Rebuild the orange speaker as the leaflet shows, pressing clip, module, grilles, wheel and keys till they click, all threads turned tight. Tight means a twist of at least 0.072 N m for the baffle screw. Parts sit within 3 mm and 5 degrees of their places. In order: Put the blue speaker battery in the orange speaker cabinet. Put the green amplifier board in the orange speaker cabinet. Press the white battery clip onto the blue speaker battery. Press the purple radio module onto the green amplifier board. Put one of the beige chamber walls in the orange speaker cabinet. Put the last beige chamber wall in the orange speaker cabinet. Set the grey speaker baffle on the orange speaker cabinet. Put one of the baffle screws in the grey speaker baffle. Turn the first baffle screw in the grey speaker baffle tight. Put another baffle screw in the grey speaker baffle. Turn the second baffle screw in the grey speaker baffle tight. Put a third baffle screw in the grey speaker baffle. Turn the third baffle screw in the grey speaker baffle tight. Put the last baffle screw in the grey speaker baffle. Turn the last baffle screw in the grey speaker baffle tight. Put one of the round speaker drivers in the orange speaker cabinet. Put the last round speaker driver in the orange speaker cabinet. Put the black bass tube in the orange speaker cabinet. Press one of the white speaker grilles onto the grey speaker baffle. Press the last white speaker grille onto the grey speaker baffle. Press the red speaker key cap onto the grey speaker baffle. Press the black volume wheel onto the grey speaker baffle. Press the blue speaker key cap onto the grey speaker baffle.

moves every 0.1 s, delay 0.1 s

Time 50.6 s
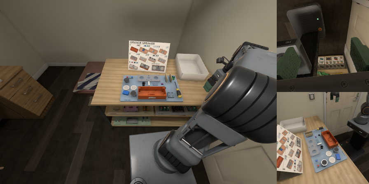C552 R597602337499600499599501510094e540537276

hold
B505500500
B517500500
B532500499
B545500499
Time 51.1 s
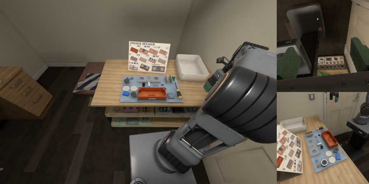C552 R597602337499600500599501510094e540537276

B553500499
B556500499
B552500499
B542500499
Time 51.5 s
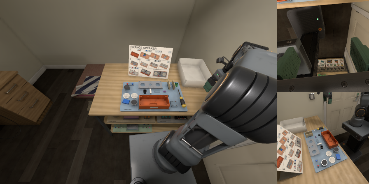C553 R597602337499600499599501510094e541537275

B528500500
B513500500
hold
hold
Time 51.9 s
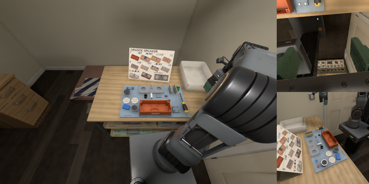C552 R597602337499600499599501510094e540537276

hold
hold
hold
hold
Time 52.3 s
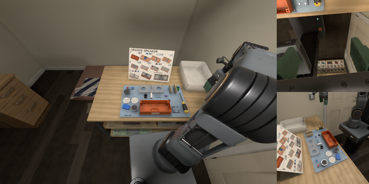C552 R597602337499600499599501510094e540537276

R492506501500500500472
R483512501500501500500
R472520501
R465525501500501500500
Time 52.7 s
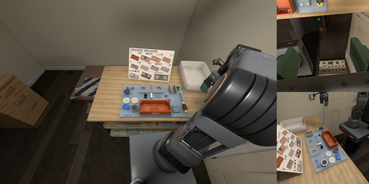C552 R590607337500600499600501509084e538536274

R460529502500502500500
R458530502
R457531502501502500500
R458531502
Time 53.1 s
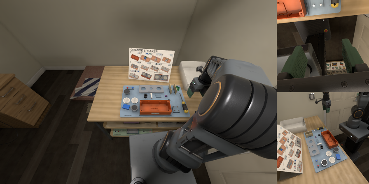C552 R572620338500600500600500507066e535536270

R458531502500502501500
R457531502
R457531502500501501500
R457530502501502501500
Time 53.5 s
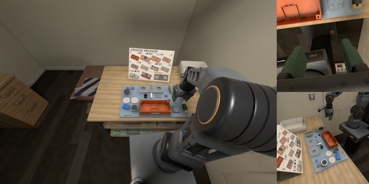C552 R552635339500600499600500504066e535536271

R457530503
R458531503500502500500
R460529502
R464526502500501501500
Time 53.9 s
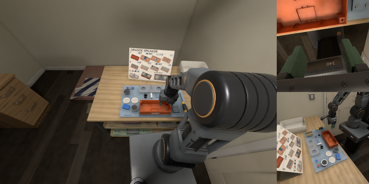C552 R537646339501600499600499502066e534537279

R474519501501501501500
R483512501
R492505501
R497502501
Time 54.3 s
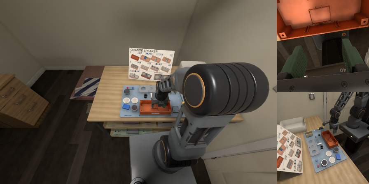C552 R529652340501600500600499501066e533538284

hold
hold
hold
hold
R492502502500494500481
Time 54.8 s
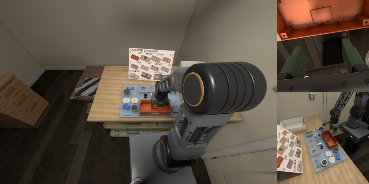C552 R528652340500600500600500501066e533538284

R482505505500488500500
R469509508500480500500
R461512510500474500500
R455514512500470500500
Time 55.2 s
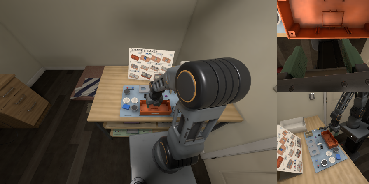C552 R514656343501600500594499533053e529540290

R452515512500468501500
R452515512500468501500
R452515512500468500500
R452515513500468500500
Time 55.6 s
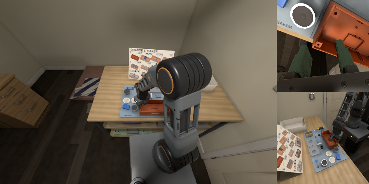C552 R497662348501600500573499568047e519545301

R452514512500468501500
R455513511500470501500
R460512510500473500500
R471509508500480500500
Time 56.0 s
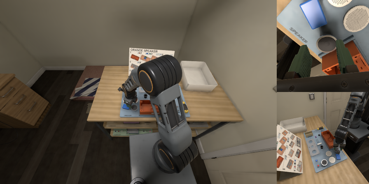C552 R478668353501600500538500593047e508552308

R482506505500487501500
R491502502500494501500
R497500501
hold
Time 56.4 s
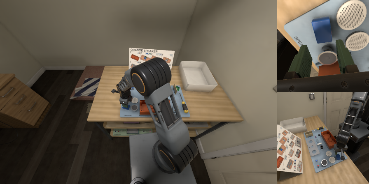C552 R473669354500600500526500596047e505554309

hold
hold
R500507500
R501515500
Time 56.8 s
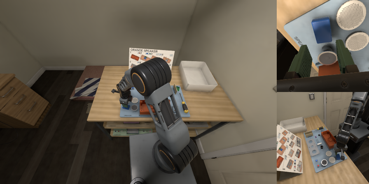C552 R473671354500600500527500596047e504555310

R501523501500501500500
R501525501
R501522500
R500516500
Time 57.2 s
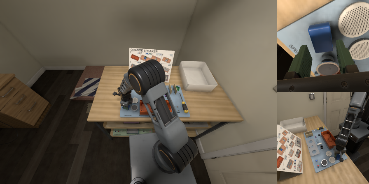C552 R473680354500600500527500596047e502560314

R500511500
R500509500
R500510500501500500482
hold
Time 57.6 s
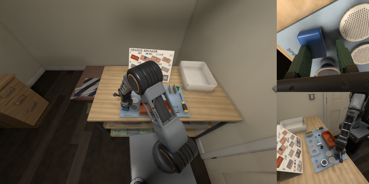C552 R473681354500600499527501596047e501561316

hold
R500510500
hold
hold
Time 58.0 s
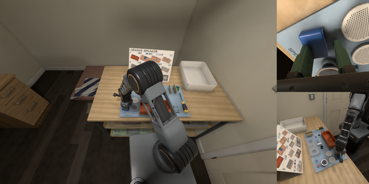C552 R473681354500600498527502596034e501561316

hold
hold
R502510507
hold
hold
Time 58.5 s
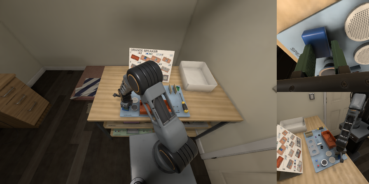C552 R473681353500600497528503596032e501561316

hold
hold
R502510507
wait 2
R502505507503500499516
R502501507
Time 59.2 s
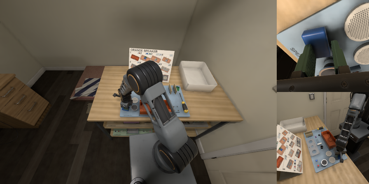C552 R473681353500600497528503596030e501561316

R501497502
R500493500
R499488498502499500500
R499486495501497500500
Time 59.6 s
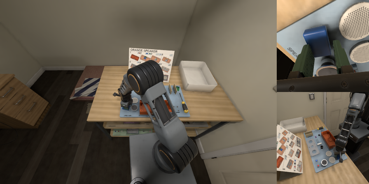C552 R473679354500600499528500596047e502559313

R498488491500496500500
R498491491500496500500
R499495494
hold
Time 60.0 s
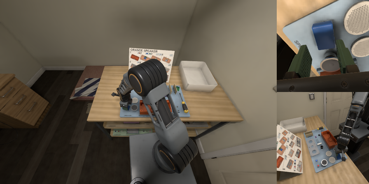C552 R472674350500600500522500597048e503556310

hold
hold
hold
R498507505500501500500
R496515508500502500500
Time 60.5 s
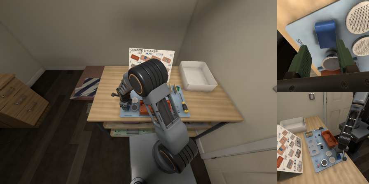C552 R472674351500600500523500597048e502557311

R496519507
R497517504
R499513501
R500510501
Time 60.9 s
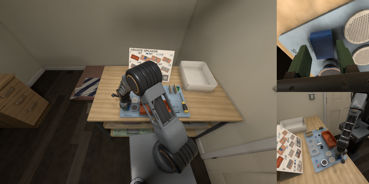C552 R471682353500600500524500597048e499562315

R500506500
hold
hold
R500500500500500500481
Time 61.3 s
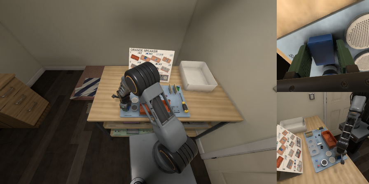C552 R471684353500600500524500597048e499563316

hold
hold
hold
hold
hold
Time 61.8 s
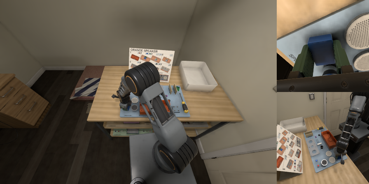C552 R471684353500600500524500597037e499563316

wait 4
R500494498500502500500
R499489495500505500500
R497489487500513501500
R495495480500520501500
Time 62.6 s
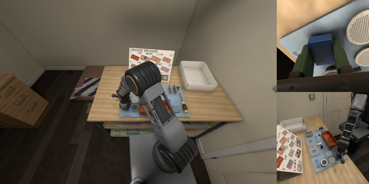C552 R470680349500600500537500593037e499560313

R496501483500517500500
R498506490499509500500
R499508496499504500500
R500508499500501500510
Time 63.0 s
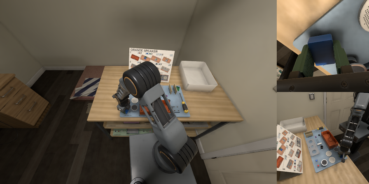C552 R469683345500600500549500587037e498560311

R500505500500500500507
hold
hold
hold
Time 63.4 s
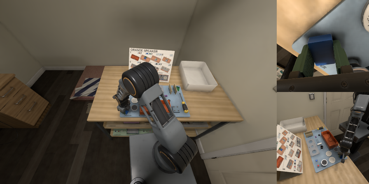C552 R469684345500600500549500587044e497561312

hold
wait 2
R500493500
R500486500500501500500
R500478499500510500500
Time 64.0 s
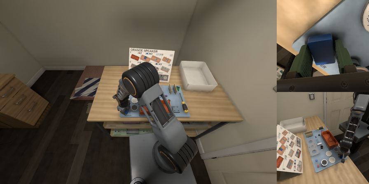C552 R469682345500600500549500587044e499559311

R500475498500521500522
R499481498500537500500
R499491498500550500500
R499497498500555500500
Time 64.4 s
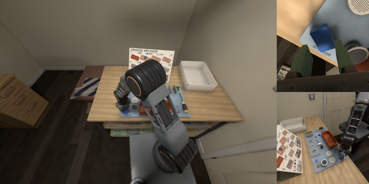C552 R469673345500600500585500552044e501554307

R499497497500556501500
R499496497500556501500
R499497498499552501500
R499498498499541500500
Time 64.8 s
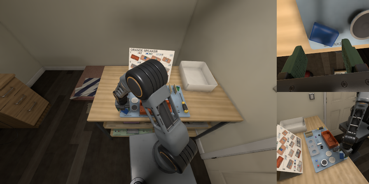C552 R468672344500600500599500484066e502553305

R499499499500528500500
R499499499500514500500
hold
hold
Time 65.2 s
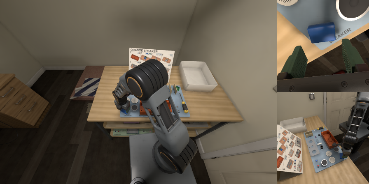C552 R468671343500600500587500451066e502553305

hold
R502510503
R503520506
R503524507
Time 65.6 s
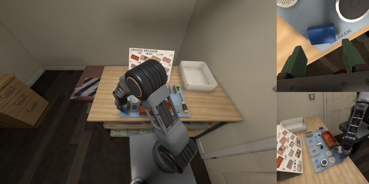C552 R468676344500600500587500451066e500556308

R502523505
R501518502
R500512500
R500506500
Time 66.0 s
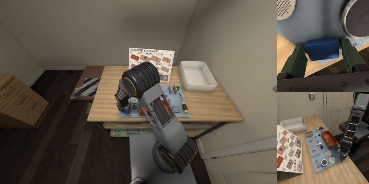C552 R469683346500600500587500451066e497561312

hold
hold
R500500500500500500480
hold
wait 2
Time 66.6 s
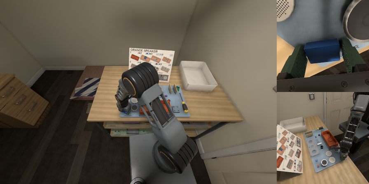C552 R469684346500600500587500451065e497561312

hold
hold
hold
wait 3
R500492500
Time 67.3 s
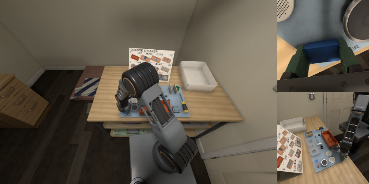C552 R469684346500600500587500451055e497561312

R500482500
R500470500
R503464500
R514464500500497500500
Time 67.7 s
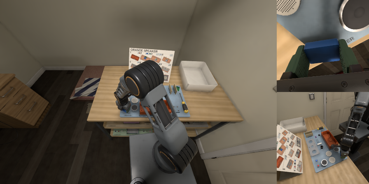C552 R469673346500600500587500451055e502554307

R527469500500493500500
R541482500500490500500
R551494500500488499500
R555500500500487499500
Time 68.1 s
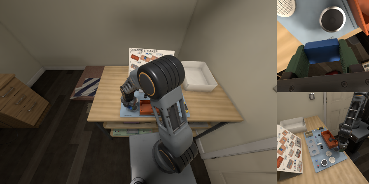C552 R485664346499600500593501464055e513547302

R556500500500487499500
R556500500500487499500
R556500501500486499500
R556501500500486499500
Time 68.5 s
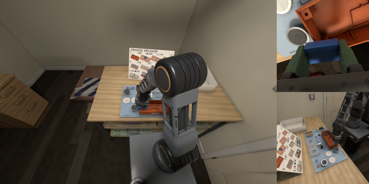C552 R508664346499600500598501483055e524544301

R554502500500487499500
R544509500501490499500
R531517500500492499500
R516520501
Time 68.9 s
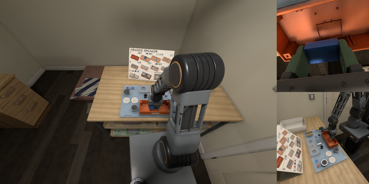C552 R528669345500600499600500499055e531544303

R506517501
R501510500
R500503500
hold
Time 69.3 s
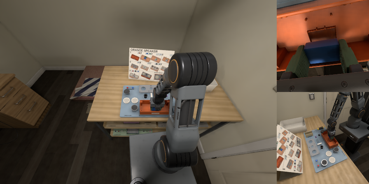C552 R528673346500600500600500499055e531547308

hold
R500507500
R500514500501499500500
R500518500
R500517500
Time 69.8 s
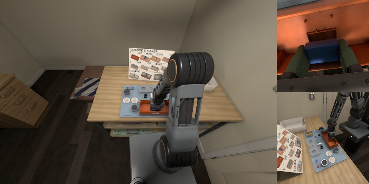C552 R528678346500600500600500500055e531549312

R500513500
R500508500
R500506500
R500505500
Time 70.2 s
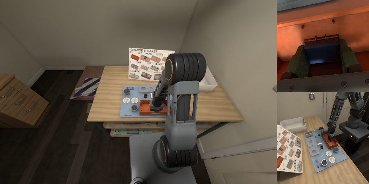C552 R528682346500600500600500500055e531552316

R500503500
hold
hold
R500500500500500500510
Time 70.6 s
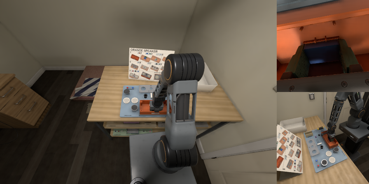C552 R528683346500600500600500500055e531553317

R500500500500500500507
hold
hold
R500496500
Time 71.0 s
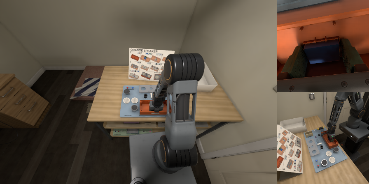C552 R528683346500600500600500500065e531553317

R501487500
R501476500
R500465499
R506465505500506500500
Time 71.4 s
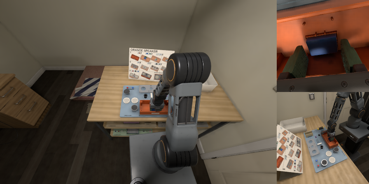C552 R529673346500600501600500500062e531547308

R516473517500515500500
R527485528499524500500
R534495535499530500500
R537500537500533500500
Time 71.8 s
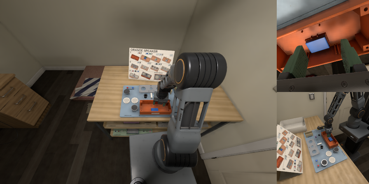C552 R538666356500600500595500469062e536546307

R537501538500534500500
R537501537500534500500
R537501537500534500500
R537501538501534500500
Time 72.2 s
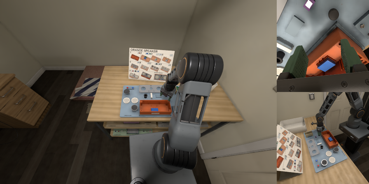C552 R554666372500600500568500427062e543553316

R537501538501534500500
R537501538500534499500
R537501538500534499500
R537501538501533500500
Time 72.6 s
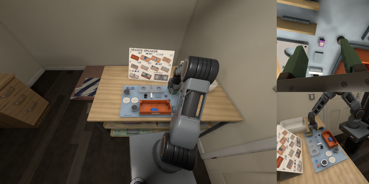C552 R570666388500600499524499403062e551563325

R537501537501533500500
R535501536501532500500
R532501534500530500500
R525503526500523500500
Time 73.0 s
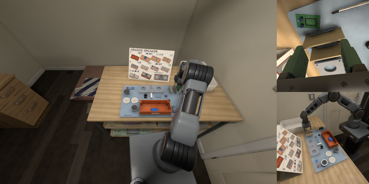C552 R585667403500600499478499403062e558577333

R515506515501513499500
R505506506501505499500
R501504502
R500501501
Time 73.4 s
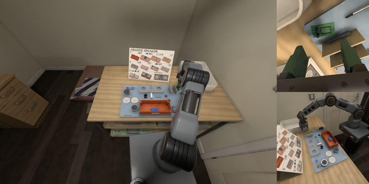C552 R589669407500600500466500406062e561584335

R500500500500500500500
hold
R502503498500500499500
R507509496499501497500
R508517495498501496500
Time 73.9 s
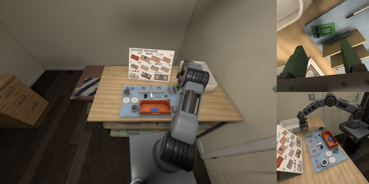C552 R589670407501600500465500406062e561584336

R504525498499501498500
R501525500
R500520500
R500514500
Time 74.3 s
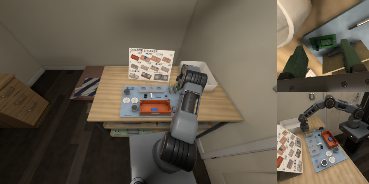C552 R591679406504600498464500407062e562590337

R500511500
R500509500
R500509500
R500507500
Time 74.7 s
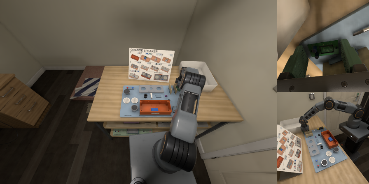C552 R591684406504600498464500407062e562592338

hold
hold
R500500500500500500486
hold
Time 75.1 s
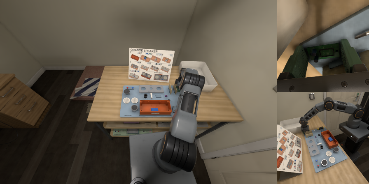C552 R591686406504600498464500407062e562593338

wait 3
R500500500500500500492
hold
hold
R500492500
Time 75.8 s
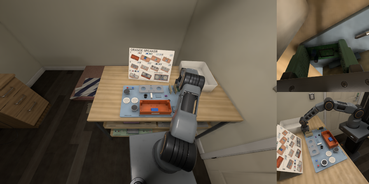C552 R591686406504600498464500407055e562593338

R500481500
R500468500
R499463497
R493469483
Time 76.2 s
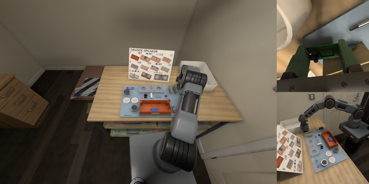C552 R591672405504600499464500407055e561585336

R487480468500500501500
R482491457501500502500
R480498452
R480502450500500502500
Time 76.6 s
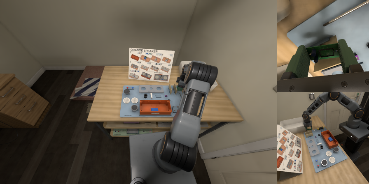C552 R583669387502600500464501407055e558567326

R481506454500500502500
R487519467500500502500
R493531482
R497534493
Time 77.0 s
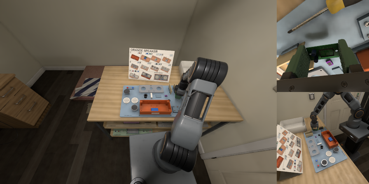C552 R578676375500600500464500407055e557563323

R499527498
R499518500
R500512501500500500510
R500506500500500500506
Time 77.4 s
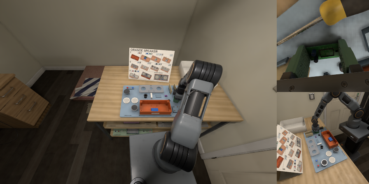C552 R578685374500600500464500407055e558568326

R500502500
hold
hold
hold
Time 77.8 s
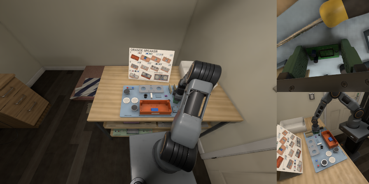C552 R578686374500600500464500407061e558568327

hold
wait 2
R500494500
R500488500
R500481500
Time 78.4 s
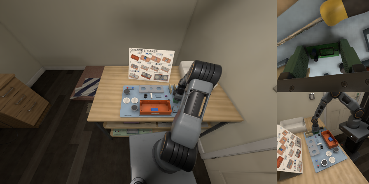C552 R578683374500600500464500407061e558566325

R499477500
R496474501
R492474502500500500504
R491479503
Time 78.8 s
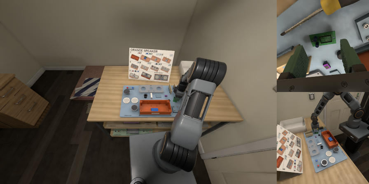C552 R576673375500600500464500407061e555560321

R493487503
R496494502
hold
hold
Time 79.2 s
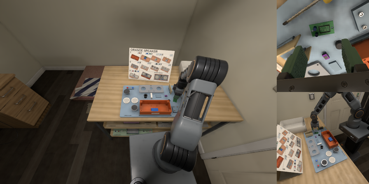C552 R574669376500600500464500407065e553558320

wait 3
R501508500
R502517500
R503526499
R504530499
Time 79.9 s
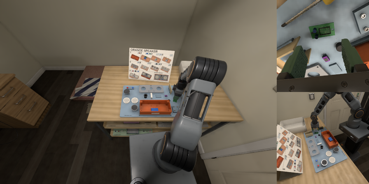C552 R575674376500600500464500407065e555562323

R503526499
R501520499
R500513500
R500509500
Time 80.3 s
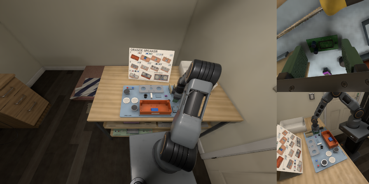C552 R576684375500600500464500407065e557567327

R500505500
hold
R500500500500500500483
hold
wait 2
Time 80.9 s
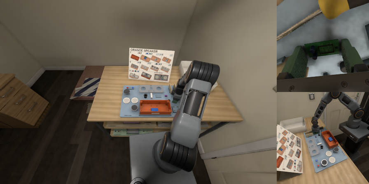C552 R576686375500600500464500407065e557568327

hold
hold
hold
hold
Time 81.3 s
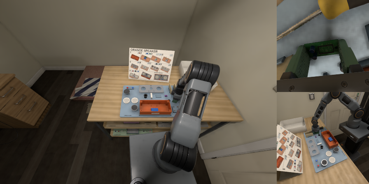C552 R576686375500600500464500407055e557568327

R500501500500500500492
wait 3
R500492500
R500483500
R500471500
R498464499500498500500
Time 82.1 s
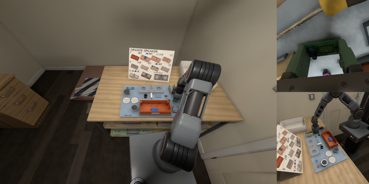C552 R576681375500600500464500407055e556564324

R489463496500488500500
R478469491499475500500
R467482487499462500500
R460494484499453500500
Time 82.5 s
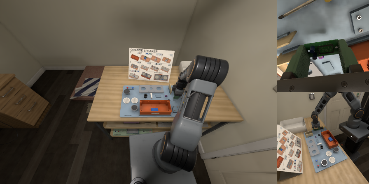C552 R570667373500600500489500401055e550554316

R456500483500449500500
R455501483500448500500
R456500482500448500500
R456500482499448500500
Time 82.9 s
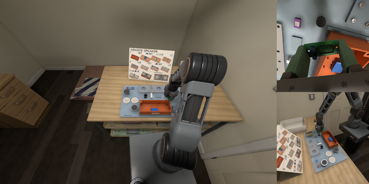C552 R551666365500600500560500420055e541550312

R456501482499449500500
R457503484500451500500
R466510487500460500500
R476517491500472500500
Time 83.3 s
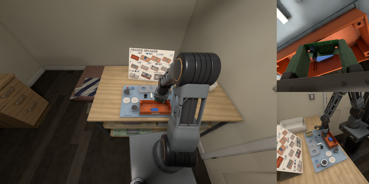C552 R532668358501600500599499486055e533548310

R488519495499485501500
R496515499
R500509500500499500500
hold
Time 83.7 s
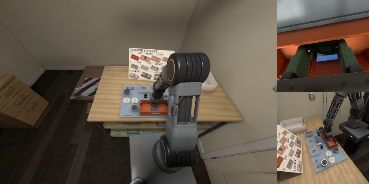C552 R528674356500600500600500500055e531551314

hold
hold
R500507501
R500514501500501500500
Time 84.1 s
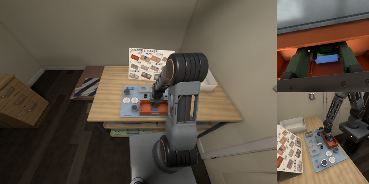C552 R528675356500600500600500500055e531551315

R500518500
R500517500
R500513500
R500508500
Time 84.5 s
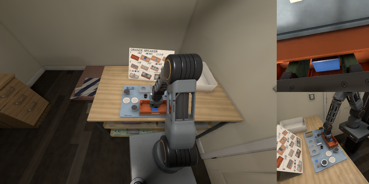C552 R528682356500600500600500499055e531556320

R500506501
R500506501
hold
hold
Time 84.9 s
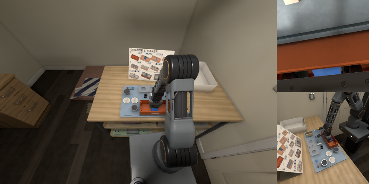C552 R528685356500600499600500499055e531557322

hold
R500500500501500500510
R500500500501500500506
hold
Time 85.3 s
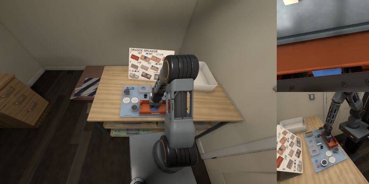C552 R528685356500600500600500499055e531557321

hold
hold
R500500500
R500495500
R500486500
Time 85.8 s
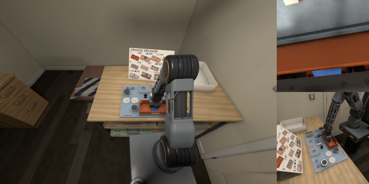C552 R528684356500600500600500499061e531556321

R500473500
R500461500
R499461509
R496473526
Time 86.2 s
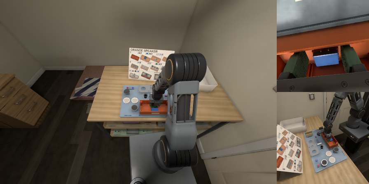C552 R528672357500600501600500499061e531549311

R493486541499500500465
R492496547
R494499541
R496500529
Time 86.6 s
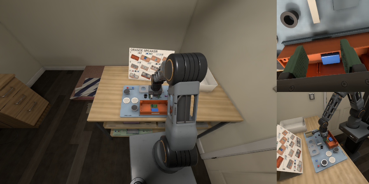C552 R525666375500600499600500499061e530554318

R497500517
hold
R500500502
hold
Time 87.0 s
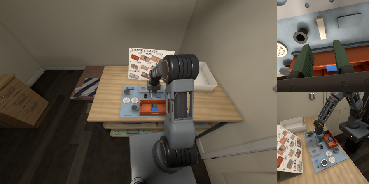C552 R525666380500600500600500499026e530556320

hold
hold
hold
R500507502
R500515504
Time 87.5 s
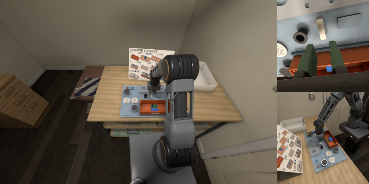C552 R525668380500600500600500499026e530556321

R500522506
R500525507
R500522505
R500516503
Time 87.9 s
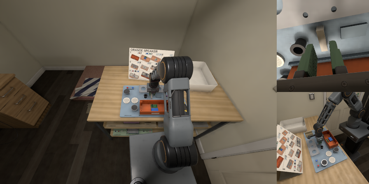C553 R525678382500600500600500499026e529563327

R500511501
R500509500
hold
R500501500
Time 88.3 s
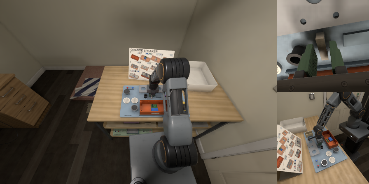C552 R525681382500600500600500499026e529565329

R500500500500500501474
hold
R500500500500500500500
hold
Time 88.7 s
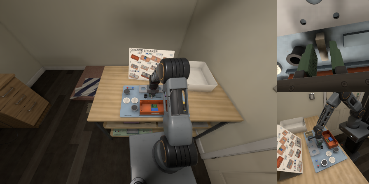C552 R525681383500600500600500499023e529565329

hold
hold
hold
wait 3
R500492500
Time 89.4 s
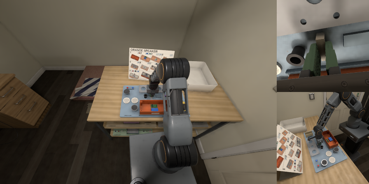C552 R525681383500600500600500499013e529565329

R500482500
R500470499
R500464497
R501464489
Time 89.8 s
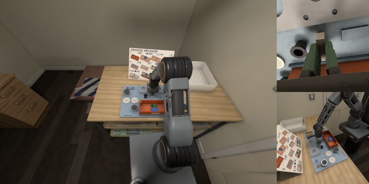C552 R525670382500600500600500499013e530558323

R502470479
R504483466
R505495457
R505501453
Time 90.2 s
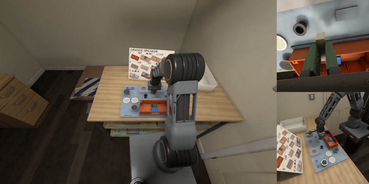C552 R526661369500600500600500499013e531549311

R505501453
R504501456
R504501462
R503501473
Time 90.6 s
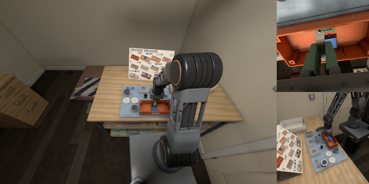C552 R528662352500600500600500499013e532543301

R502501483
R501500492
R500500497
hold
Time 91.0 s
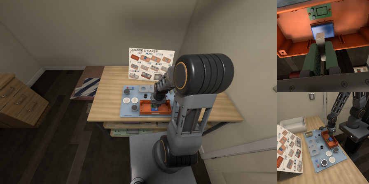C552 R528662346500600500600500499013e532542298

hold
R500508500
R500517500
R500523501
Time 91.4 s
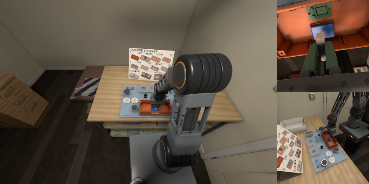C552 R528665346500600500600500499013e532543301

R500524501
R500521500
R500515500
R500511500
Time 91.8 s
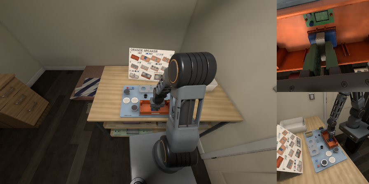C552 R528674346500600500600500499013e531548309

R500509499
R500509500
R500509500
R500508500
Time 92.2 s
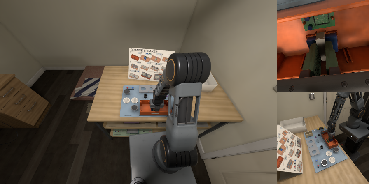C552 R528678346500600500600500499013e531550313

R500508500
R500507500
R500509500
hold
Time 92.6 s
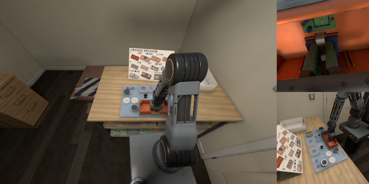C552 R528680346500600500600500499013e531551315

hold
R500505500
R500502500500499500510
R500501500500500500507
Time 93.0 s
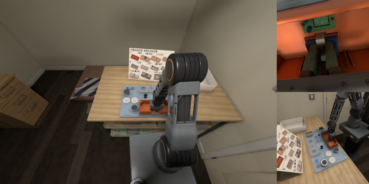C552 R528679346500600500600500500013e531551314

R500501500500500500500
hold
hold
hold
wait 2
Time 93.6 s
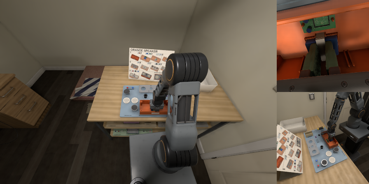C552 R528680346500600500600500499016e531551314

R500499501
R500493500
R500486500
R500477500
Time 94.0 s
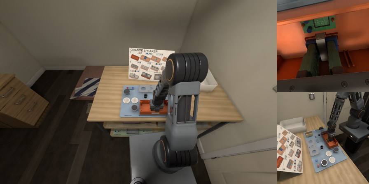C552 R528677346500600500600500500020e531549311

R502472502500498500500
R510475511500487500500
R520483522500474500504
R528492532500464499500
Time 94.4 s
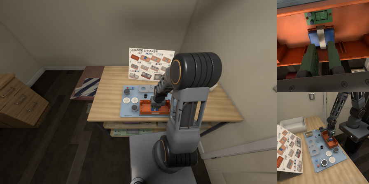C552 R531667349500600500599500513020e534545305

R531498536500459499500
R532500538500457499500
R532500538500457499500
R533500537500457499500
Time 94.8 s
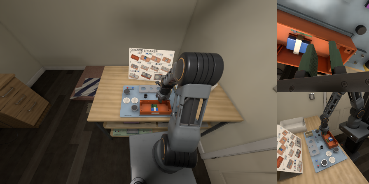C552 R546666366500600500569500572024e539550313

R532500537500457499500
R529500534500461500500
R525501529500466500500
R517504519501477499500
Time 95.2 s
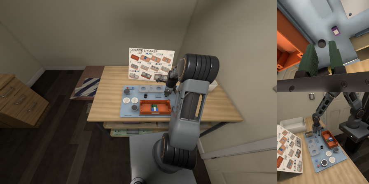C552 R558666380499600499519501598024e545557321

R508506510501489499500
R502504503501496500500
R501502501500499500500
hold
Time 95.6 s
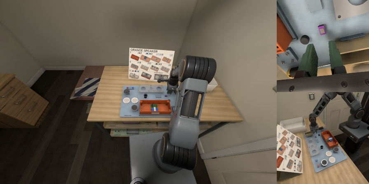C552 R560668383500600500509500600024e547560323

R500500500
R499501500
R499507500500499500500
R498515501500497500500
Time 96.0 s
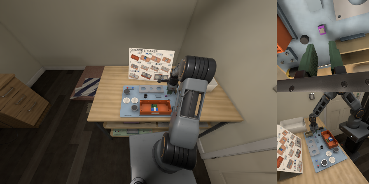C552 R560669383500600500509500600024e547560324

R497522501500495500500
R497526501500494500500
R498523501501496500500
R499518500501498500500
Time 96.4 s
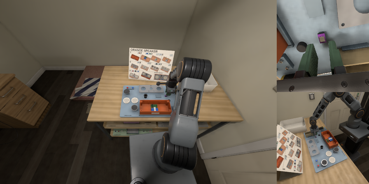C552 R559678383500600499502501600024e547566328

R499512499
R500508500
R500504500
hold
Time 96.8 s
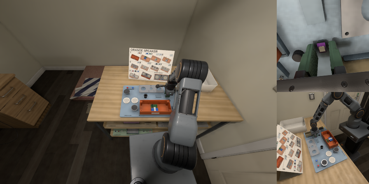C552 R559683383500600500501500600024e548568330

R500500500
R500500500500500500476
hold
R500500500
hold
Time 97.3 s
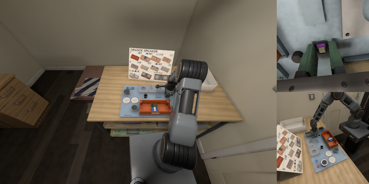C552 R559683383500600500501500600018e548568330

hold
hold
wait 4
R500494500
R500487500
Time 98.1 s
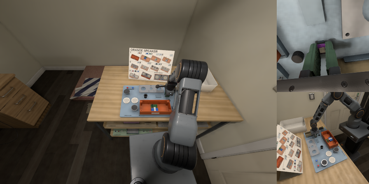C552 R559683383500600500501500600013e547567329

R500479500
R499474498
R492470492
R483470485
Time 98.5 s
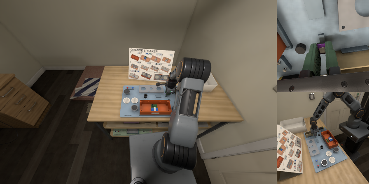C552 R558672382500600501501499600013e546560324

R473479475
R466490469
R462496466
R462496466
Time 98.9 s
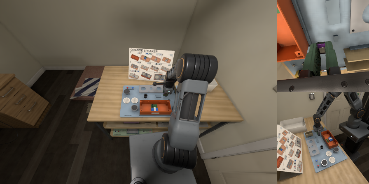C552 R546666372500600501501499600013e539551314

R465496467
R470498471
R479501481
R489504490
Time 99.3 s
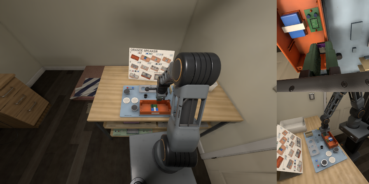C552 R533665359500600500501500600013e533546307

R496504496
R499502499
hold
hold
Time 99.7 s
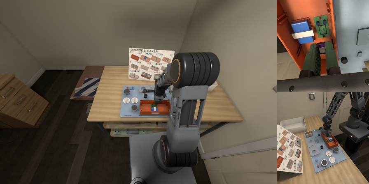C552 R531666357500600500501500600013e533547307

hold
R500508501
R500517501
R500525501
R500527501
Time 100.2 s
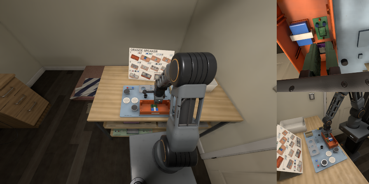C552 R531672357500600500501500600013e533550312

R500526500
R500522500
R500516500
R500511500
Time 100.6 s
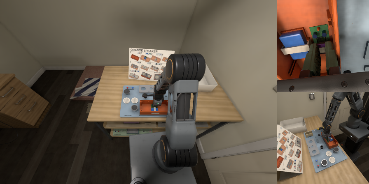C552 R531681357500600500501500600013e532555320

R500508500
R500507500
R500509500
R500511500
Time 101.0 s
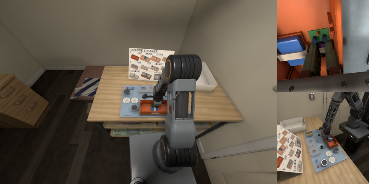C552 R531683358500600500501500600013e532557322

R500511500
hold
hold
R500505500
R500502500499500500510
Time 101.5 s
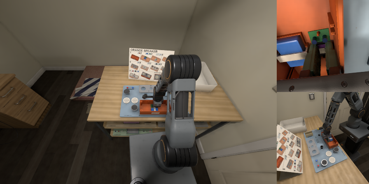C552 R531684358500600501501499600013e532557322

R500501500499500500504
R500499500
R500492500
R500482500
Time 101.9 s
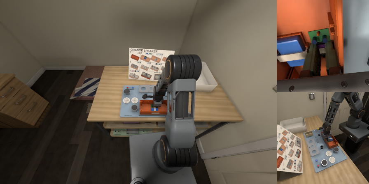C552 R531682357500600499501501600017e532556320

R500467501
R502460503500502500500
R511466511501513500500
R522478520500525500500
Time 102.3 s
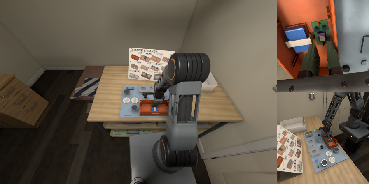C552 R532670358500600500504500600017e534549311

R532491528500536500500
R536498532500542500500
R538501533500544500500
R538501534500544500500
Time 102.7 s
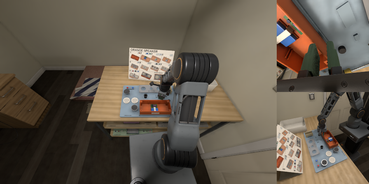C552 R545666370500600500555500584017e540553316

R538502534500543500500
R537502534500543500500
R535501531501540500500
R531501527501536500500
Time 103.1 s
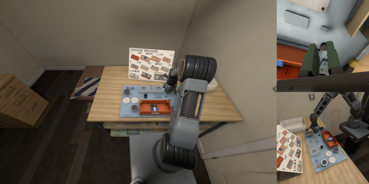C552 R561667385500600499594501535017e548561324

R523501520500527500500
R514501513500517500500
R506500506501508499500
R502500502
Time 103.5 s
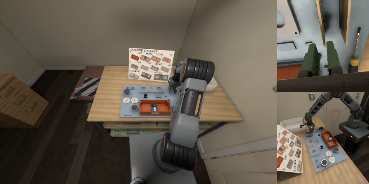C552 R570667392500600500600500500017e551566327

hold
R500500500
R500500501
R499502507
R499506513
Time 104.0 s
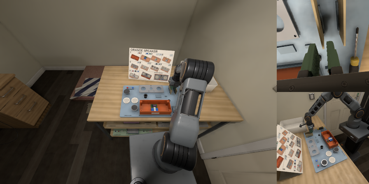C552 R570667393500600500600500500017e551567328

R499510518
R499513519
R499515512
R500514504
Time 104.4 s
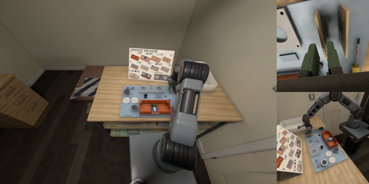C552 R569672400500600500600500500017e551574333

R500511500
R500508500
R500505500
hold
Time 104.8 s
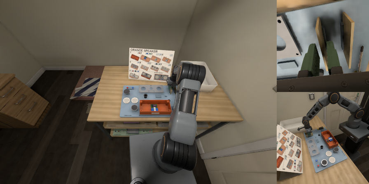C552 R569676400500600500600500500017e552576334

hold
R500500500500500500483
hold
hold
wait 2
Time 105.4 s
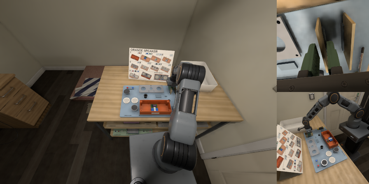C552 R569677400500600500600500500010e552576334

hold
hold
hold
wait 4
R500492500
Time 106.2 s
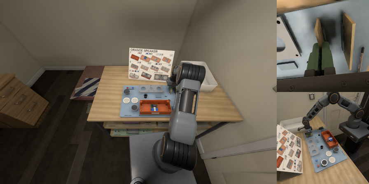C552 R569677400500600500600500500003e552576334

R500482500
R500470500
R499464498
R495464490
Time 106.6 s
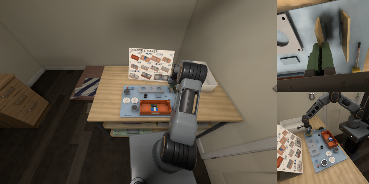C552 R569668400500600501600500500003e551570330

R488469480
R481482470
R477494462
R474500458499500501500
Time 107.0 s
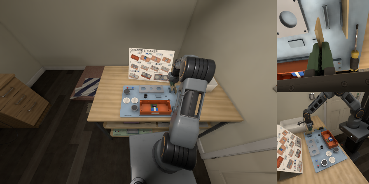C552 R562657388500600501600500500003e546557321

R474500457
R474500457
R474500457
R474500457
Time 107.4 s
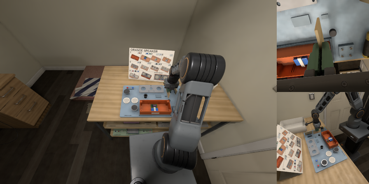C552 R552657372500600500600500500003e541548309

R474501458
R477501462
R480501467
R487504478
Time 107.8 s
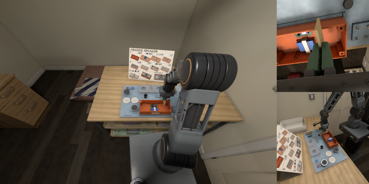C552 R542657355500600500600500500003e537542299

R493506489
R498505497
hold
hold
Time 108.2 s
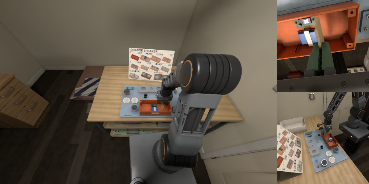C552 R539659351500600500600500500003e536542298

hold
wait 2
R500501500
R500504500
R499506500
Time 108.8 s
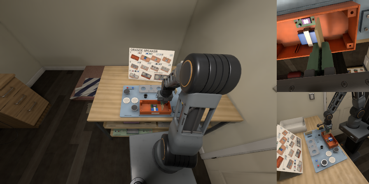C552 R540660351500600500600500500003e536542299

R500506501
R500505500
R500505500
R500506500
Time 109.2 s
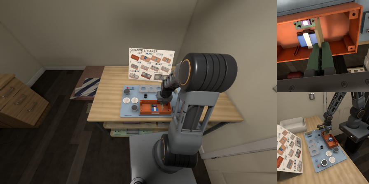C552 R539662351500600500600500500003e536543301

R500506500
R500505500
R500505500
R500506500
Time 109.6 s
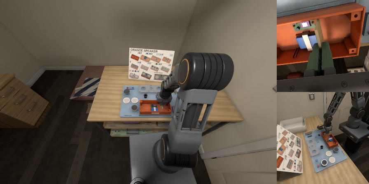C552 R539665351500600500600500500003e536544303

R500506500
R500505500
R500505500
R500504500
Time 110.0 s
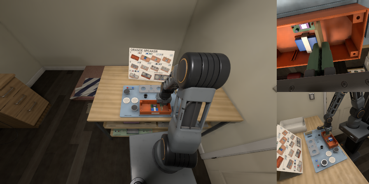C552 R539667351500600500600500500003e536545305

R500502500
hold
hold
R500507500
R500513500
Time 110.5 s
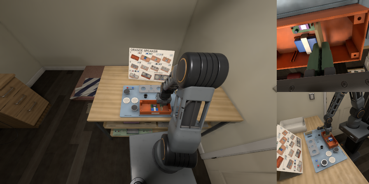C552 R539668351500600500600500500003e537546307

R500515500
R500513500
R500510500
R500508500500501500510
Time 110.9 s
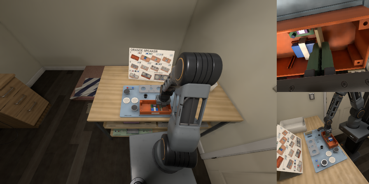C552 R539674351500600500600500500003e537549311

R500504500500501500509
hold
hold
hold
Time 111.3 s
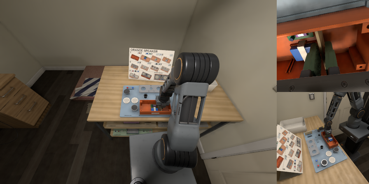C552 R539675351500600500600500499012e537550312

hold
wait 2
R500496500
R500491500
R500486500
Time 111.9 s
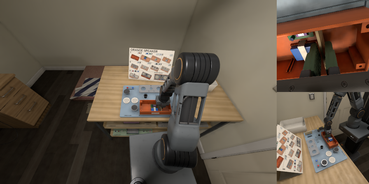C552 R539674351500600500600500499012e537549311

R502483501
R511483511
R522485522500500500505
R532491532
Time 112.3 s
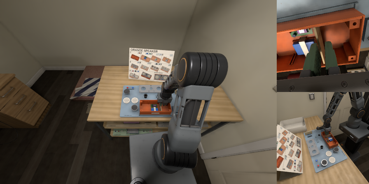C552 R544667355500600500600500499012e539547308

R538498538
R540502540500499499500
R540502540
R540501540
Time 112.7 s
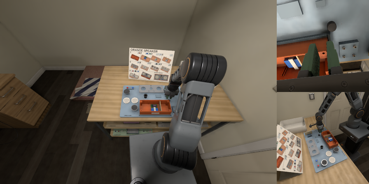C552 R560667372500600500600500500017e546554316

R540501540
R538502538
R534502535
R525501526
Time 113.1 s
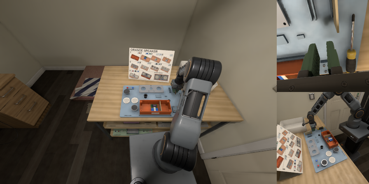C552 R576667388500600500600500500017e554564325

R516500517
R508500508
hold
hold
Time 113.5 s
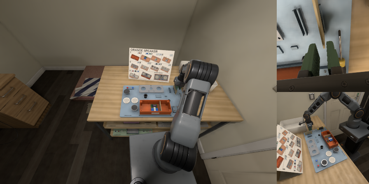C552 R581667392500600500600500500017e556568327

hold
R500502507
R500506514
R500511519
R500513519
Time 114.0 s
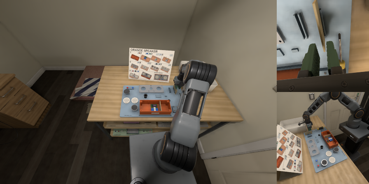C552 R581670397500600500600500500017e557573331

R500514512
R500514505
R500511501
R500509500
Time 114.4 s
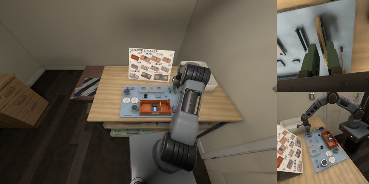C552 R581675400500600500600500500017e557578334

hold
hold
R500500500500500500483
hold
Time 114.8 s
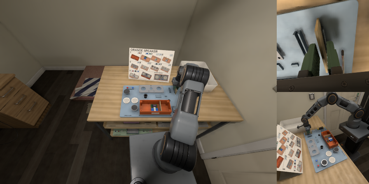C552 R581677400500600500600500500017e557579334

hold
hold
hold
hold
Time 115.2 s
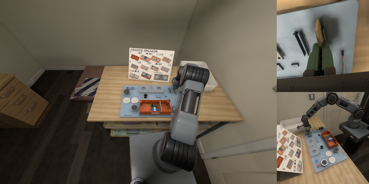C552 R581677400500600500600500500003e557579334

hold
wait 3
R500492500
R500482500
R500470499
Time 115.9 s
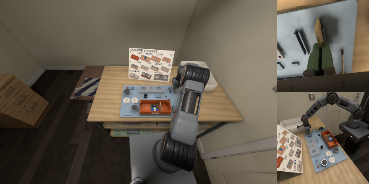C552 R581673400500600500600500500003e557577333

R498464498
R489464492
R477469483
R465482474
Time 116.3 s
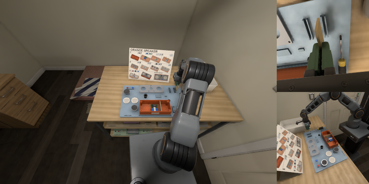C552 R576659397500600500600500500003e553566327

R459494468
R455500465
R455500465
R455500465
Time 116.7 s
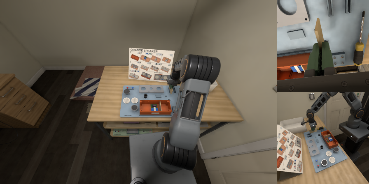C552 R558657383501600500600499500003e544554317

R455501466
R454501466
R454500465
R455500465
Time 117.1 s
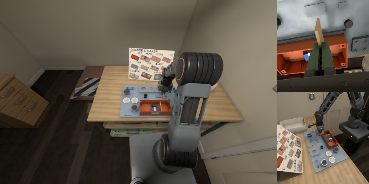C552 R539657368501600500600499500003e536547308

R455500466
R457501468
R462501471
R474504480
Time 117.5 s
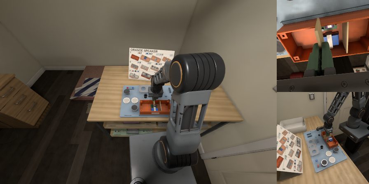C552 R521657354501600500600499500003e529543300

R486507489
hold
R498502499500500501500
hold
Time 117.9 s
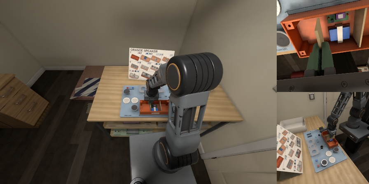C552 R517659351500600500600500500003e528543299

hold
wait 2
R501501500
R501503499
R501505499
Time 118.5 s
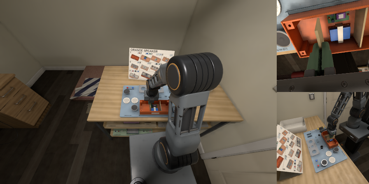C552 R517660351500600500600500500003e528543300

R500506499
R500506500
R500505500
R500505500
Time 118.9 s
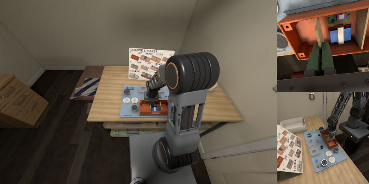C552 R517662351500600500600500500003e527544302

R500506500
R500506500
R500505500
R500505500
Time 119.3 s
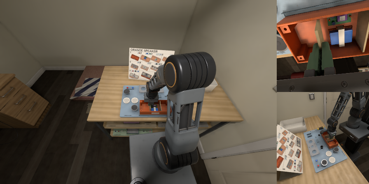C552 R517665351500600500600500500003e527545304

R500506500
R500506500
R500505500
R500504500
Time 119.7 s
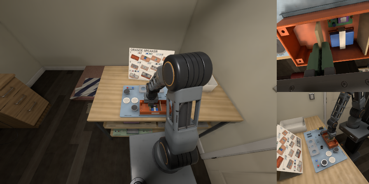C552 R517667351500600500600500500003e527546306

hold
hold
hold
R500506500
R500513500
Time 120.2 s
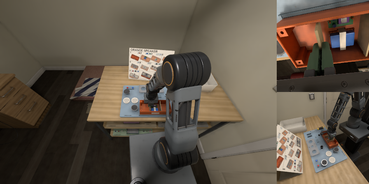C552 R517668351500600500600500500003e526547307

R500515500
R500513500
R500510500
R500508500500501500510
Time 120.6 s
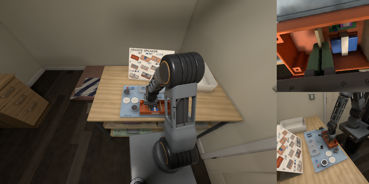C552 R517674351500600500600500500003e525550311

R500504500500501500509
R500501500500500500500
hold
hold
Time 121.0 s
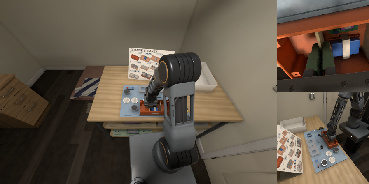C552 R517676351500600500600500499013e525550312

hold
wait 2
R500496500
R500491500
R500486500
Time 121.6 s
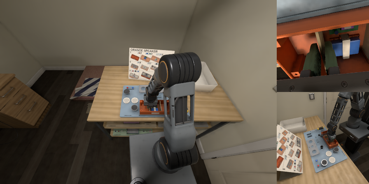C552 R517674351500600500600500499012e525549311

R501483502
R503483515
R505485530500500500507
R507492543
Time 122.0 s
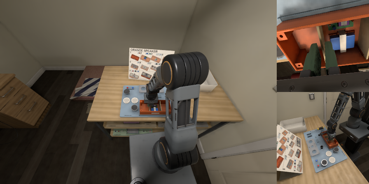C552 R518667355500600500600500499012e527548309

R508498549
R509500552
R509500552
R508500552
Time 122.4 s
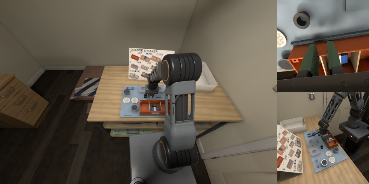C552 R521666376500600500600500499019e528555320

R508500551
R508500548
R508499543
R505500532
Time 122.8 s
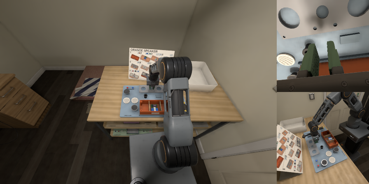C552 R525666397500600499600500499019e530567330

R503500521
R501500510
hold
R500500500
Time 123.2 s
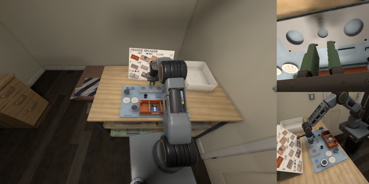C552 R526666405500600500600500499019e530570333

hold
R500501501
R500507505
R500515509
R500523514
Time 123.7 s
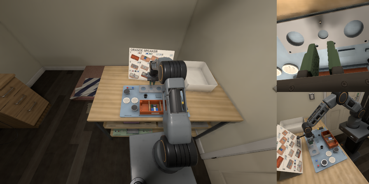C552 R526668406500600500600500499019e530573335

R500527517
R500525514
R501520508
R501514503
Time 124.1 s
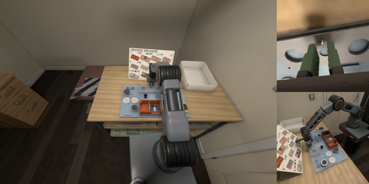C553 R526679412500600500600500499019e530584340

R500510501
hold
R500501500
hold
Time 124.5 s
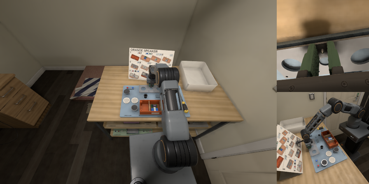C552 R526682412500600500600500499019e530586341

R500500500500500500481
hold
hold
hold
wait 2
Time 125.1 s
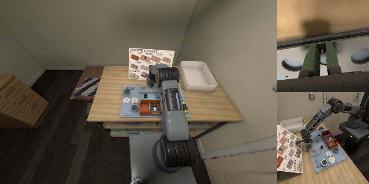C552 R526682412500600500600500499006e530586341

hold
hold
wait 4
R500493499
R500485499
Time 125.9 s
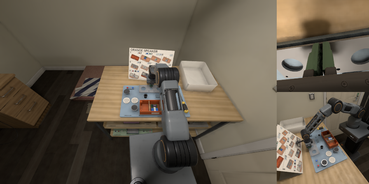C553 R526682412500600500600500499005e530585341

R500474500
R500468498
R501466487
R501470474
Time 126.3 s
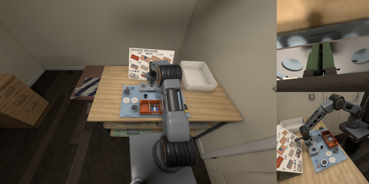C553 R526669410500600500600500499005e530576336

R502481460
R502493451
R503500446
R503500445
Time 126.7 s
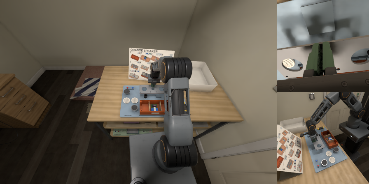C552 R527665391500600501600500499005e531560325

R503500445
R502500447
R502500450
R502501455
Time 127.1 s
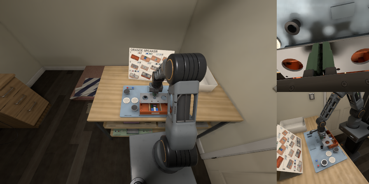C552 R528664368500600501600500499005e531550313

R502503469
R501505483
R500504494
hold
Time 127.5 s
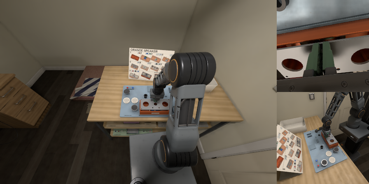C552 R529666359500600500600500499005e532547309

hold
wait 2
R500502500
R501504500500499500500
R501506500
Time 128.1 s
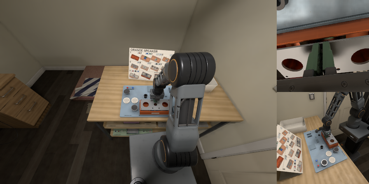C552 R528667359500600500600500500005e532548310

R500506500
R500506500
R500505500
R500503500
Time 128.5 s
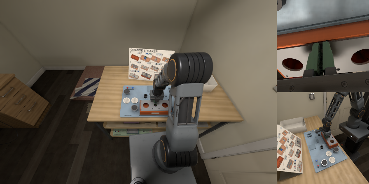C552 R529669359500600500600500500005e532549311

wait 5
R500502500
R500502499
hold
R499501500
hold
R499502500
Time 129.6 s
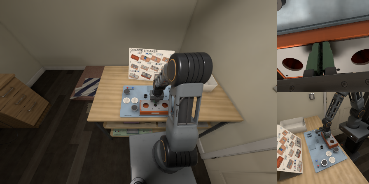C552 R528669359500600500600500500005e531549311

R501501501
R501501501
hold
R500502500
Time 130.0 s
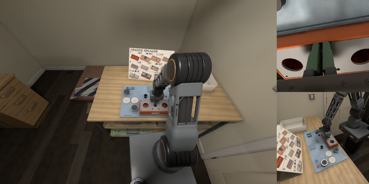C552 R528670359500600500600500500005e531549312

hold
R500503500500500501500
hold
R500502500
hold
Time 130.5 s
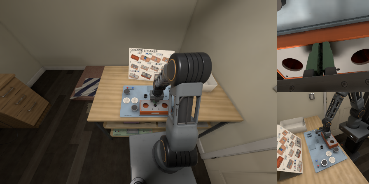C552 R528670359499600500600501500005e532549312

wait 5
R499501500
R500502501
hold
R502502501
hold
R502501500
hold
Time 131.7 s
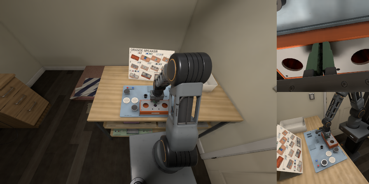C552 R529670359499600500600501500005e532549312

R502502499
R501502499
R501502498
R500502498
hold
R499502499
hold
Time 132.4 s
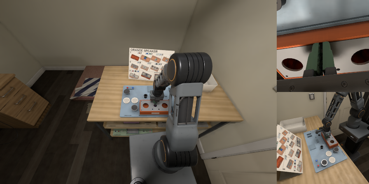C552 R528670359499600500600501500005e532549312

R498502501
hold
R499501502
R500501503
R500502503
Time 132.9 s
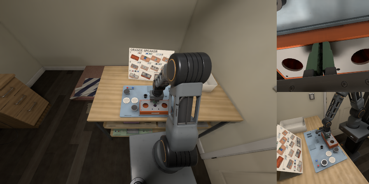C552 R528670359499600500600501500005e531549312

R501502503
R501501504
R502501504
R503502504
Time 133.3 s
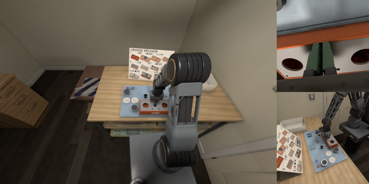C552 R528670360499600499600501500005e532550313

R503502503
R502501502
R501501500
R500501499
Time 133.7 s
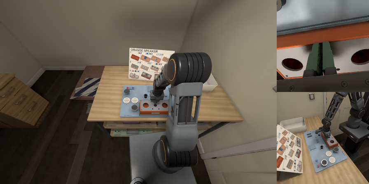C552 R529670360499600499600501500005e532549312

R499501499
R499502498500499500500
hold
hold
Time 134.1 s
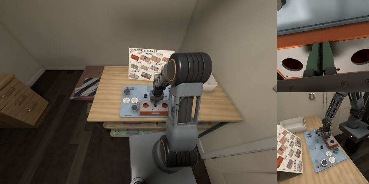C552 R528670359499600500600501501005e532549312

hold
R500501500
R500501499
R501502498
R501502497
hold
R501502496
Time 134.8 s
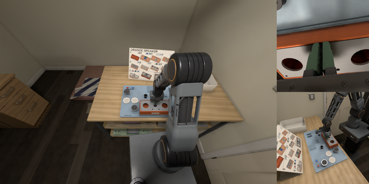C552 R528670359499600501600501501005e532549311

R501502494
R500502494
R500502494
R500499500500500500500
hold
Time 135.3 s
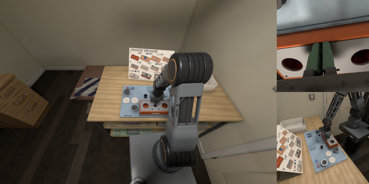C553 R528670359499600501600501501005e532549311

hold
hold
hold
R500500499500500500510
R500500499500500500508
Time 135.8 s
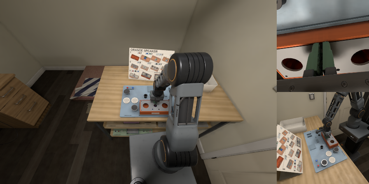C552 R528670359499600501600501501005e532549311

hold
R500500500
R500498500
R500494500
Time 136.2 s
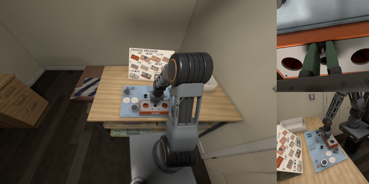C552 R528669359499600501600501501013e532549311

R504490499
R511487498
R522488496500500500509
R535495493
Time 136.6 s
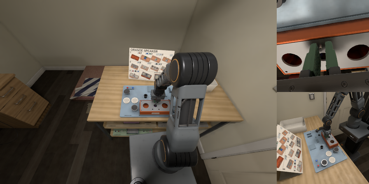C552 R532665358499600501600501501013e534546307

R544501492499501499500
R548504491
R548504490
R548504490
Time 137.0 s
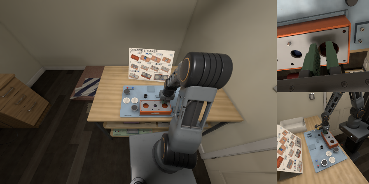C552 R550665354499600501600501500022e542546306

R544506492499500499500
R534510494
R523513496
R511514498500501499500
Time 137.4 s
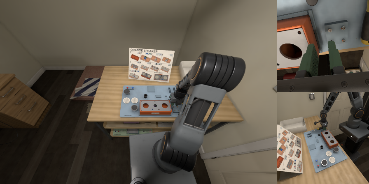C552 R566668351499600500600501500022e550548307

R504510499
R501505500
hold
R500500500
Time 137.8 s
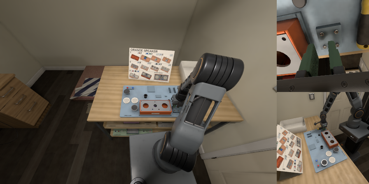C552 R568672351500600500600500499022e551550309

hold
R499503502
R500511506
R500517508
R501518506
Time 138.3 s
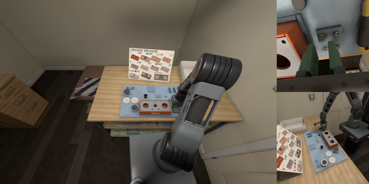C552 R568676353500600500600500499022e552553313

R500515503
R500512502
R500508501
hold
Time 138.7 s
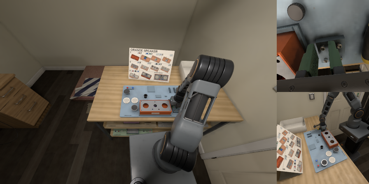C552 R568681354500600500600500499022e554556317

hold
R500500499500500500478
hold
R500500500
hold
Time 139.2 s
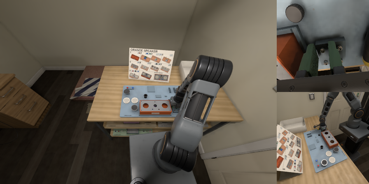C552 R568681354500600500600500499012e554556317

hold
hold
hold
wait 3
R500493500
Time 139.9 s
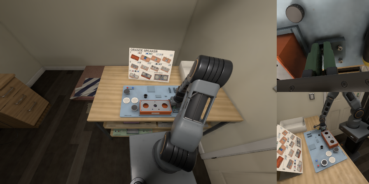C552 R568681354500600500600500499008e554556317

R500484500
R500472500
R500465500500497500500
R497465501500486500500
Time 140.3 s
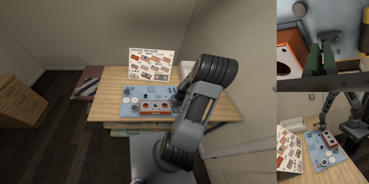C552 R568671354500600500600500501008e551550310

R494470503499472500500
R492482505499458499500
R491493506500448499500
R490499506500445500500
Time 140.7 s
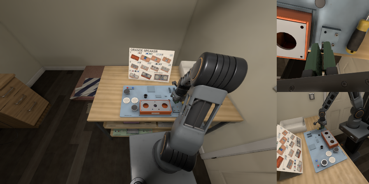C552 R565662356500600500578500563008e547546305

R490500506500444500500
R489500505500444500500
R490499505500444500500
R490499506500444500500
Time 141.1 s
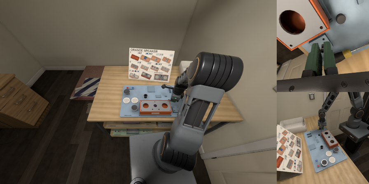C552 R561662358500600500517500599008e545547306

R490499506500444499500
R489500505500445499500
R490500505500450500500
R494504503500465500500
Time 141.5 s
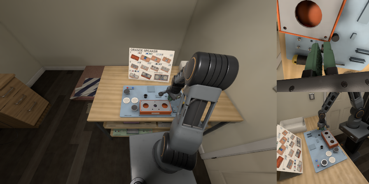C552 R556662360500600500442500581008e544547307

R497507502500481500500
R499505501500492500500
hold
R500500500
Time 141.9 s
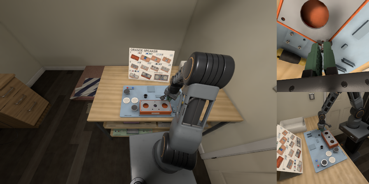C552 R556664361500600500428500570008e543548309

hold
hold
R500502499
R499504499
R499505500
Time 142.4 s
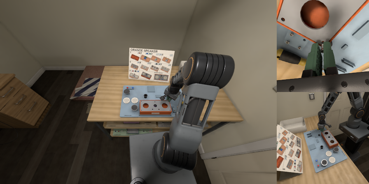C552 R555665360500600500429500570008e543548309

R499505500
R500505500
R500505500
R500505500
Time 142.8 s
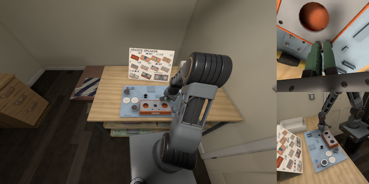C552 R555667360500600500429500570008e544549311

R500504500
R500504500
R500505500
R500505500
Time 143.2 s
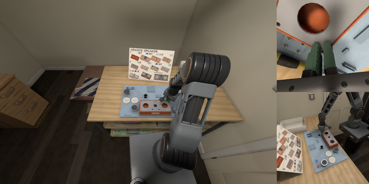C552 R555669361500600500429500570008e544550312

R500505500
R500500500
hold
hold
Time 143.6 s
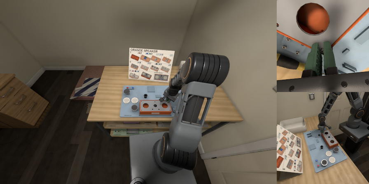C552 R555669361500600500429500570008e544550312

hold
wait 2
R500500500500523501500
R500500500500547501500
R500500500500557500500
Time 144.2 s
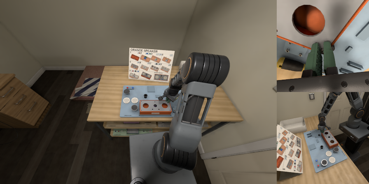C552 R555669361500600500465500594008e544550312

R500500500500557500500
R500500500500557501500
R500500500500557501500
R500500500500557500500
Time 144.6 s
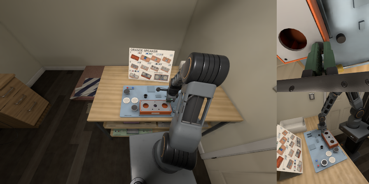C552 R555669361500600500537500593008e544550312

R500500500500557500500
R500500500500557501500
R500500500500558501500
R500500500500558500500
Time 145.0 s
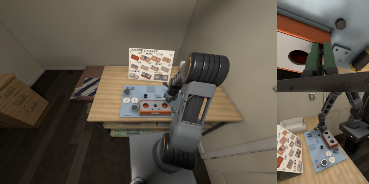C552 R555669361500600500597500524008e544550312

R500500500500557500500
R500500500500557501500
R500500500501558501500
R500500500501558500500
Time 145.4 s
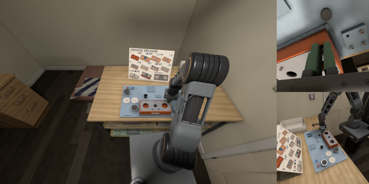C552 R555669361500600500588500453008e544550312

R500500500500557501500
R500500500500557501500
R500500500500558501500
R500500500500558500500
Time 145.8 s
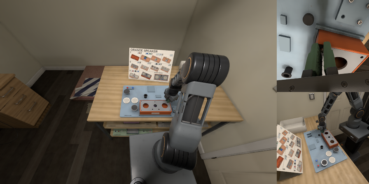C552 R555669361500600500523500403008e544550312

R500500500500557500500
R500500500500557500500
R500500500501557501500
R500500500501557501500
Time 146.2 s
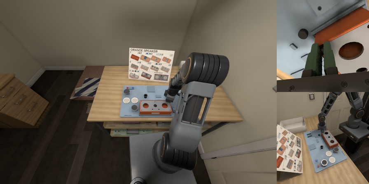C552 R555669361500600500443500418008e544550312

R500501500500558500500
R500501500500558500500
R500501500500554500510
R500501500500536501507
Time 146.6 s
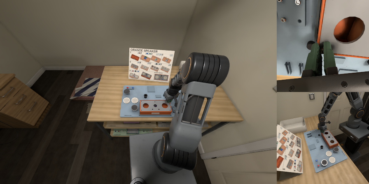C552 R555670361500600500401500487008e544550312

R500501500500515500500
R500500500500503500500
hold
hold
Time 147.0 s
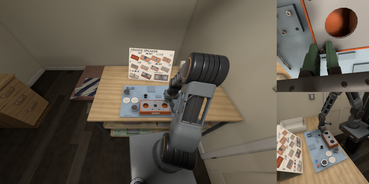C552 R555670361500600500400500500015e544550312

R500500500500500500500
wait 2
R500500500500477500500
R500500500500454500500
R500500500500444499500
R500500500500443499500
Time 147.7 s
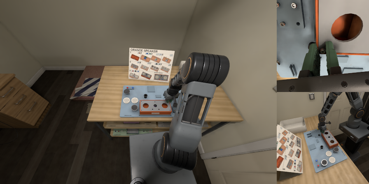C552 R555670361500600500409500459015e544550312

R500500500500443500500
R500500500499443500500
R500500500500443499500
R500500500500444499500
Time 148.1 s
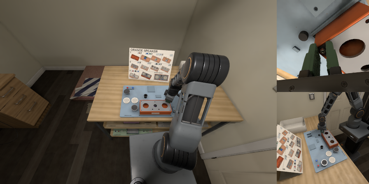C552 R555670361500600500470500405015e544550312

R500500500500444500500
R500501500499443500500
R500501500500443500500
R500500500500443500500
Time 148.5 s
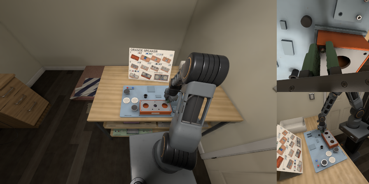C552 R555670361500600500559500419015e544551313

R500499500500444499500
R500500500500444499500
R500500500500443499500
R501500500500443500500
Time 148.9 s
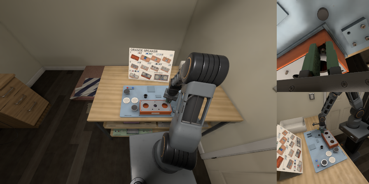C552 R555670361500600500599500489015e544550312

R500500500500443500500
R500500500500444499500
R500500500500444499500
R500500500499443499500
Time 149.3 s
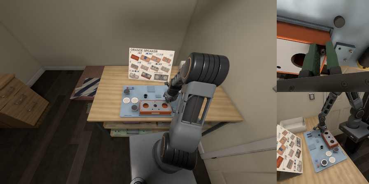C552 R555670361500600501582500558015e544550312

R500500500499443499500
R500500500500443500500
R500500500500444500500
R500500500500444500500
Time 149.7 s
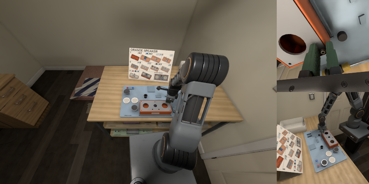C552 R555670361500600500502500600015e544551313

R500500500500443499500
R500500500500443499500
R500500500500443500500
R500500500500447500485
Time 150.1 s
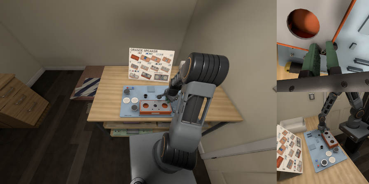C552 R555670361500600500434500575015e544551313

R500500500500467500500
R500500500500488500500
R500500500500498500500
hold
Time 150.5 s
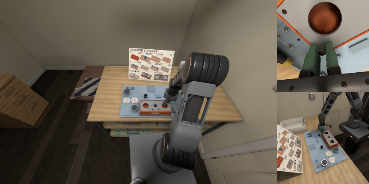C552 R555670361500600500410500544008e544551313

hold
R500500500500505500500
R500500500500525500500
R500500500500547500500
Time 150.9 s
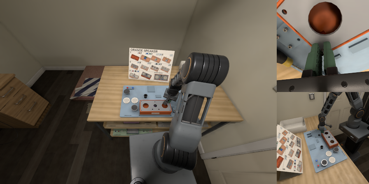C552 R555670361500600500417500556008e544551313

R500500500500558500500
R500500500500561501500
R500500500500561501500
R500500500500561500500
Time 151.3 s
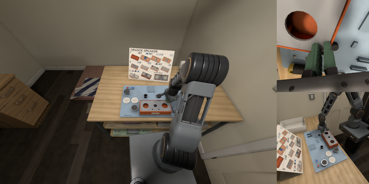C552 R555670361500600500479500598008e544551313

R500500500500561500500
R500500499500561501500
R500500499500561501500
R500500499500561500500
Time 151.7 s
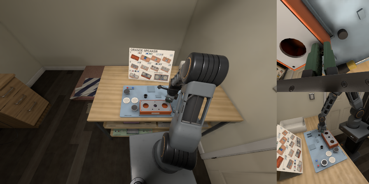C552 R555670361500600500572500570008e544551312

R500500499500561500500
R500500499500561501500
R500500499500561501500
R500500499500561501500
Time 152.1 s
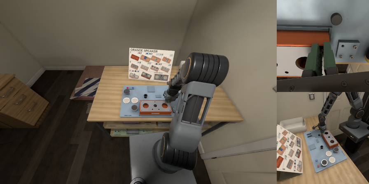C552 R555670361500600500599500488008e544551313

R500500499500561501500
R500500499500561501500
R500500499500561501500
R500500499500561501500
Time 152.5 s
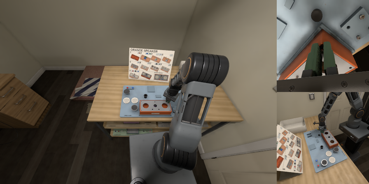C552 R555670361500600500552500415008e544551313

R500500499500561501500
R500500499500561500500
R500500500500561500500
R500500500500561501500
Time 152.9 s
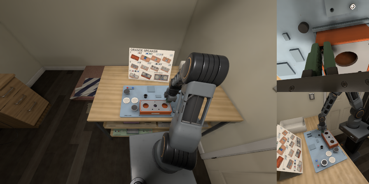C552 R555670360500600500477500403008e544551313

R500500500500560501500
R500500500500561501500
R500500500500561500500
R500500500500557500510
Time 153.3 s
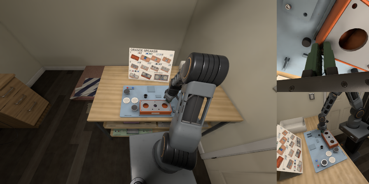C552 R555670361500600500410500457008e544551313

R500500500500537500507
R500500500500516500500
hold
hold
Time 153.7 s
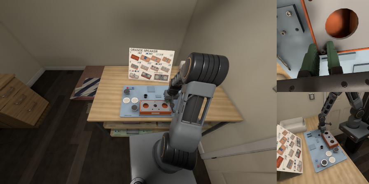C552 R555670360500600500400500502018e544551313

hold
hold
hold
R500499500500477500500
R500499500500453500500
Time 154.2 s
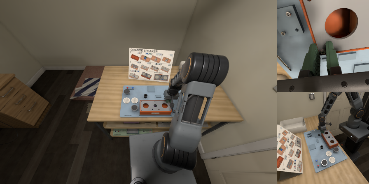C552 R555670360500600500400500498015e544551313

R500500500500444500500
R500500500500444500500
R500500500500443499500
R500500500500443499500
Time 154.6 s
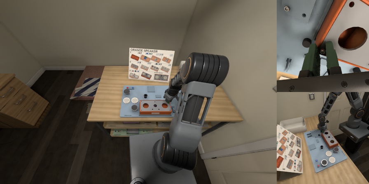C552 R555670360500600500433500426015e544551313

R500500500500443500500
R500500500500443500500
R500500500500443500500
R500500500500443499500
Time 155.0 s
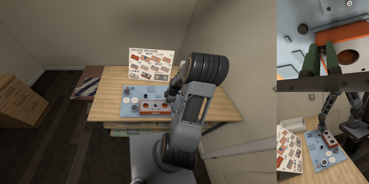C552 R555670360500600500510500401015e544551313

R500500500500443499500
R500500500499443500500
R500500500499444500500
R500500500500444499500
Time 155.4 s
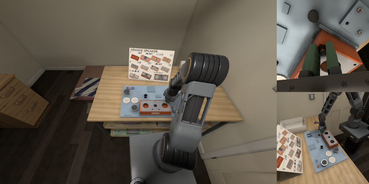C552 R555670360500600500581500441015e544551313

R500500500500443499500
R500500500500443500500
R500500500500443500500
R500500500500443499500
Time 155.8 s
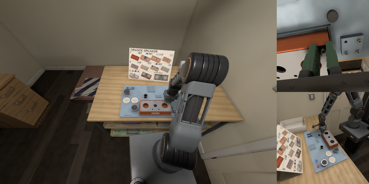C552 R555670360500600500598500520015e544551313

R500500500500443499500
R500500500500443500500
R501500500500443500500
R500500500500444499500
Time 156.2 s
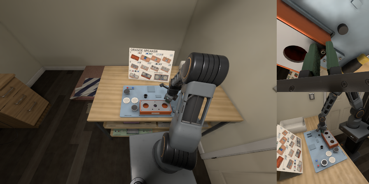C552 R555670360500600500551500586015e544551313

R500500500500444499500
R500500500500443499500
R500500500500443499500
R500500500499443500500
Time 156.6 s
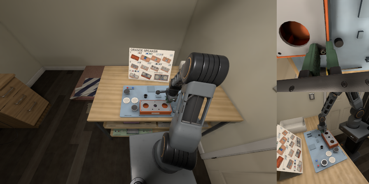C552 R555670361500600501460500592015e544551313

R500500500499443500500
R500500500500447500485
R500500500501467500500
R500499500500488500500
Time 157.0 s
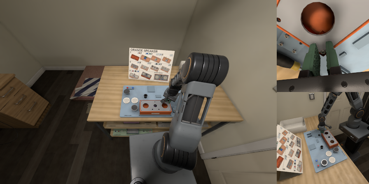C552 R555670361500600500411500545015e544551313

R500499500500498500500
R500500500
hold
R500500500500504500500
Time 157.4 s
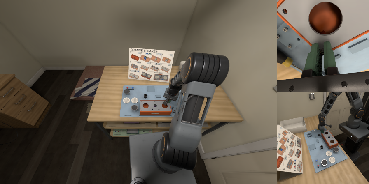C552 R555670361500600500410500543008e544551313

R500500500500525500500
R500500500500547500500
R500500500500558500500
R500500500500561501500
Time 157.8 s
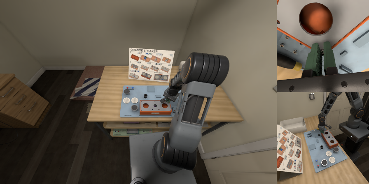C552 R555670361500600500438500579008e544551312

R500500500500561501500
R500500500500561500500
R500500500500561500500
R500500500500561501500
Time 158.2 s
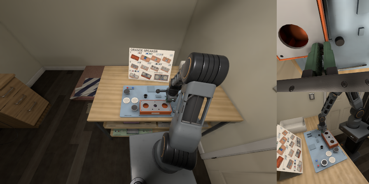C552 R555670361500600500523500597008e544551313

R500500499500561501500
R500500499500561501500
R500500499500561500500
R500500499500561501500
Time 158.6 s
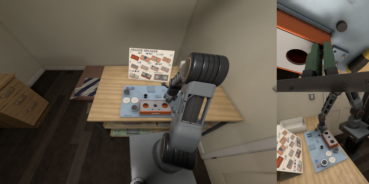C552 R555670361500600500590500543008e544551312

R500500499500561501500
R500500499500561501500
R500500499500561501500
R500500499500561501500
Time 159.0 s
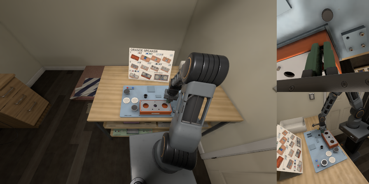C552 R555670361500600500590500456008e544551312

R500500499500561501500
R500500499500561501500
R500500499500561501500
R500500499500561501500
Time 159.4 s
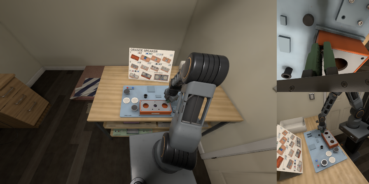C552 R555670361500600500511500401008e544551313

R500500500500561501500
R500500500500561500500
R500500500500561500500
R500500500500561501500
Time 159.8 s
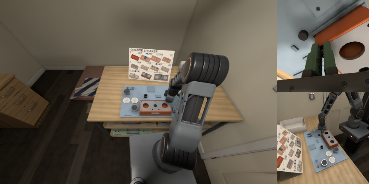C552 R555670361500600500438500422008e544551313

R500500500500561501500
R500500500500557500510
R500500500500537500507
R500500500500515500500
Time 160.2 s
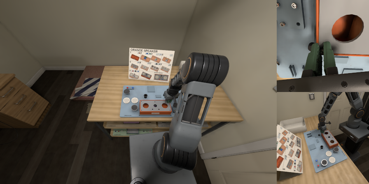C552 R555670360500600500400500494008e544551313

hold
hold
R500500500500500500500
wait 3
R500499500500477500500
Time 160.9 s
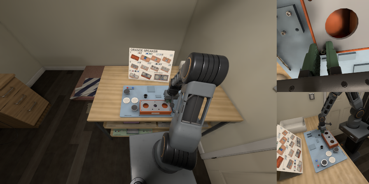C552 R555670360500600500400500500015e544551313

R500499500500454500500
R500500500500444500500
R500500500500443500500
R500500500500443500500
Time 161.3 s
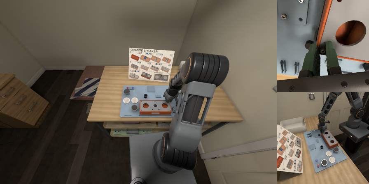C552 R555670360500600500420500441015e544551313

R500500500500443499500
R500500500500443499500
R500500500500443500500
R500500500500444500500
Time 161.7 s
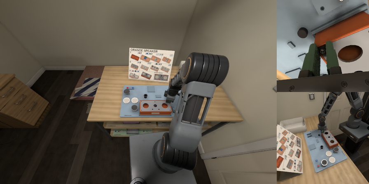C552 R555670360500600500490500400015e544551313

R500500500500444500500
R500500500500443499500
R500500500500443499500
R500500500499443499500
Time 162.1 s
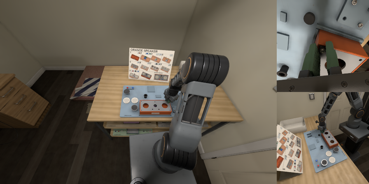C552 R555670360500600500567500426015e544551312

R500500500499443500500
R500500500500443500500
R500500500500444500500
R500500500500444499500
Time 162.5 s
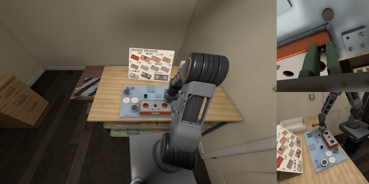C552 R555670360500600500600500500015e544551313

R500500500500443499500
R500500500500443499500
R500500500500443500500
R500500500500443500500
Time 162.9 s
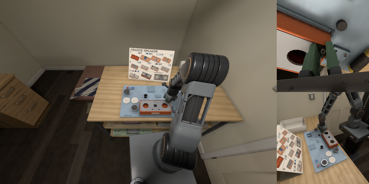C552 R555670361500600500567500574015e544551313

R500500500500444499500
R500500500500444499500
R500500500500443499500
R501500500500443500500
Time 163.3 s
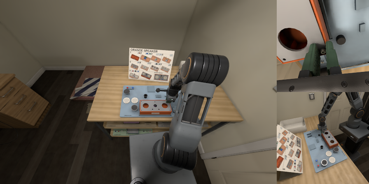C552 R555670361500600500480500598015e544551313

R500500500499443500500
R500500500500443499500
R500500500500447499485
R500499500500467500500
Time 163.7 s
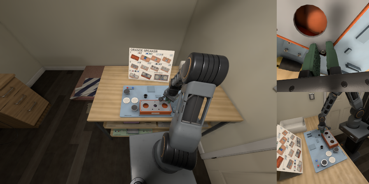C552 R555670360500600500415500553015e544551313

R500500500500488500500
R500500500500498500500
R500500500
hold
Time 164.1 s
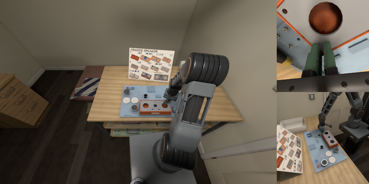C552 R555670361500600500410500543008e544551313

R500500500500505500500
R500500500500525500500
R500500500500547501500
R500500500500558501500
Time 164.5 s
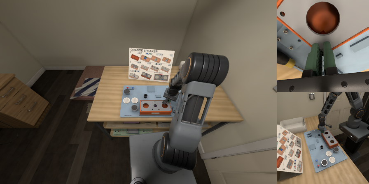C552 R555670361500600500423500563008e544551313

R500500500500561500500
R500500500500561500500
R500500500501561500500
R500500500501561500500
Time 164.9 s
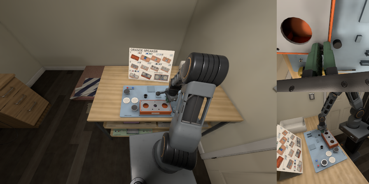C552 R555670361500600500501500600008e544551313

R500500500500561501500
R500500500500561501500
R500500499500561501500
R500500499500561500500
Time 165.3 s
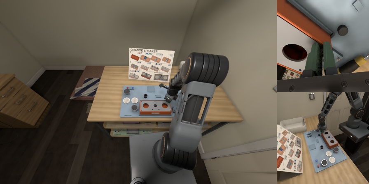C552 R555670361500600500579500562008e544551313

R500500499500561500500
R500500499500561501500
R500500499500561501500
R500500499500561501500
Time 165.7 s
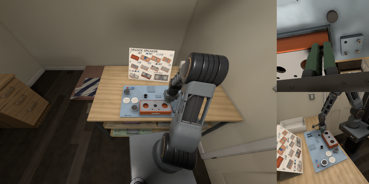C552 R555670361500600500597500477008e544551313

R500500499500561500500
R500500499500561500500
R500500499500560501500
R500500499500560501500
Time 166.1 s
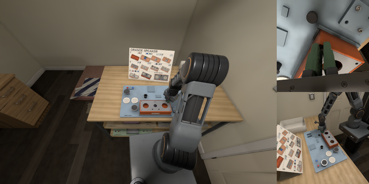C552 R555670361500600500543500410008e544551313

R500500500500561501500
R500500500500561500500
R500500500500561500500
R500500500500561500500
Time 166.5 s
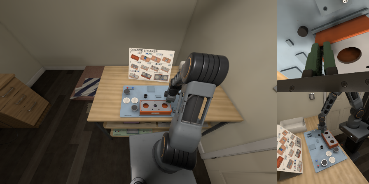C552 R555670361500600500457500410008e544551313

R500500500501561501500
R500500500501561501500
R500500500500557500510
R500500500500537500507
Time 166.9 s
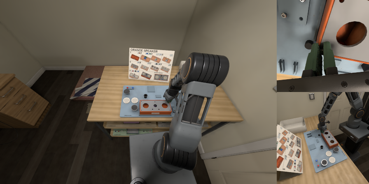C552 R555670361500600500403500477008e544551313

R500500500500516500500
hold
hold
hold
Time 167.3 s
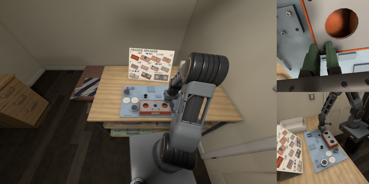C552 R555670360500600500400500500015e544551313

hold
hold
R500500500500476500500
R500499500500452500500
R500499500500443500500
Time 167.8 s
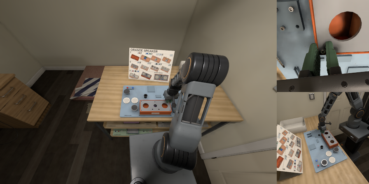C552 R555670361500600500406500467015e544551313

R500500500500442500500
R500500500500441499500
R500500500500441499500
R500500500500442500500
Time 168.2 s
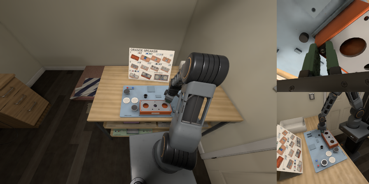C552 R555670361500600500463500407015e544551312

R500500500499442500500
R500500500500442499500
R500500500500442499500
R500500500500442500500
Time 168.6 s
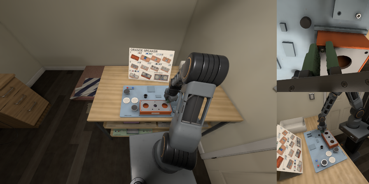C552 R555670360500600500546500411015e544551313

R500500500499441500500
R500500500500441499500
R500500500500442499500
R500500500500442500500
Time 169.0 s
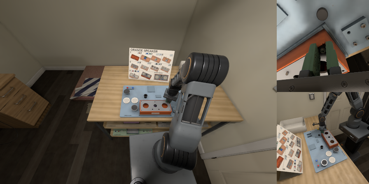C552 R555670360500600500597500477015e544551313

R500500500500445500486
R500500500500465500500
hold
hold
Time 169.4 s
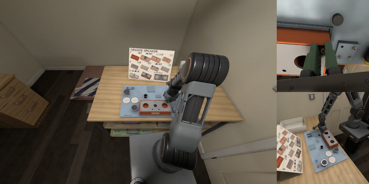C552 R555670361500600500596500529008e544551313

hold
hold
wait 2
R500500500500511500500
R500500500500523500500
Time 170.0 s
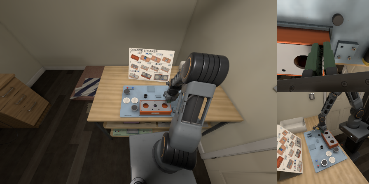C552 R555670360500600500597500523007e544551313

R500500500500533500500
R500500500500540500500
R500500500500546500500
R500500500500549500500
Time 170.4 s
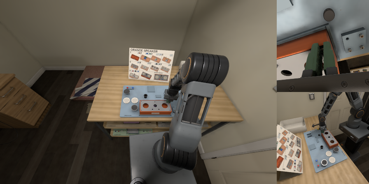C552 R555670360500600500594500467007e544551313

R500500500500551501500
R500500500500552501500
R500500500500552501500
R500500500500551500500
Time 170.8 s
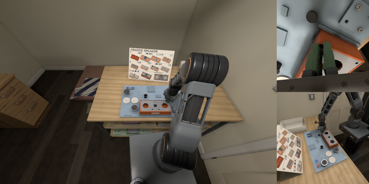C552 R555670361500600500546500411007e544551313

R501500500500551500500
R501500500501550500500
R501500500501542500500
R500500500500532500500
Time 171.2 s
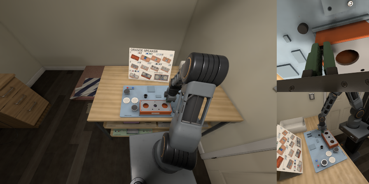C552 R555670361500600500478500402007e544551313

R500500500500524500500
R500500500500521500500
R500500499500519500500
R500500499500518500500
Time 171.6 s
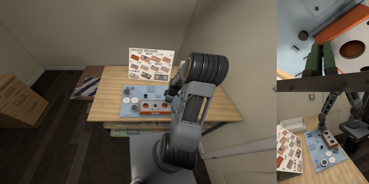C552 R555670361500600500448500415007e544551313

R501500499500514500500
R501500499500509500500
R500500500500497500500
hold
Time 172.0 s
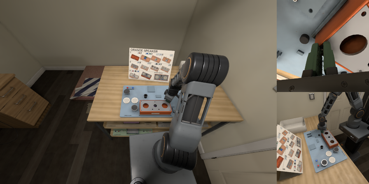C552 R555670361500600500438500421007e544551313

hold
R500500500500500500500
hold
R500500500500503500500
R500500500500511500500
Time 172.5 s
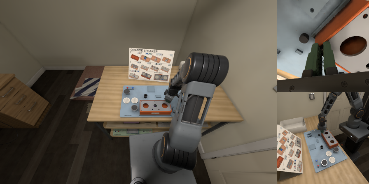C552 R555670361500600500439500421007e544551313

R500500500500518500500
R500500500500521500500
R500500500500521500500
R500500500500518500500
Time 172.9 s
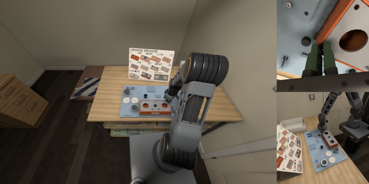C552 R555670361500600500420500441008e544551313

R500500500500513500510
R500500500500507500507
hold
hold
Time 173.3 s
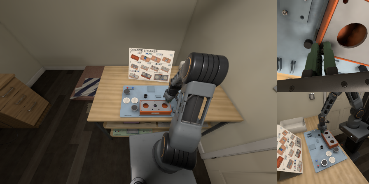C552 R555670361500600500413500451012e544551313

hold
hold
R500499500
R500496500
R500493499500497500500
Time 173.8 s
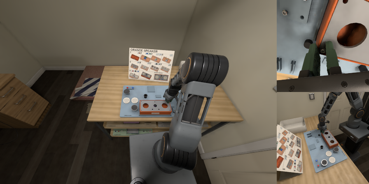C552 R555669361500600500413500451015e544550312

R502488497500488500500
R504487494500475500507
R507492490500460500500
R509499487500449500500
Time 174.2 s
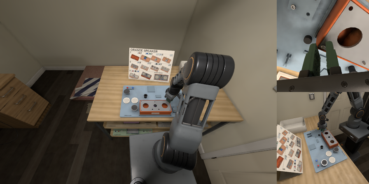C552 R557665357500600500443500418018e544548308

R510501487500444499500
R510502486500443499500
R509501486499443499500
R510501486499443500500
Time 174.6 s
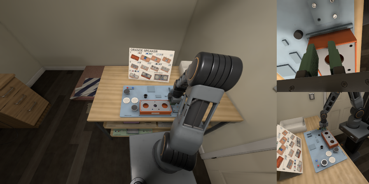C552 R561666352500600500512500401022e546546305

R510501487500443500500
R510502487500443499500
R509501487500443499500
R509502487499445499500
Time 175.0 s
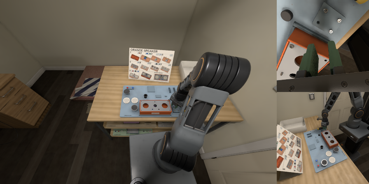C552 R565666346500600501587500451022e548545303

R509506488499450499500
R507510490499459500500
R504513494500475500500
R502512498500490500500
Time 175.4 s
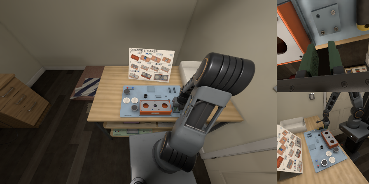C552 R568670343500600500600500497022e550546304

R500508499
R500502500
R500500500500500500500
hold
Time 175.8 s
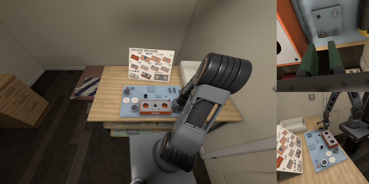C552 R568672342500600500600500499022e551547305

hold
R500507504
R500515507
R500519508
R500517505
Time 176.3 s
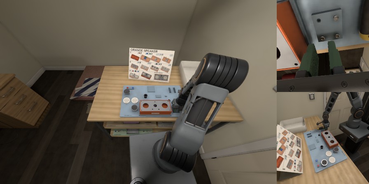C553 R568676344500600500600500499022e553551310

R500513502
R500510500
hold
hold
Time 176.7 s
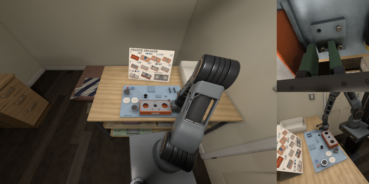C552 R568681345500600500600500499022e554554314

hold
R500500500500500500478
hold
hold
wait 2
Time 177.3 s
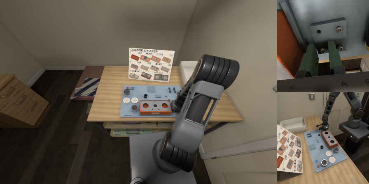C552 R568681345500600500600500499018e554554314

hold
hold
hold
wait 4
R500492500
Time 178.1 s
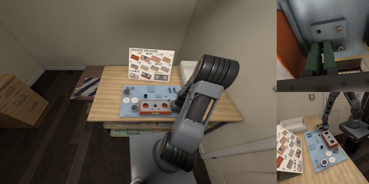C552 R568681345500600500600500499008e554554314

R500482500
R500471500
R498464499500498500500
R490464499500487500500
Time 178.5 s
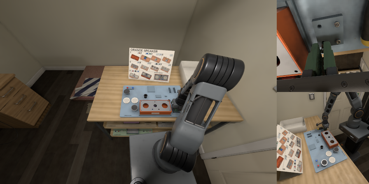C552 R568672345500600500600500499008e550547305

R480469499500473500500
R469482498499460499500
R462494498499452499500
R459501498500448500500
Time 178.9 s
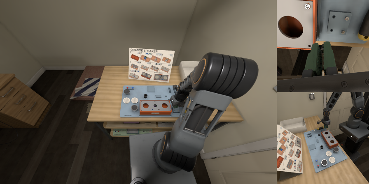C552 R556662344501600500586499551008e542542297

R459501498500447501500
R459500497500446501500
R459500497500446500500
R459501498500447500500
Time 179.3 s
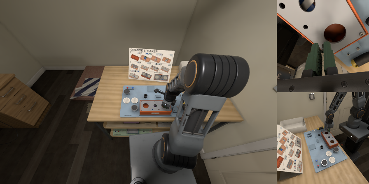C552 R539662343501600500524500597008e536541296

R459501498500447500500
R458500498500447501500
R458500497500447501500
R459500497500447500500
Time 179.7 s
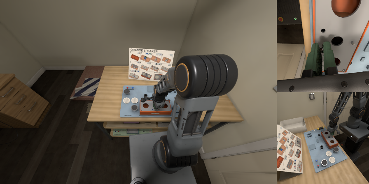C552 R523662342500600500457500590008e529541295

R459501498500447500500
R460501498500448500500
R463501498500453501500
R474503499500467501500
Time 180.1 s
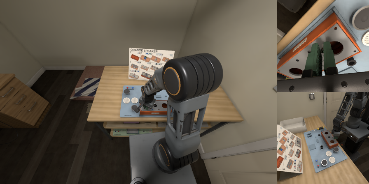C552 R505662341501600500404500528008e523542296

R486506500500482500500
R495505500500493500500
hold
hold
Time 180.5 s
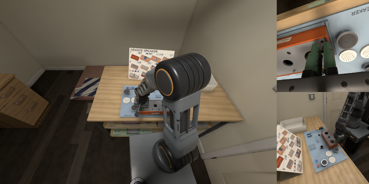C552 R501664340500600500401500512008e521543297

R500501501
R501502500
R502504499499500501500
R502505499
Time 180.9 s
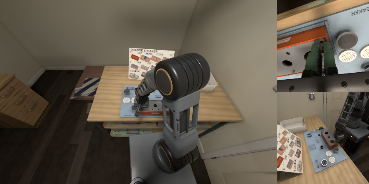C552 R501665340500600500401500512008e521543298

R501505500500500500500
R500505500
R500505500
R500505500
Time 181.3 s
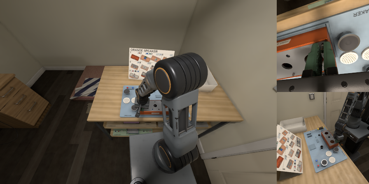C552 R502667340500600500401500512008e520544300

R500505500
R500505500
R500505500
R500505500
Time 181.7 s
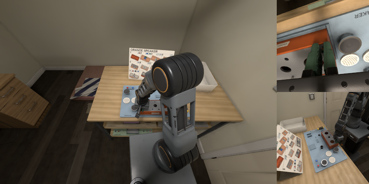C552 R502669340500600500401500512008e519545302

R500504500
R500500500
hold
hold
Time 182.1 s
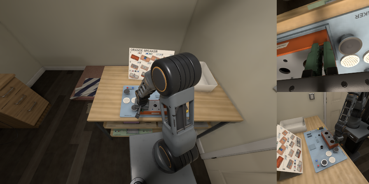C552 R502669340500600500401500512008e519545302

hold
hold
hold
R500500500500523500500
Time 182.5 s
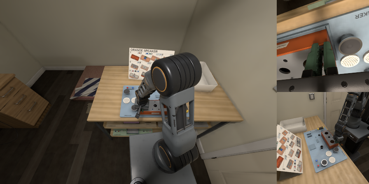C552 R502669340500600500401500512008e519545302

R500500500500547500500
R500500500500557501500
R500500500500557501500
R500500500500557501500
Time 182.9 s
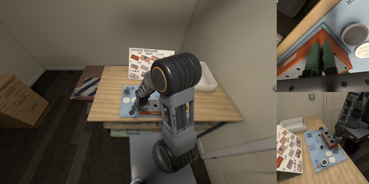C552 R502669340500600500428499569008e519545302

R500500500499557501500
R500500500499558501500
R500500500500558500500
R500500500500557500500
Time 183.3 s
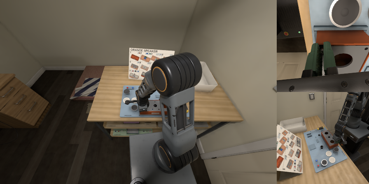C552 R502669340500600500504500600008e519545302

R500500500499557501500
R500500500499558501500
R500500500500558500500
R500500500500558500500
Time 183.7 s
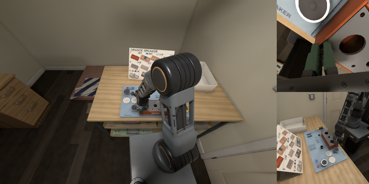C552 R502669340500600500578500563008e519545302

R500500500500558501500
R500500500500558501500
R500500500500557501500
R500500500500557501500
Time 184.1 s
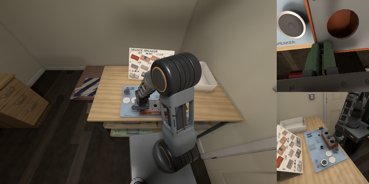C552 R502669340500600500599500484008e519545302

R500500500500558501500
R500500500500558501500
R500500500500558501500
R500500500500557501500
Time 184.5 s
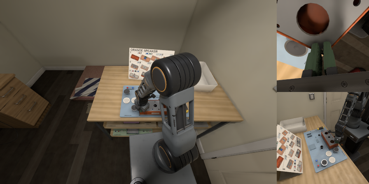C552 R502669340500600500553500415008e519545302

R500500500499557501500
R500500500499558501500
R500500500500558500500
R500500500500557500500
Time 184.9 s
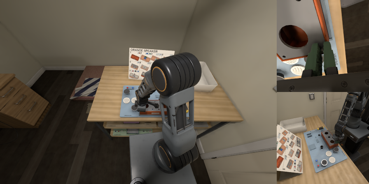C552 R502669340500600500471499404008e519546302

R500500500500554500510
R500500500500536500507
R500500500500515500500
hold
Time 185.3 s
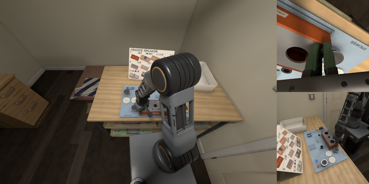C552 R502669340500600500420500440015e519546302

hold
R500500500500500500500
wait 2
R500500500500477500500
R500500500500454500500
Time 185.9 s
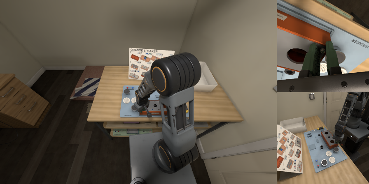C552 R502669340500600500427500431015e519546302

R500500500500444500500
R501500500500443499500
R501500500500443499500
R500500500500443500500
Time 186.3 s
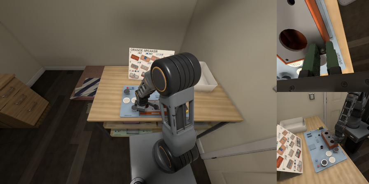C552 R502670340501600500502500400015e519546302

R500500500500443500500
R500500500500443500500
R500500500500443499500
R500500500500443499500
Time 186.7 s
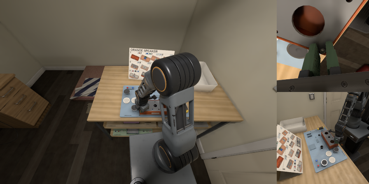C552 R502670340501600500582499443015e519546302

R500500500500443500500
R500500500500444500500
R500500500500444500500
R500501500500443499500
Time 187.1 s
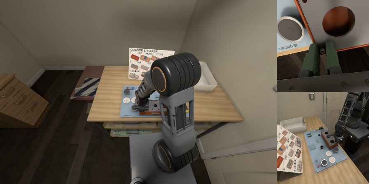C552 R502670340500600500599500511015e519546302

R500501500500443499500
R500500500500443500500
R500500500500443500500
R500500500500443500500
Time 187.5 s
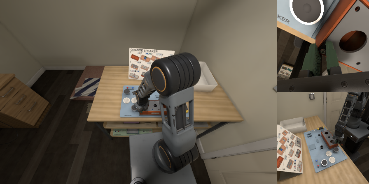C552 R502670340500600500549500587015e519546303

R500500500500443500500
R500500500501443500500
R500500500501443499500
R500500500500443499500
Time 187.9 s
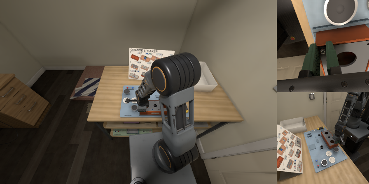C552 R502670340500600500478500598015e519546302

R500500500500444500500
R501500500500444500500
R500500500500443499500
R500500500500443499500
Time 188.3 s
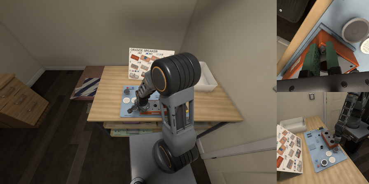C552 R502670340500600500413500549015e519546303

R500500500500443500500
R500500500500447500485
R500500500500466500500
hold
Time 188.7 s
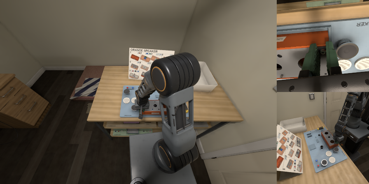C552 R502670340500600499402500480015e519546303

hold
hold
hold
R500500500500504500500
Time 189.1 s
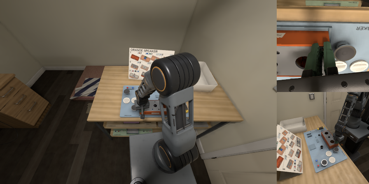C552 R502670340500600499402500481008e519546303

R500500500500525500500
R500500500500547500500
R500500500500558501500
R500500500500561501500
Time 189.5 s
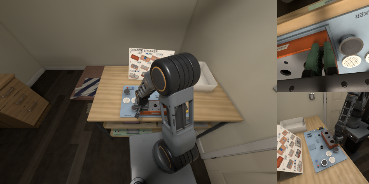C552 R502670340500600500407500536008e519546303

R500500500500561500500
R500500500500561500500
R500500500500561500500
R500500500500561501500
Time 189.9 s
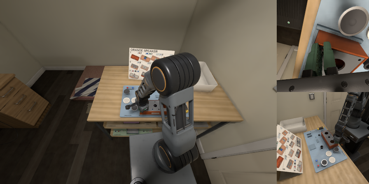C552 R502670340500600500470500595008e519546303

R500500500500561501500
R501500500500561501500
R501500500500561500500
R501500500499561501500
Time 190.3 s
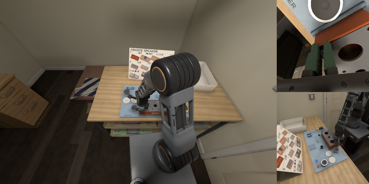C552 R502670341500600501565499576008e519546303

R500500500499561501500
R500500500500561500500
R500500500500561500500
R500500500500561501500
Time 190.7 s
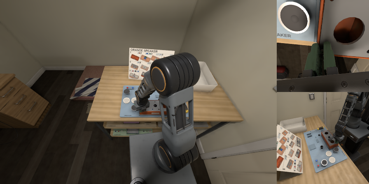C552 R502670341501600500600499508008e518546303

R500500500500561501500
R500500500500561501500
R500500500500561501500
R500500500500561501500
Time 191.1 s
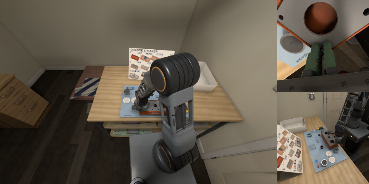C552 R502670340501600500560500420008e519546303

R500500500500561501500
R500500500500561501500
R500500500500561501500
R500501500500561500500
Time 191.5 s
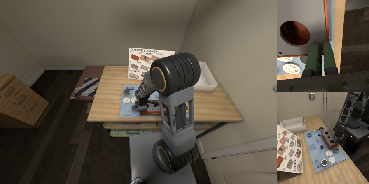C552 R502670340500600500486500401008e519546303

R500501500500561500500
R500501500500557501510
R500501500500537501507
R500501500500515500500
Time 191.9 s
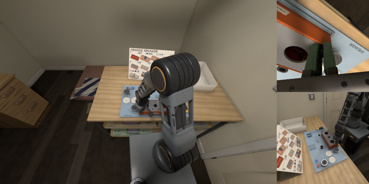C552 R502670340500600500422500438010e519546303

R500501500500503500500
hold
hold
hold
hold
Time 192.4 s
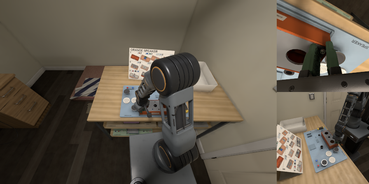C552 R502670340500600500420500440015e519546303

R500501500500477500500
R500501500500454500500
R500500501500443500500
R501500500500442499500
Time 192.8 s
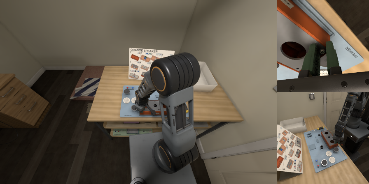C552 R502670340500600500461499408015e519546303

R501500500500443499500
R500500500500444500500
R500500500500443500500
R500500500500443500500
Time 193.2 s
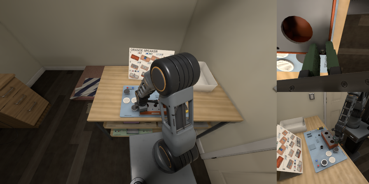C552 R502670340500600500543500410015e519546303

R500500500500443500500
R500500500500444500500
R500500500501444499500
R500500500501443499500
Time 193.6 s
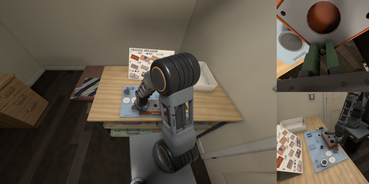C552 R502670340500600500596500470015e518546303

R500500501500443500500
R501500500499443500500
R501500500500443499500
R500500500501443499500
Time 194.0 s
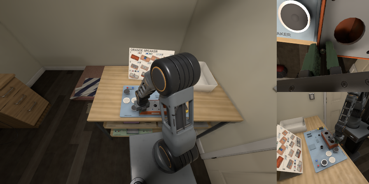C552 R502670340500600500580499560015e519546303

R499500500500443500500
R500500500500444500500
R500500500500444500500
R500500500500443499500
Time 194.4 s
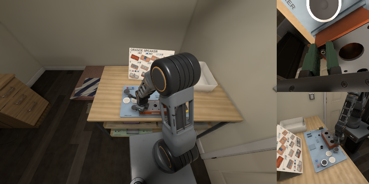C552 R502670340500600500520500598015e519546303

R500500501501443499500
R500500500501443500500
R500500500500443500500
R500500500500443499500
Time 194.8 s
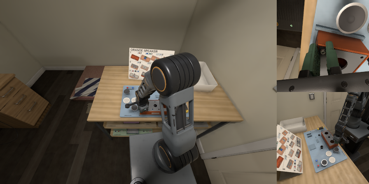C552 R501670340499600500432500574015e519546303

R500500500500444499500
R500499500500444500500
R501499500500443500500
R501500500500447500485
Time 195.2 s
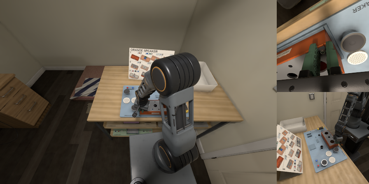C552 R502670340500600500400500500015e519546303

R500500500500466500500
hold
R500500500
hold
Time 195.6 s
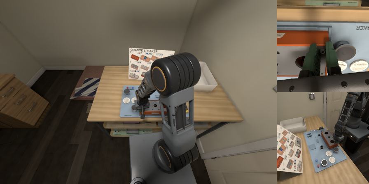C552 R502670340499600499402499480009e519546303

hold
R500500500500504500500
R500500500500525500500
R500500500500547500500
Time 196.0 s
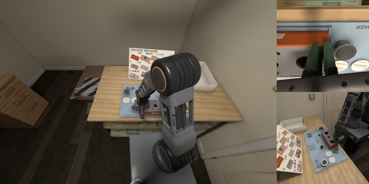C552 R502670340500600500400500495008e519546303

R500500500500558500500
R500500500500560500500
R500500500500561501500
R500500500500561501500
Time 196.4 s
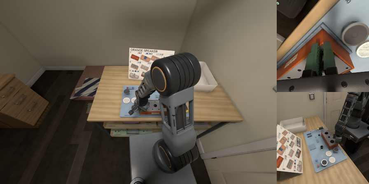C552 R502670340500600500440499580008e519546302

R500500500500561501500
R500500500499561501500
R500500500499561501500
R500500500500561500500
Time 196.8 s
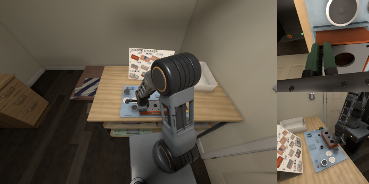C552 R502670340499600500515500599008e519546302

R500500500500561500500
R500500500500561501500
R500500500500561501500
R500500500500561501500
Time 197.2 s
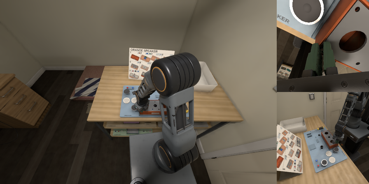C552 R502670341500600501586499551008e519546302

R500500500499561501500
R500500500499561501500
R500500500500561500500
R500500500500561500500
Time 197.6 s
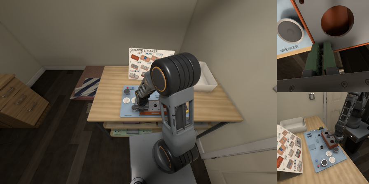C552 R502670340501600500593499464008e519546303

R500500500500561501500
R500500500500561501500
R500500500500561501500
R500500500500561500500
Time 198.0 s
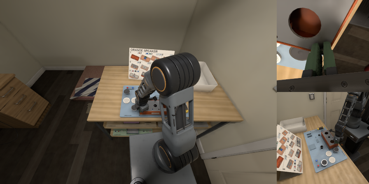C552 R502670340500600500519500402008e519546303

R500500500500561500500
R500500500500561501500
R500500500500561501500
R500500500500557500510
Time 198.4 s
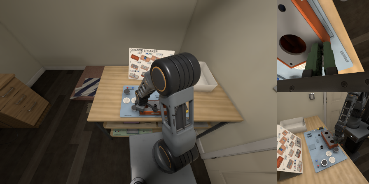C552 R502670340500600500444500417008e519546303

R500500500500537500507
R500500500500515500500
R500500500500504500500
hold
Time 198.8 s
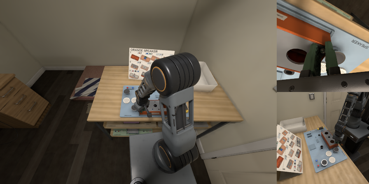C552 R502670340500600500420500440018e519546303

hold
hold
hold
hold
hold
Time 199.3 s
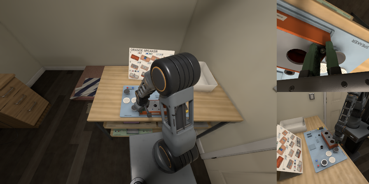C552 R502670340500600500420500440015e519546303

hold
R500500500500476500500
R500500500500453500500
R500500500500444500500
R500500500500444500500
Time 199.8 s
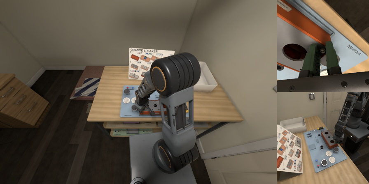C552 R502670340500600500452500412015e519546303

R500500500500443499500
R500500500500443499500
R500500500500443500500
R501500500500443500500
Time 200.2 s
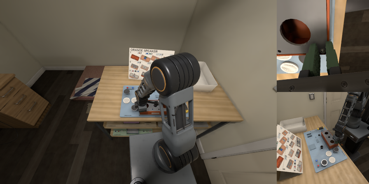C552 R502670340501600500533499406015e519546303

R501500500500444500500
R500500500500444500500
R500500500500443500500
R500500500501443499500
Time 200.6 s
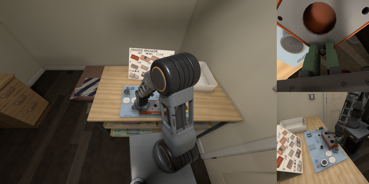C552 R502670340500600500592500461015e519546303

R500500500501443499500
R500500500500443500500
R500500500500443500500
R500500500500443499500
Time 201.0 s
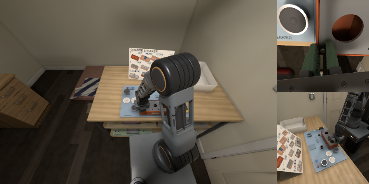C552 R502670340500600500591500542015e519546303

R500499500500444499500
R500500500500444500500
R500500500500443500500
R500500500500443499500
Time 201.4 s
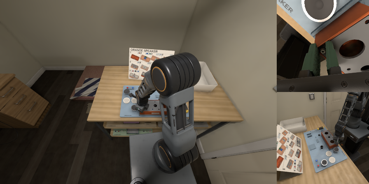C552 R502670340499600500530500595015e519546303

R500500500501443499500
R500500500500443500500
R500500500500443500500
R500500500500444500500
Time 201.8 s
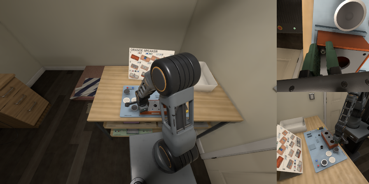C552 R502670340500600500449500586015e519546303

R500500500500443499500
R500500500500443499500
R500500500500443500500
R500500500500447500486
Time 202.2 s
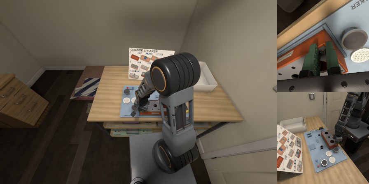C552 R502670340500600499400500510015e519546303

R500500500501467500500
R500500500500488500500
R500499500500498500500
hold
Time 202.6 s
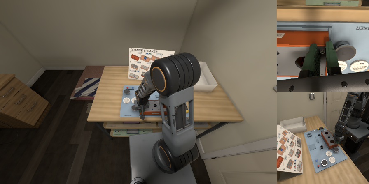C552 R502670340500600500402500480010e519546303

R500500500
R500500500500504500500
R500500500500525500500
R500500500500548501500
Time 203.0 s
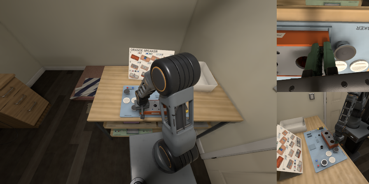C552 R502670340500600500401500486008e519546303

R500500500500559501500
R500500500500560501500
R500500500500560500500
R500500500499561500500
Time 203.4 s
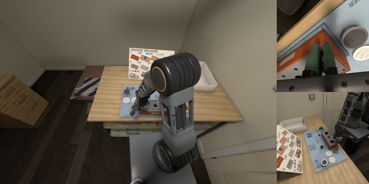C552 R502670340500600500424499565008e519546302

R500500500499561501500
R501500500500561501500
R501500500500561500500
R501500500500561500500
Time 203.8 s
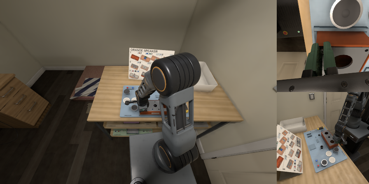C552 R502670341500600500514500599008e519546303

R500500500500561501500
R500500500500561501500
R500500500499561501500
R500500500499561501500
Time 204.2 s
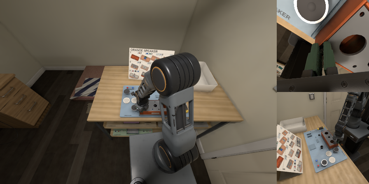C552 R502670341500600500586500551008e519546303

R500500500500561500500
R500500500500561500500
R500500500500561501500
R500500500500561501500
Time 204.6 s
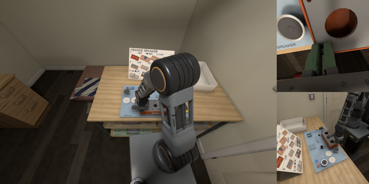C552 R502670341501600500597499475008e519546303

R500500500500561501500
R500500500500561501500
R500500500500561501500
R500499500500561501500
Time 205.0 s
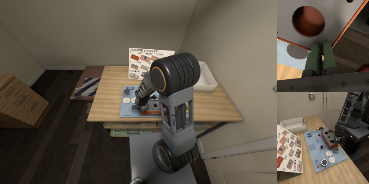C552 R502670341500600500541500409008e519546303

R500499500500561501500
R500499500500561500500
R500499500500561500500
R500500500500557501510
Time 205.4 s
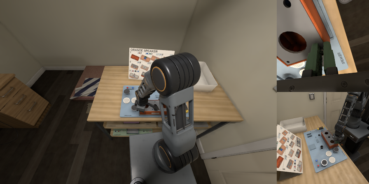C552 R502670340500600500445500417008e519546303

R500499500500537501507
R500499500500515500500
hold
R500500499500500500500
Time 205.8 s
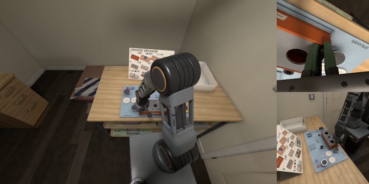C552 R502670341500600500420500440015e519546303

hold
R500500500
hold
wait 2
R500500500500477500500
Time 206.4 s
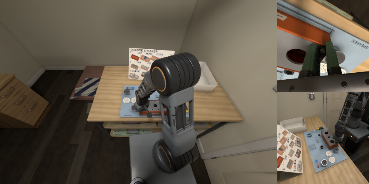C552 R502670340500600500420500440015e519546303

R500500500500453500500
R500500500500443499500
R500500500500442499500
R500500500500442500500
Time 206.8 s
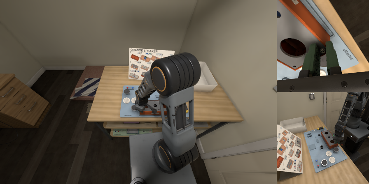C552 R502670340500600500473500404015e519546303

R501500500500442500500
R501500500500442499500
R500500500500442499500
R500500500500442500500
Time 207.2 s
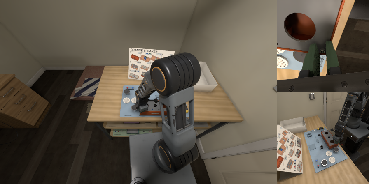C552 R502670340501600500555500416015e519546303

R500500500500442500500
R500500500500442500500
R500500500500442499500
R500500500500442499500
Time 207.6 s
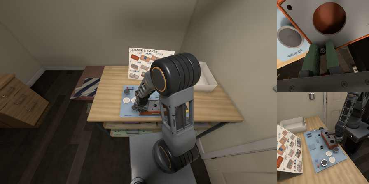C552 R502670340500600500600500497015e519546303

R500500500500442500500
R500500500500442500500
R500500500500446500485
R500500500500466500500
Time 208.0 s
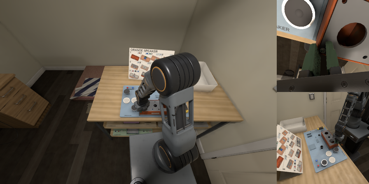C552 R502670340500600500576500565015e519546303

R500500500500487500500
hold
hold
hold
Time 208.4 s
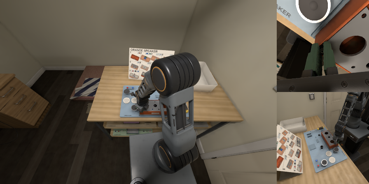C552 R502670340500600500561500579008e519546303

hold
hold
R500500500500511500500
R500500500500524500500
R500500500500534500500
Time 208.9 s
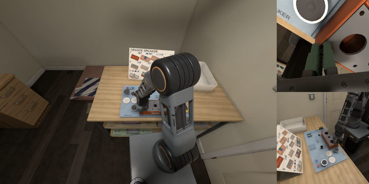C552 R502670340500600500573500568007e519546303

R500500500500540500500
R500500500500545500500
R500500500500549500500
R500500500500551501500
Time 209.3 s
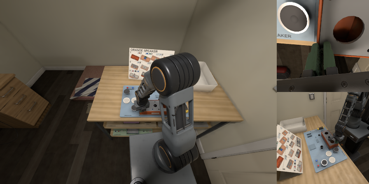C552 R502670340501600500600499501007e519546303

R500500500500551501500
R500499500500551501500
R501499500500550500500
R501499500500550500500
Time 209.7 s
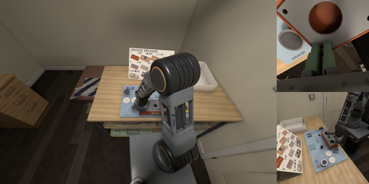C552 R502670340500600500580500440007e519546303

R500500500500549500500
R500500500500542501500
R500499500500532501500
R500499500500525500500
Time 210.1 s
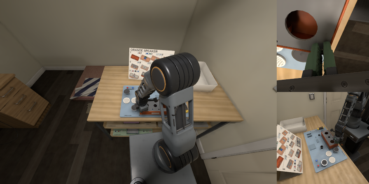C552 R502670340500600500527500404007e519546303

R500499500500521500500
R500499500500519500500
R500499500500518500500
R500499500500514500500
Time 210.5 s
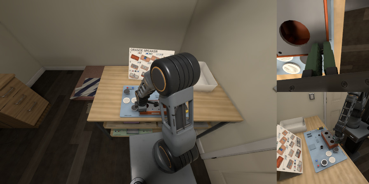C552 R502670340500600500499500400007e519546303

R500499500500509500500
R500499500500506500500
R500500500500497500500
hold
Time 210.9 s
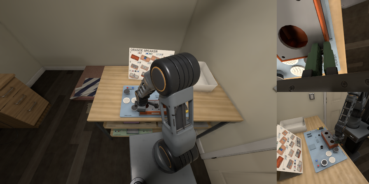C552 R502670340500600500497500400007e519546303

hold
R500500500500500500500
hold
R500500500500505500500
R500500500500513500500
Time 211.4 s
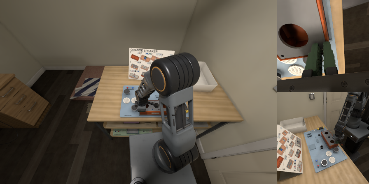C552 R502670340500600500495500400007e518546303

R500500500500520500500
R500500500500522500500
R500500500500520500500
R500500500500517500500
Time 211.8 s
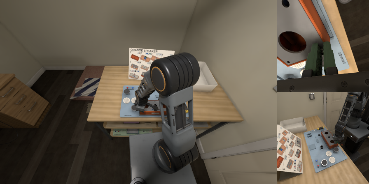C552 R501670341501600500463500407008e518546303

R500500500500512500510
R501500499500505500507
hold
hold
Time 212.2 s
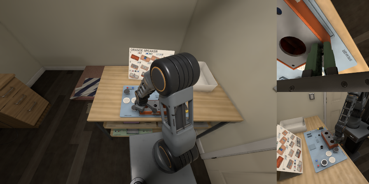C552 R502670340500600500457500410008e519546303

hold
hold
R499498501
R500495500
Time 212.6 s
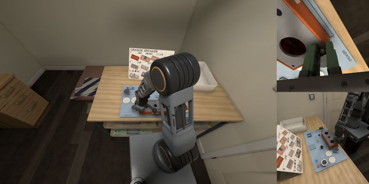C552 R502670340501600500457500410015e519546303

R505491501500496500500
R514487502500490500500
R528489504500479500507
R544495506500466500500
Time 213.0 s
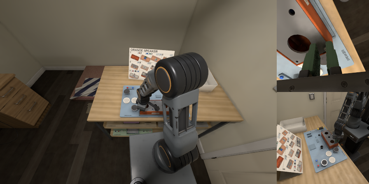C552 R510665342500600500478500402015e523543299

R554500508500458500500
R557501508500456499500
R558501508500456499500
R558501508500456499500
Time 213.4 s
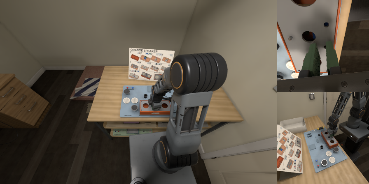C552 R531665345500600500533500406015e533543300

R558502508500455499500
R557502508500455498500
R557501508500455498500
R558501508500456499500
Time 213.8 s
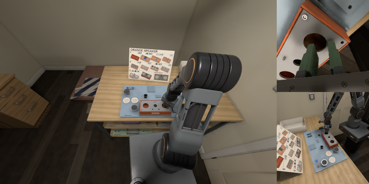C552 R555666348500600500584500446022e543545303

R554503508500459499500
R547507507500463499500
R534511505500473499500
R519514503500486499500
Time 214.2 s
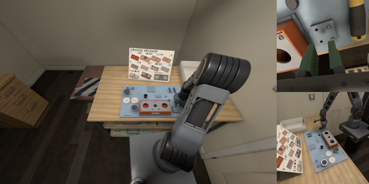C552 R574669351499600500600501495022e553549307

R507512501500495499500
R501506501
hold
hold
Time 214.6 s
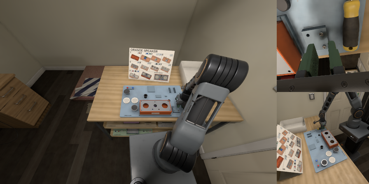C552 R576672351500600500600500499022e555551309

hold
R500508504
R500516507
R500519507
R500517505
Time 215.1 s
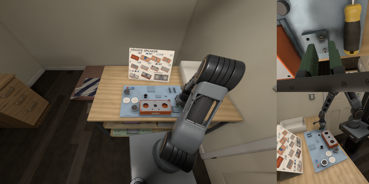C553 R576676353500600500600500499022e556554313

R500513503
R500510501
R500505500
hold
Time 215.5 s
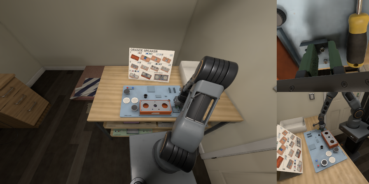C552 R576681354500600500600500499022e558557316

R500500500
R500500500500500500478
hold
hold
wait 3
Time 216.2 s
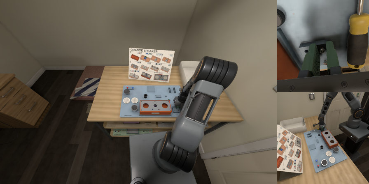C552 R576681354500600500600500499009e558557316

hold
hold
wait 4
R500492500
R500482500
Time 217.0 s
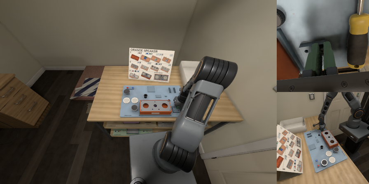C553 R576680354500600500600500499008e557557316

R500471500
R498464500500498500500
R488463501500487500500
R476468502499473500500
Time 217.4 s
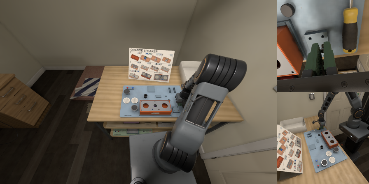C552 R574666354500600501600500507008e552549307

R464481503499460500500
R457493504499451500500
R453498505500447500500
R453499504500446500500
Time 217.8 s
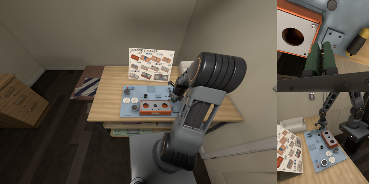C552 R554661356501600500567500575008e543545304

R453498504500446500500
R453499504500446501500
R452499505500446501500
R452498505500446500500
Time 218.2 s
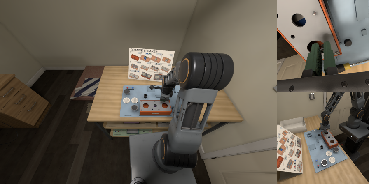C552 R534660357500600500493500600008e535544303

R452498505500446500500
R453499504500446500500
R453499505500446501500
R453499505500447501500
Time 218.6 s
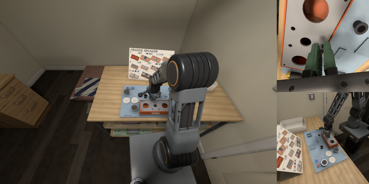C552 R517659359500600500431500572008e527545304

R458502504500453500500
R465506503500460500500
R478511502500475501500
R490513502500489501500
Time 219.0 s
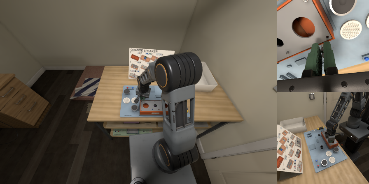C552 R502662360500600500403500523008e521548307

R498508501
hold
hold
R500500500
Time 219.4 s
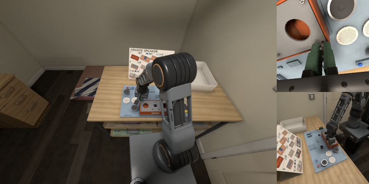C552 R502664360500600500402500521008e520549309

R500501500
R500503500
R500504501
R500505501
R500505500
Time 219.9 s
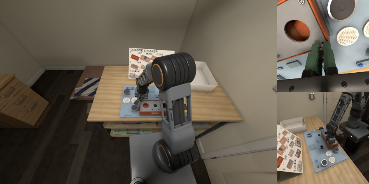C552 R502665360500600500402500521008e520549310

R500505500
R500505500
R500505500
R500505500
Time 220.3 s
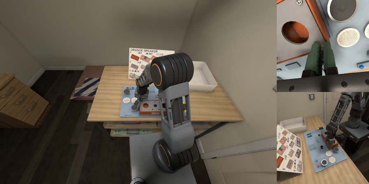C552 R502667360500600500402500521008e519550311

R500504500
R500504500
R500505500
R500505500
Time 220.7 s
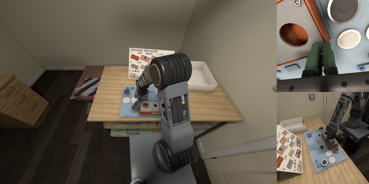C552 R502669360500600500402500521008e519551312

R500500500
hold
hold
hold
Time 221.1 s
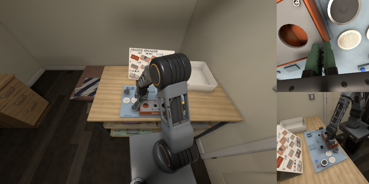C552 R502669361500600500402500521008e519551312

hold
hold
R500500500500523500500
R500500500500547500500
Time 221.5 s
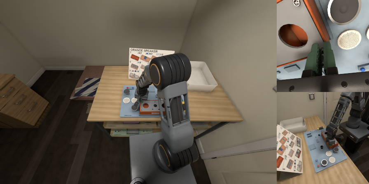C552 R502669361500600500403500524008e519551312

R500500500500557500500
R500500500500557500500
R500500500500557501500
R500500500500557501500
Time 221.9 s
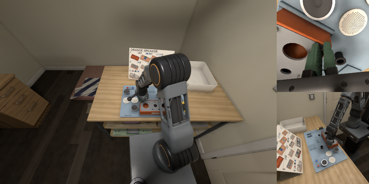C552 R502669360500600500461500592008e519551312

R500500500500557501500
R500500500500557501500
R500500500500558501500
R500500500499558501500
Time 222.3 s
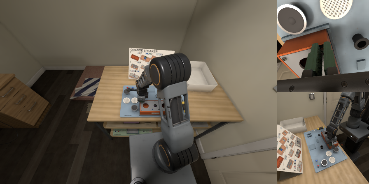C552 R502669360500600500533500594008e519551312

R500500500499557501500
R500500500499557501500
R500500500500558500500
R500500500500558500500
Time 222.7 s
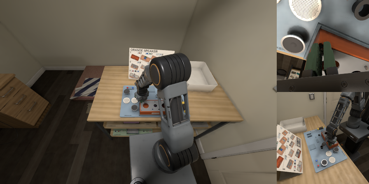C552 R502669360500600500596500528008e519551312

R500500500500558501500
R500500501500557501500
R500500501500557501500
R500500500500558501500
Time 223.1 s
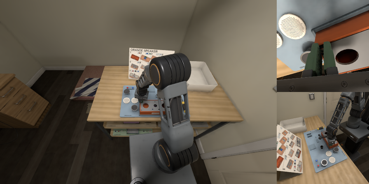C552 R502669360500600500590500456008e519551312

R500500500500558501500
R500500500500557501500
R501501500500557500500
R501501500500558500500
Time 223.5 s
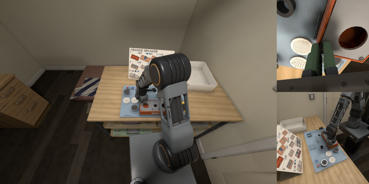C552 R502670361500600500527500404008e519551312

R501501500500558501500
R501501500500557501500
R501501500499557501500
R501501500499555500510
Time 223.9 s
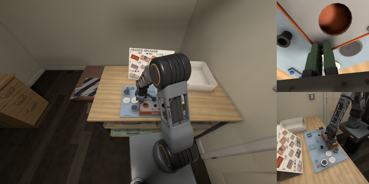C552 R502670361500600501446500416008e519551312

R500501500499536500507
R500501500500515500500
hold
hold
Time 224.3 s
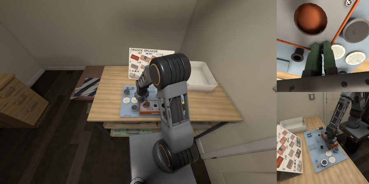C552 R502670361500600500415500448015e519552313

hold
hold
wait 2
R500499500500477499500
R500500500500454499500
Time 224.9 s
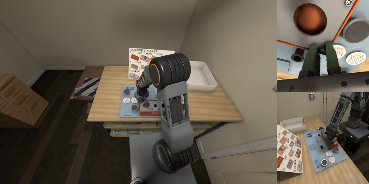C552 R502670361500600500422500437015e519552312

R500500500500444500500
R501500500500443500500
R501500500500443500500
R500500500500443499500
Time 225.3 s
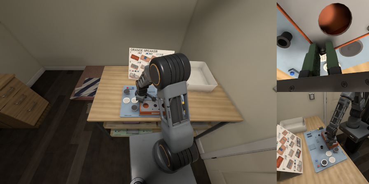C552 R502670361500600500483500401015e519552313

R500500500500443499500
R500500499500443500500
R500500500500444500500
R500500500500444500500
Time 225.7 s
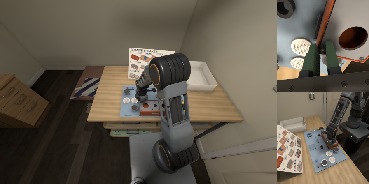C552 R502670360500600500570500428015e519552313

R500500500500443499500
R500500500500443499500
R500500500500443500500
R500500500500444500500
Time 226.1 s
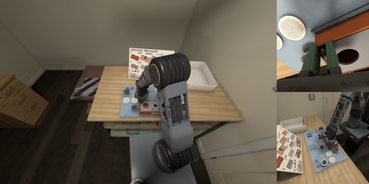C552 R502670361500600500600500493015e519552313

R500500500500444500500
R500500500500443499500
R500501500500443499500
R500500500500443500500
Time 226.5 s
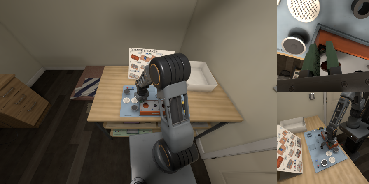C552 R502670360500600500572500569015e518552313

R500500500500443500500
R501500500501444500500
R500500500501444500500
R500500500500443499500
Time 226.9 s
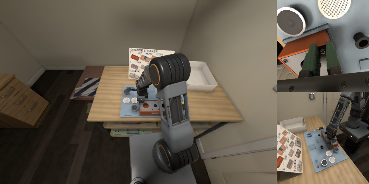C552 R502670360500600500498500600015e519552313

R500500500500443499500
R500500500500443500500
R500500500500443500500
R500500500500444499500
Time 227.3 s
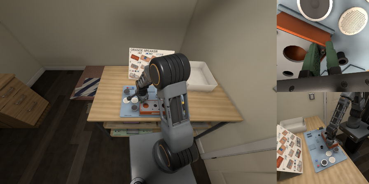C552 R502670360500600500424500565015e519552313

R500500500500444499500
R500500500500447500485
R500500500500466500500
R500500500500487500500
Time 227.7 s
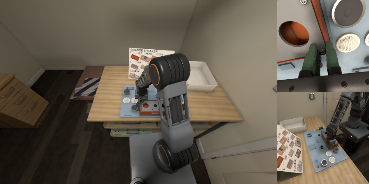C552 R502670361500600500400500493015e518552313

hold
hold
hold
R501500500500505500500
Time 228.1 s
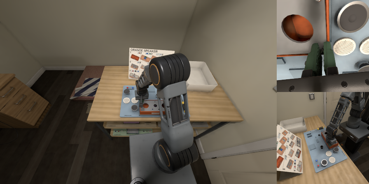C552 R502670360500600500401500489008e518552313

R501500500500525500500
R500500500500547501500
R500500500500558501500
R500500500500561500500
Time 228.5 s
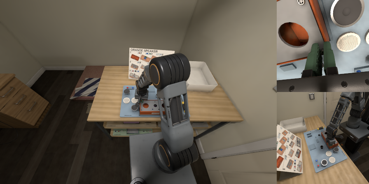C552 R502670360500600500406500534008e519552313

R500500500500561500500
R500500500500561500500
R500500500500561501500
R500500500500561501500
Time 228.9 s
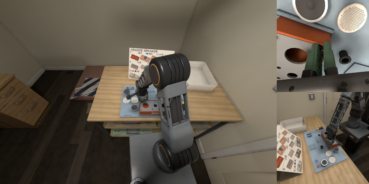C552 R502670360500600500468500595008e518552313

R501500500500561501500
R501500500500561500500
R500500500499561500500
R500500500499561501500
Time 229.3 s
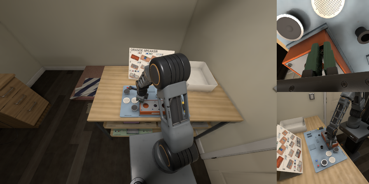C552 R502670360500600500554500584008e518552313

R500500500500561501500
R500500500500561501500
R500500500500561501500
R500500500500561500500
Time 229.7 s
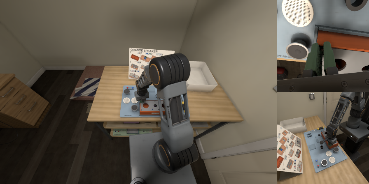C552 R502670360500600500599500511008e519552313

R500500500500561500500
R500500500500561501500
R500500500500561501500
R500500500500561501500
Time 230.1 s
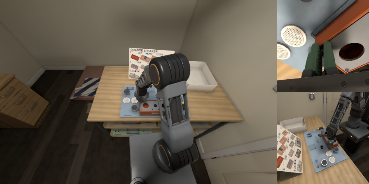C552 R502670360500600500562500421008e518552313

R500500500500561501500
R500500500500561501500
R500500500500561500500
R500500500500561500500
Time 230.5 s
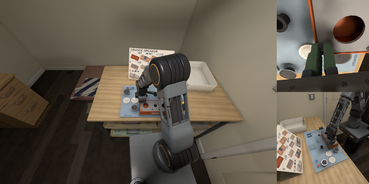C552 R502670360500600500488500401008e518552313

R500500500500561501500
R500500500500557501510
R500500500500537500507
R500500500500515500500
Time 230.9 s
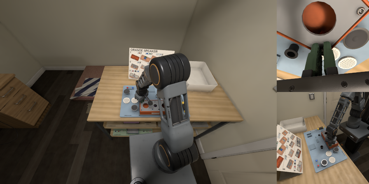C552 R502670360500600500419500442009e518552313

hold
hold
R501500500500500500500
hold
hold
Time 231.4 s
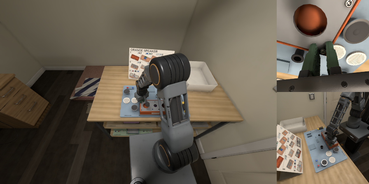C552 R502670360500600500415500447015e519552313

hold
R500500500500477500500
R500500500500454500500
R500500500500444499500
R500500500500443499500
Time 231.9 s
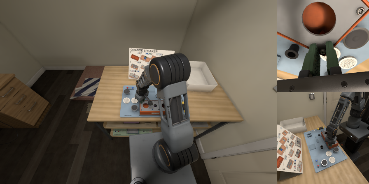C552 R502670360500600500444500417015e519552313

R500500500500443500500
R500500500500443500500
R500500500500443500500
R500500500500443499500
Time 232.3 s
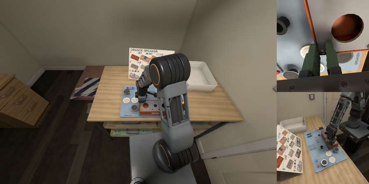C552 R502670360500600500525500403015e518552313

R500500500500444499500
R500500500500443500500
R500500500500443500500
R500500500500443500500
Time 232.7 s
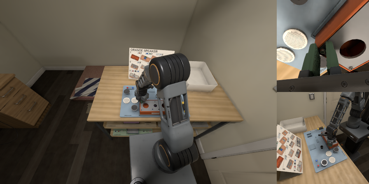C552 R502670360500600500593500463015e519552313

R500500500500443499500
R500500500500444499500
R500500500500444500500
R501500500500443500500
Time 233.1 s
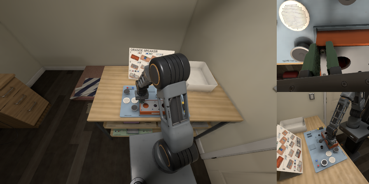C552 R502670360500600500594500534015e518552313

R501500500500443500500
R500500500500443499500
R500500500501443499500
R500500500501443500500
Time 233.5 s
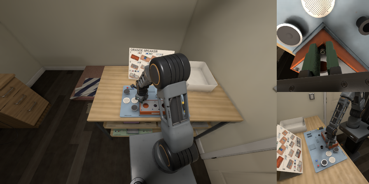C552 R502670361500600500538500593015e518552313

R500500500500443500500
R500500500500444499500
R500500500500444499500
R500500500500443500500
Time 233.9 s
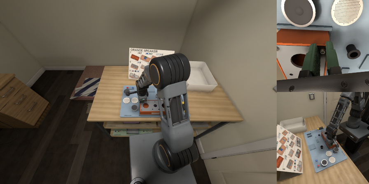C552 R502670360500600500457500590015e518552313

R501500500500443500500
R500500500500443500500
R500500500500443499500
R500500500500447500485
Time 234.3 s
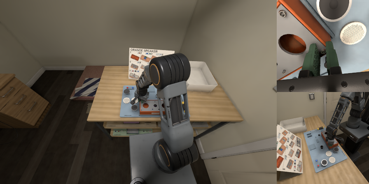C552 R502670360500600500404500529015e518552313

R500500500500467500500
R500500500501488500500
hold
R500500500500500500500
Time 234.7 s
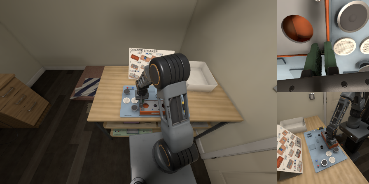C552 R502670360500600500401500489008e518552313

hold
R500500500500504500500
R500500500500525500500
R500500500500547500500
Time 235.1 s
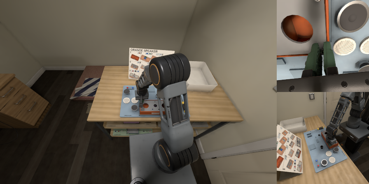C552 R502670360500600500400500495008e518552313

R500500500500558500500
R500500500500561501500
R500500500500561501500
R500500500500561501500
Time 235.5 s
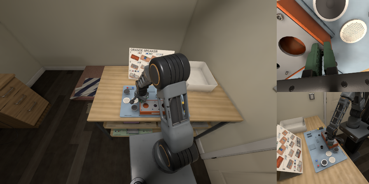C552 R502670360500600500430500572008e518552313

R500500500500561500500
R500500500500561500500
R500500500500561501500
R500500500500561501500
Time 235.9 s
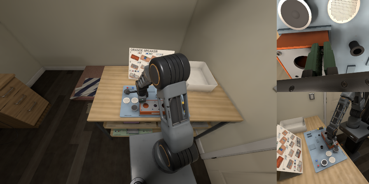C552 R502670360500600500523500597008e518552313

R500500500500561501500
R500500500500561501500
R500500500500561501500
R500500500499561501500
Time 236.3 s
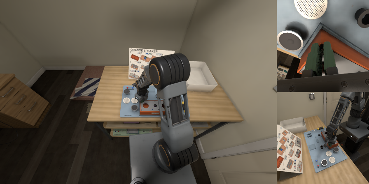C552 R502670360500600500590500543008e518552313

R500500500499561501500
R500500500500561501500
R500500500500561500500
R500500500500561501500
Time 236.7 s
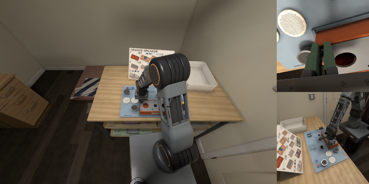C552 R502670360500600500594500466008e518552313

R500500500500561501500
R500500500500561501500
R500500500500561500500
R500500500500561500500
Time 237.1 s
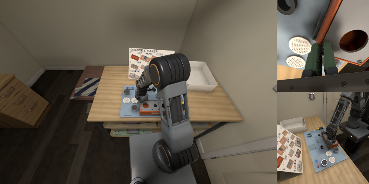C552 R502670360500600500522500402008e518552313

R500500500500561501500
R500500500500561501500
R500500500500561500500
R500500500500557500510
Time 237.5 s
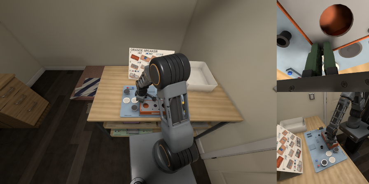C552 R502670360500600500447500415008e518552313

R500500500500537500507
R500500500500515500500
hold
hold
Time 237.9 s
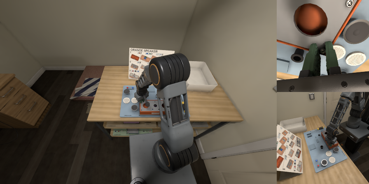C552 R502670361500600500415500447018e518552313

R500500500500500500500
hold
hold
R500500500500477500500
R500500500500453500500
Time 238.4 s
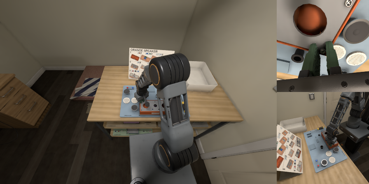C552 R502670361500600500422500437015e518552313

R501500500500444500500
R501500500500443500500
R500500500500443500500
R500500500500443499500
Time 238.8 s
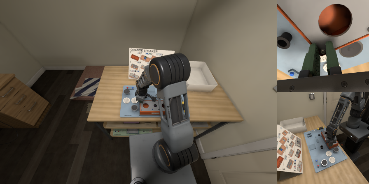C552 R502670360500600500484500401015e519552313

R500500500500443499500
R500500500500443500500
R500500500500443500500
R500500500500443500500
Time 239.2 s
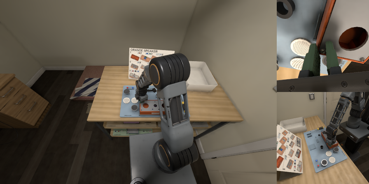C552 R502670360500600500562500422015e519552313

R500500500500443499500
R500500500500444499500
R500500500500444500500
R500500500500443500500
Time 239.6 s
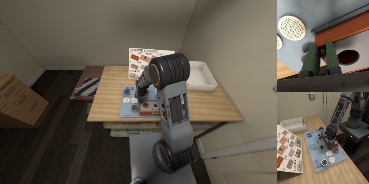C552 R502670360500600500600500493015e518552313

R501500500500443500500
R500500500500443499500
R500500500500443499500
R500500500500443500500
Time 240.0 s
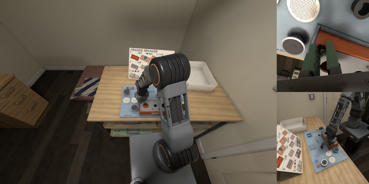C552 R502670361500600500572500570015e518552313

R500500500500443500500
R500500500501443500500
R500500500501443500500
R501500500500444499500
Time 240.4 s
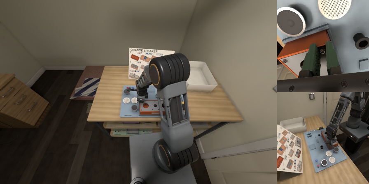C552 R502670361500600500496500600015e519552313

R501500500500444499500
R500500500500443500500
R500500500500443500500
R500500500500443499500
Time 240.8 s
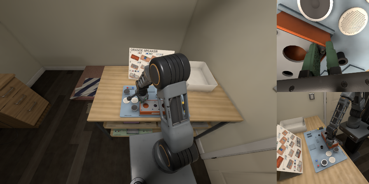C552 R502670361500600500417500556015e519552313

R500500500500443499500
R500500500500447500485
R500500500500466500500
hold
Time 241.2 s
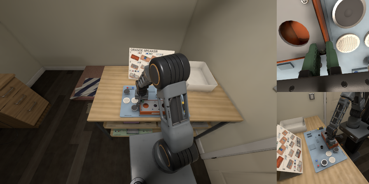C552 R502670361500600500400500492015e518552313

hold
hold
hold
R500500500500504500500
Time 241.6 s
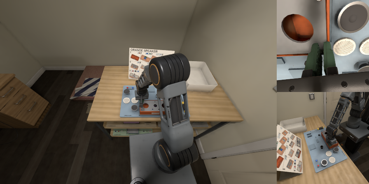C552 R502670360500600500401500488008e518552313

R500500500500525501500
R500500500500547501500
R500500500500558500500
R500500500500561500500
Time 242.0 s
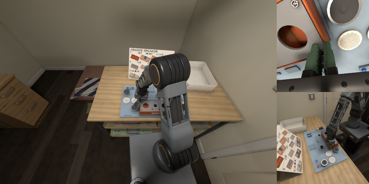C552 R502670361500600500415500553008e518552313

R500500500500561500500
R500500500500561501500
R500500500500561501500
R500500500500561500500
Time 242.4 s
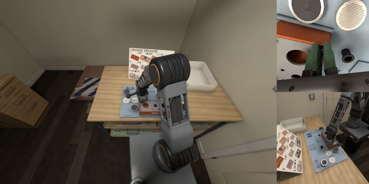C552 R502670360500600500488500599008e519552313

R500500500500561500500
R500500500500561501500
R500500500500561501500
R500500500500561500500
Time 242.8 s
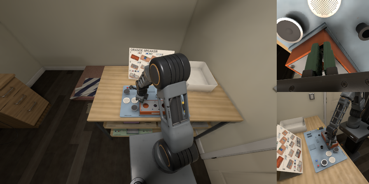C552 R502670360500600500570500571008e519552313

R500500500500561500500
R500500500500561501500
R500500500500561501500
R500500501500561501500
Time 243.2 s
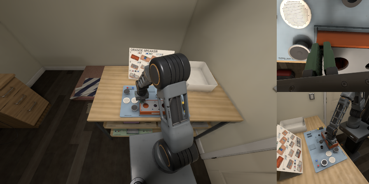C552 R502670360500600500600500501008e519552313

R500500501500561500500
R500500501500561500500
R500500500500561501500
R500500500500561501500
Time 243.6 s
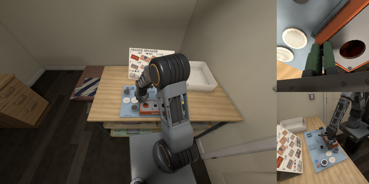C552 R502670360500600500563500422008e518552313

R501500500500561501500
R501500500500561500500
R501500500500561500500
R501500500500560500500
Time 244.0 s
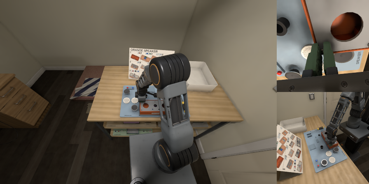C552 R502670361500600500468500405008e519552313

R501500500500560501500
R500500500500557501510
R500500500500538500507
R500500499500516500500
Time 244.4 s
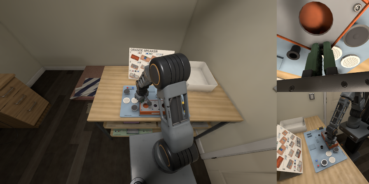C552 R502670361500600500417500444008e518552313

hold
hold
hold
hold
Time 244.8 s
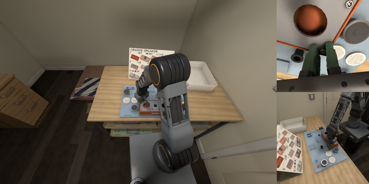C552 R502670360500600500416500446015e519552313

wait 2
R500500501500476500500
R500500501500453499500
R501500500500443499500
R500500499500442500500
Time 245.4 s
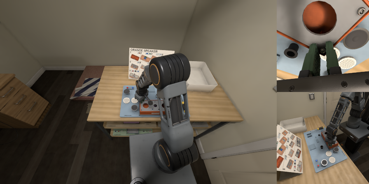C552 R502670361500600500456500410015e518552313

R500500499500442500500
R500500500500442499500
R500500500500442499500
R500500500500442500500
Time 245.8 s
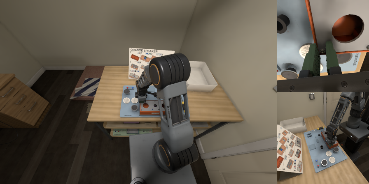C552 R502670360500600500529500404015e518552313

R501500500500442500500
R501500501500442500500
R500500500500442499500
R500500500500442499500
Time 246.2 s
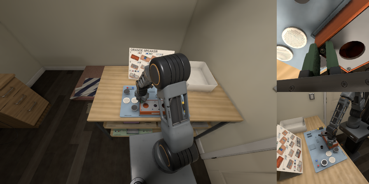C552 R502670361500600500595500468015e519552313

R500500500500442500500
R500500500500442500500
R500500500500442499500
R500500500500446499486
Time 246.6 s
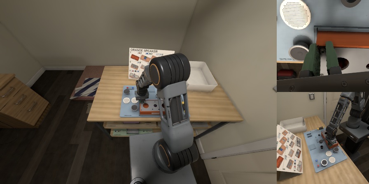C552 R502670360500600500586500551015e518552313

R500500500500466500500
R500500500500487500500
hold
hold
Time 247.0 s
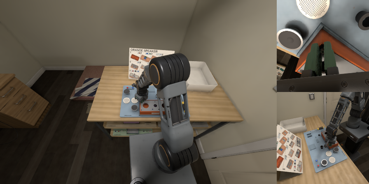C552 R502670361500600500567500575008e518552313

hold
hold
hold
R500500500500511500500
R500500500500523500500
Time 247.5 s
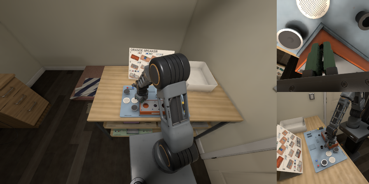C552 R502670361500600500571500570007e518552313

R500500500500533501500
R500500500500540501500
R500500500500546500500
R500500500500550500500
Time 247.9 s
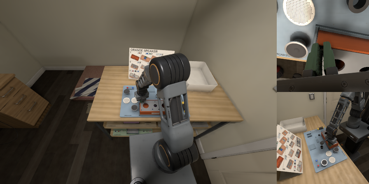C552 R502670360500600500598500521007e518552313

R500500500500551501500
R500500500500549501500
R500500500500537500500
R500500500500524500500
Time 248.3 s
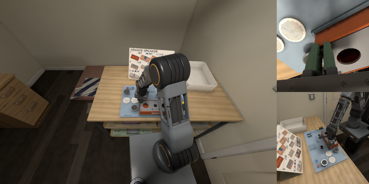C552 R502670360500600500590500456007e518552313

R500500500500518500500
R500500500500517500500
R500500500500517500500
R500500500500519500500
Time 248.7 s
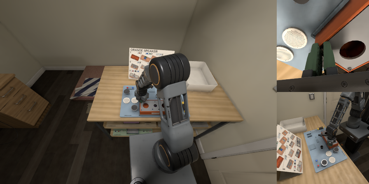C552 R502670360500600500573500431007e518552313

R500500500500531500500
R500500500501542500500
R500500500501540500500
R500500500500531501500
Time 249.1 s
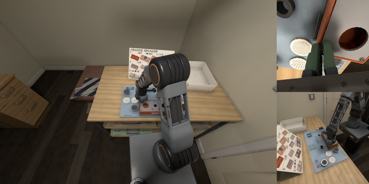C552 R502670360500600500533500406007e518552313

R500500500500519501500
R500500500500511500500
R500500500500507500500
R500500500500506500500
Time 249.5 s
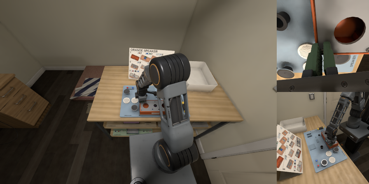C552 R502670360500600500512500401007e518552313

R500500500500506500500
R500500500500507500500
R500500500500512500500
R500500500500515500500
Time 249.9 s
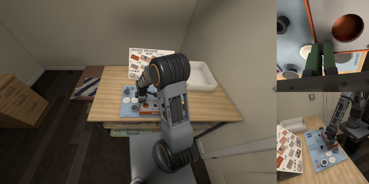C552 R502670360500600500500500400007e518552313

R500500500500513500500
R500500500500509500500
R500500500500507500500
R500500500500499500500
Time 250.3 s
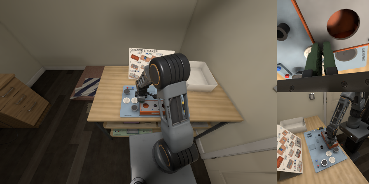C552 R502670360500600500485500401007e518552313

hold
hold
hold
hold
R500500500500509500500
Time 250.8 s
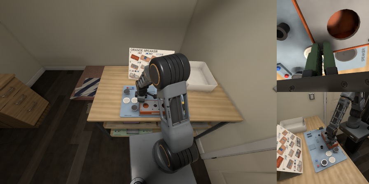C552 R502670360500600500487500401007e518552313

R500500500500518500500
R500500500500522500500
R500500500500522500500
R500500500500519500500
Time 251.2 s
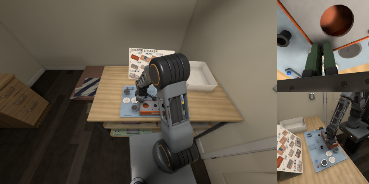C552 R502670360500600500461500408008e518552313

R500500500500514500510
R500500500500508500508
hold
hold
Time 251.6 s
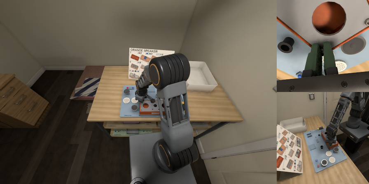C552 R502670360500600500449500414008e518552313

hold
hold
hold
R500497500
R501493500
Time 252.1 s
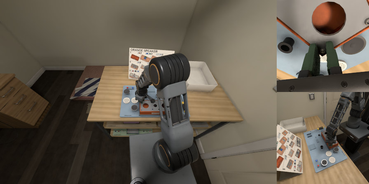C552 R502670360500600500449500414016e518552312

R506487498500496500500
R514483496500489500507
R529487493500476500500
R542495490500465500500
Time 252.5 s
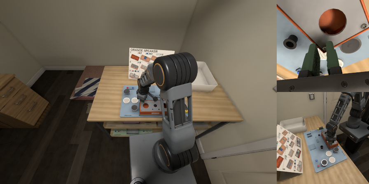C552 R508664359500600500465500406016e523548308

R550500489500460500500
R552501488500458499500
R552501487500458499500
R551501487500458499500
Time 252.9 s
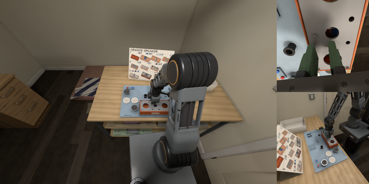C552 R529664354500600500524500403023e532545304

R552501487500458499500
R552501487500458499500
R552501488500458499500
R552501488500457499500
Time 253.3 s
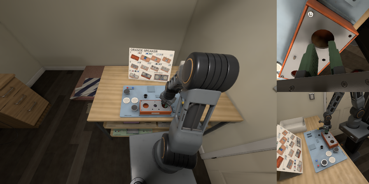C552 R554665348499600500581501441023e541544302

R552501488500457499500
R550502488500459498500
R542508490500467498500
R531514493499476499500
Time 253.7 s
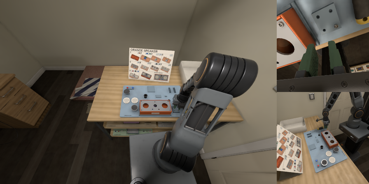C552 R571666343499600501599501486023e550545301

R517517496499486499500
R507515499500494499500
R502509500
hold
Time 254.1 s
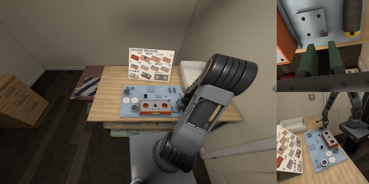C552 R576672342500600500600500499023e555548305

hold
R499500500500500500500
hold
R500501501
R500507504
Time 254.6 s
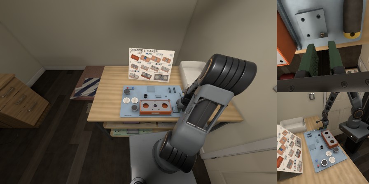C552 R576672342500600500600500499023e555549305

R500515507
R501518507
R501517505
R500514503
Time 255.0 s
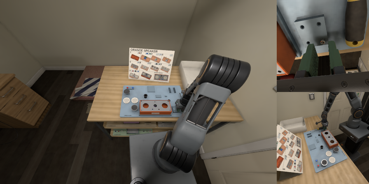C552 R576678345500600500600500499023e557553311

R500510501
R500505500
hold
hold
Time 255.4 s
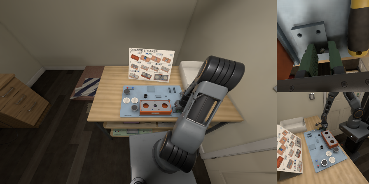C552 R576682345500600500600500499023e558555313

R500499500500500500478
hold
R500500500
hold
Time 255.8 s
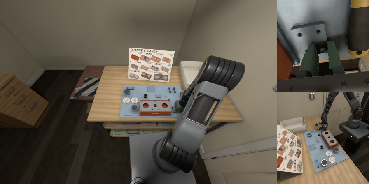C552 R576681345500600500600500499009e558555313

hold
hold
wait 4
R500492500
R499484500500498500500
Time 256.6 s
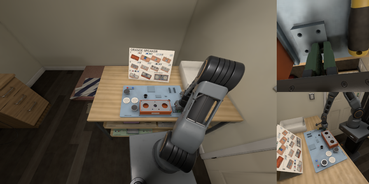C552 R576681345500600500600500499008e558554312

R496478499500488500500
R492478498500475500500
R488481497500462500500
R486485496499454500500
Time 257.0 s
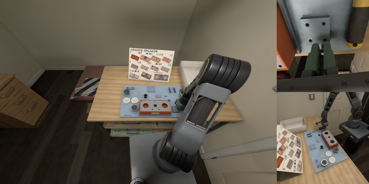C552 R573672345500600500597500524008e553548306

R485487496499450499500
R484487496500449500500
R484487496500449500500
R485487496500449500500
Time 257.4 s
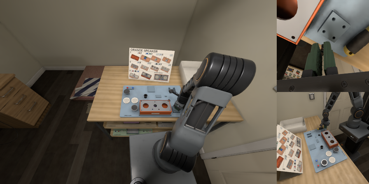C552 R567666343500600500556500583008e548544300

R485488496500449500500
R485488496500449500500
R485487496500449500500
R485489497500451500500
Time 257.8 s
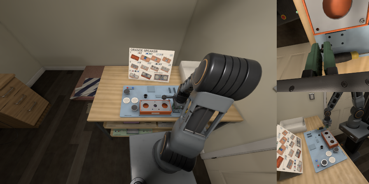C552 R560661341500600500484500599008e543541294

R487498497500459500500
R491507498500470500500
R495512499500483500500
R498512499500493500500
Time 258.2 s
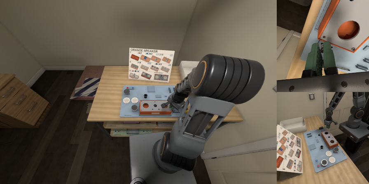C552 R556661340500600500435500576008e542541295

R499508499
R500503500
hold
hold
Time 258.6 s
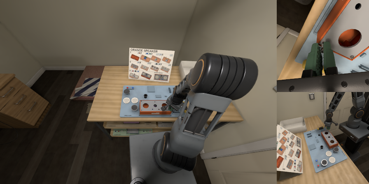C552 R555664340500600500433500574008e543542297

R500501501
R501502502
R501504502
R501504502
R500504501
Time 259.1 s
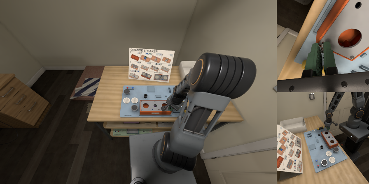C552 R556665340500600500433500574008e543543298

R500505500
R500505500
R500505500
R500505500
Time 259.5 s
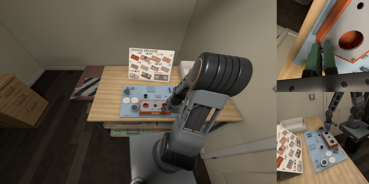C552 R556667341500600500433500574008e544544300

R500505500
R500505500
R500504500
R500504500
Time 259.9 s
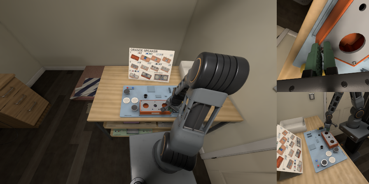C552 R556669341500600500433500574008e544544302

R500500500
hold
hold
hold
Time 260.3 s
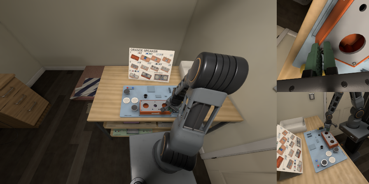C552 R556669341500600500433500574008e544544302

hold
hold
R500500500499523500500
R500500500499547500500
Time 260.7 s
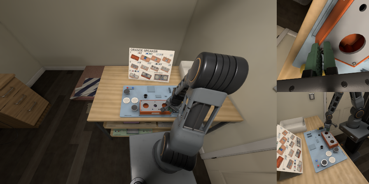C552 R556669341500600500443500582008e544544302

R500500500500557500500
R500500500500557500500
R500500500500557500500
R500500500501557501500
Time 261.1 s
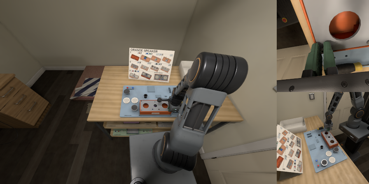C552 R556669341500600499523501597008e544545302

R500500500501557501500
R500500500500558500500
R500500501500558500500
R500500501500557501500
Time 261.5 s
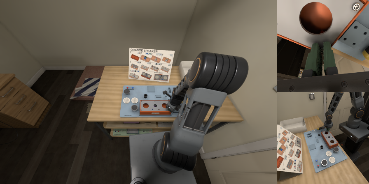C552 R555669341500600500592500538008e544544302

R500500501500557501500
R500500501500558501500
R501500501501558500500
R501500501501558500500
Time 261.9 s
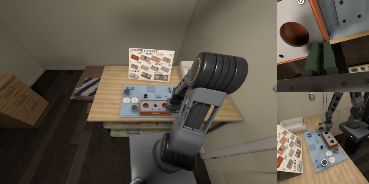C552 R556669341500600500590500456008e544545302

R501500501500557500500
R501500500500557501500
R501500500501558500500
R501500500501558500500
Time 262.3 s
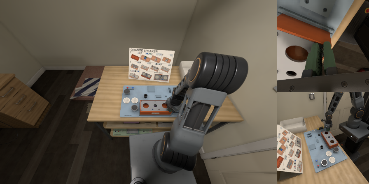C552 R555669341500600500537500407008e544544302

R501500500500558500500
R501500500500558501500
R501500500500557500500
R501500500500557500500
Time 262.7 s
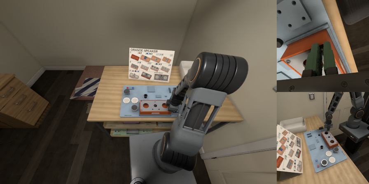C552 R555669341500600500446500416008e544545302

R501500500500558500500
R501500500500558500500
R501500499500557500500
R501500499500554500510
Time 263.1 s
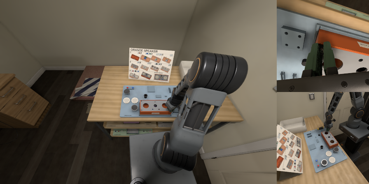C552 R556669341500600500401500484008e544545302

R501500499500536500507
R501500499500515500500
hold
R500500499500500500500
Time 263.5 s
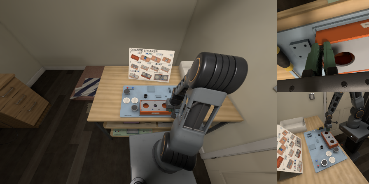C552 R556669341500600500400500508015e544545302

hold
hold
hold
hold
R500500500500477500500
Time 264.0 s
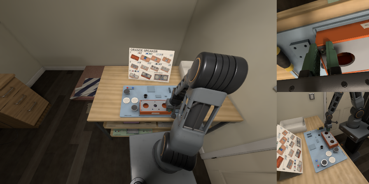C552 R555669341500600500400500507015e544545302

R500500500500454500500
R501500500500444499500
R500501500500443499500
R500500500500443500500
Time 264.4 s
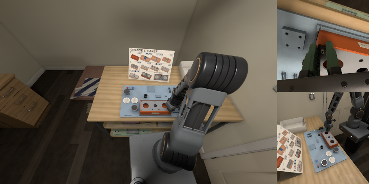C552 R556670341501600500422501438015e544545302

R500500500499443500500
R500500500500443500500
R500500500500443500500
R500500500500444499500
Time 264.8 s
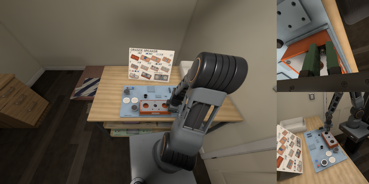C552 R556670341500600500494500400015e544545302

R500500500500443499500
R500500500500443500500
R500500500500443500500
R500500500500443499500
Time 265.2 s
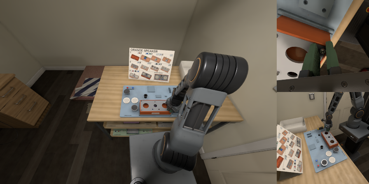C552 R556670341499600500570501428015e544545302

R500500500500443499500
R500500500499443499500
R500500500499443499500
R500501500500443500500
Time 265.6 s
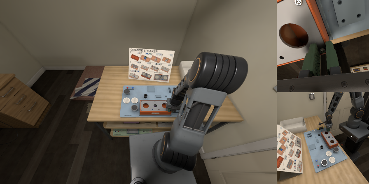C552 R555670341500600500599500514015e544545302

R500500500500444500500
R501500500500444500500
R500500500500443499500
R500500500500443499500
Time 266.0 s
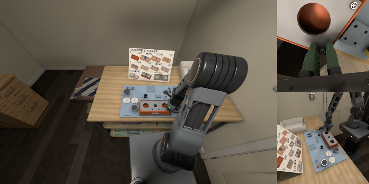C552 R556670341500600500564500576015e544545302

R500500500500443499500
R500500500500443500500
R500500500499443500500
R500500500500443499500
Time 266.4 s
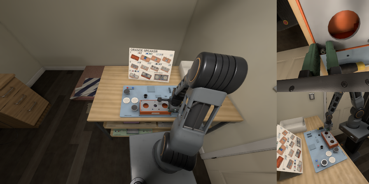C552 R556670341500600499476500597015e544545303

R500500500500443499500
R500500500500443500500
R500500501500447500485
R500500500500467500500
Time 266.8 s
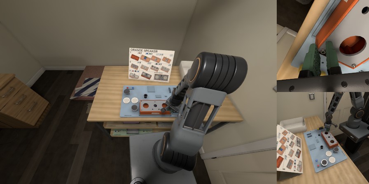C552 R556670341500600500418500558015e544545303

R500500500500488500500
hold
hold
hold
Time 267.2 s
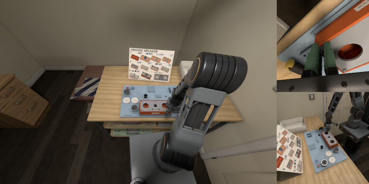C552 R556670341500600500413500549008e544545303

R500500500500504500500
R500500500500525500500
R500500500500547500500
R500500500500558500500
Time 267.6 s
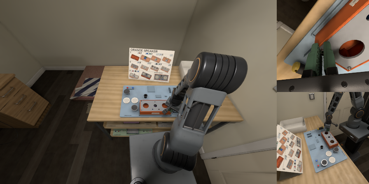C552 R556670341500600500435500576008e544545303

R500500500500560500500
R500500500500561501500
R500500500500561501500
R500500500500561500500
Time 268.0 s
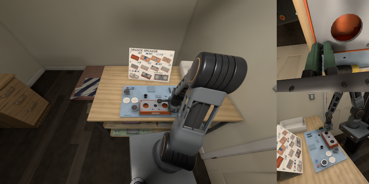C552 R555670341500600500518500598008e544545303

R500500500500561500500
R500500500500561501500
R500501500501561501500
R500501500500561500500
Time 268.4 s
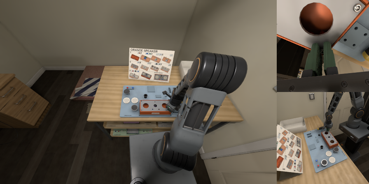C552 R555670341500600500588500548008e544545303

R500501500500561500500
R500501500500561501500
R500501500501561501500
R500501500500561501500
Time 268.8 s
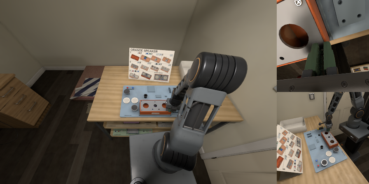C552 R555670341500600500592500461008e544545303

R501501500500561501500
R501501500500561500500
R501501500500561500500
R501501500500561500500
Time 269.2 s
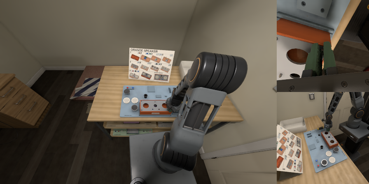C552 R556670341500600500516500401008e544545303

R501501500500561501500
R501501500501561500500
R501501500500561500500
R501501500500561500500
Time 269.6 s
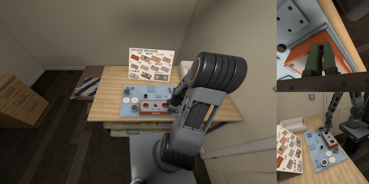C552 R556670341500600500442500419008e544545303

R501501500500561500500
R501501500500561500500
R501501500501557500510
R501501500501537500507
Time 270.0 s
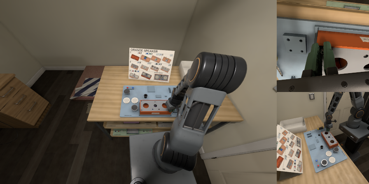C552 R556670341500600500400500492008e544545303

R500501500500516500500
hold
hold
hold
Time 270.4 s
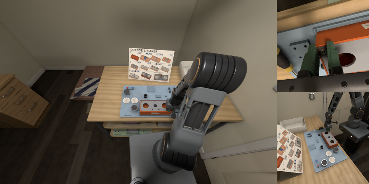C552 R556670341500600500400500507014e544545303

hold
hold
hold
R500501500500476500500
R500501500500453500500
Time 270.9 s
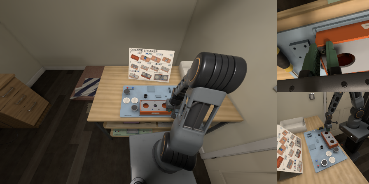C552 R555670341500600500400500494015e544545303

R500501499500444499500
R501501499500443499500
R501501499500442500500
R501501499500442500500
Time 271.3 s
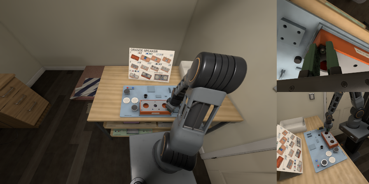C552 R556670341500600500437500422015e544545303

R501500499500443499500
R501500500500443499500
R500500501500443499500
R500500500500443499500
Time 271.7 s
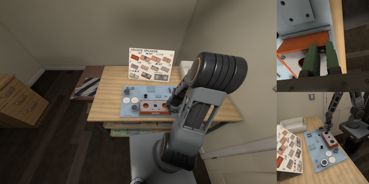C552 R555670341500600500515500401015e544545303

R500500500500443499500
R500500500499444500500
R500500500499444500500
R500500500500443499500
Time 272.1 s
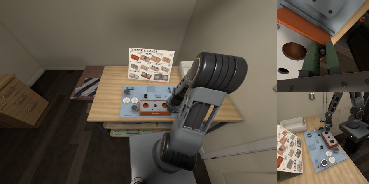C552 R555670341500600500583500445015e544545303

R500500500500443499500
R500500500500443500500
R500500500500443500500
R501500500500443499500
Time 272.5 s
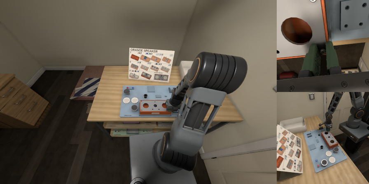C552 R555670341500600500597500525015e544545303

R500500500500443499500
R500500500499443500500
R500500500499444500500
R500500500500444499500
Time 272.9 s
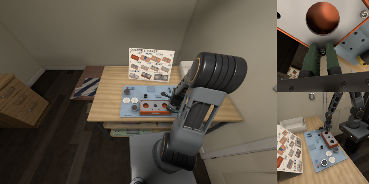C552 R556670341500600499547501589015e544545303

R500500500500443499500
R500500500500443500500
R500500500500443500500
R500500500500443500500
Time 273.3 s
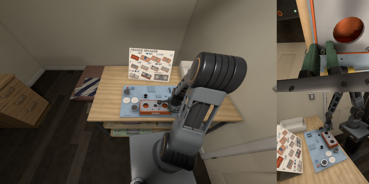C552 R555670341500600500465500594015e544545303

R500499500500443499500
R501499500500447499485
R500500500500467500500
R500500500500488500500
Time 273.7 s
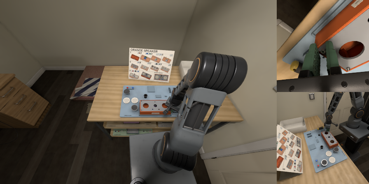C552 R556670341500600500413500550015e544545303

R500500500500498500500
hold
hold
R500500500500504500500
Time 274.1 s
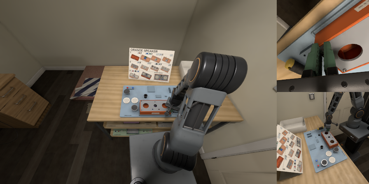C552 R556670341500600500412500548008e544545302

R500500500500525500500
R500500500500548501500
R500500500500559501500
R500500500500560500500
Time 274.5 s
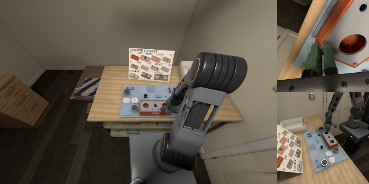C552 R555670341500600500453500588008e544545303

R500500500500561500500
R500500500500561501500
R500500500500561501500
R500500500500561500500
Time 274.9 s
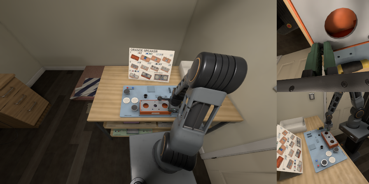C552 R556670341500600500539501592008e544545303

R500500500500561500500
R500500500501561500500
R500500500501561500500
R500500500500561501500
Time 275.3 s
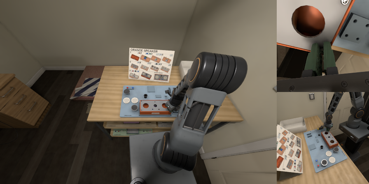C552 R555670341500600500596500527008e544545303

R500500500500561501500
R500500500500561501500
R501500500500561501500
R501500500500561501500
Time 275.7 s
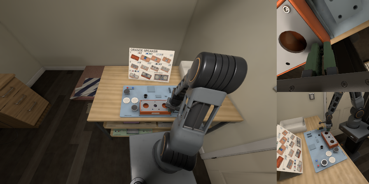C552 R556670341499600500574500433008e544545303

R501500500501561500500
R501500500501561500500
R501500500500561500500
R501500500500561501500
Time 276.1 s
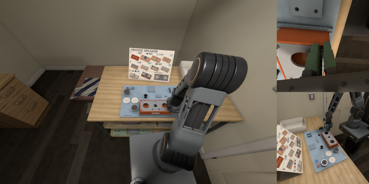C552 R556670341500600500505500400008e544545303

R501500500500560500500
R501500500500561500500
R501500500500561500500
R501500500500561500500
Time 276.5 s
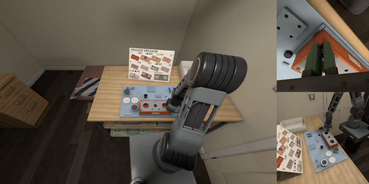C552 R556670341500600500426500433008e544545303

R501499500500561500500
R501499500500557500510
R501499500501537500507
R501499500501515500500
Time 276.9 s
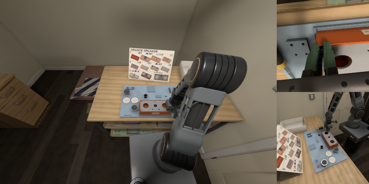C552 R556670341500600500400500503009e544545303

R500500500500504500500
hold
R500500500
hold
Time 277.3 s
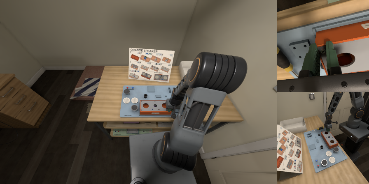C552 R556670341500600500400500506015e544545303

hold
hold
R500500500500476500500
R500500500500453500500
R500500500500444500500
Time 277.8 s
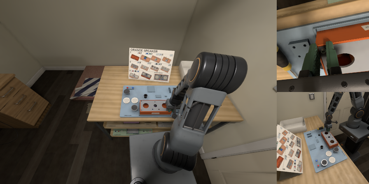C552 R556670341500600500404500473015e544545303

R500500500500444499500
R500500500500443499500
R500500500500443500500
R500500500500443500500
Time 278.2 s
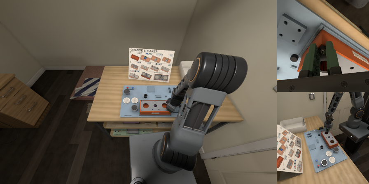C552 R556670341500600500446500416015e544545303

R500500500500444499500
R500500500500443499500
R500500500499443500500
R500500500499444500500
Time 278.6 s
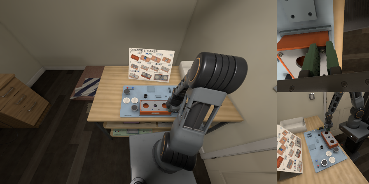C552 R556670341500600500536500407015e544545303

R500500500500444499500
R500500500500443499500
R500500500500443500500
R500500500500443500500
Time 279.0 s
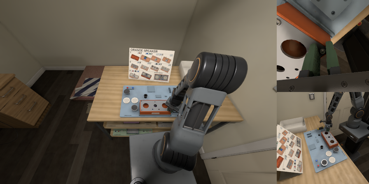C552 R556670341500600500589500454015e544545303

R500500500500443499500
R500500500500443499500
R500500500499443500500
R500500500499444500500
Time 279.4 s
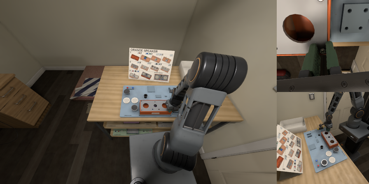C552 R556670341500600500594500535015e544545303

R500500500500444499500
R500500500500443499500
R500499500500443500500
R500500500500443500500
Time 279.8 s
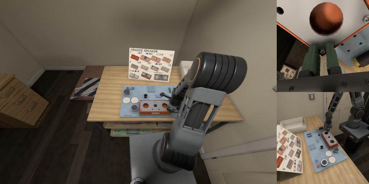C552 R556670341500600500527500596015e544545303

R500500500500443500500
R500500500500443499500
R500500500500444499500
R500500500500444500500
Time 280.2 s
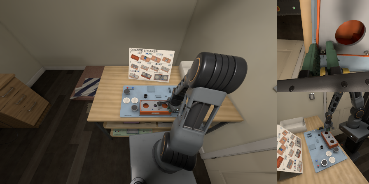C552 R555670341500600500447500585015e544545303

R500500500500447500485
R501500500500466500500
hold
R500500500
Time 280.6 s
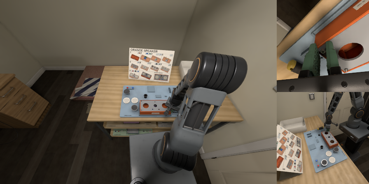C552 R556670341500600500412500548012e544545303

hold
hold
R500500500500504500500
R500500500500524500500
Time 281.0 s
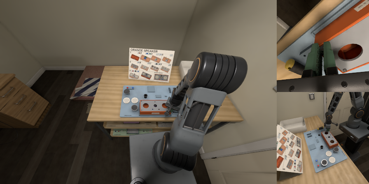C552 R556670341500600500413500549008e544545303

R500500500500547500500
R500500500500559500500
R500500500500561500500
R500500500500561501500
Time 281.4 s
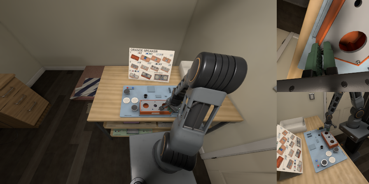C552 R556670341500600500473500596008e544545303

R500500500500561501500
R500500500500561500500
R500500500500561500500
R500500500500561501500
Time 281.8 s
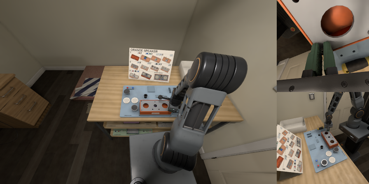C552 R556670341500600500549500587008e544545303

R500500500501561501500
R500500500500561500500
R500500500500561500500
R500500500500561501500
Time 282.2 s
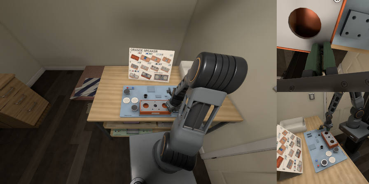C552 R556670341500600500599500516008e544545303

R500500501501561501500
R500500501500561500500
R501500501500560500500
R501500500501561501500
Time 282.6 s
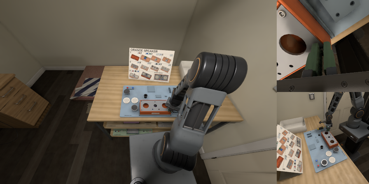C552 R555670341500600500574500433008e544545303

R501500500501561501500
R501500500500561500500
R501500500500561500500
R501500500500561500500
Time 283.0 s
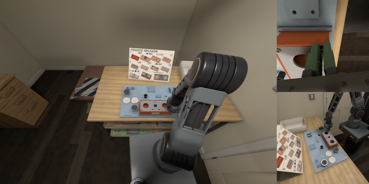C552 R556670341500600500495500400008e544545303

R501500500500561500500
R501500500500561500500
R501500500501561500500
R501500500501561500500
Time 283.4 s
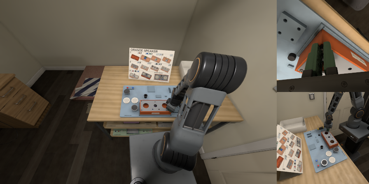C552 R556670341500600500419500442008e544545303

R501499500500557501510
R501499500500537501507
R501499500500516500500
hold
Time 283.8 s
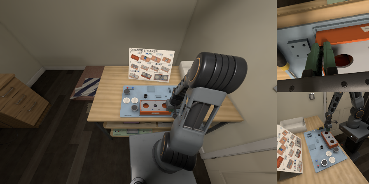C552 R556670341500600500400500505012e544545303

hold
hold
hold
hold
R499501500500476500500
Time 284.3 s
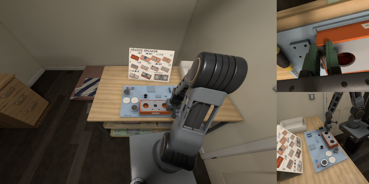C552 R556670341500600500400500506015e544545303

R500500500500453499500
R500500499500443499500
R500500500500442500500
R500500500500442500500
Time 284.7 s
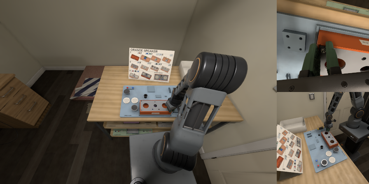C552 R556670341500600500417500444015e544545303

R500500500500442500500
R500500500500442499500
R500500500500442499500
R500500500499442500500
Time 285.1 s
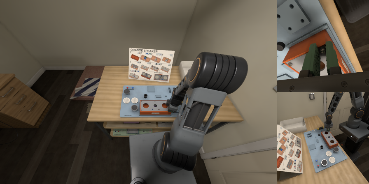C552 R556670341500600501488501401015e544545302

R500500500499442500500
R500500500500442499500
R500500500500442499500
R500500500500442500500
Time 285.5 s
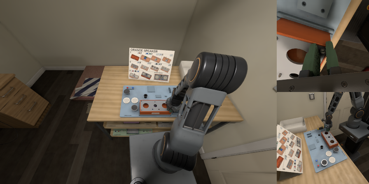C552 R555670341500600500567500425015e544545303

R500500500500442500500
R500500500500442500500
R500500500500446499486
R500500500500465499500
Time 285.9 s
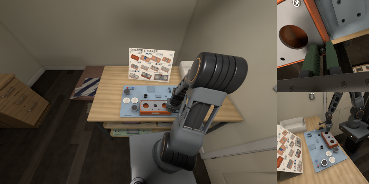C552 R555670341499600500600501500015e544545303

hold
hold
hold
hold
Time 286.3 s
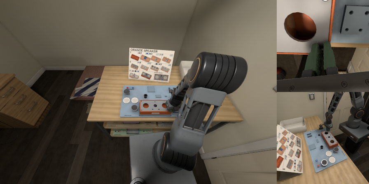C552 R555670341500600500598500521008e544545303

hold
hold
R500500500500511500500
R500500500500523500500
R500500500500533501500
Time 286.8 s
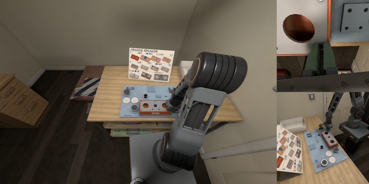C552 R555670341500600500600500505008e544545303

R500500500500540501500
R500500500500546501500
R500500500500549500500
R500500500500551500500
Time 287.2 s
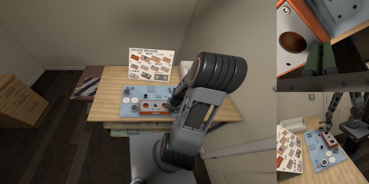C552 R555670341500600500583500444008e544545303

R500500500500551501500
R501499500500551501500
R501499500500551500500
R501499500500551500500
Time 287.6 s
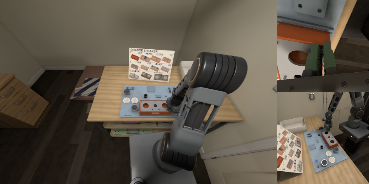C552 R556670341500600500522500402008e544545303

R500499500501549500500
R500499500501541500500
R500499500500532500500
R500499500500525500500
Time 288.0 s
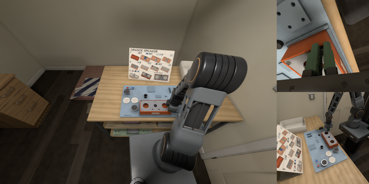C552 R555670341500600500458500409007e544545303

R501499500500521500500
R501499500500519500500
R501499500500518500500
R500499500500514500500
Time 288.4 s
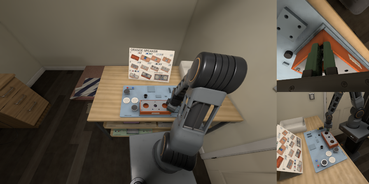C552 R556670341500600500437500422007e544545303

R500499500500509500500
R500499500501507500500
R500500500500499500500
hold
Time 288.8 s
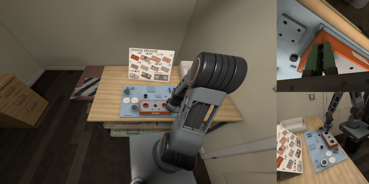C552 R555670341500600500431500428007e544545303

hold
hold
hold
R500500500500509500500
R500500500500518500500
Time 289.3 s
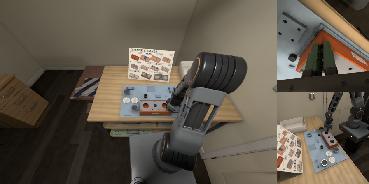C552 R555670341500600500429500430008e544545303

R500500500500521500500
R500500500500521500500
R500500500500519500500
R500500500500515500510
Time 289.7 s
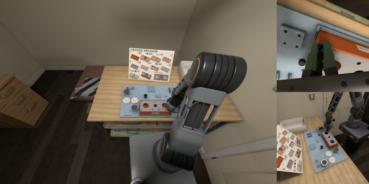C552 R555670341500600499411500454008e544545303

R500500500500508500508
hold
hold
hold
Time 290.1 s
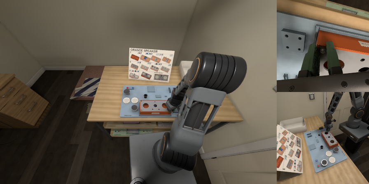C552 R555670341500600499408500460016e544545303

R500497500
R499494500
R491490501500495500500
R481488502500489500540
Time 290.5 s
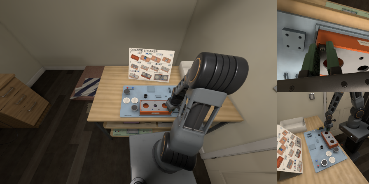C552 R554668341500600500409500458016e543544301

R466492504500481500540
R455497506500474500540
R449500507500470500540
R447500507500469501539
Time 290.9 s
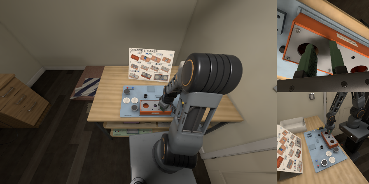C552 R537666343501600500429500429035e535543299

R447500506500469501500
R447500507500469501500
R447500507500469501500
R447500507500469501500
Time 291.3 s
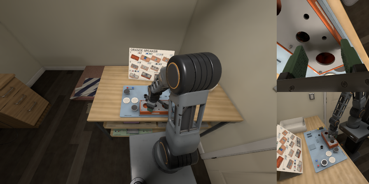C552 R515665346501600500467500405065e526544301

R447501506500469501500
R448500506500470500500
R451500506500472500500
R458502506500476501500
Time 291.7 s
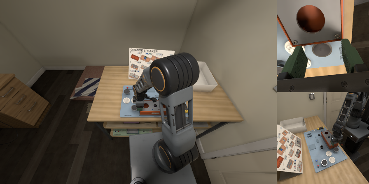C552 R493665348501600500510500401065e516547304

R472506504500484501500
R487508502500492501500
R496506501
hold
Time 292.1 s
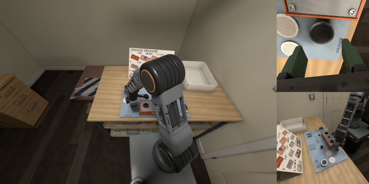C552 R486668349500600500525500403065e512550306

hold
R500500500500500500500
R501501500
R503508501
R506516502
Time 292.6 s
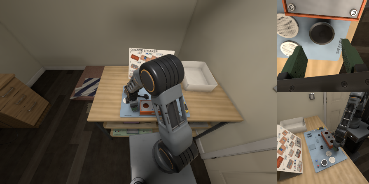C552 R486669349500600500526500403065e511550307

R506520502
R505519502
R502515501
R501511500
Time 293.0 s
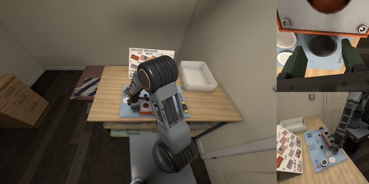C552 R488678350500600500525500403065e509554312

R500505500
R500502500
hold
R500500500500500500479
hold
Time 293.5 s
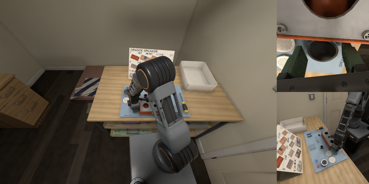C552 R488679350500600500525500403065e509555313

hold
hold
hold
hold
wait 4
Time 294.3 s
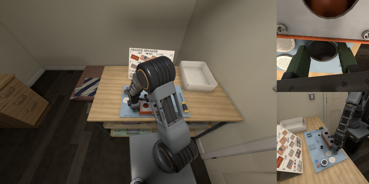C552 R488679350500600500525500403053e509555313

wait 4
R500491500
R500481500
R500469500
R501462500500498500500
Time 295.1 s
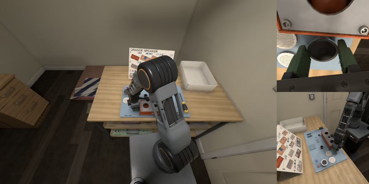C552 R488673350500600500525500403053e512551308

R507463500500488500500
R515469500500476500500
R523482501500463499500
R528494501500454499500
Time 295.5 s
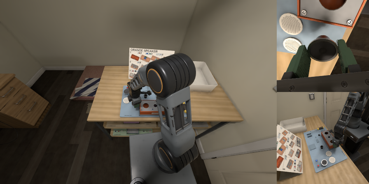C552 R492659350499600501548501412053e518544300

R530500501500450499500
R529500502500450499500
R528502501500453499500
R524504501500458499500
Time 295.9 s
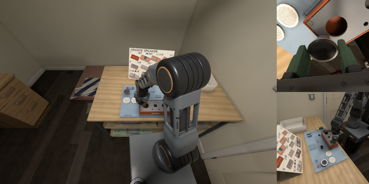C552 R504659351500600500594500466053e523543300

R516507501500473499500
R507508501500487499500
R502506500
hold
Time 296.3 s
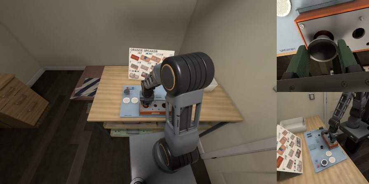C552 R510662351500600500600500500053e524544301

hold
hold
R500506499
R500512498
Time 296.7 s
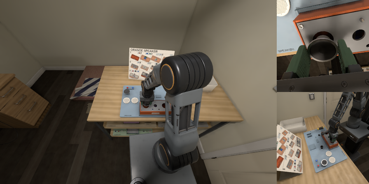C552 R510663351500600500600500499053e524545302

R500515498
R500515499
R500513500
R500510500500500501510
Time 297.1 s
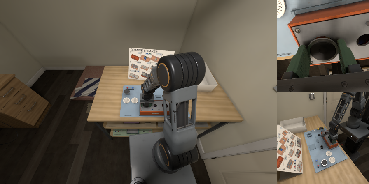C552 R510669350500600500600500499053e523547307

R500505500500500501507
R500501500
hold
hold
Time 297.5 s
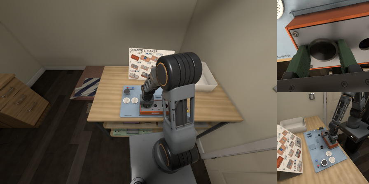C552 R510670350500600500600500499060e523548308

hold
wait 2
R500497500
R499494501
R495489504
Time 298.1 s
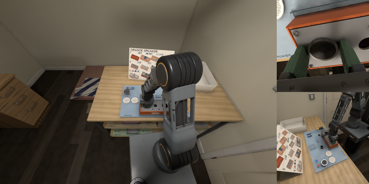C552 R510669351500600500600500499060e523547307

R489486510500500500506
R479490521
R469497531
R464501535
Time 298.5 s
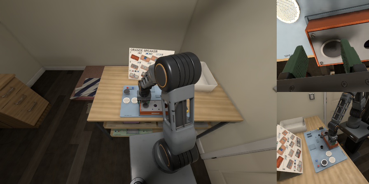C552 R501665359500600500600500499066e520549309

R463501535
R464501535
R464501536
R464501536
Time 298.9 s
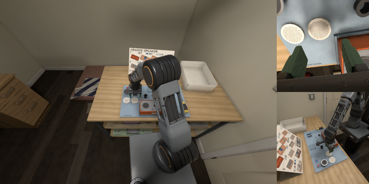C552 R486666374500600499600500499066e512558318

R464500535
R467500532
R472501528
R482505518
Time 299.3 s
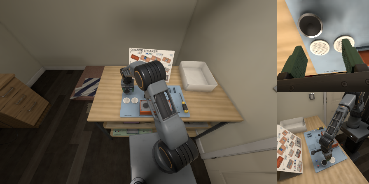C552 R472666387500600499600500499066e505569325

R491507509
R497505503
hold
R500500500
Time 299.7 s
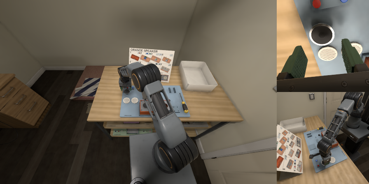C552 R470668390500600500600500499066e503572327

hold
R500501501
R500509502
R500517504
R499521505
R499519504
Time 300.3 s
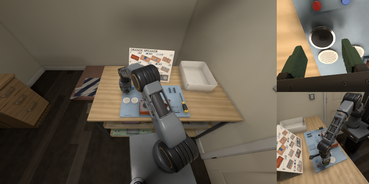C552 R470673391500600500600500499066e502576329

R500515501
R500511500
hold
R500502500
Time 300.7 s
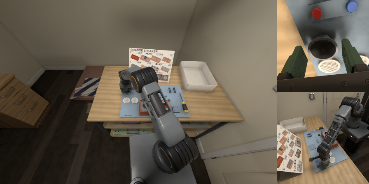C552 R469679392500600500600500499066e502579331

hold
R500500500500500500479
hold
hold
hold
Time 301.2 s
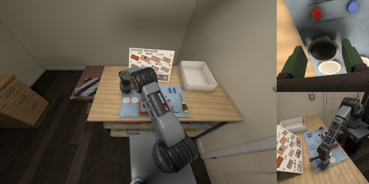C552 R469679392500600500600500499058e502579331

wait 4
R501500500500500500490
hold
hold
R500500500
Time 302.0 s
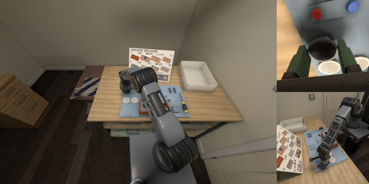C552 R469679392500600500600500499052e502579331

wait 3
R500495500
R500488500
R500479500
R502473499
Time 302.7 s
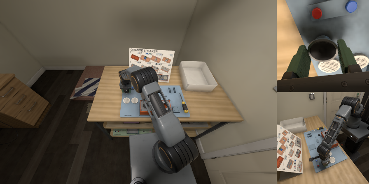C552 R469676392500600500600500499052e502577329

R510469495
R521469489
R533478483
R542489478
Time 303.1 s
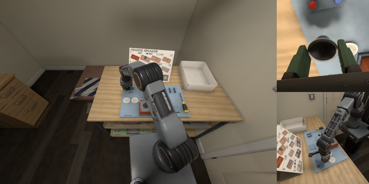C552 R475663389499600500600501500052e508565324

R546494476
R546494475
R546494475
R546495476
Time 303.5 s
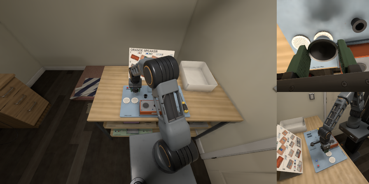C552 R494660378499600500600501499052e518554316

R547495476500500499500
R547495475
R546494475
R546494476
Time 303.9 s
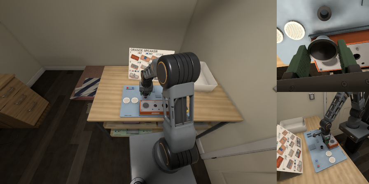C552 R514658368499600500600501499052e527547308

R546494476
R547495476
R547495476
R545497477
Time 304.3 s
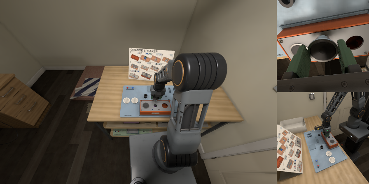C552 R533656358499600500600501499052e535542299

R535504481
R524512487
R513516494
R505515499
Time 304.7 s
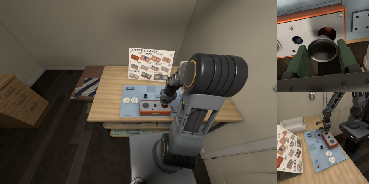C552 R547658351499600500600501499052e539542299

R501509500
hold
hold
hold
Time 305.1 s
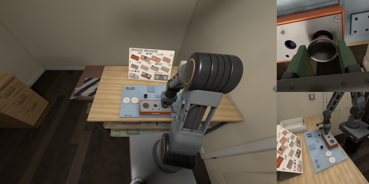C552 R547662350500600500600500499052e539543301

R500506500
R500512500
R500516500
R500515500
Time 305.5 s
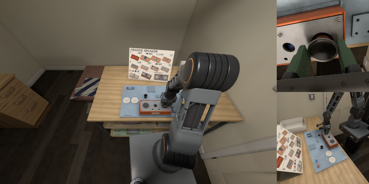C552 R547666350500600500600500499052e540545304

R500512500
R500509501500500499510
R500505500500500499507
R500501500500500500500
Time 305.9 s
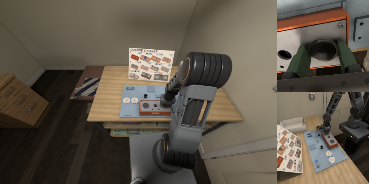C552 R547670350500600500600500499052e540547308

hold
hold
hold
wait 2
R500498500
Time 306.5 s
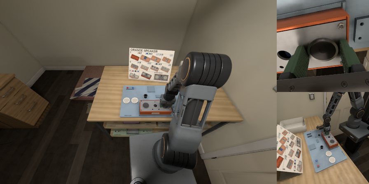C552 R547670350500600500600500499059e540547308

R499494500
R495487503
R489483508500500500485
R478488518
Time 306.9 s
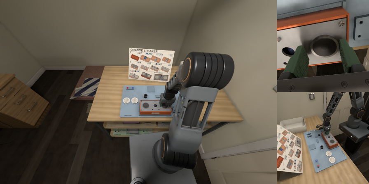C552 R545665352500600500600500499059e539545305

R467495527
R460500531
R458501532
R458501532
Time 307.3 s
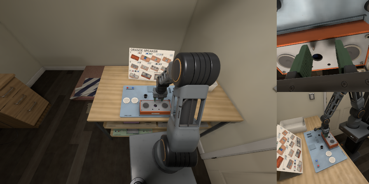C552 R530664364501600500600499499044e532548311

R459501533
R463502530
R469504525
R481508515
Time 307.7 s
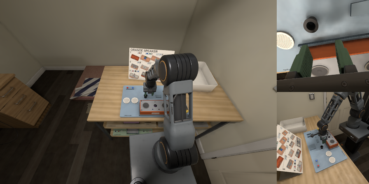C552 R513666377501600500600499499044e525555318

R491510507
R498507502
hold
hold
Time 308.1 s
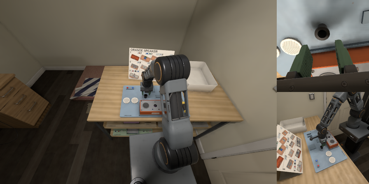C552 R512668378500600500600500499044e523557320

hold
R500509503
R500518506
R500522507
R500520505
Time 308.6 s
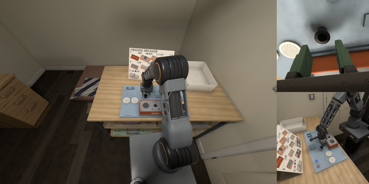C553 R512673380500600500600500499044e523561324

R500516502
R500511501
R500506500
hold
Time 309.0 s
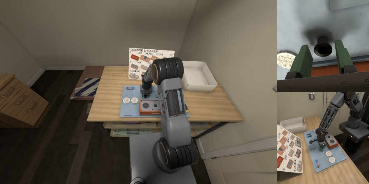C552 R512679381500600500600500499044e522564327

hold
R500499500500500501479
hold
R501500500
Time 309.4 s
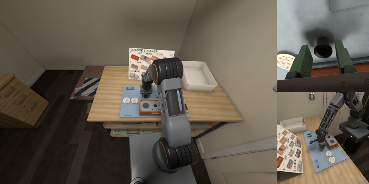C552 R512679381500600500600500499044e522564327

hold
hold
hold
hold
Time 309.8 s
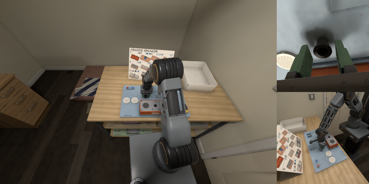C552 R512679381499600500600501499036e523564327

hold
hold
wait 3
R500493500
R500485500
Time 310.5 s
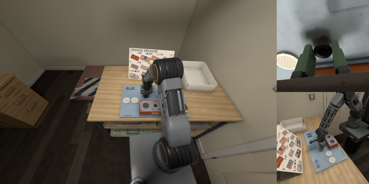C552 R512679381500600500600500499032e523563327

R500476499
R501470498
R506466490
R512467479
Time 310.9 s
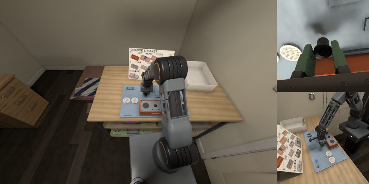C552 R512668380499600500600501499032e524556320

R519475467
R523485459
R525490455
R525492455499500499500
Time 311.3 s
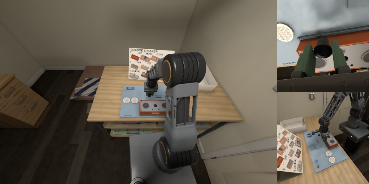C552 R520659365499600500600501499032e529546306

R521499463
R515508473
R508513485
R504513494
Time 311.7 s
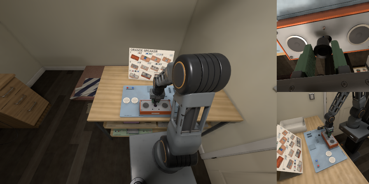C552 R528660351500600500600500499032e532543299

R501508499
hold
hold
hold
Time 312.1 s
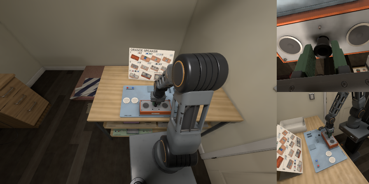C552 R529662351500600500600500499032e532543301

R500502501493500500500
R501504501488500500500
R501505502490500500500
R500504501
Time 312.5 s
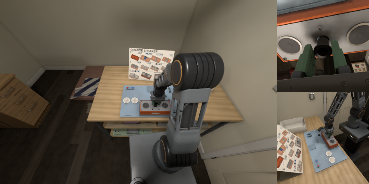C553 R529663351500599489600500500032e532546306

R500502501
R500502502
R500501501503500500500
R500501499507500500500
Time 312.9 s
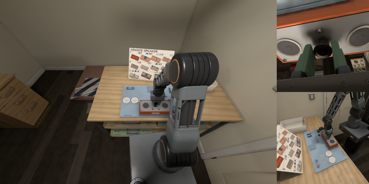C552 R529664352500599487600500499032e532546307

R500501497509500500500
R500501497508500500500
R500501498505500500500
hold
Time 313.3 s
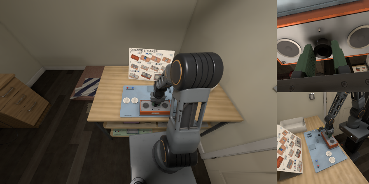C552 R529665351500600499600500499032e532544303

hold
hold
R500506500
R500513500
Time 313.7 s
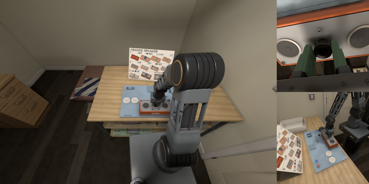C552 R529666351500600500600500499032e532545304

R500514500
R500510500500500500510
R500505500500500500506
hold
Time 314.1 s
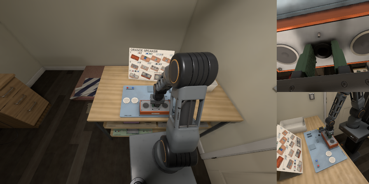C552 R529670351500600499600500499032e531547308

hold
hold
hold
hold
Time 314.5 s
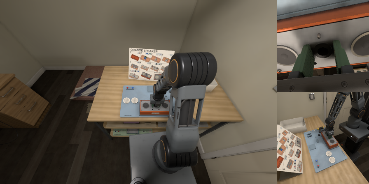C552 R529670351500600500600500499038e531547308

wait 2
R500497500
R499494500
R495487502500496500500
R488483505500490500532
R474488513500480500500
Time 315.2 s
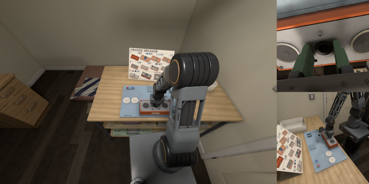C552 R526665352500600500600500506038e531545304

R461496520500470500500
R454500524500465500500
R452500524500464500500
R452501524500463500500
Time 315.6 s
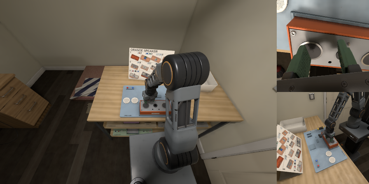C552 R508664361501600500586500551066e523548309

R453502524500464501500
R460506520500470501500
R470511515501477500500
R483514509501486500500
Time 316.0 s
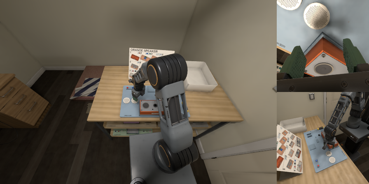C552 R493666368500600499558500581070e514555315

R493513504500494501500
R499508501
hold
hold
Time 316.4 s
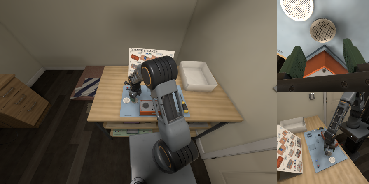C552 R489670370500600500550500586070e513558318

R500500500
R500501500
R499507501
R498514502
R497522502
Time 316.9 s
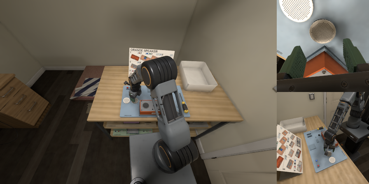C552 R489672370500600500551500586070e512559320

R496525503
R497521502
R499515501
R500510500
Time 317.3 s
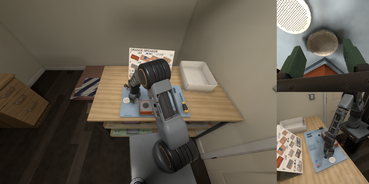C552 R488682371500600500551500586070e509565324

R500508500
hold
R500501500
R500500500
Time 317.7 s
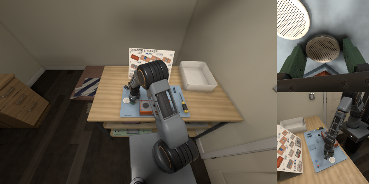C552 R488684371500600500551500586070e509566325

R500500500500500500473
hold
R500500500
hold
hold
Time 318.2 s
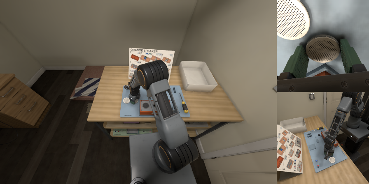C552 R488685371500600500551500586059e509566325

hold
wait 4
R500492500
R500482500
R500469500
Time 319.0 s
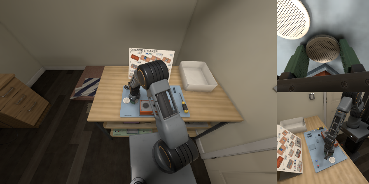C552 R488681371500600500551500586059e510564323

R502462498
R509462491
R519469483
R529483474
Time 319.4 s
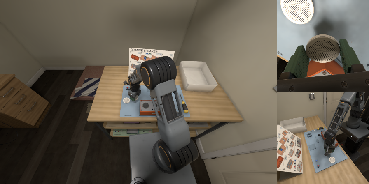C552 R490667369500600500550500586059e515554314

R535495468
R535500467
R532500470500500499500
R524500478
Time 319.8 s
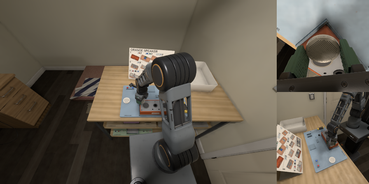C552 R504664356499600500551500586059e522547306

R516501486
R507501493
R502500498
hold
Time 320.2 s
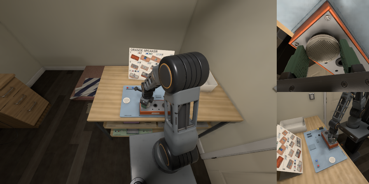C552 R510665351500600500551500586059e524545303

hold
R500504500
R500508499
R500509500
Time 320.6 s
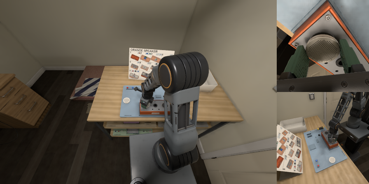C552 R510666350500600500551500586059e523546305

R500507500
R500505500
R500504500
R500505500
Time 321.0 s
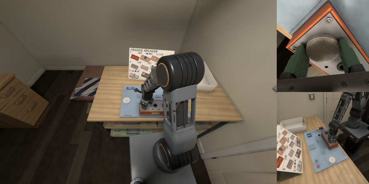C552 R510669350500600500551500586059e523547307

R500507500
R500509500
R500511500
R500511500
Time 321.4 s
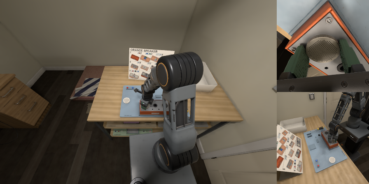C552 R510669351500600501551500586059e523547308

hold
hold
R500506500
R500502500499499500510
R500501500499499500507
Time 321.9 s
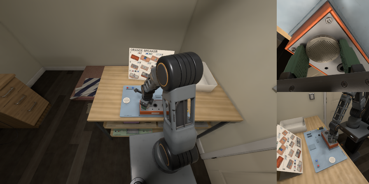C552 R510669351500600501551499586059e523547307

hold
hold
hold
hold
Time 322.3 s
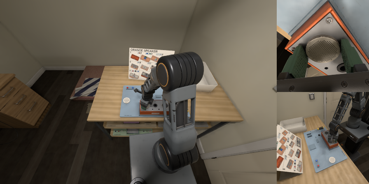C552 R510669350500600501550499587066e523547307

R500499500
R500496500
R498492501500501500500
R492488503500506500500
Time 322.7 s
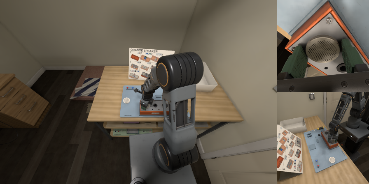C552 R510668350500600500550500587066e523547306

R484486507500512500504
R470492514500522501500
R459498519500531501500
R454502521499534500500
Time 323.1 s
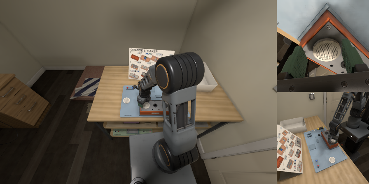C552 R501664355500600500570500572066e518548307

R453502521499535500500
R453502521500535501500
R454503521500534501500
R461506518500529501500
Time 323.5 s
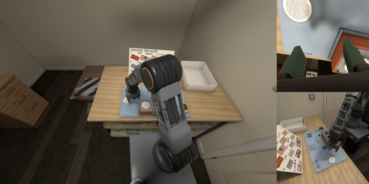C552 R481665364500600500596500529070e509555313

R470510514500523501500
R483512509501514501500
R493512504501506500500
R498508501
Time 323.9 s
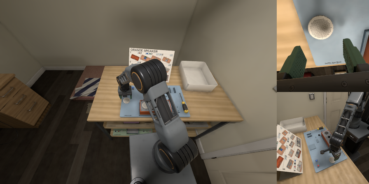C552 R470669369500600500600500500070e503561317

hold
hold
hold
R501507502
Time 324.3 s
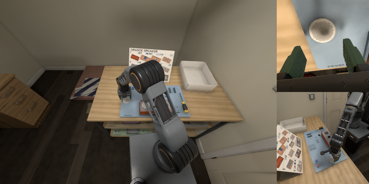C552 R470671369500600500600500500070e503562317

R501515503
R500522505
R500524506500500501500
R500521505
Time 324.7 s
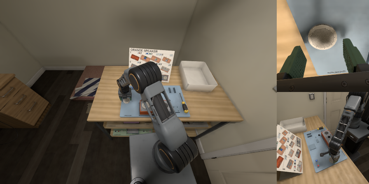C552 R470679371500600500600500500070e501567321

R500516502
R500511500500500500500
R501508500
R500504500
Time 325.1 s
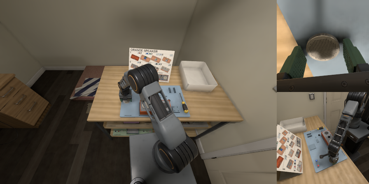C552 R470684371500600500600500500070e500570324

hold
R500500500
R500500500500500500473
hold
R500500500
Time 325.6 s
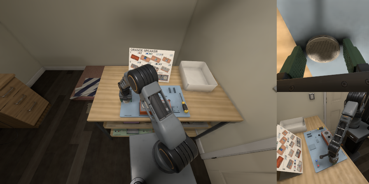C552 R470685371500600500600500500070e500571324

hold
hold
hold
hold
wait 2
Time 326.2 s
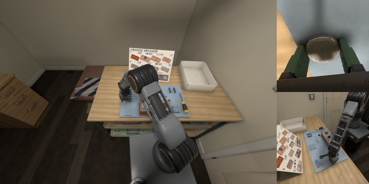C552 R470685371500600500600500500058e500571324

hold
R500491500
R500480500
R500466500
R503459499
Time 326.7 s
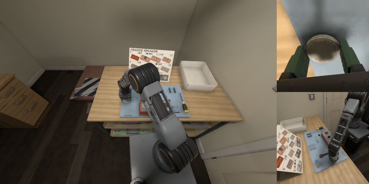C552 R470677371500600500600500500058e502566321

R514460496
R527468492
R541482489
R550494487
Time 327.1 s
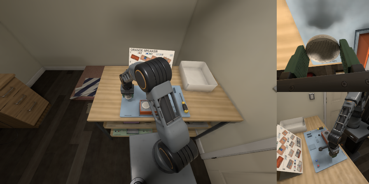C552 R480663368499600500600501500058e510555314

R555500485
R555500485
R555500485
R555500485
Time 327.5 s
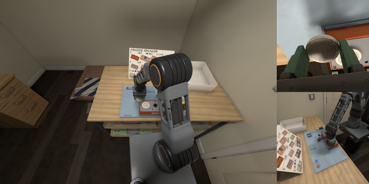C552 R503663362499600500600501500058e521549309

R555500485500500499500
R555500485
R555501485
R555501486
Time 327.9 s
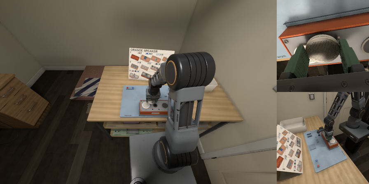C552 R526663356499600500600501500058e531545305

R553500487
R547501488
R533503491
R519505495
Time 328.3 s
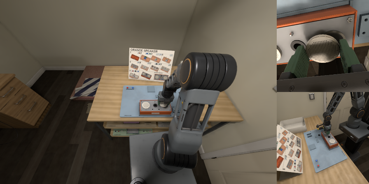C552 R545663351499600500600501500058e539544302

R508505498
hold
hold
hold
R499504501500500499500
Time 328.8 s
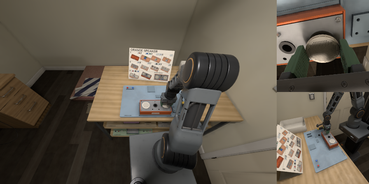C552 R547665350499600500600501500058e540544303

R499507502
R500508502
R500507501
R500505500
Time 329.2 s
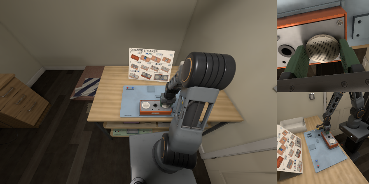C552 R547668351500600500600500500058e540546306

R500505500
R500505500
R500507500
R500510500
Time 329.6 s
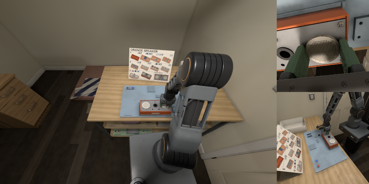C552 R547669351500600500600500500058e540547307

R500512500
hold
hold
hold
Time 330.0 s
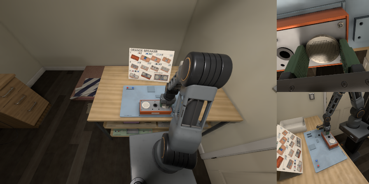C552 R547669351500600500600500500058e540547308

hold
R500509500
R500506499
R500504500
R499503500
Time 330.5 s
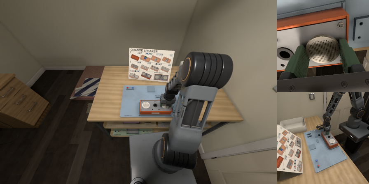C552 R547669351500600500600500500058e540546307

hold
R500503501
R501503501
hold
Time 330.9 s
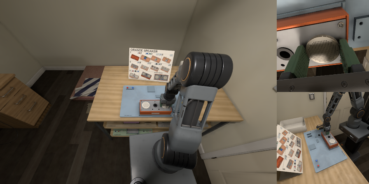C552 R547669351500600500600500500058e540546307

R501503500
R502502500
R502503499
R501503499
R500502498
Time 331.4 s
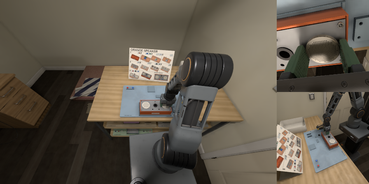C552 R547669351500600500600500500058e540546307

hold
R499503499
R499503499
R498503499
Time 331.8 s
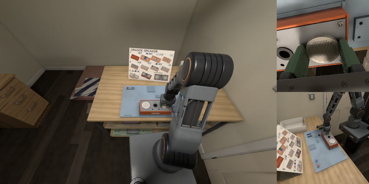C552 R547669351500600500600500500058e540546307

hold
R498503501
hold
hold
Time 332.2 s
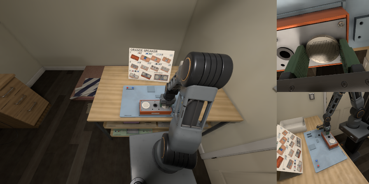C552 R547669351500600500600500500058e540546307

R499503502
R499503503
R500503503
R501502504
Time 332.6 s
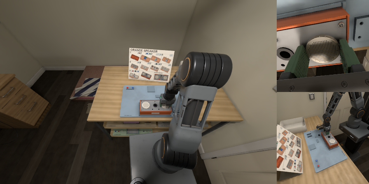C552 R547669351500600499600500500058e540547307

hold
R502503503
hold
R503502503
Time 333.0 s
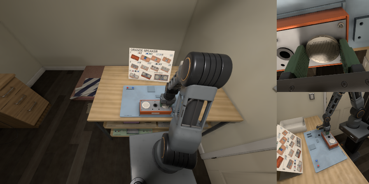C552 R547669351500600499600500500058e540547308

hold
R503502501
R504502501
hold
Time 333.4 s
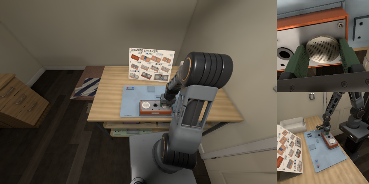C552 R548669351499600500600501500058e541547307

R503502499
hold
R503503498
R501503498
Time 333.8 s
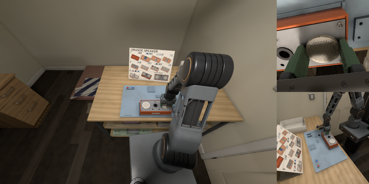C552 R548669351499600500600501500058e541546307

R500502499500501499500
R499503499
R498503499
R498503499499501500500
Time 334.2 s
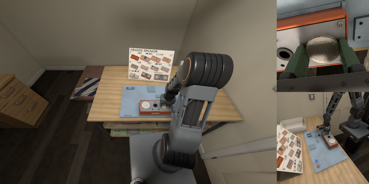C552 R547669351500600501600500499058e540546307

R499503499
hold
R498503499
hold
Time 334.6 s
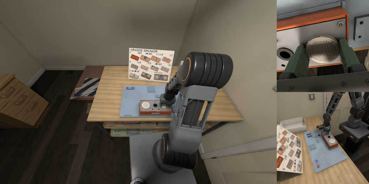C552 R547669351500600500600500498058e540546307

R497502499
R496503499
R496503500
R495503501
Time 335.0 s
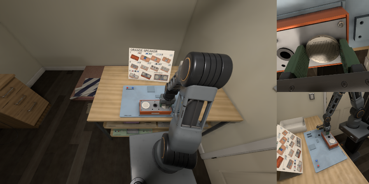C552 R546669351500600500600500498058e539546307

R497503501500500500500
R500503500500500499500
R501502500
R502501500
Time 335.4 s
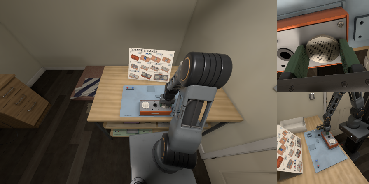C552 R547669351501600500600499498058e540546307

R502500499
R502500499
R502502499
R502502499500501500500
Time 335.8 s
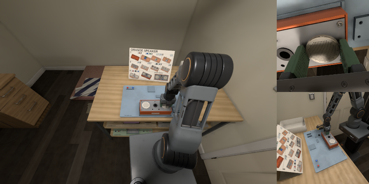C552 R547669351501600500600499498058e540546307

R501503500
hold
R502502501
R502502502
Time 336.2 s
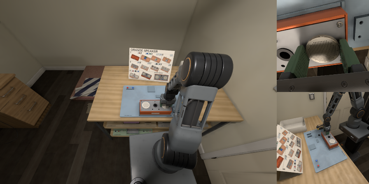C552 R547669351500600500600500498058e540546307

R501502503
R502503503
R503503504
R503502505
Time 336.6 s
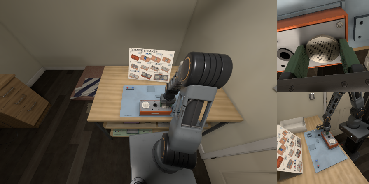C552 R547669351500600500600500498058e541547308

R504502506
R503502505
R501502503
R500503502
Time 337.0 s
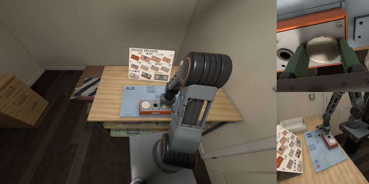C552 R547669351500600499600500497058e540547308

R500503502500500500500
R500504501
R500505501
R500506501
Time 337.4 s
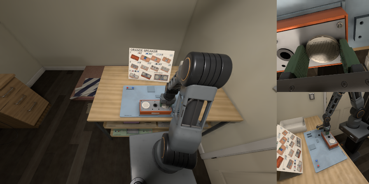C552 R547669351500600500600500497058e540547308

R500506500
R500507500
R500507500500501499500
R500508500500501499500
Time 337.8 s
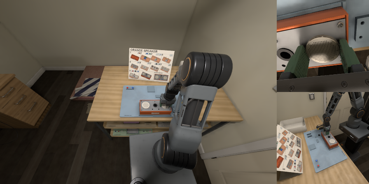C552 R547669351498600500600502497058e541547308

R500508500500501499500
R500500501500500500500
hold
hold
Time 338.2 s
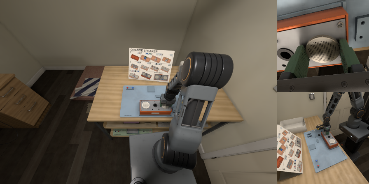C552 R547669351498600500600502497058e541547307

hold
hold
R500500501500500500510
R500500501500500500508
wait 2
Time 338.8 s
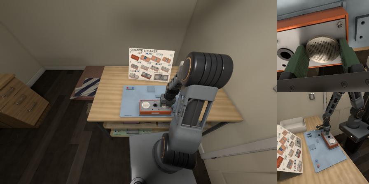C552 R547669351497600500600503497066e541547307

hold
R500497500
R498493501
R492488505
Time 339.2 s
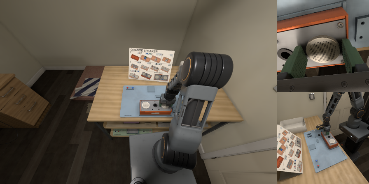C552 R547668351497600500600502497066e540546306

R484486511500500500460
R471491520500499499460
R460498527500499499467
R455501530
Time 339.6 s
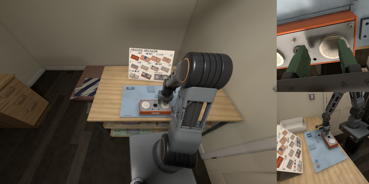C552 R538664357499600500600501498044e535547307

R455501531
R455501531
R455502531
R455502531500499500500
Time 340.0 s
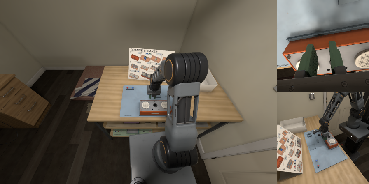C552 R519664370499600500600501498025e526552315

R455501531
R454501531
R454501531
R455501531
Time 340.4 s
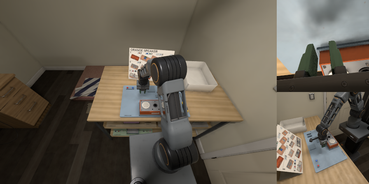C552 R497665385500600499600500498025e517561323

R455501532501499500500
R455501532
R456502530
R463507525
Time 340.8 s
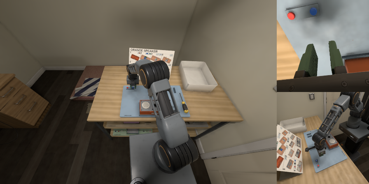C552 R480665397500600500600500499025e507574330

R472513520
R484516512
R494515505
R499508501
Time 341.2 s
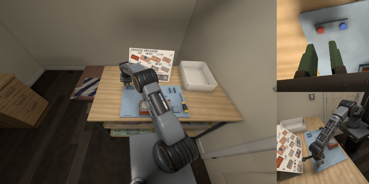C553 R470670403500600500600500499025e503585334

hold
hold
R501500500
hold
hold
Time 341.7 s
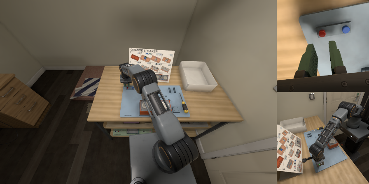C552 R470672404500600500600500499025e503585334

hold
R501500501
hold
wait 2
R500509501
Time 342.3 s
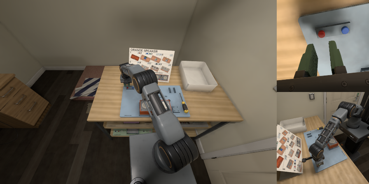C552 R470672404500600500600500499025e503585334

R499518502
R499523502
R499520502
R500516501
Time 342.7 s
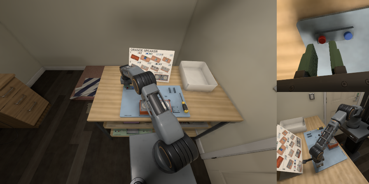C552 R470679404500600500600500499025e502591336

R500511501
R500505500
hold
hold
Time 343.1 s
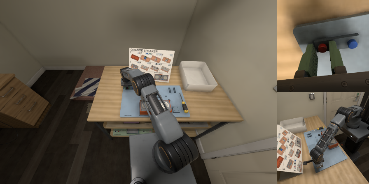C552 R470683405500600500600500499025e502593337

R500500500500500500476
hold
hold
hold
hold
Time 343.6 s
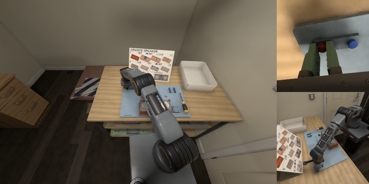C552 R470683405500600500600500499014e502593337

hold
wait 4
R500496500
R501491499
R504482496
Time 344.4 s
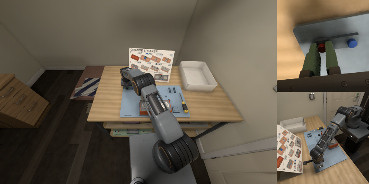C552 R470681404500600500600500499013e502592336

R508475490
R518477479
R527484468
R532488462
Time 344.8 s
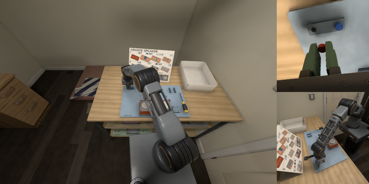C552 R478672394500600501600500499013e506576331

R532489461
R532489461
R533489461
R533489460
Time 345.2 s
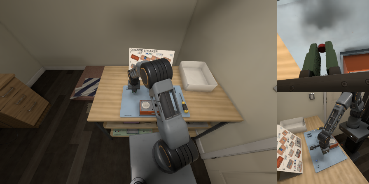C552 R492667378500600501600500499013e514560321

R533490460
R533490461
R533490461
R532489461
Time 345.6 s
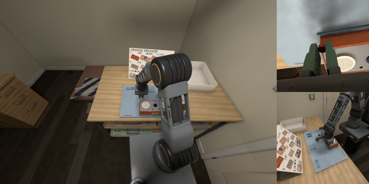C552 R504663363500600501600500499013e521549309

R532489461
R533490461
R532493463
R524502471
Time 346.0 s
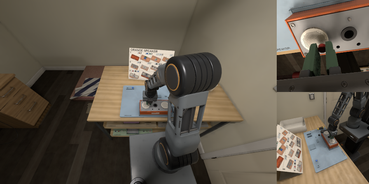C552 R519659345499600501600501499013e528541296

R516512481
R508516492
R503515498
R501509499
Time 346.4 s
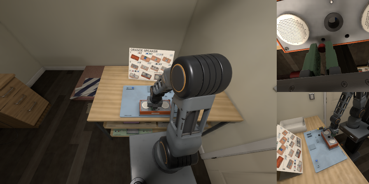C552 R522665341500600500600500499013e529542298

hold
hold
hold
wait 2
R500504500
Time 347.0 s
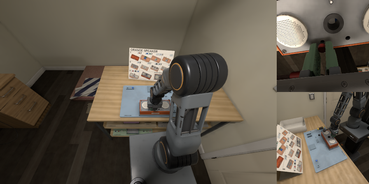C552 R523665341500600500600500499013e529542298

R500508500
R500509500
R500508500
R500507500
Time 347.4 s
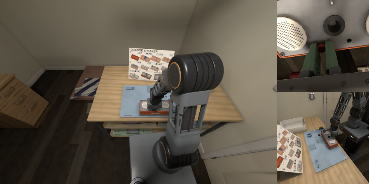C552 R523668341500600500600500499013e529544302

R500507501
R500508501
R500510501
R500511501
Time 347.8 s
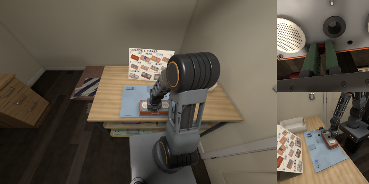C552 R523670342500600501600500499014e529544303

hold
hold
R500505500
R500502500499500500510
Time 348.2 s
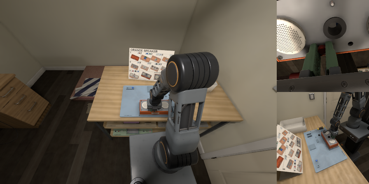C552 R523670342500600501600500499013e529544303

R500501500499500500506
hold
hold
R500500500
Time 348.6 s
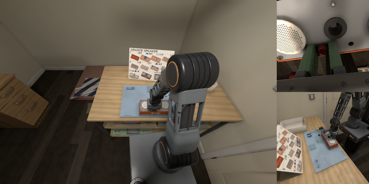C552 R523670341500600500600500499019e529544303

R500495500
R502489501500501500500
R511486507500504500500
R521487515500508500513
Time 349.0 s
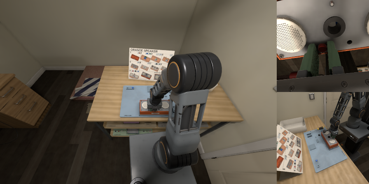C552 R523667342500600500600500498019e530543300

R532492524500513500500
R541497529500516500500
R545500531500517499500
R545500532500517499500
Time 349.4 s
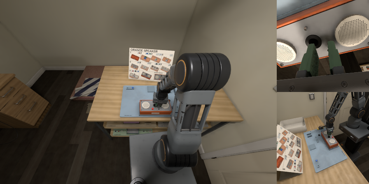C552 R538664352499600500598500479030e537545304

R545500532500518499500
R544502531500517500500
R535510525500513500500
R524518517501510499500
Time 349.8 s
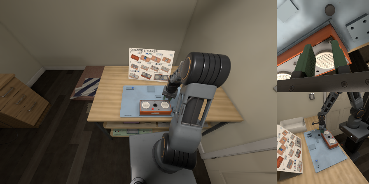C552 R557666366499600499589500454032e545551313

R512520509
R504517503
R501510501500500500500
hold
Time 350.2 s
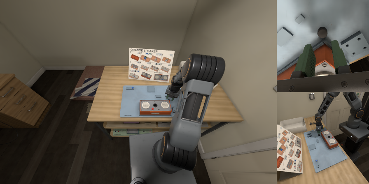C552 R561672368500600500587500450032e547555318

hold
hold
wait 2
R499500499
hold
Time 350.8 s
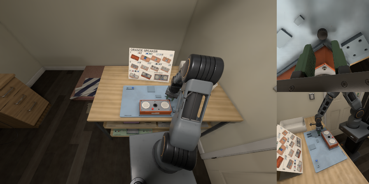C552 R561673368500600500587500450032e547555318

hold
hold
R502509503
R503518505
R503523505
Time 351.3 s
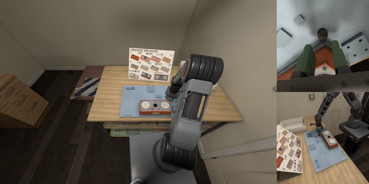C552 R561676369500600500587500450032e548558321

R503521504
R501517502
R500512501
R500506500
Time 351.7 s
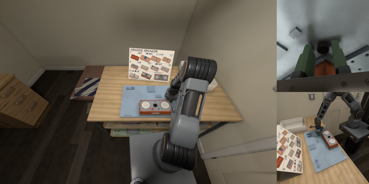C552 R562683370500600499587500450032e549563325

hold
hold
R500500500500500500476
hold
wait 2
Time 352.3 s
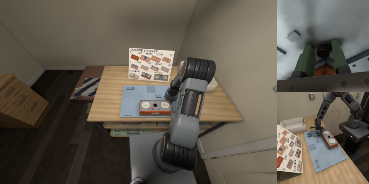C552 R562684370500600500587500450026e550563326

hold
hold
hold
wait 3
R500492500
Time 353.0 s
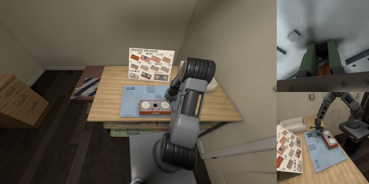C552 R562684370500600500587500450021e550563326

R500483500
R500472500
R498465499
R490464496500496500500
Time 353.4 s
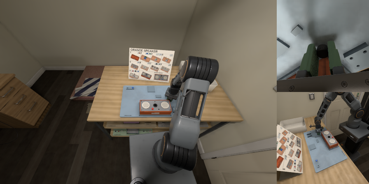C552 R562674370500600500587500450021e548557319

R479469493500491500500
R467480490500485500500
R459490486499481500500
R455496484499480500500
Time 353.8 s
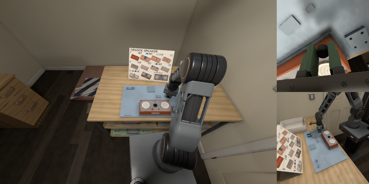C552 R551665367500600500593500464021e541549312

R455497485500480500500
R458497486500481500500
R464498488500483501500
R477502492500489501500
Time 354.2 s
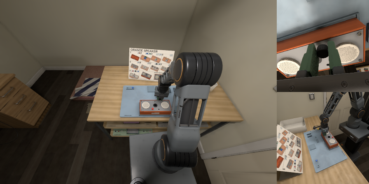C552 R533663360501600500600499492021e533546307

R489505497500495501500
R497505500
hold
R500500500
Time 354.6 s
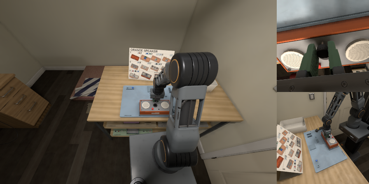C552 R529665359500600500600500500021e532547308

hold
R500501500
R500504500
R500508500
R499509500
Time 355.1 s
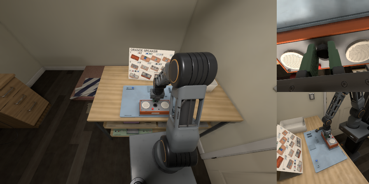C552 R529666359500600500600500500021e532547309

R499509500
R500508500
R500508500
R500508500
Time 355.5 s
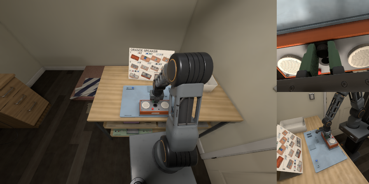C552 R528669359500600500600500500021e531549311

R500510500
R500510500
hold
hold
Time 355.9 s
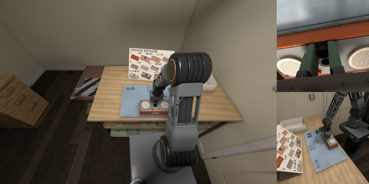C552 R528670360500600501600500500021e531549312

hold
R500505500
R500502500499500500510
R500501500499500500507
hold
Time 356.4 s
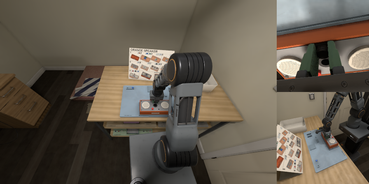C552 R528669359500600500600500500021e531549311

hold
hold
hold
R500498499
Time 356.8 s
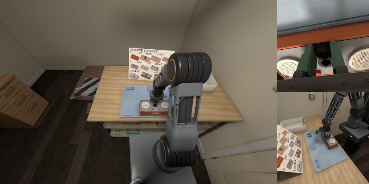C552 R528670359500600500600500500028e531549312

R500493500
R499487501
R490484509
R480485519500500500496
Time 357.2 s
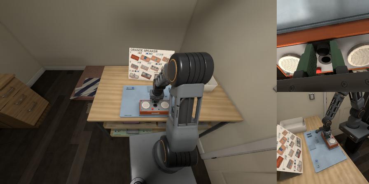C552 R528666359500600500600500500028e531548309

R469493529
R463500536
R459503540
R458503540
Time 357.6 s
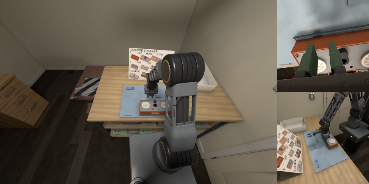C552 R514663372500600499600500500024e524553316

R459503539
R459503539
R459503540
R460504539
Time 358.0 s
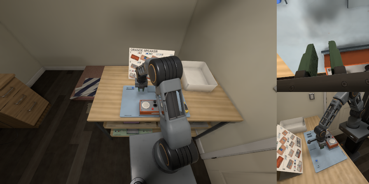C552 R495665391500600499600500500024e516565326

R465508534
R471513528
R483515517
R493515508
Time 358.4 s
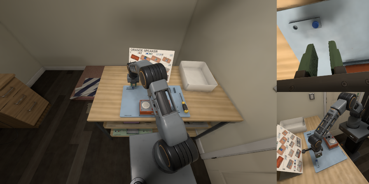C552 R483669402500600499600500500024e509579333

R499509502
hold
hold
hold
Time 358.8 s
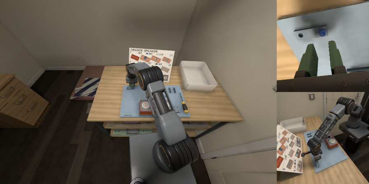C552 R482672403500600500600500500024e509580334

hold
R500509502
R500518504
R501523504
R501521502
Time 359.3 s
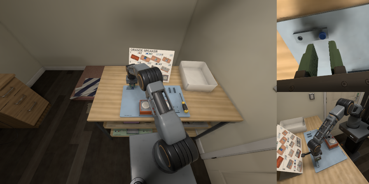C553 R482678404500600500600500500024e508585336

R501516500
R500511500
R500506501
hold
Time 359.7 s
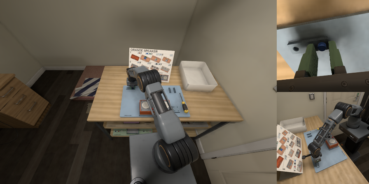C552 R482683405500600500600500500024e508588337

hold
R500500499500500500476
hold
hold
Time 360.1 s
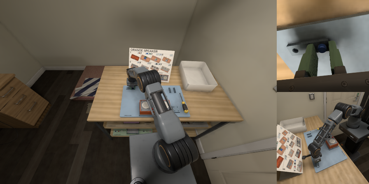C552 R482683405500600500600500500024e508588337

hold
hold
hold
hold
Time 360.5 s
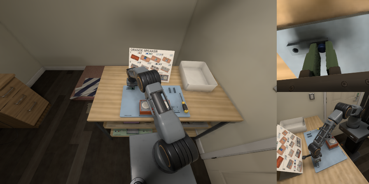C552 R482683405500600500600500500013e508588337

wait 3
R500496500
R501491499
R507485491
R516481481
R525481470
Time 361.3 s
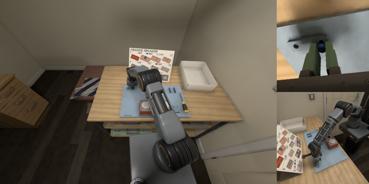C552 R485677401500600500600500500013e510580334

R532483461
R535485457
R536485456
R536486457
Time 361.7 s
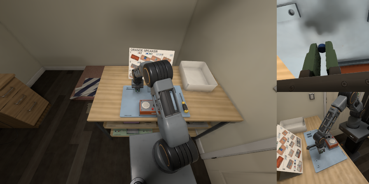C552 R497671386500600500600500500013e517562324

R536486457
R536485457
R535485456
R535485457
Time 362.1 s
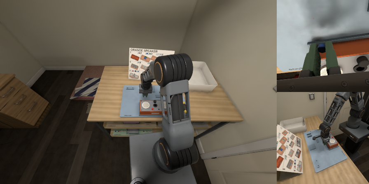C552 R514664365500600500600500500013e525549311

R536486457
R536486457
R534488458
R527499467
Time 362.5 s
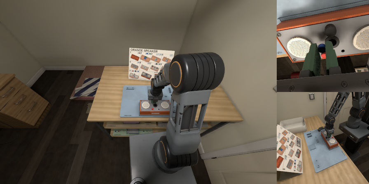C552 R527659349499600500600501500013e532541295

R519512478
R510520489
R504519496
R501511500500500499500
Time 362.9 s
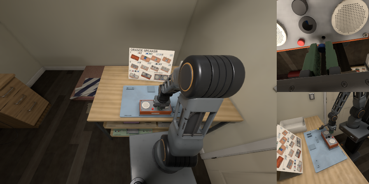C552 R534664341500600499600500500013e534542298

hold
hold
hold
R500504500
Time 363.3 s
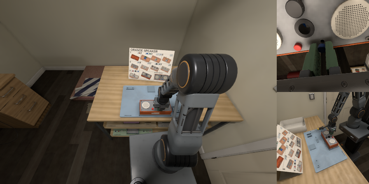C552 R534666341500600500600500500013e534542298

R500508500
R500509500
R500508501
R500507501
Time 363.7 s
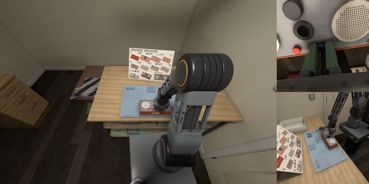C552 R534669341500600500600500500013e534544302

R500507500
R500508500
R500510501500500501500
hold
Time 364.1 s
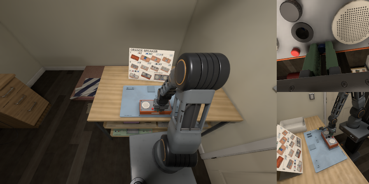C552 R534670341500600500600500500014e534544303

R500509500
hold
hold
R500505500
R500502500500500500510
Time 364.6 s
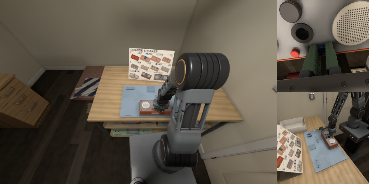C552 R534670341500600500600500500013e534544303

R500501500500500500506
hold
hold
R500499500
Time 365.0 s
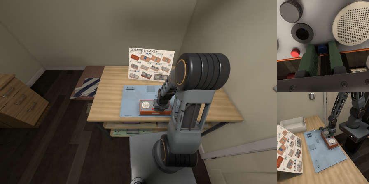C552 R535670341500600500600500500022e534544303

R500492500
R501481500500500500540
R504468500500500500540
R508459501500500500540
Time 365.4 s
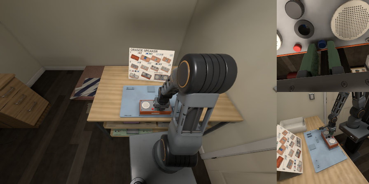C552 R535662341500600500600500500019e535541295

R515456504500500500540
R521455505499500500540
R525456506499500500540
R526457506500500499540
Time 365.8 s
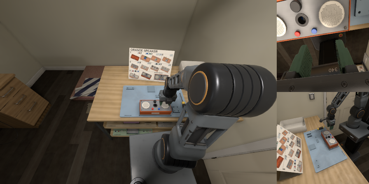C552 R544641343499600500600501500060e535537280

R525460506500500499539
R522464505
R517473504
R511483503
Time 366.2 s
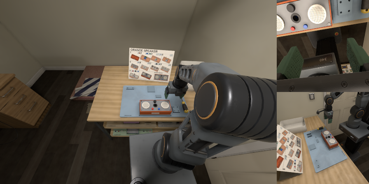C552 R553627345500600500600500500094e535536273

R506492502
hold
hold
hold
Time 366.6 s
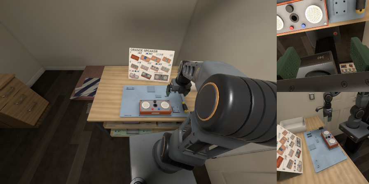C552 R554626346500600500600500500094e535536273

hold
hold
hold
hold
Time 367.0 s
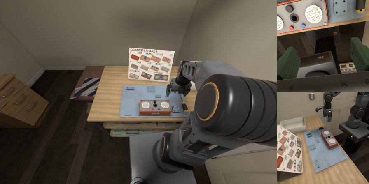C552 R554626346500600500600500500094e535536273

hold
hold
hold
hold
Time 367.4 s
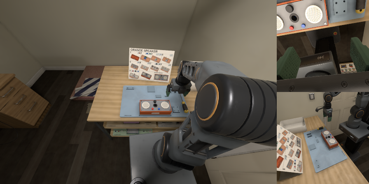C552 R554626346500600500600500500094e535536273

done
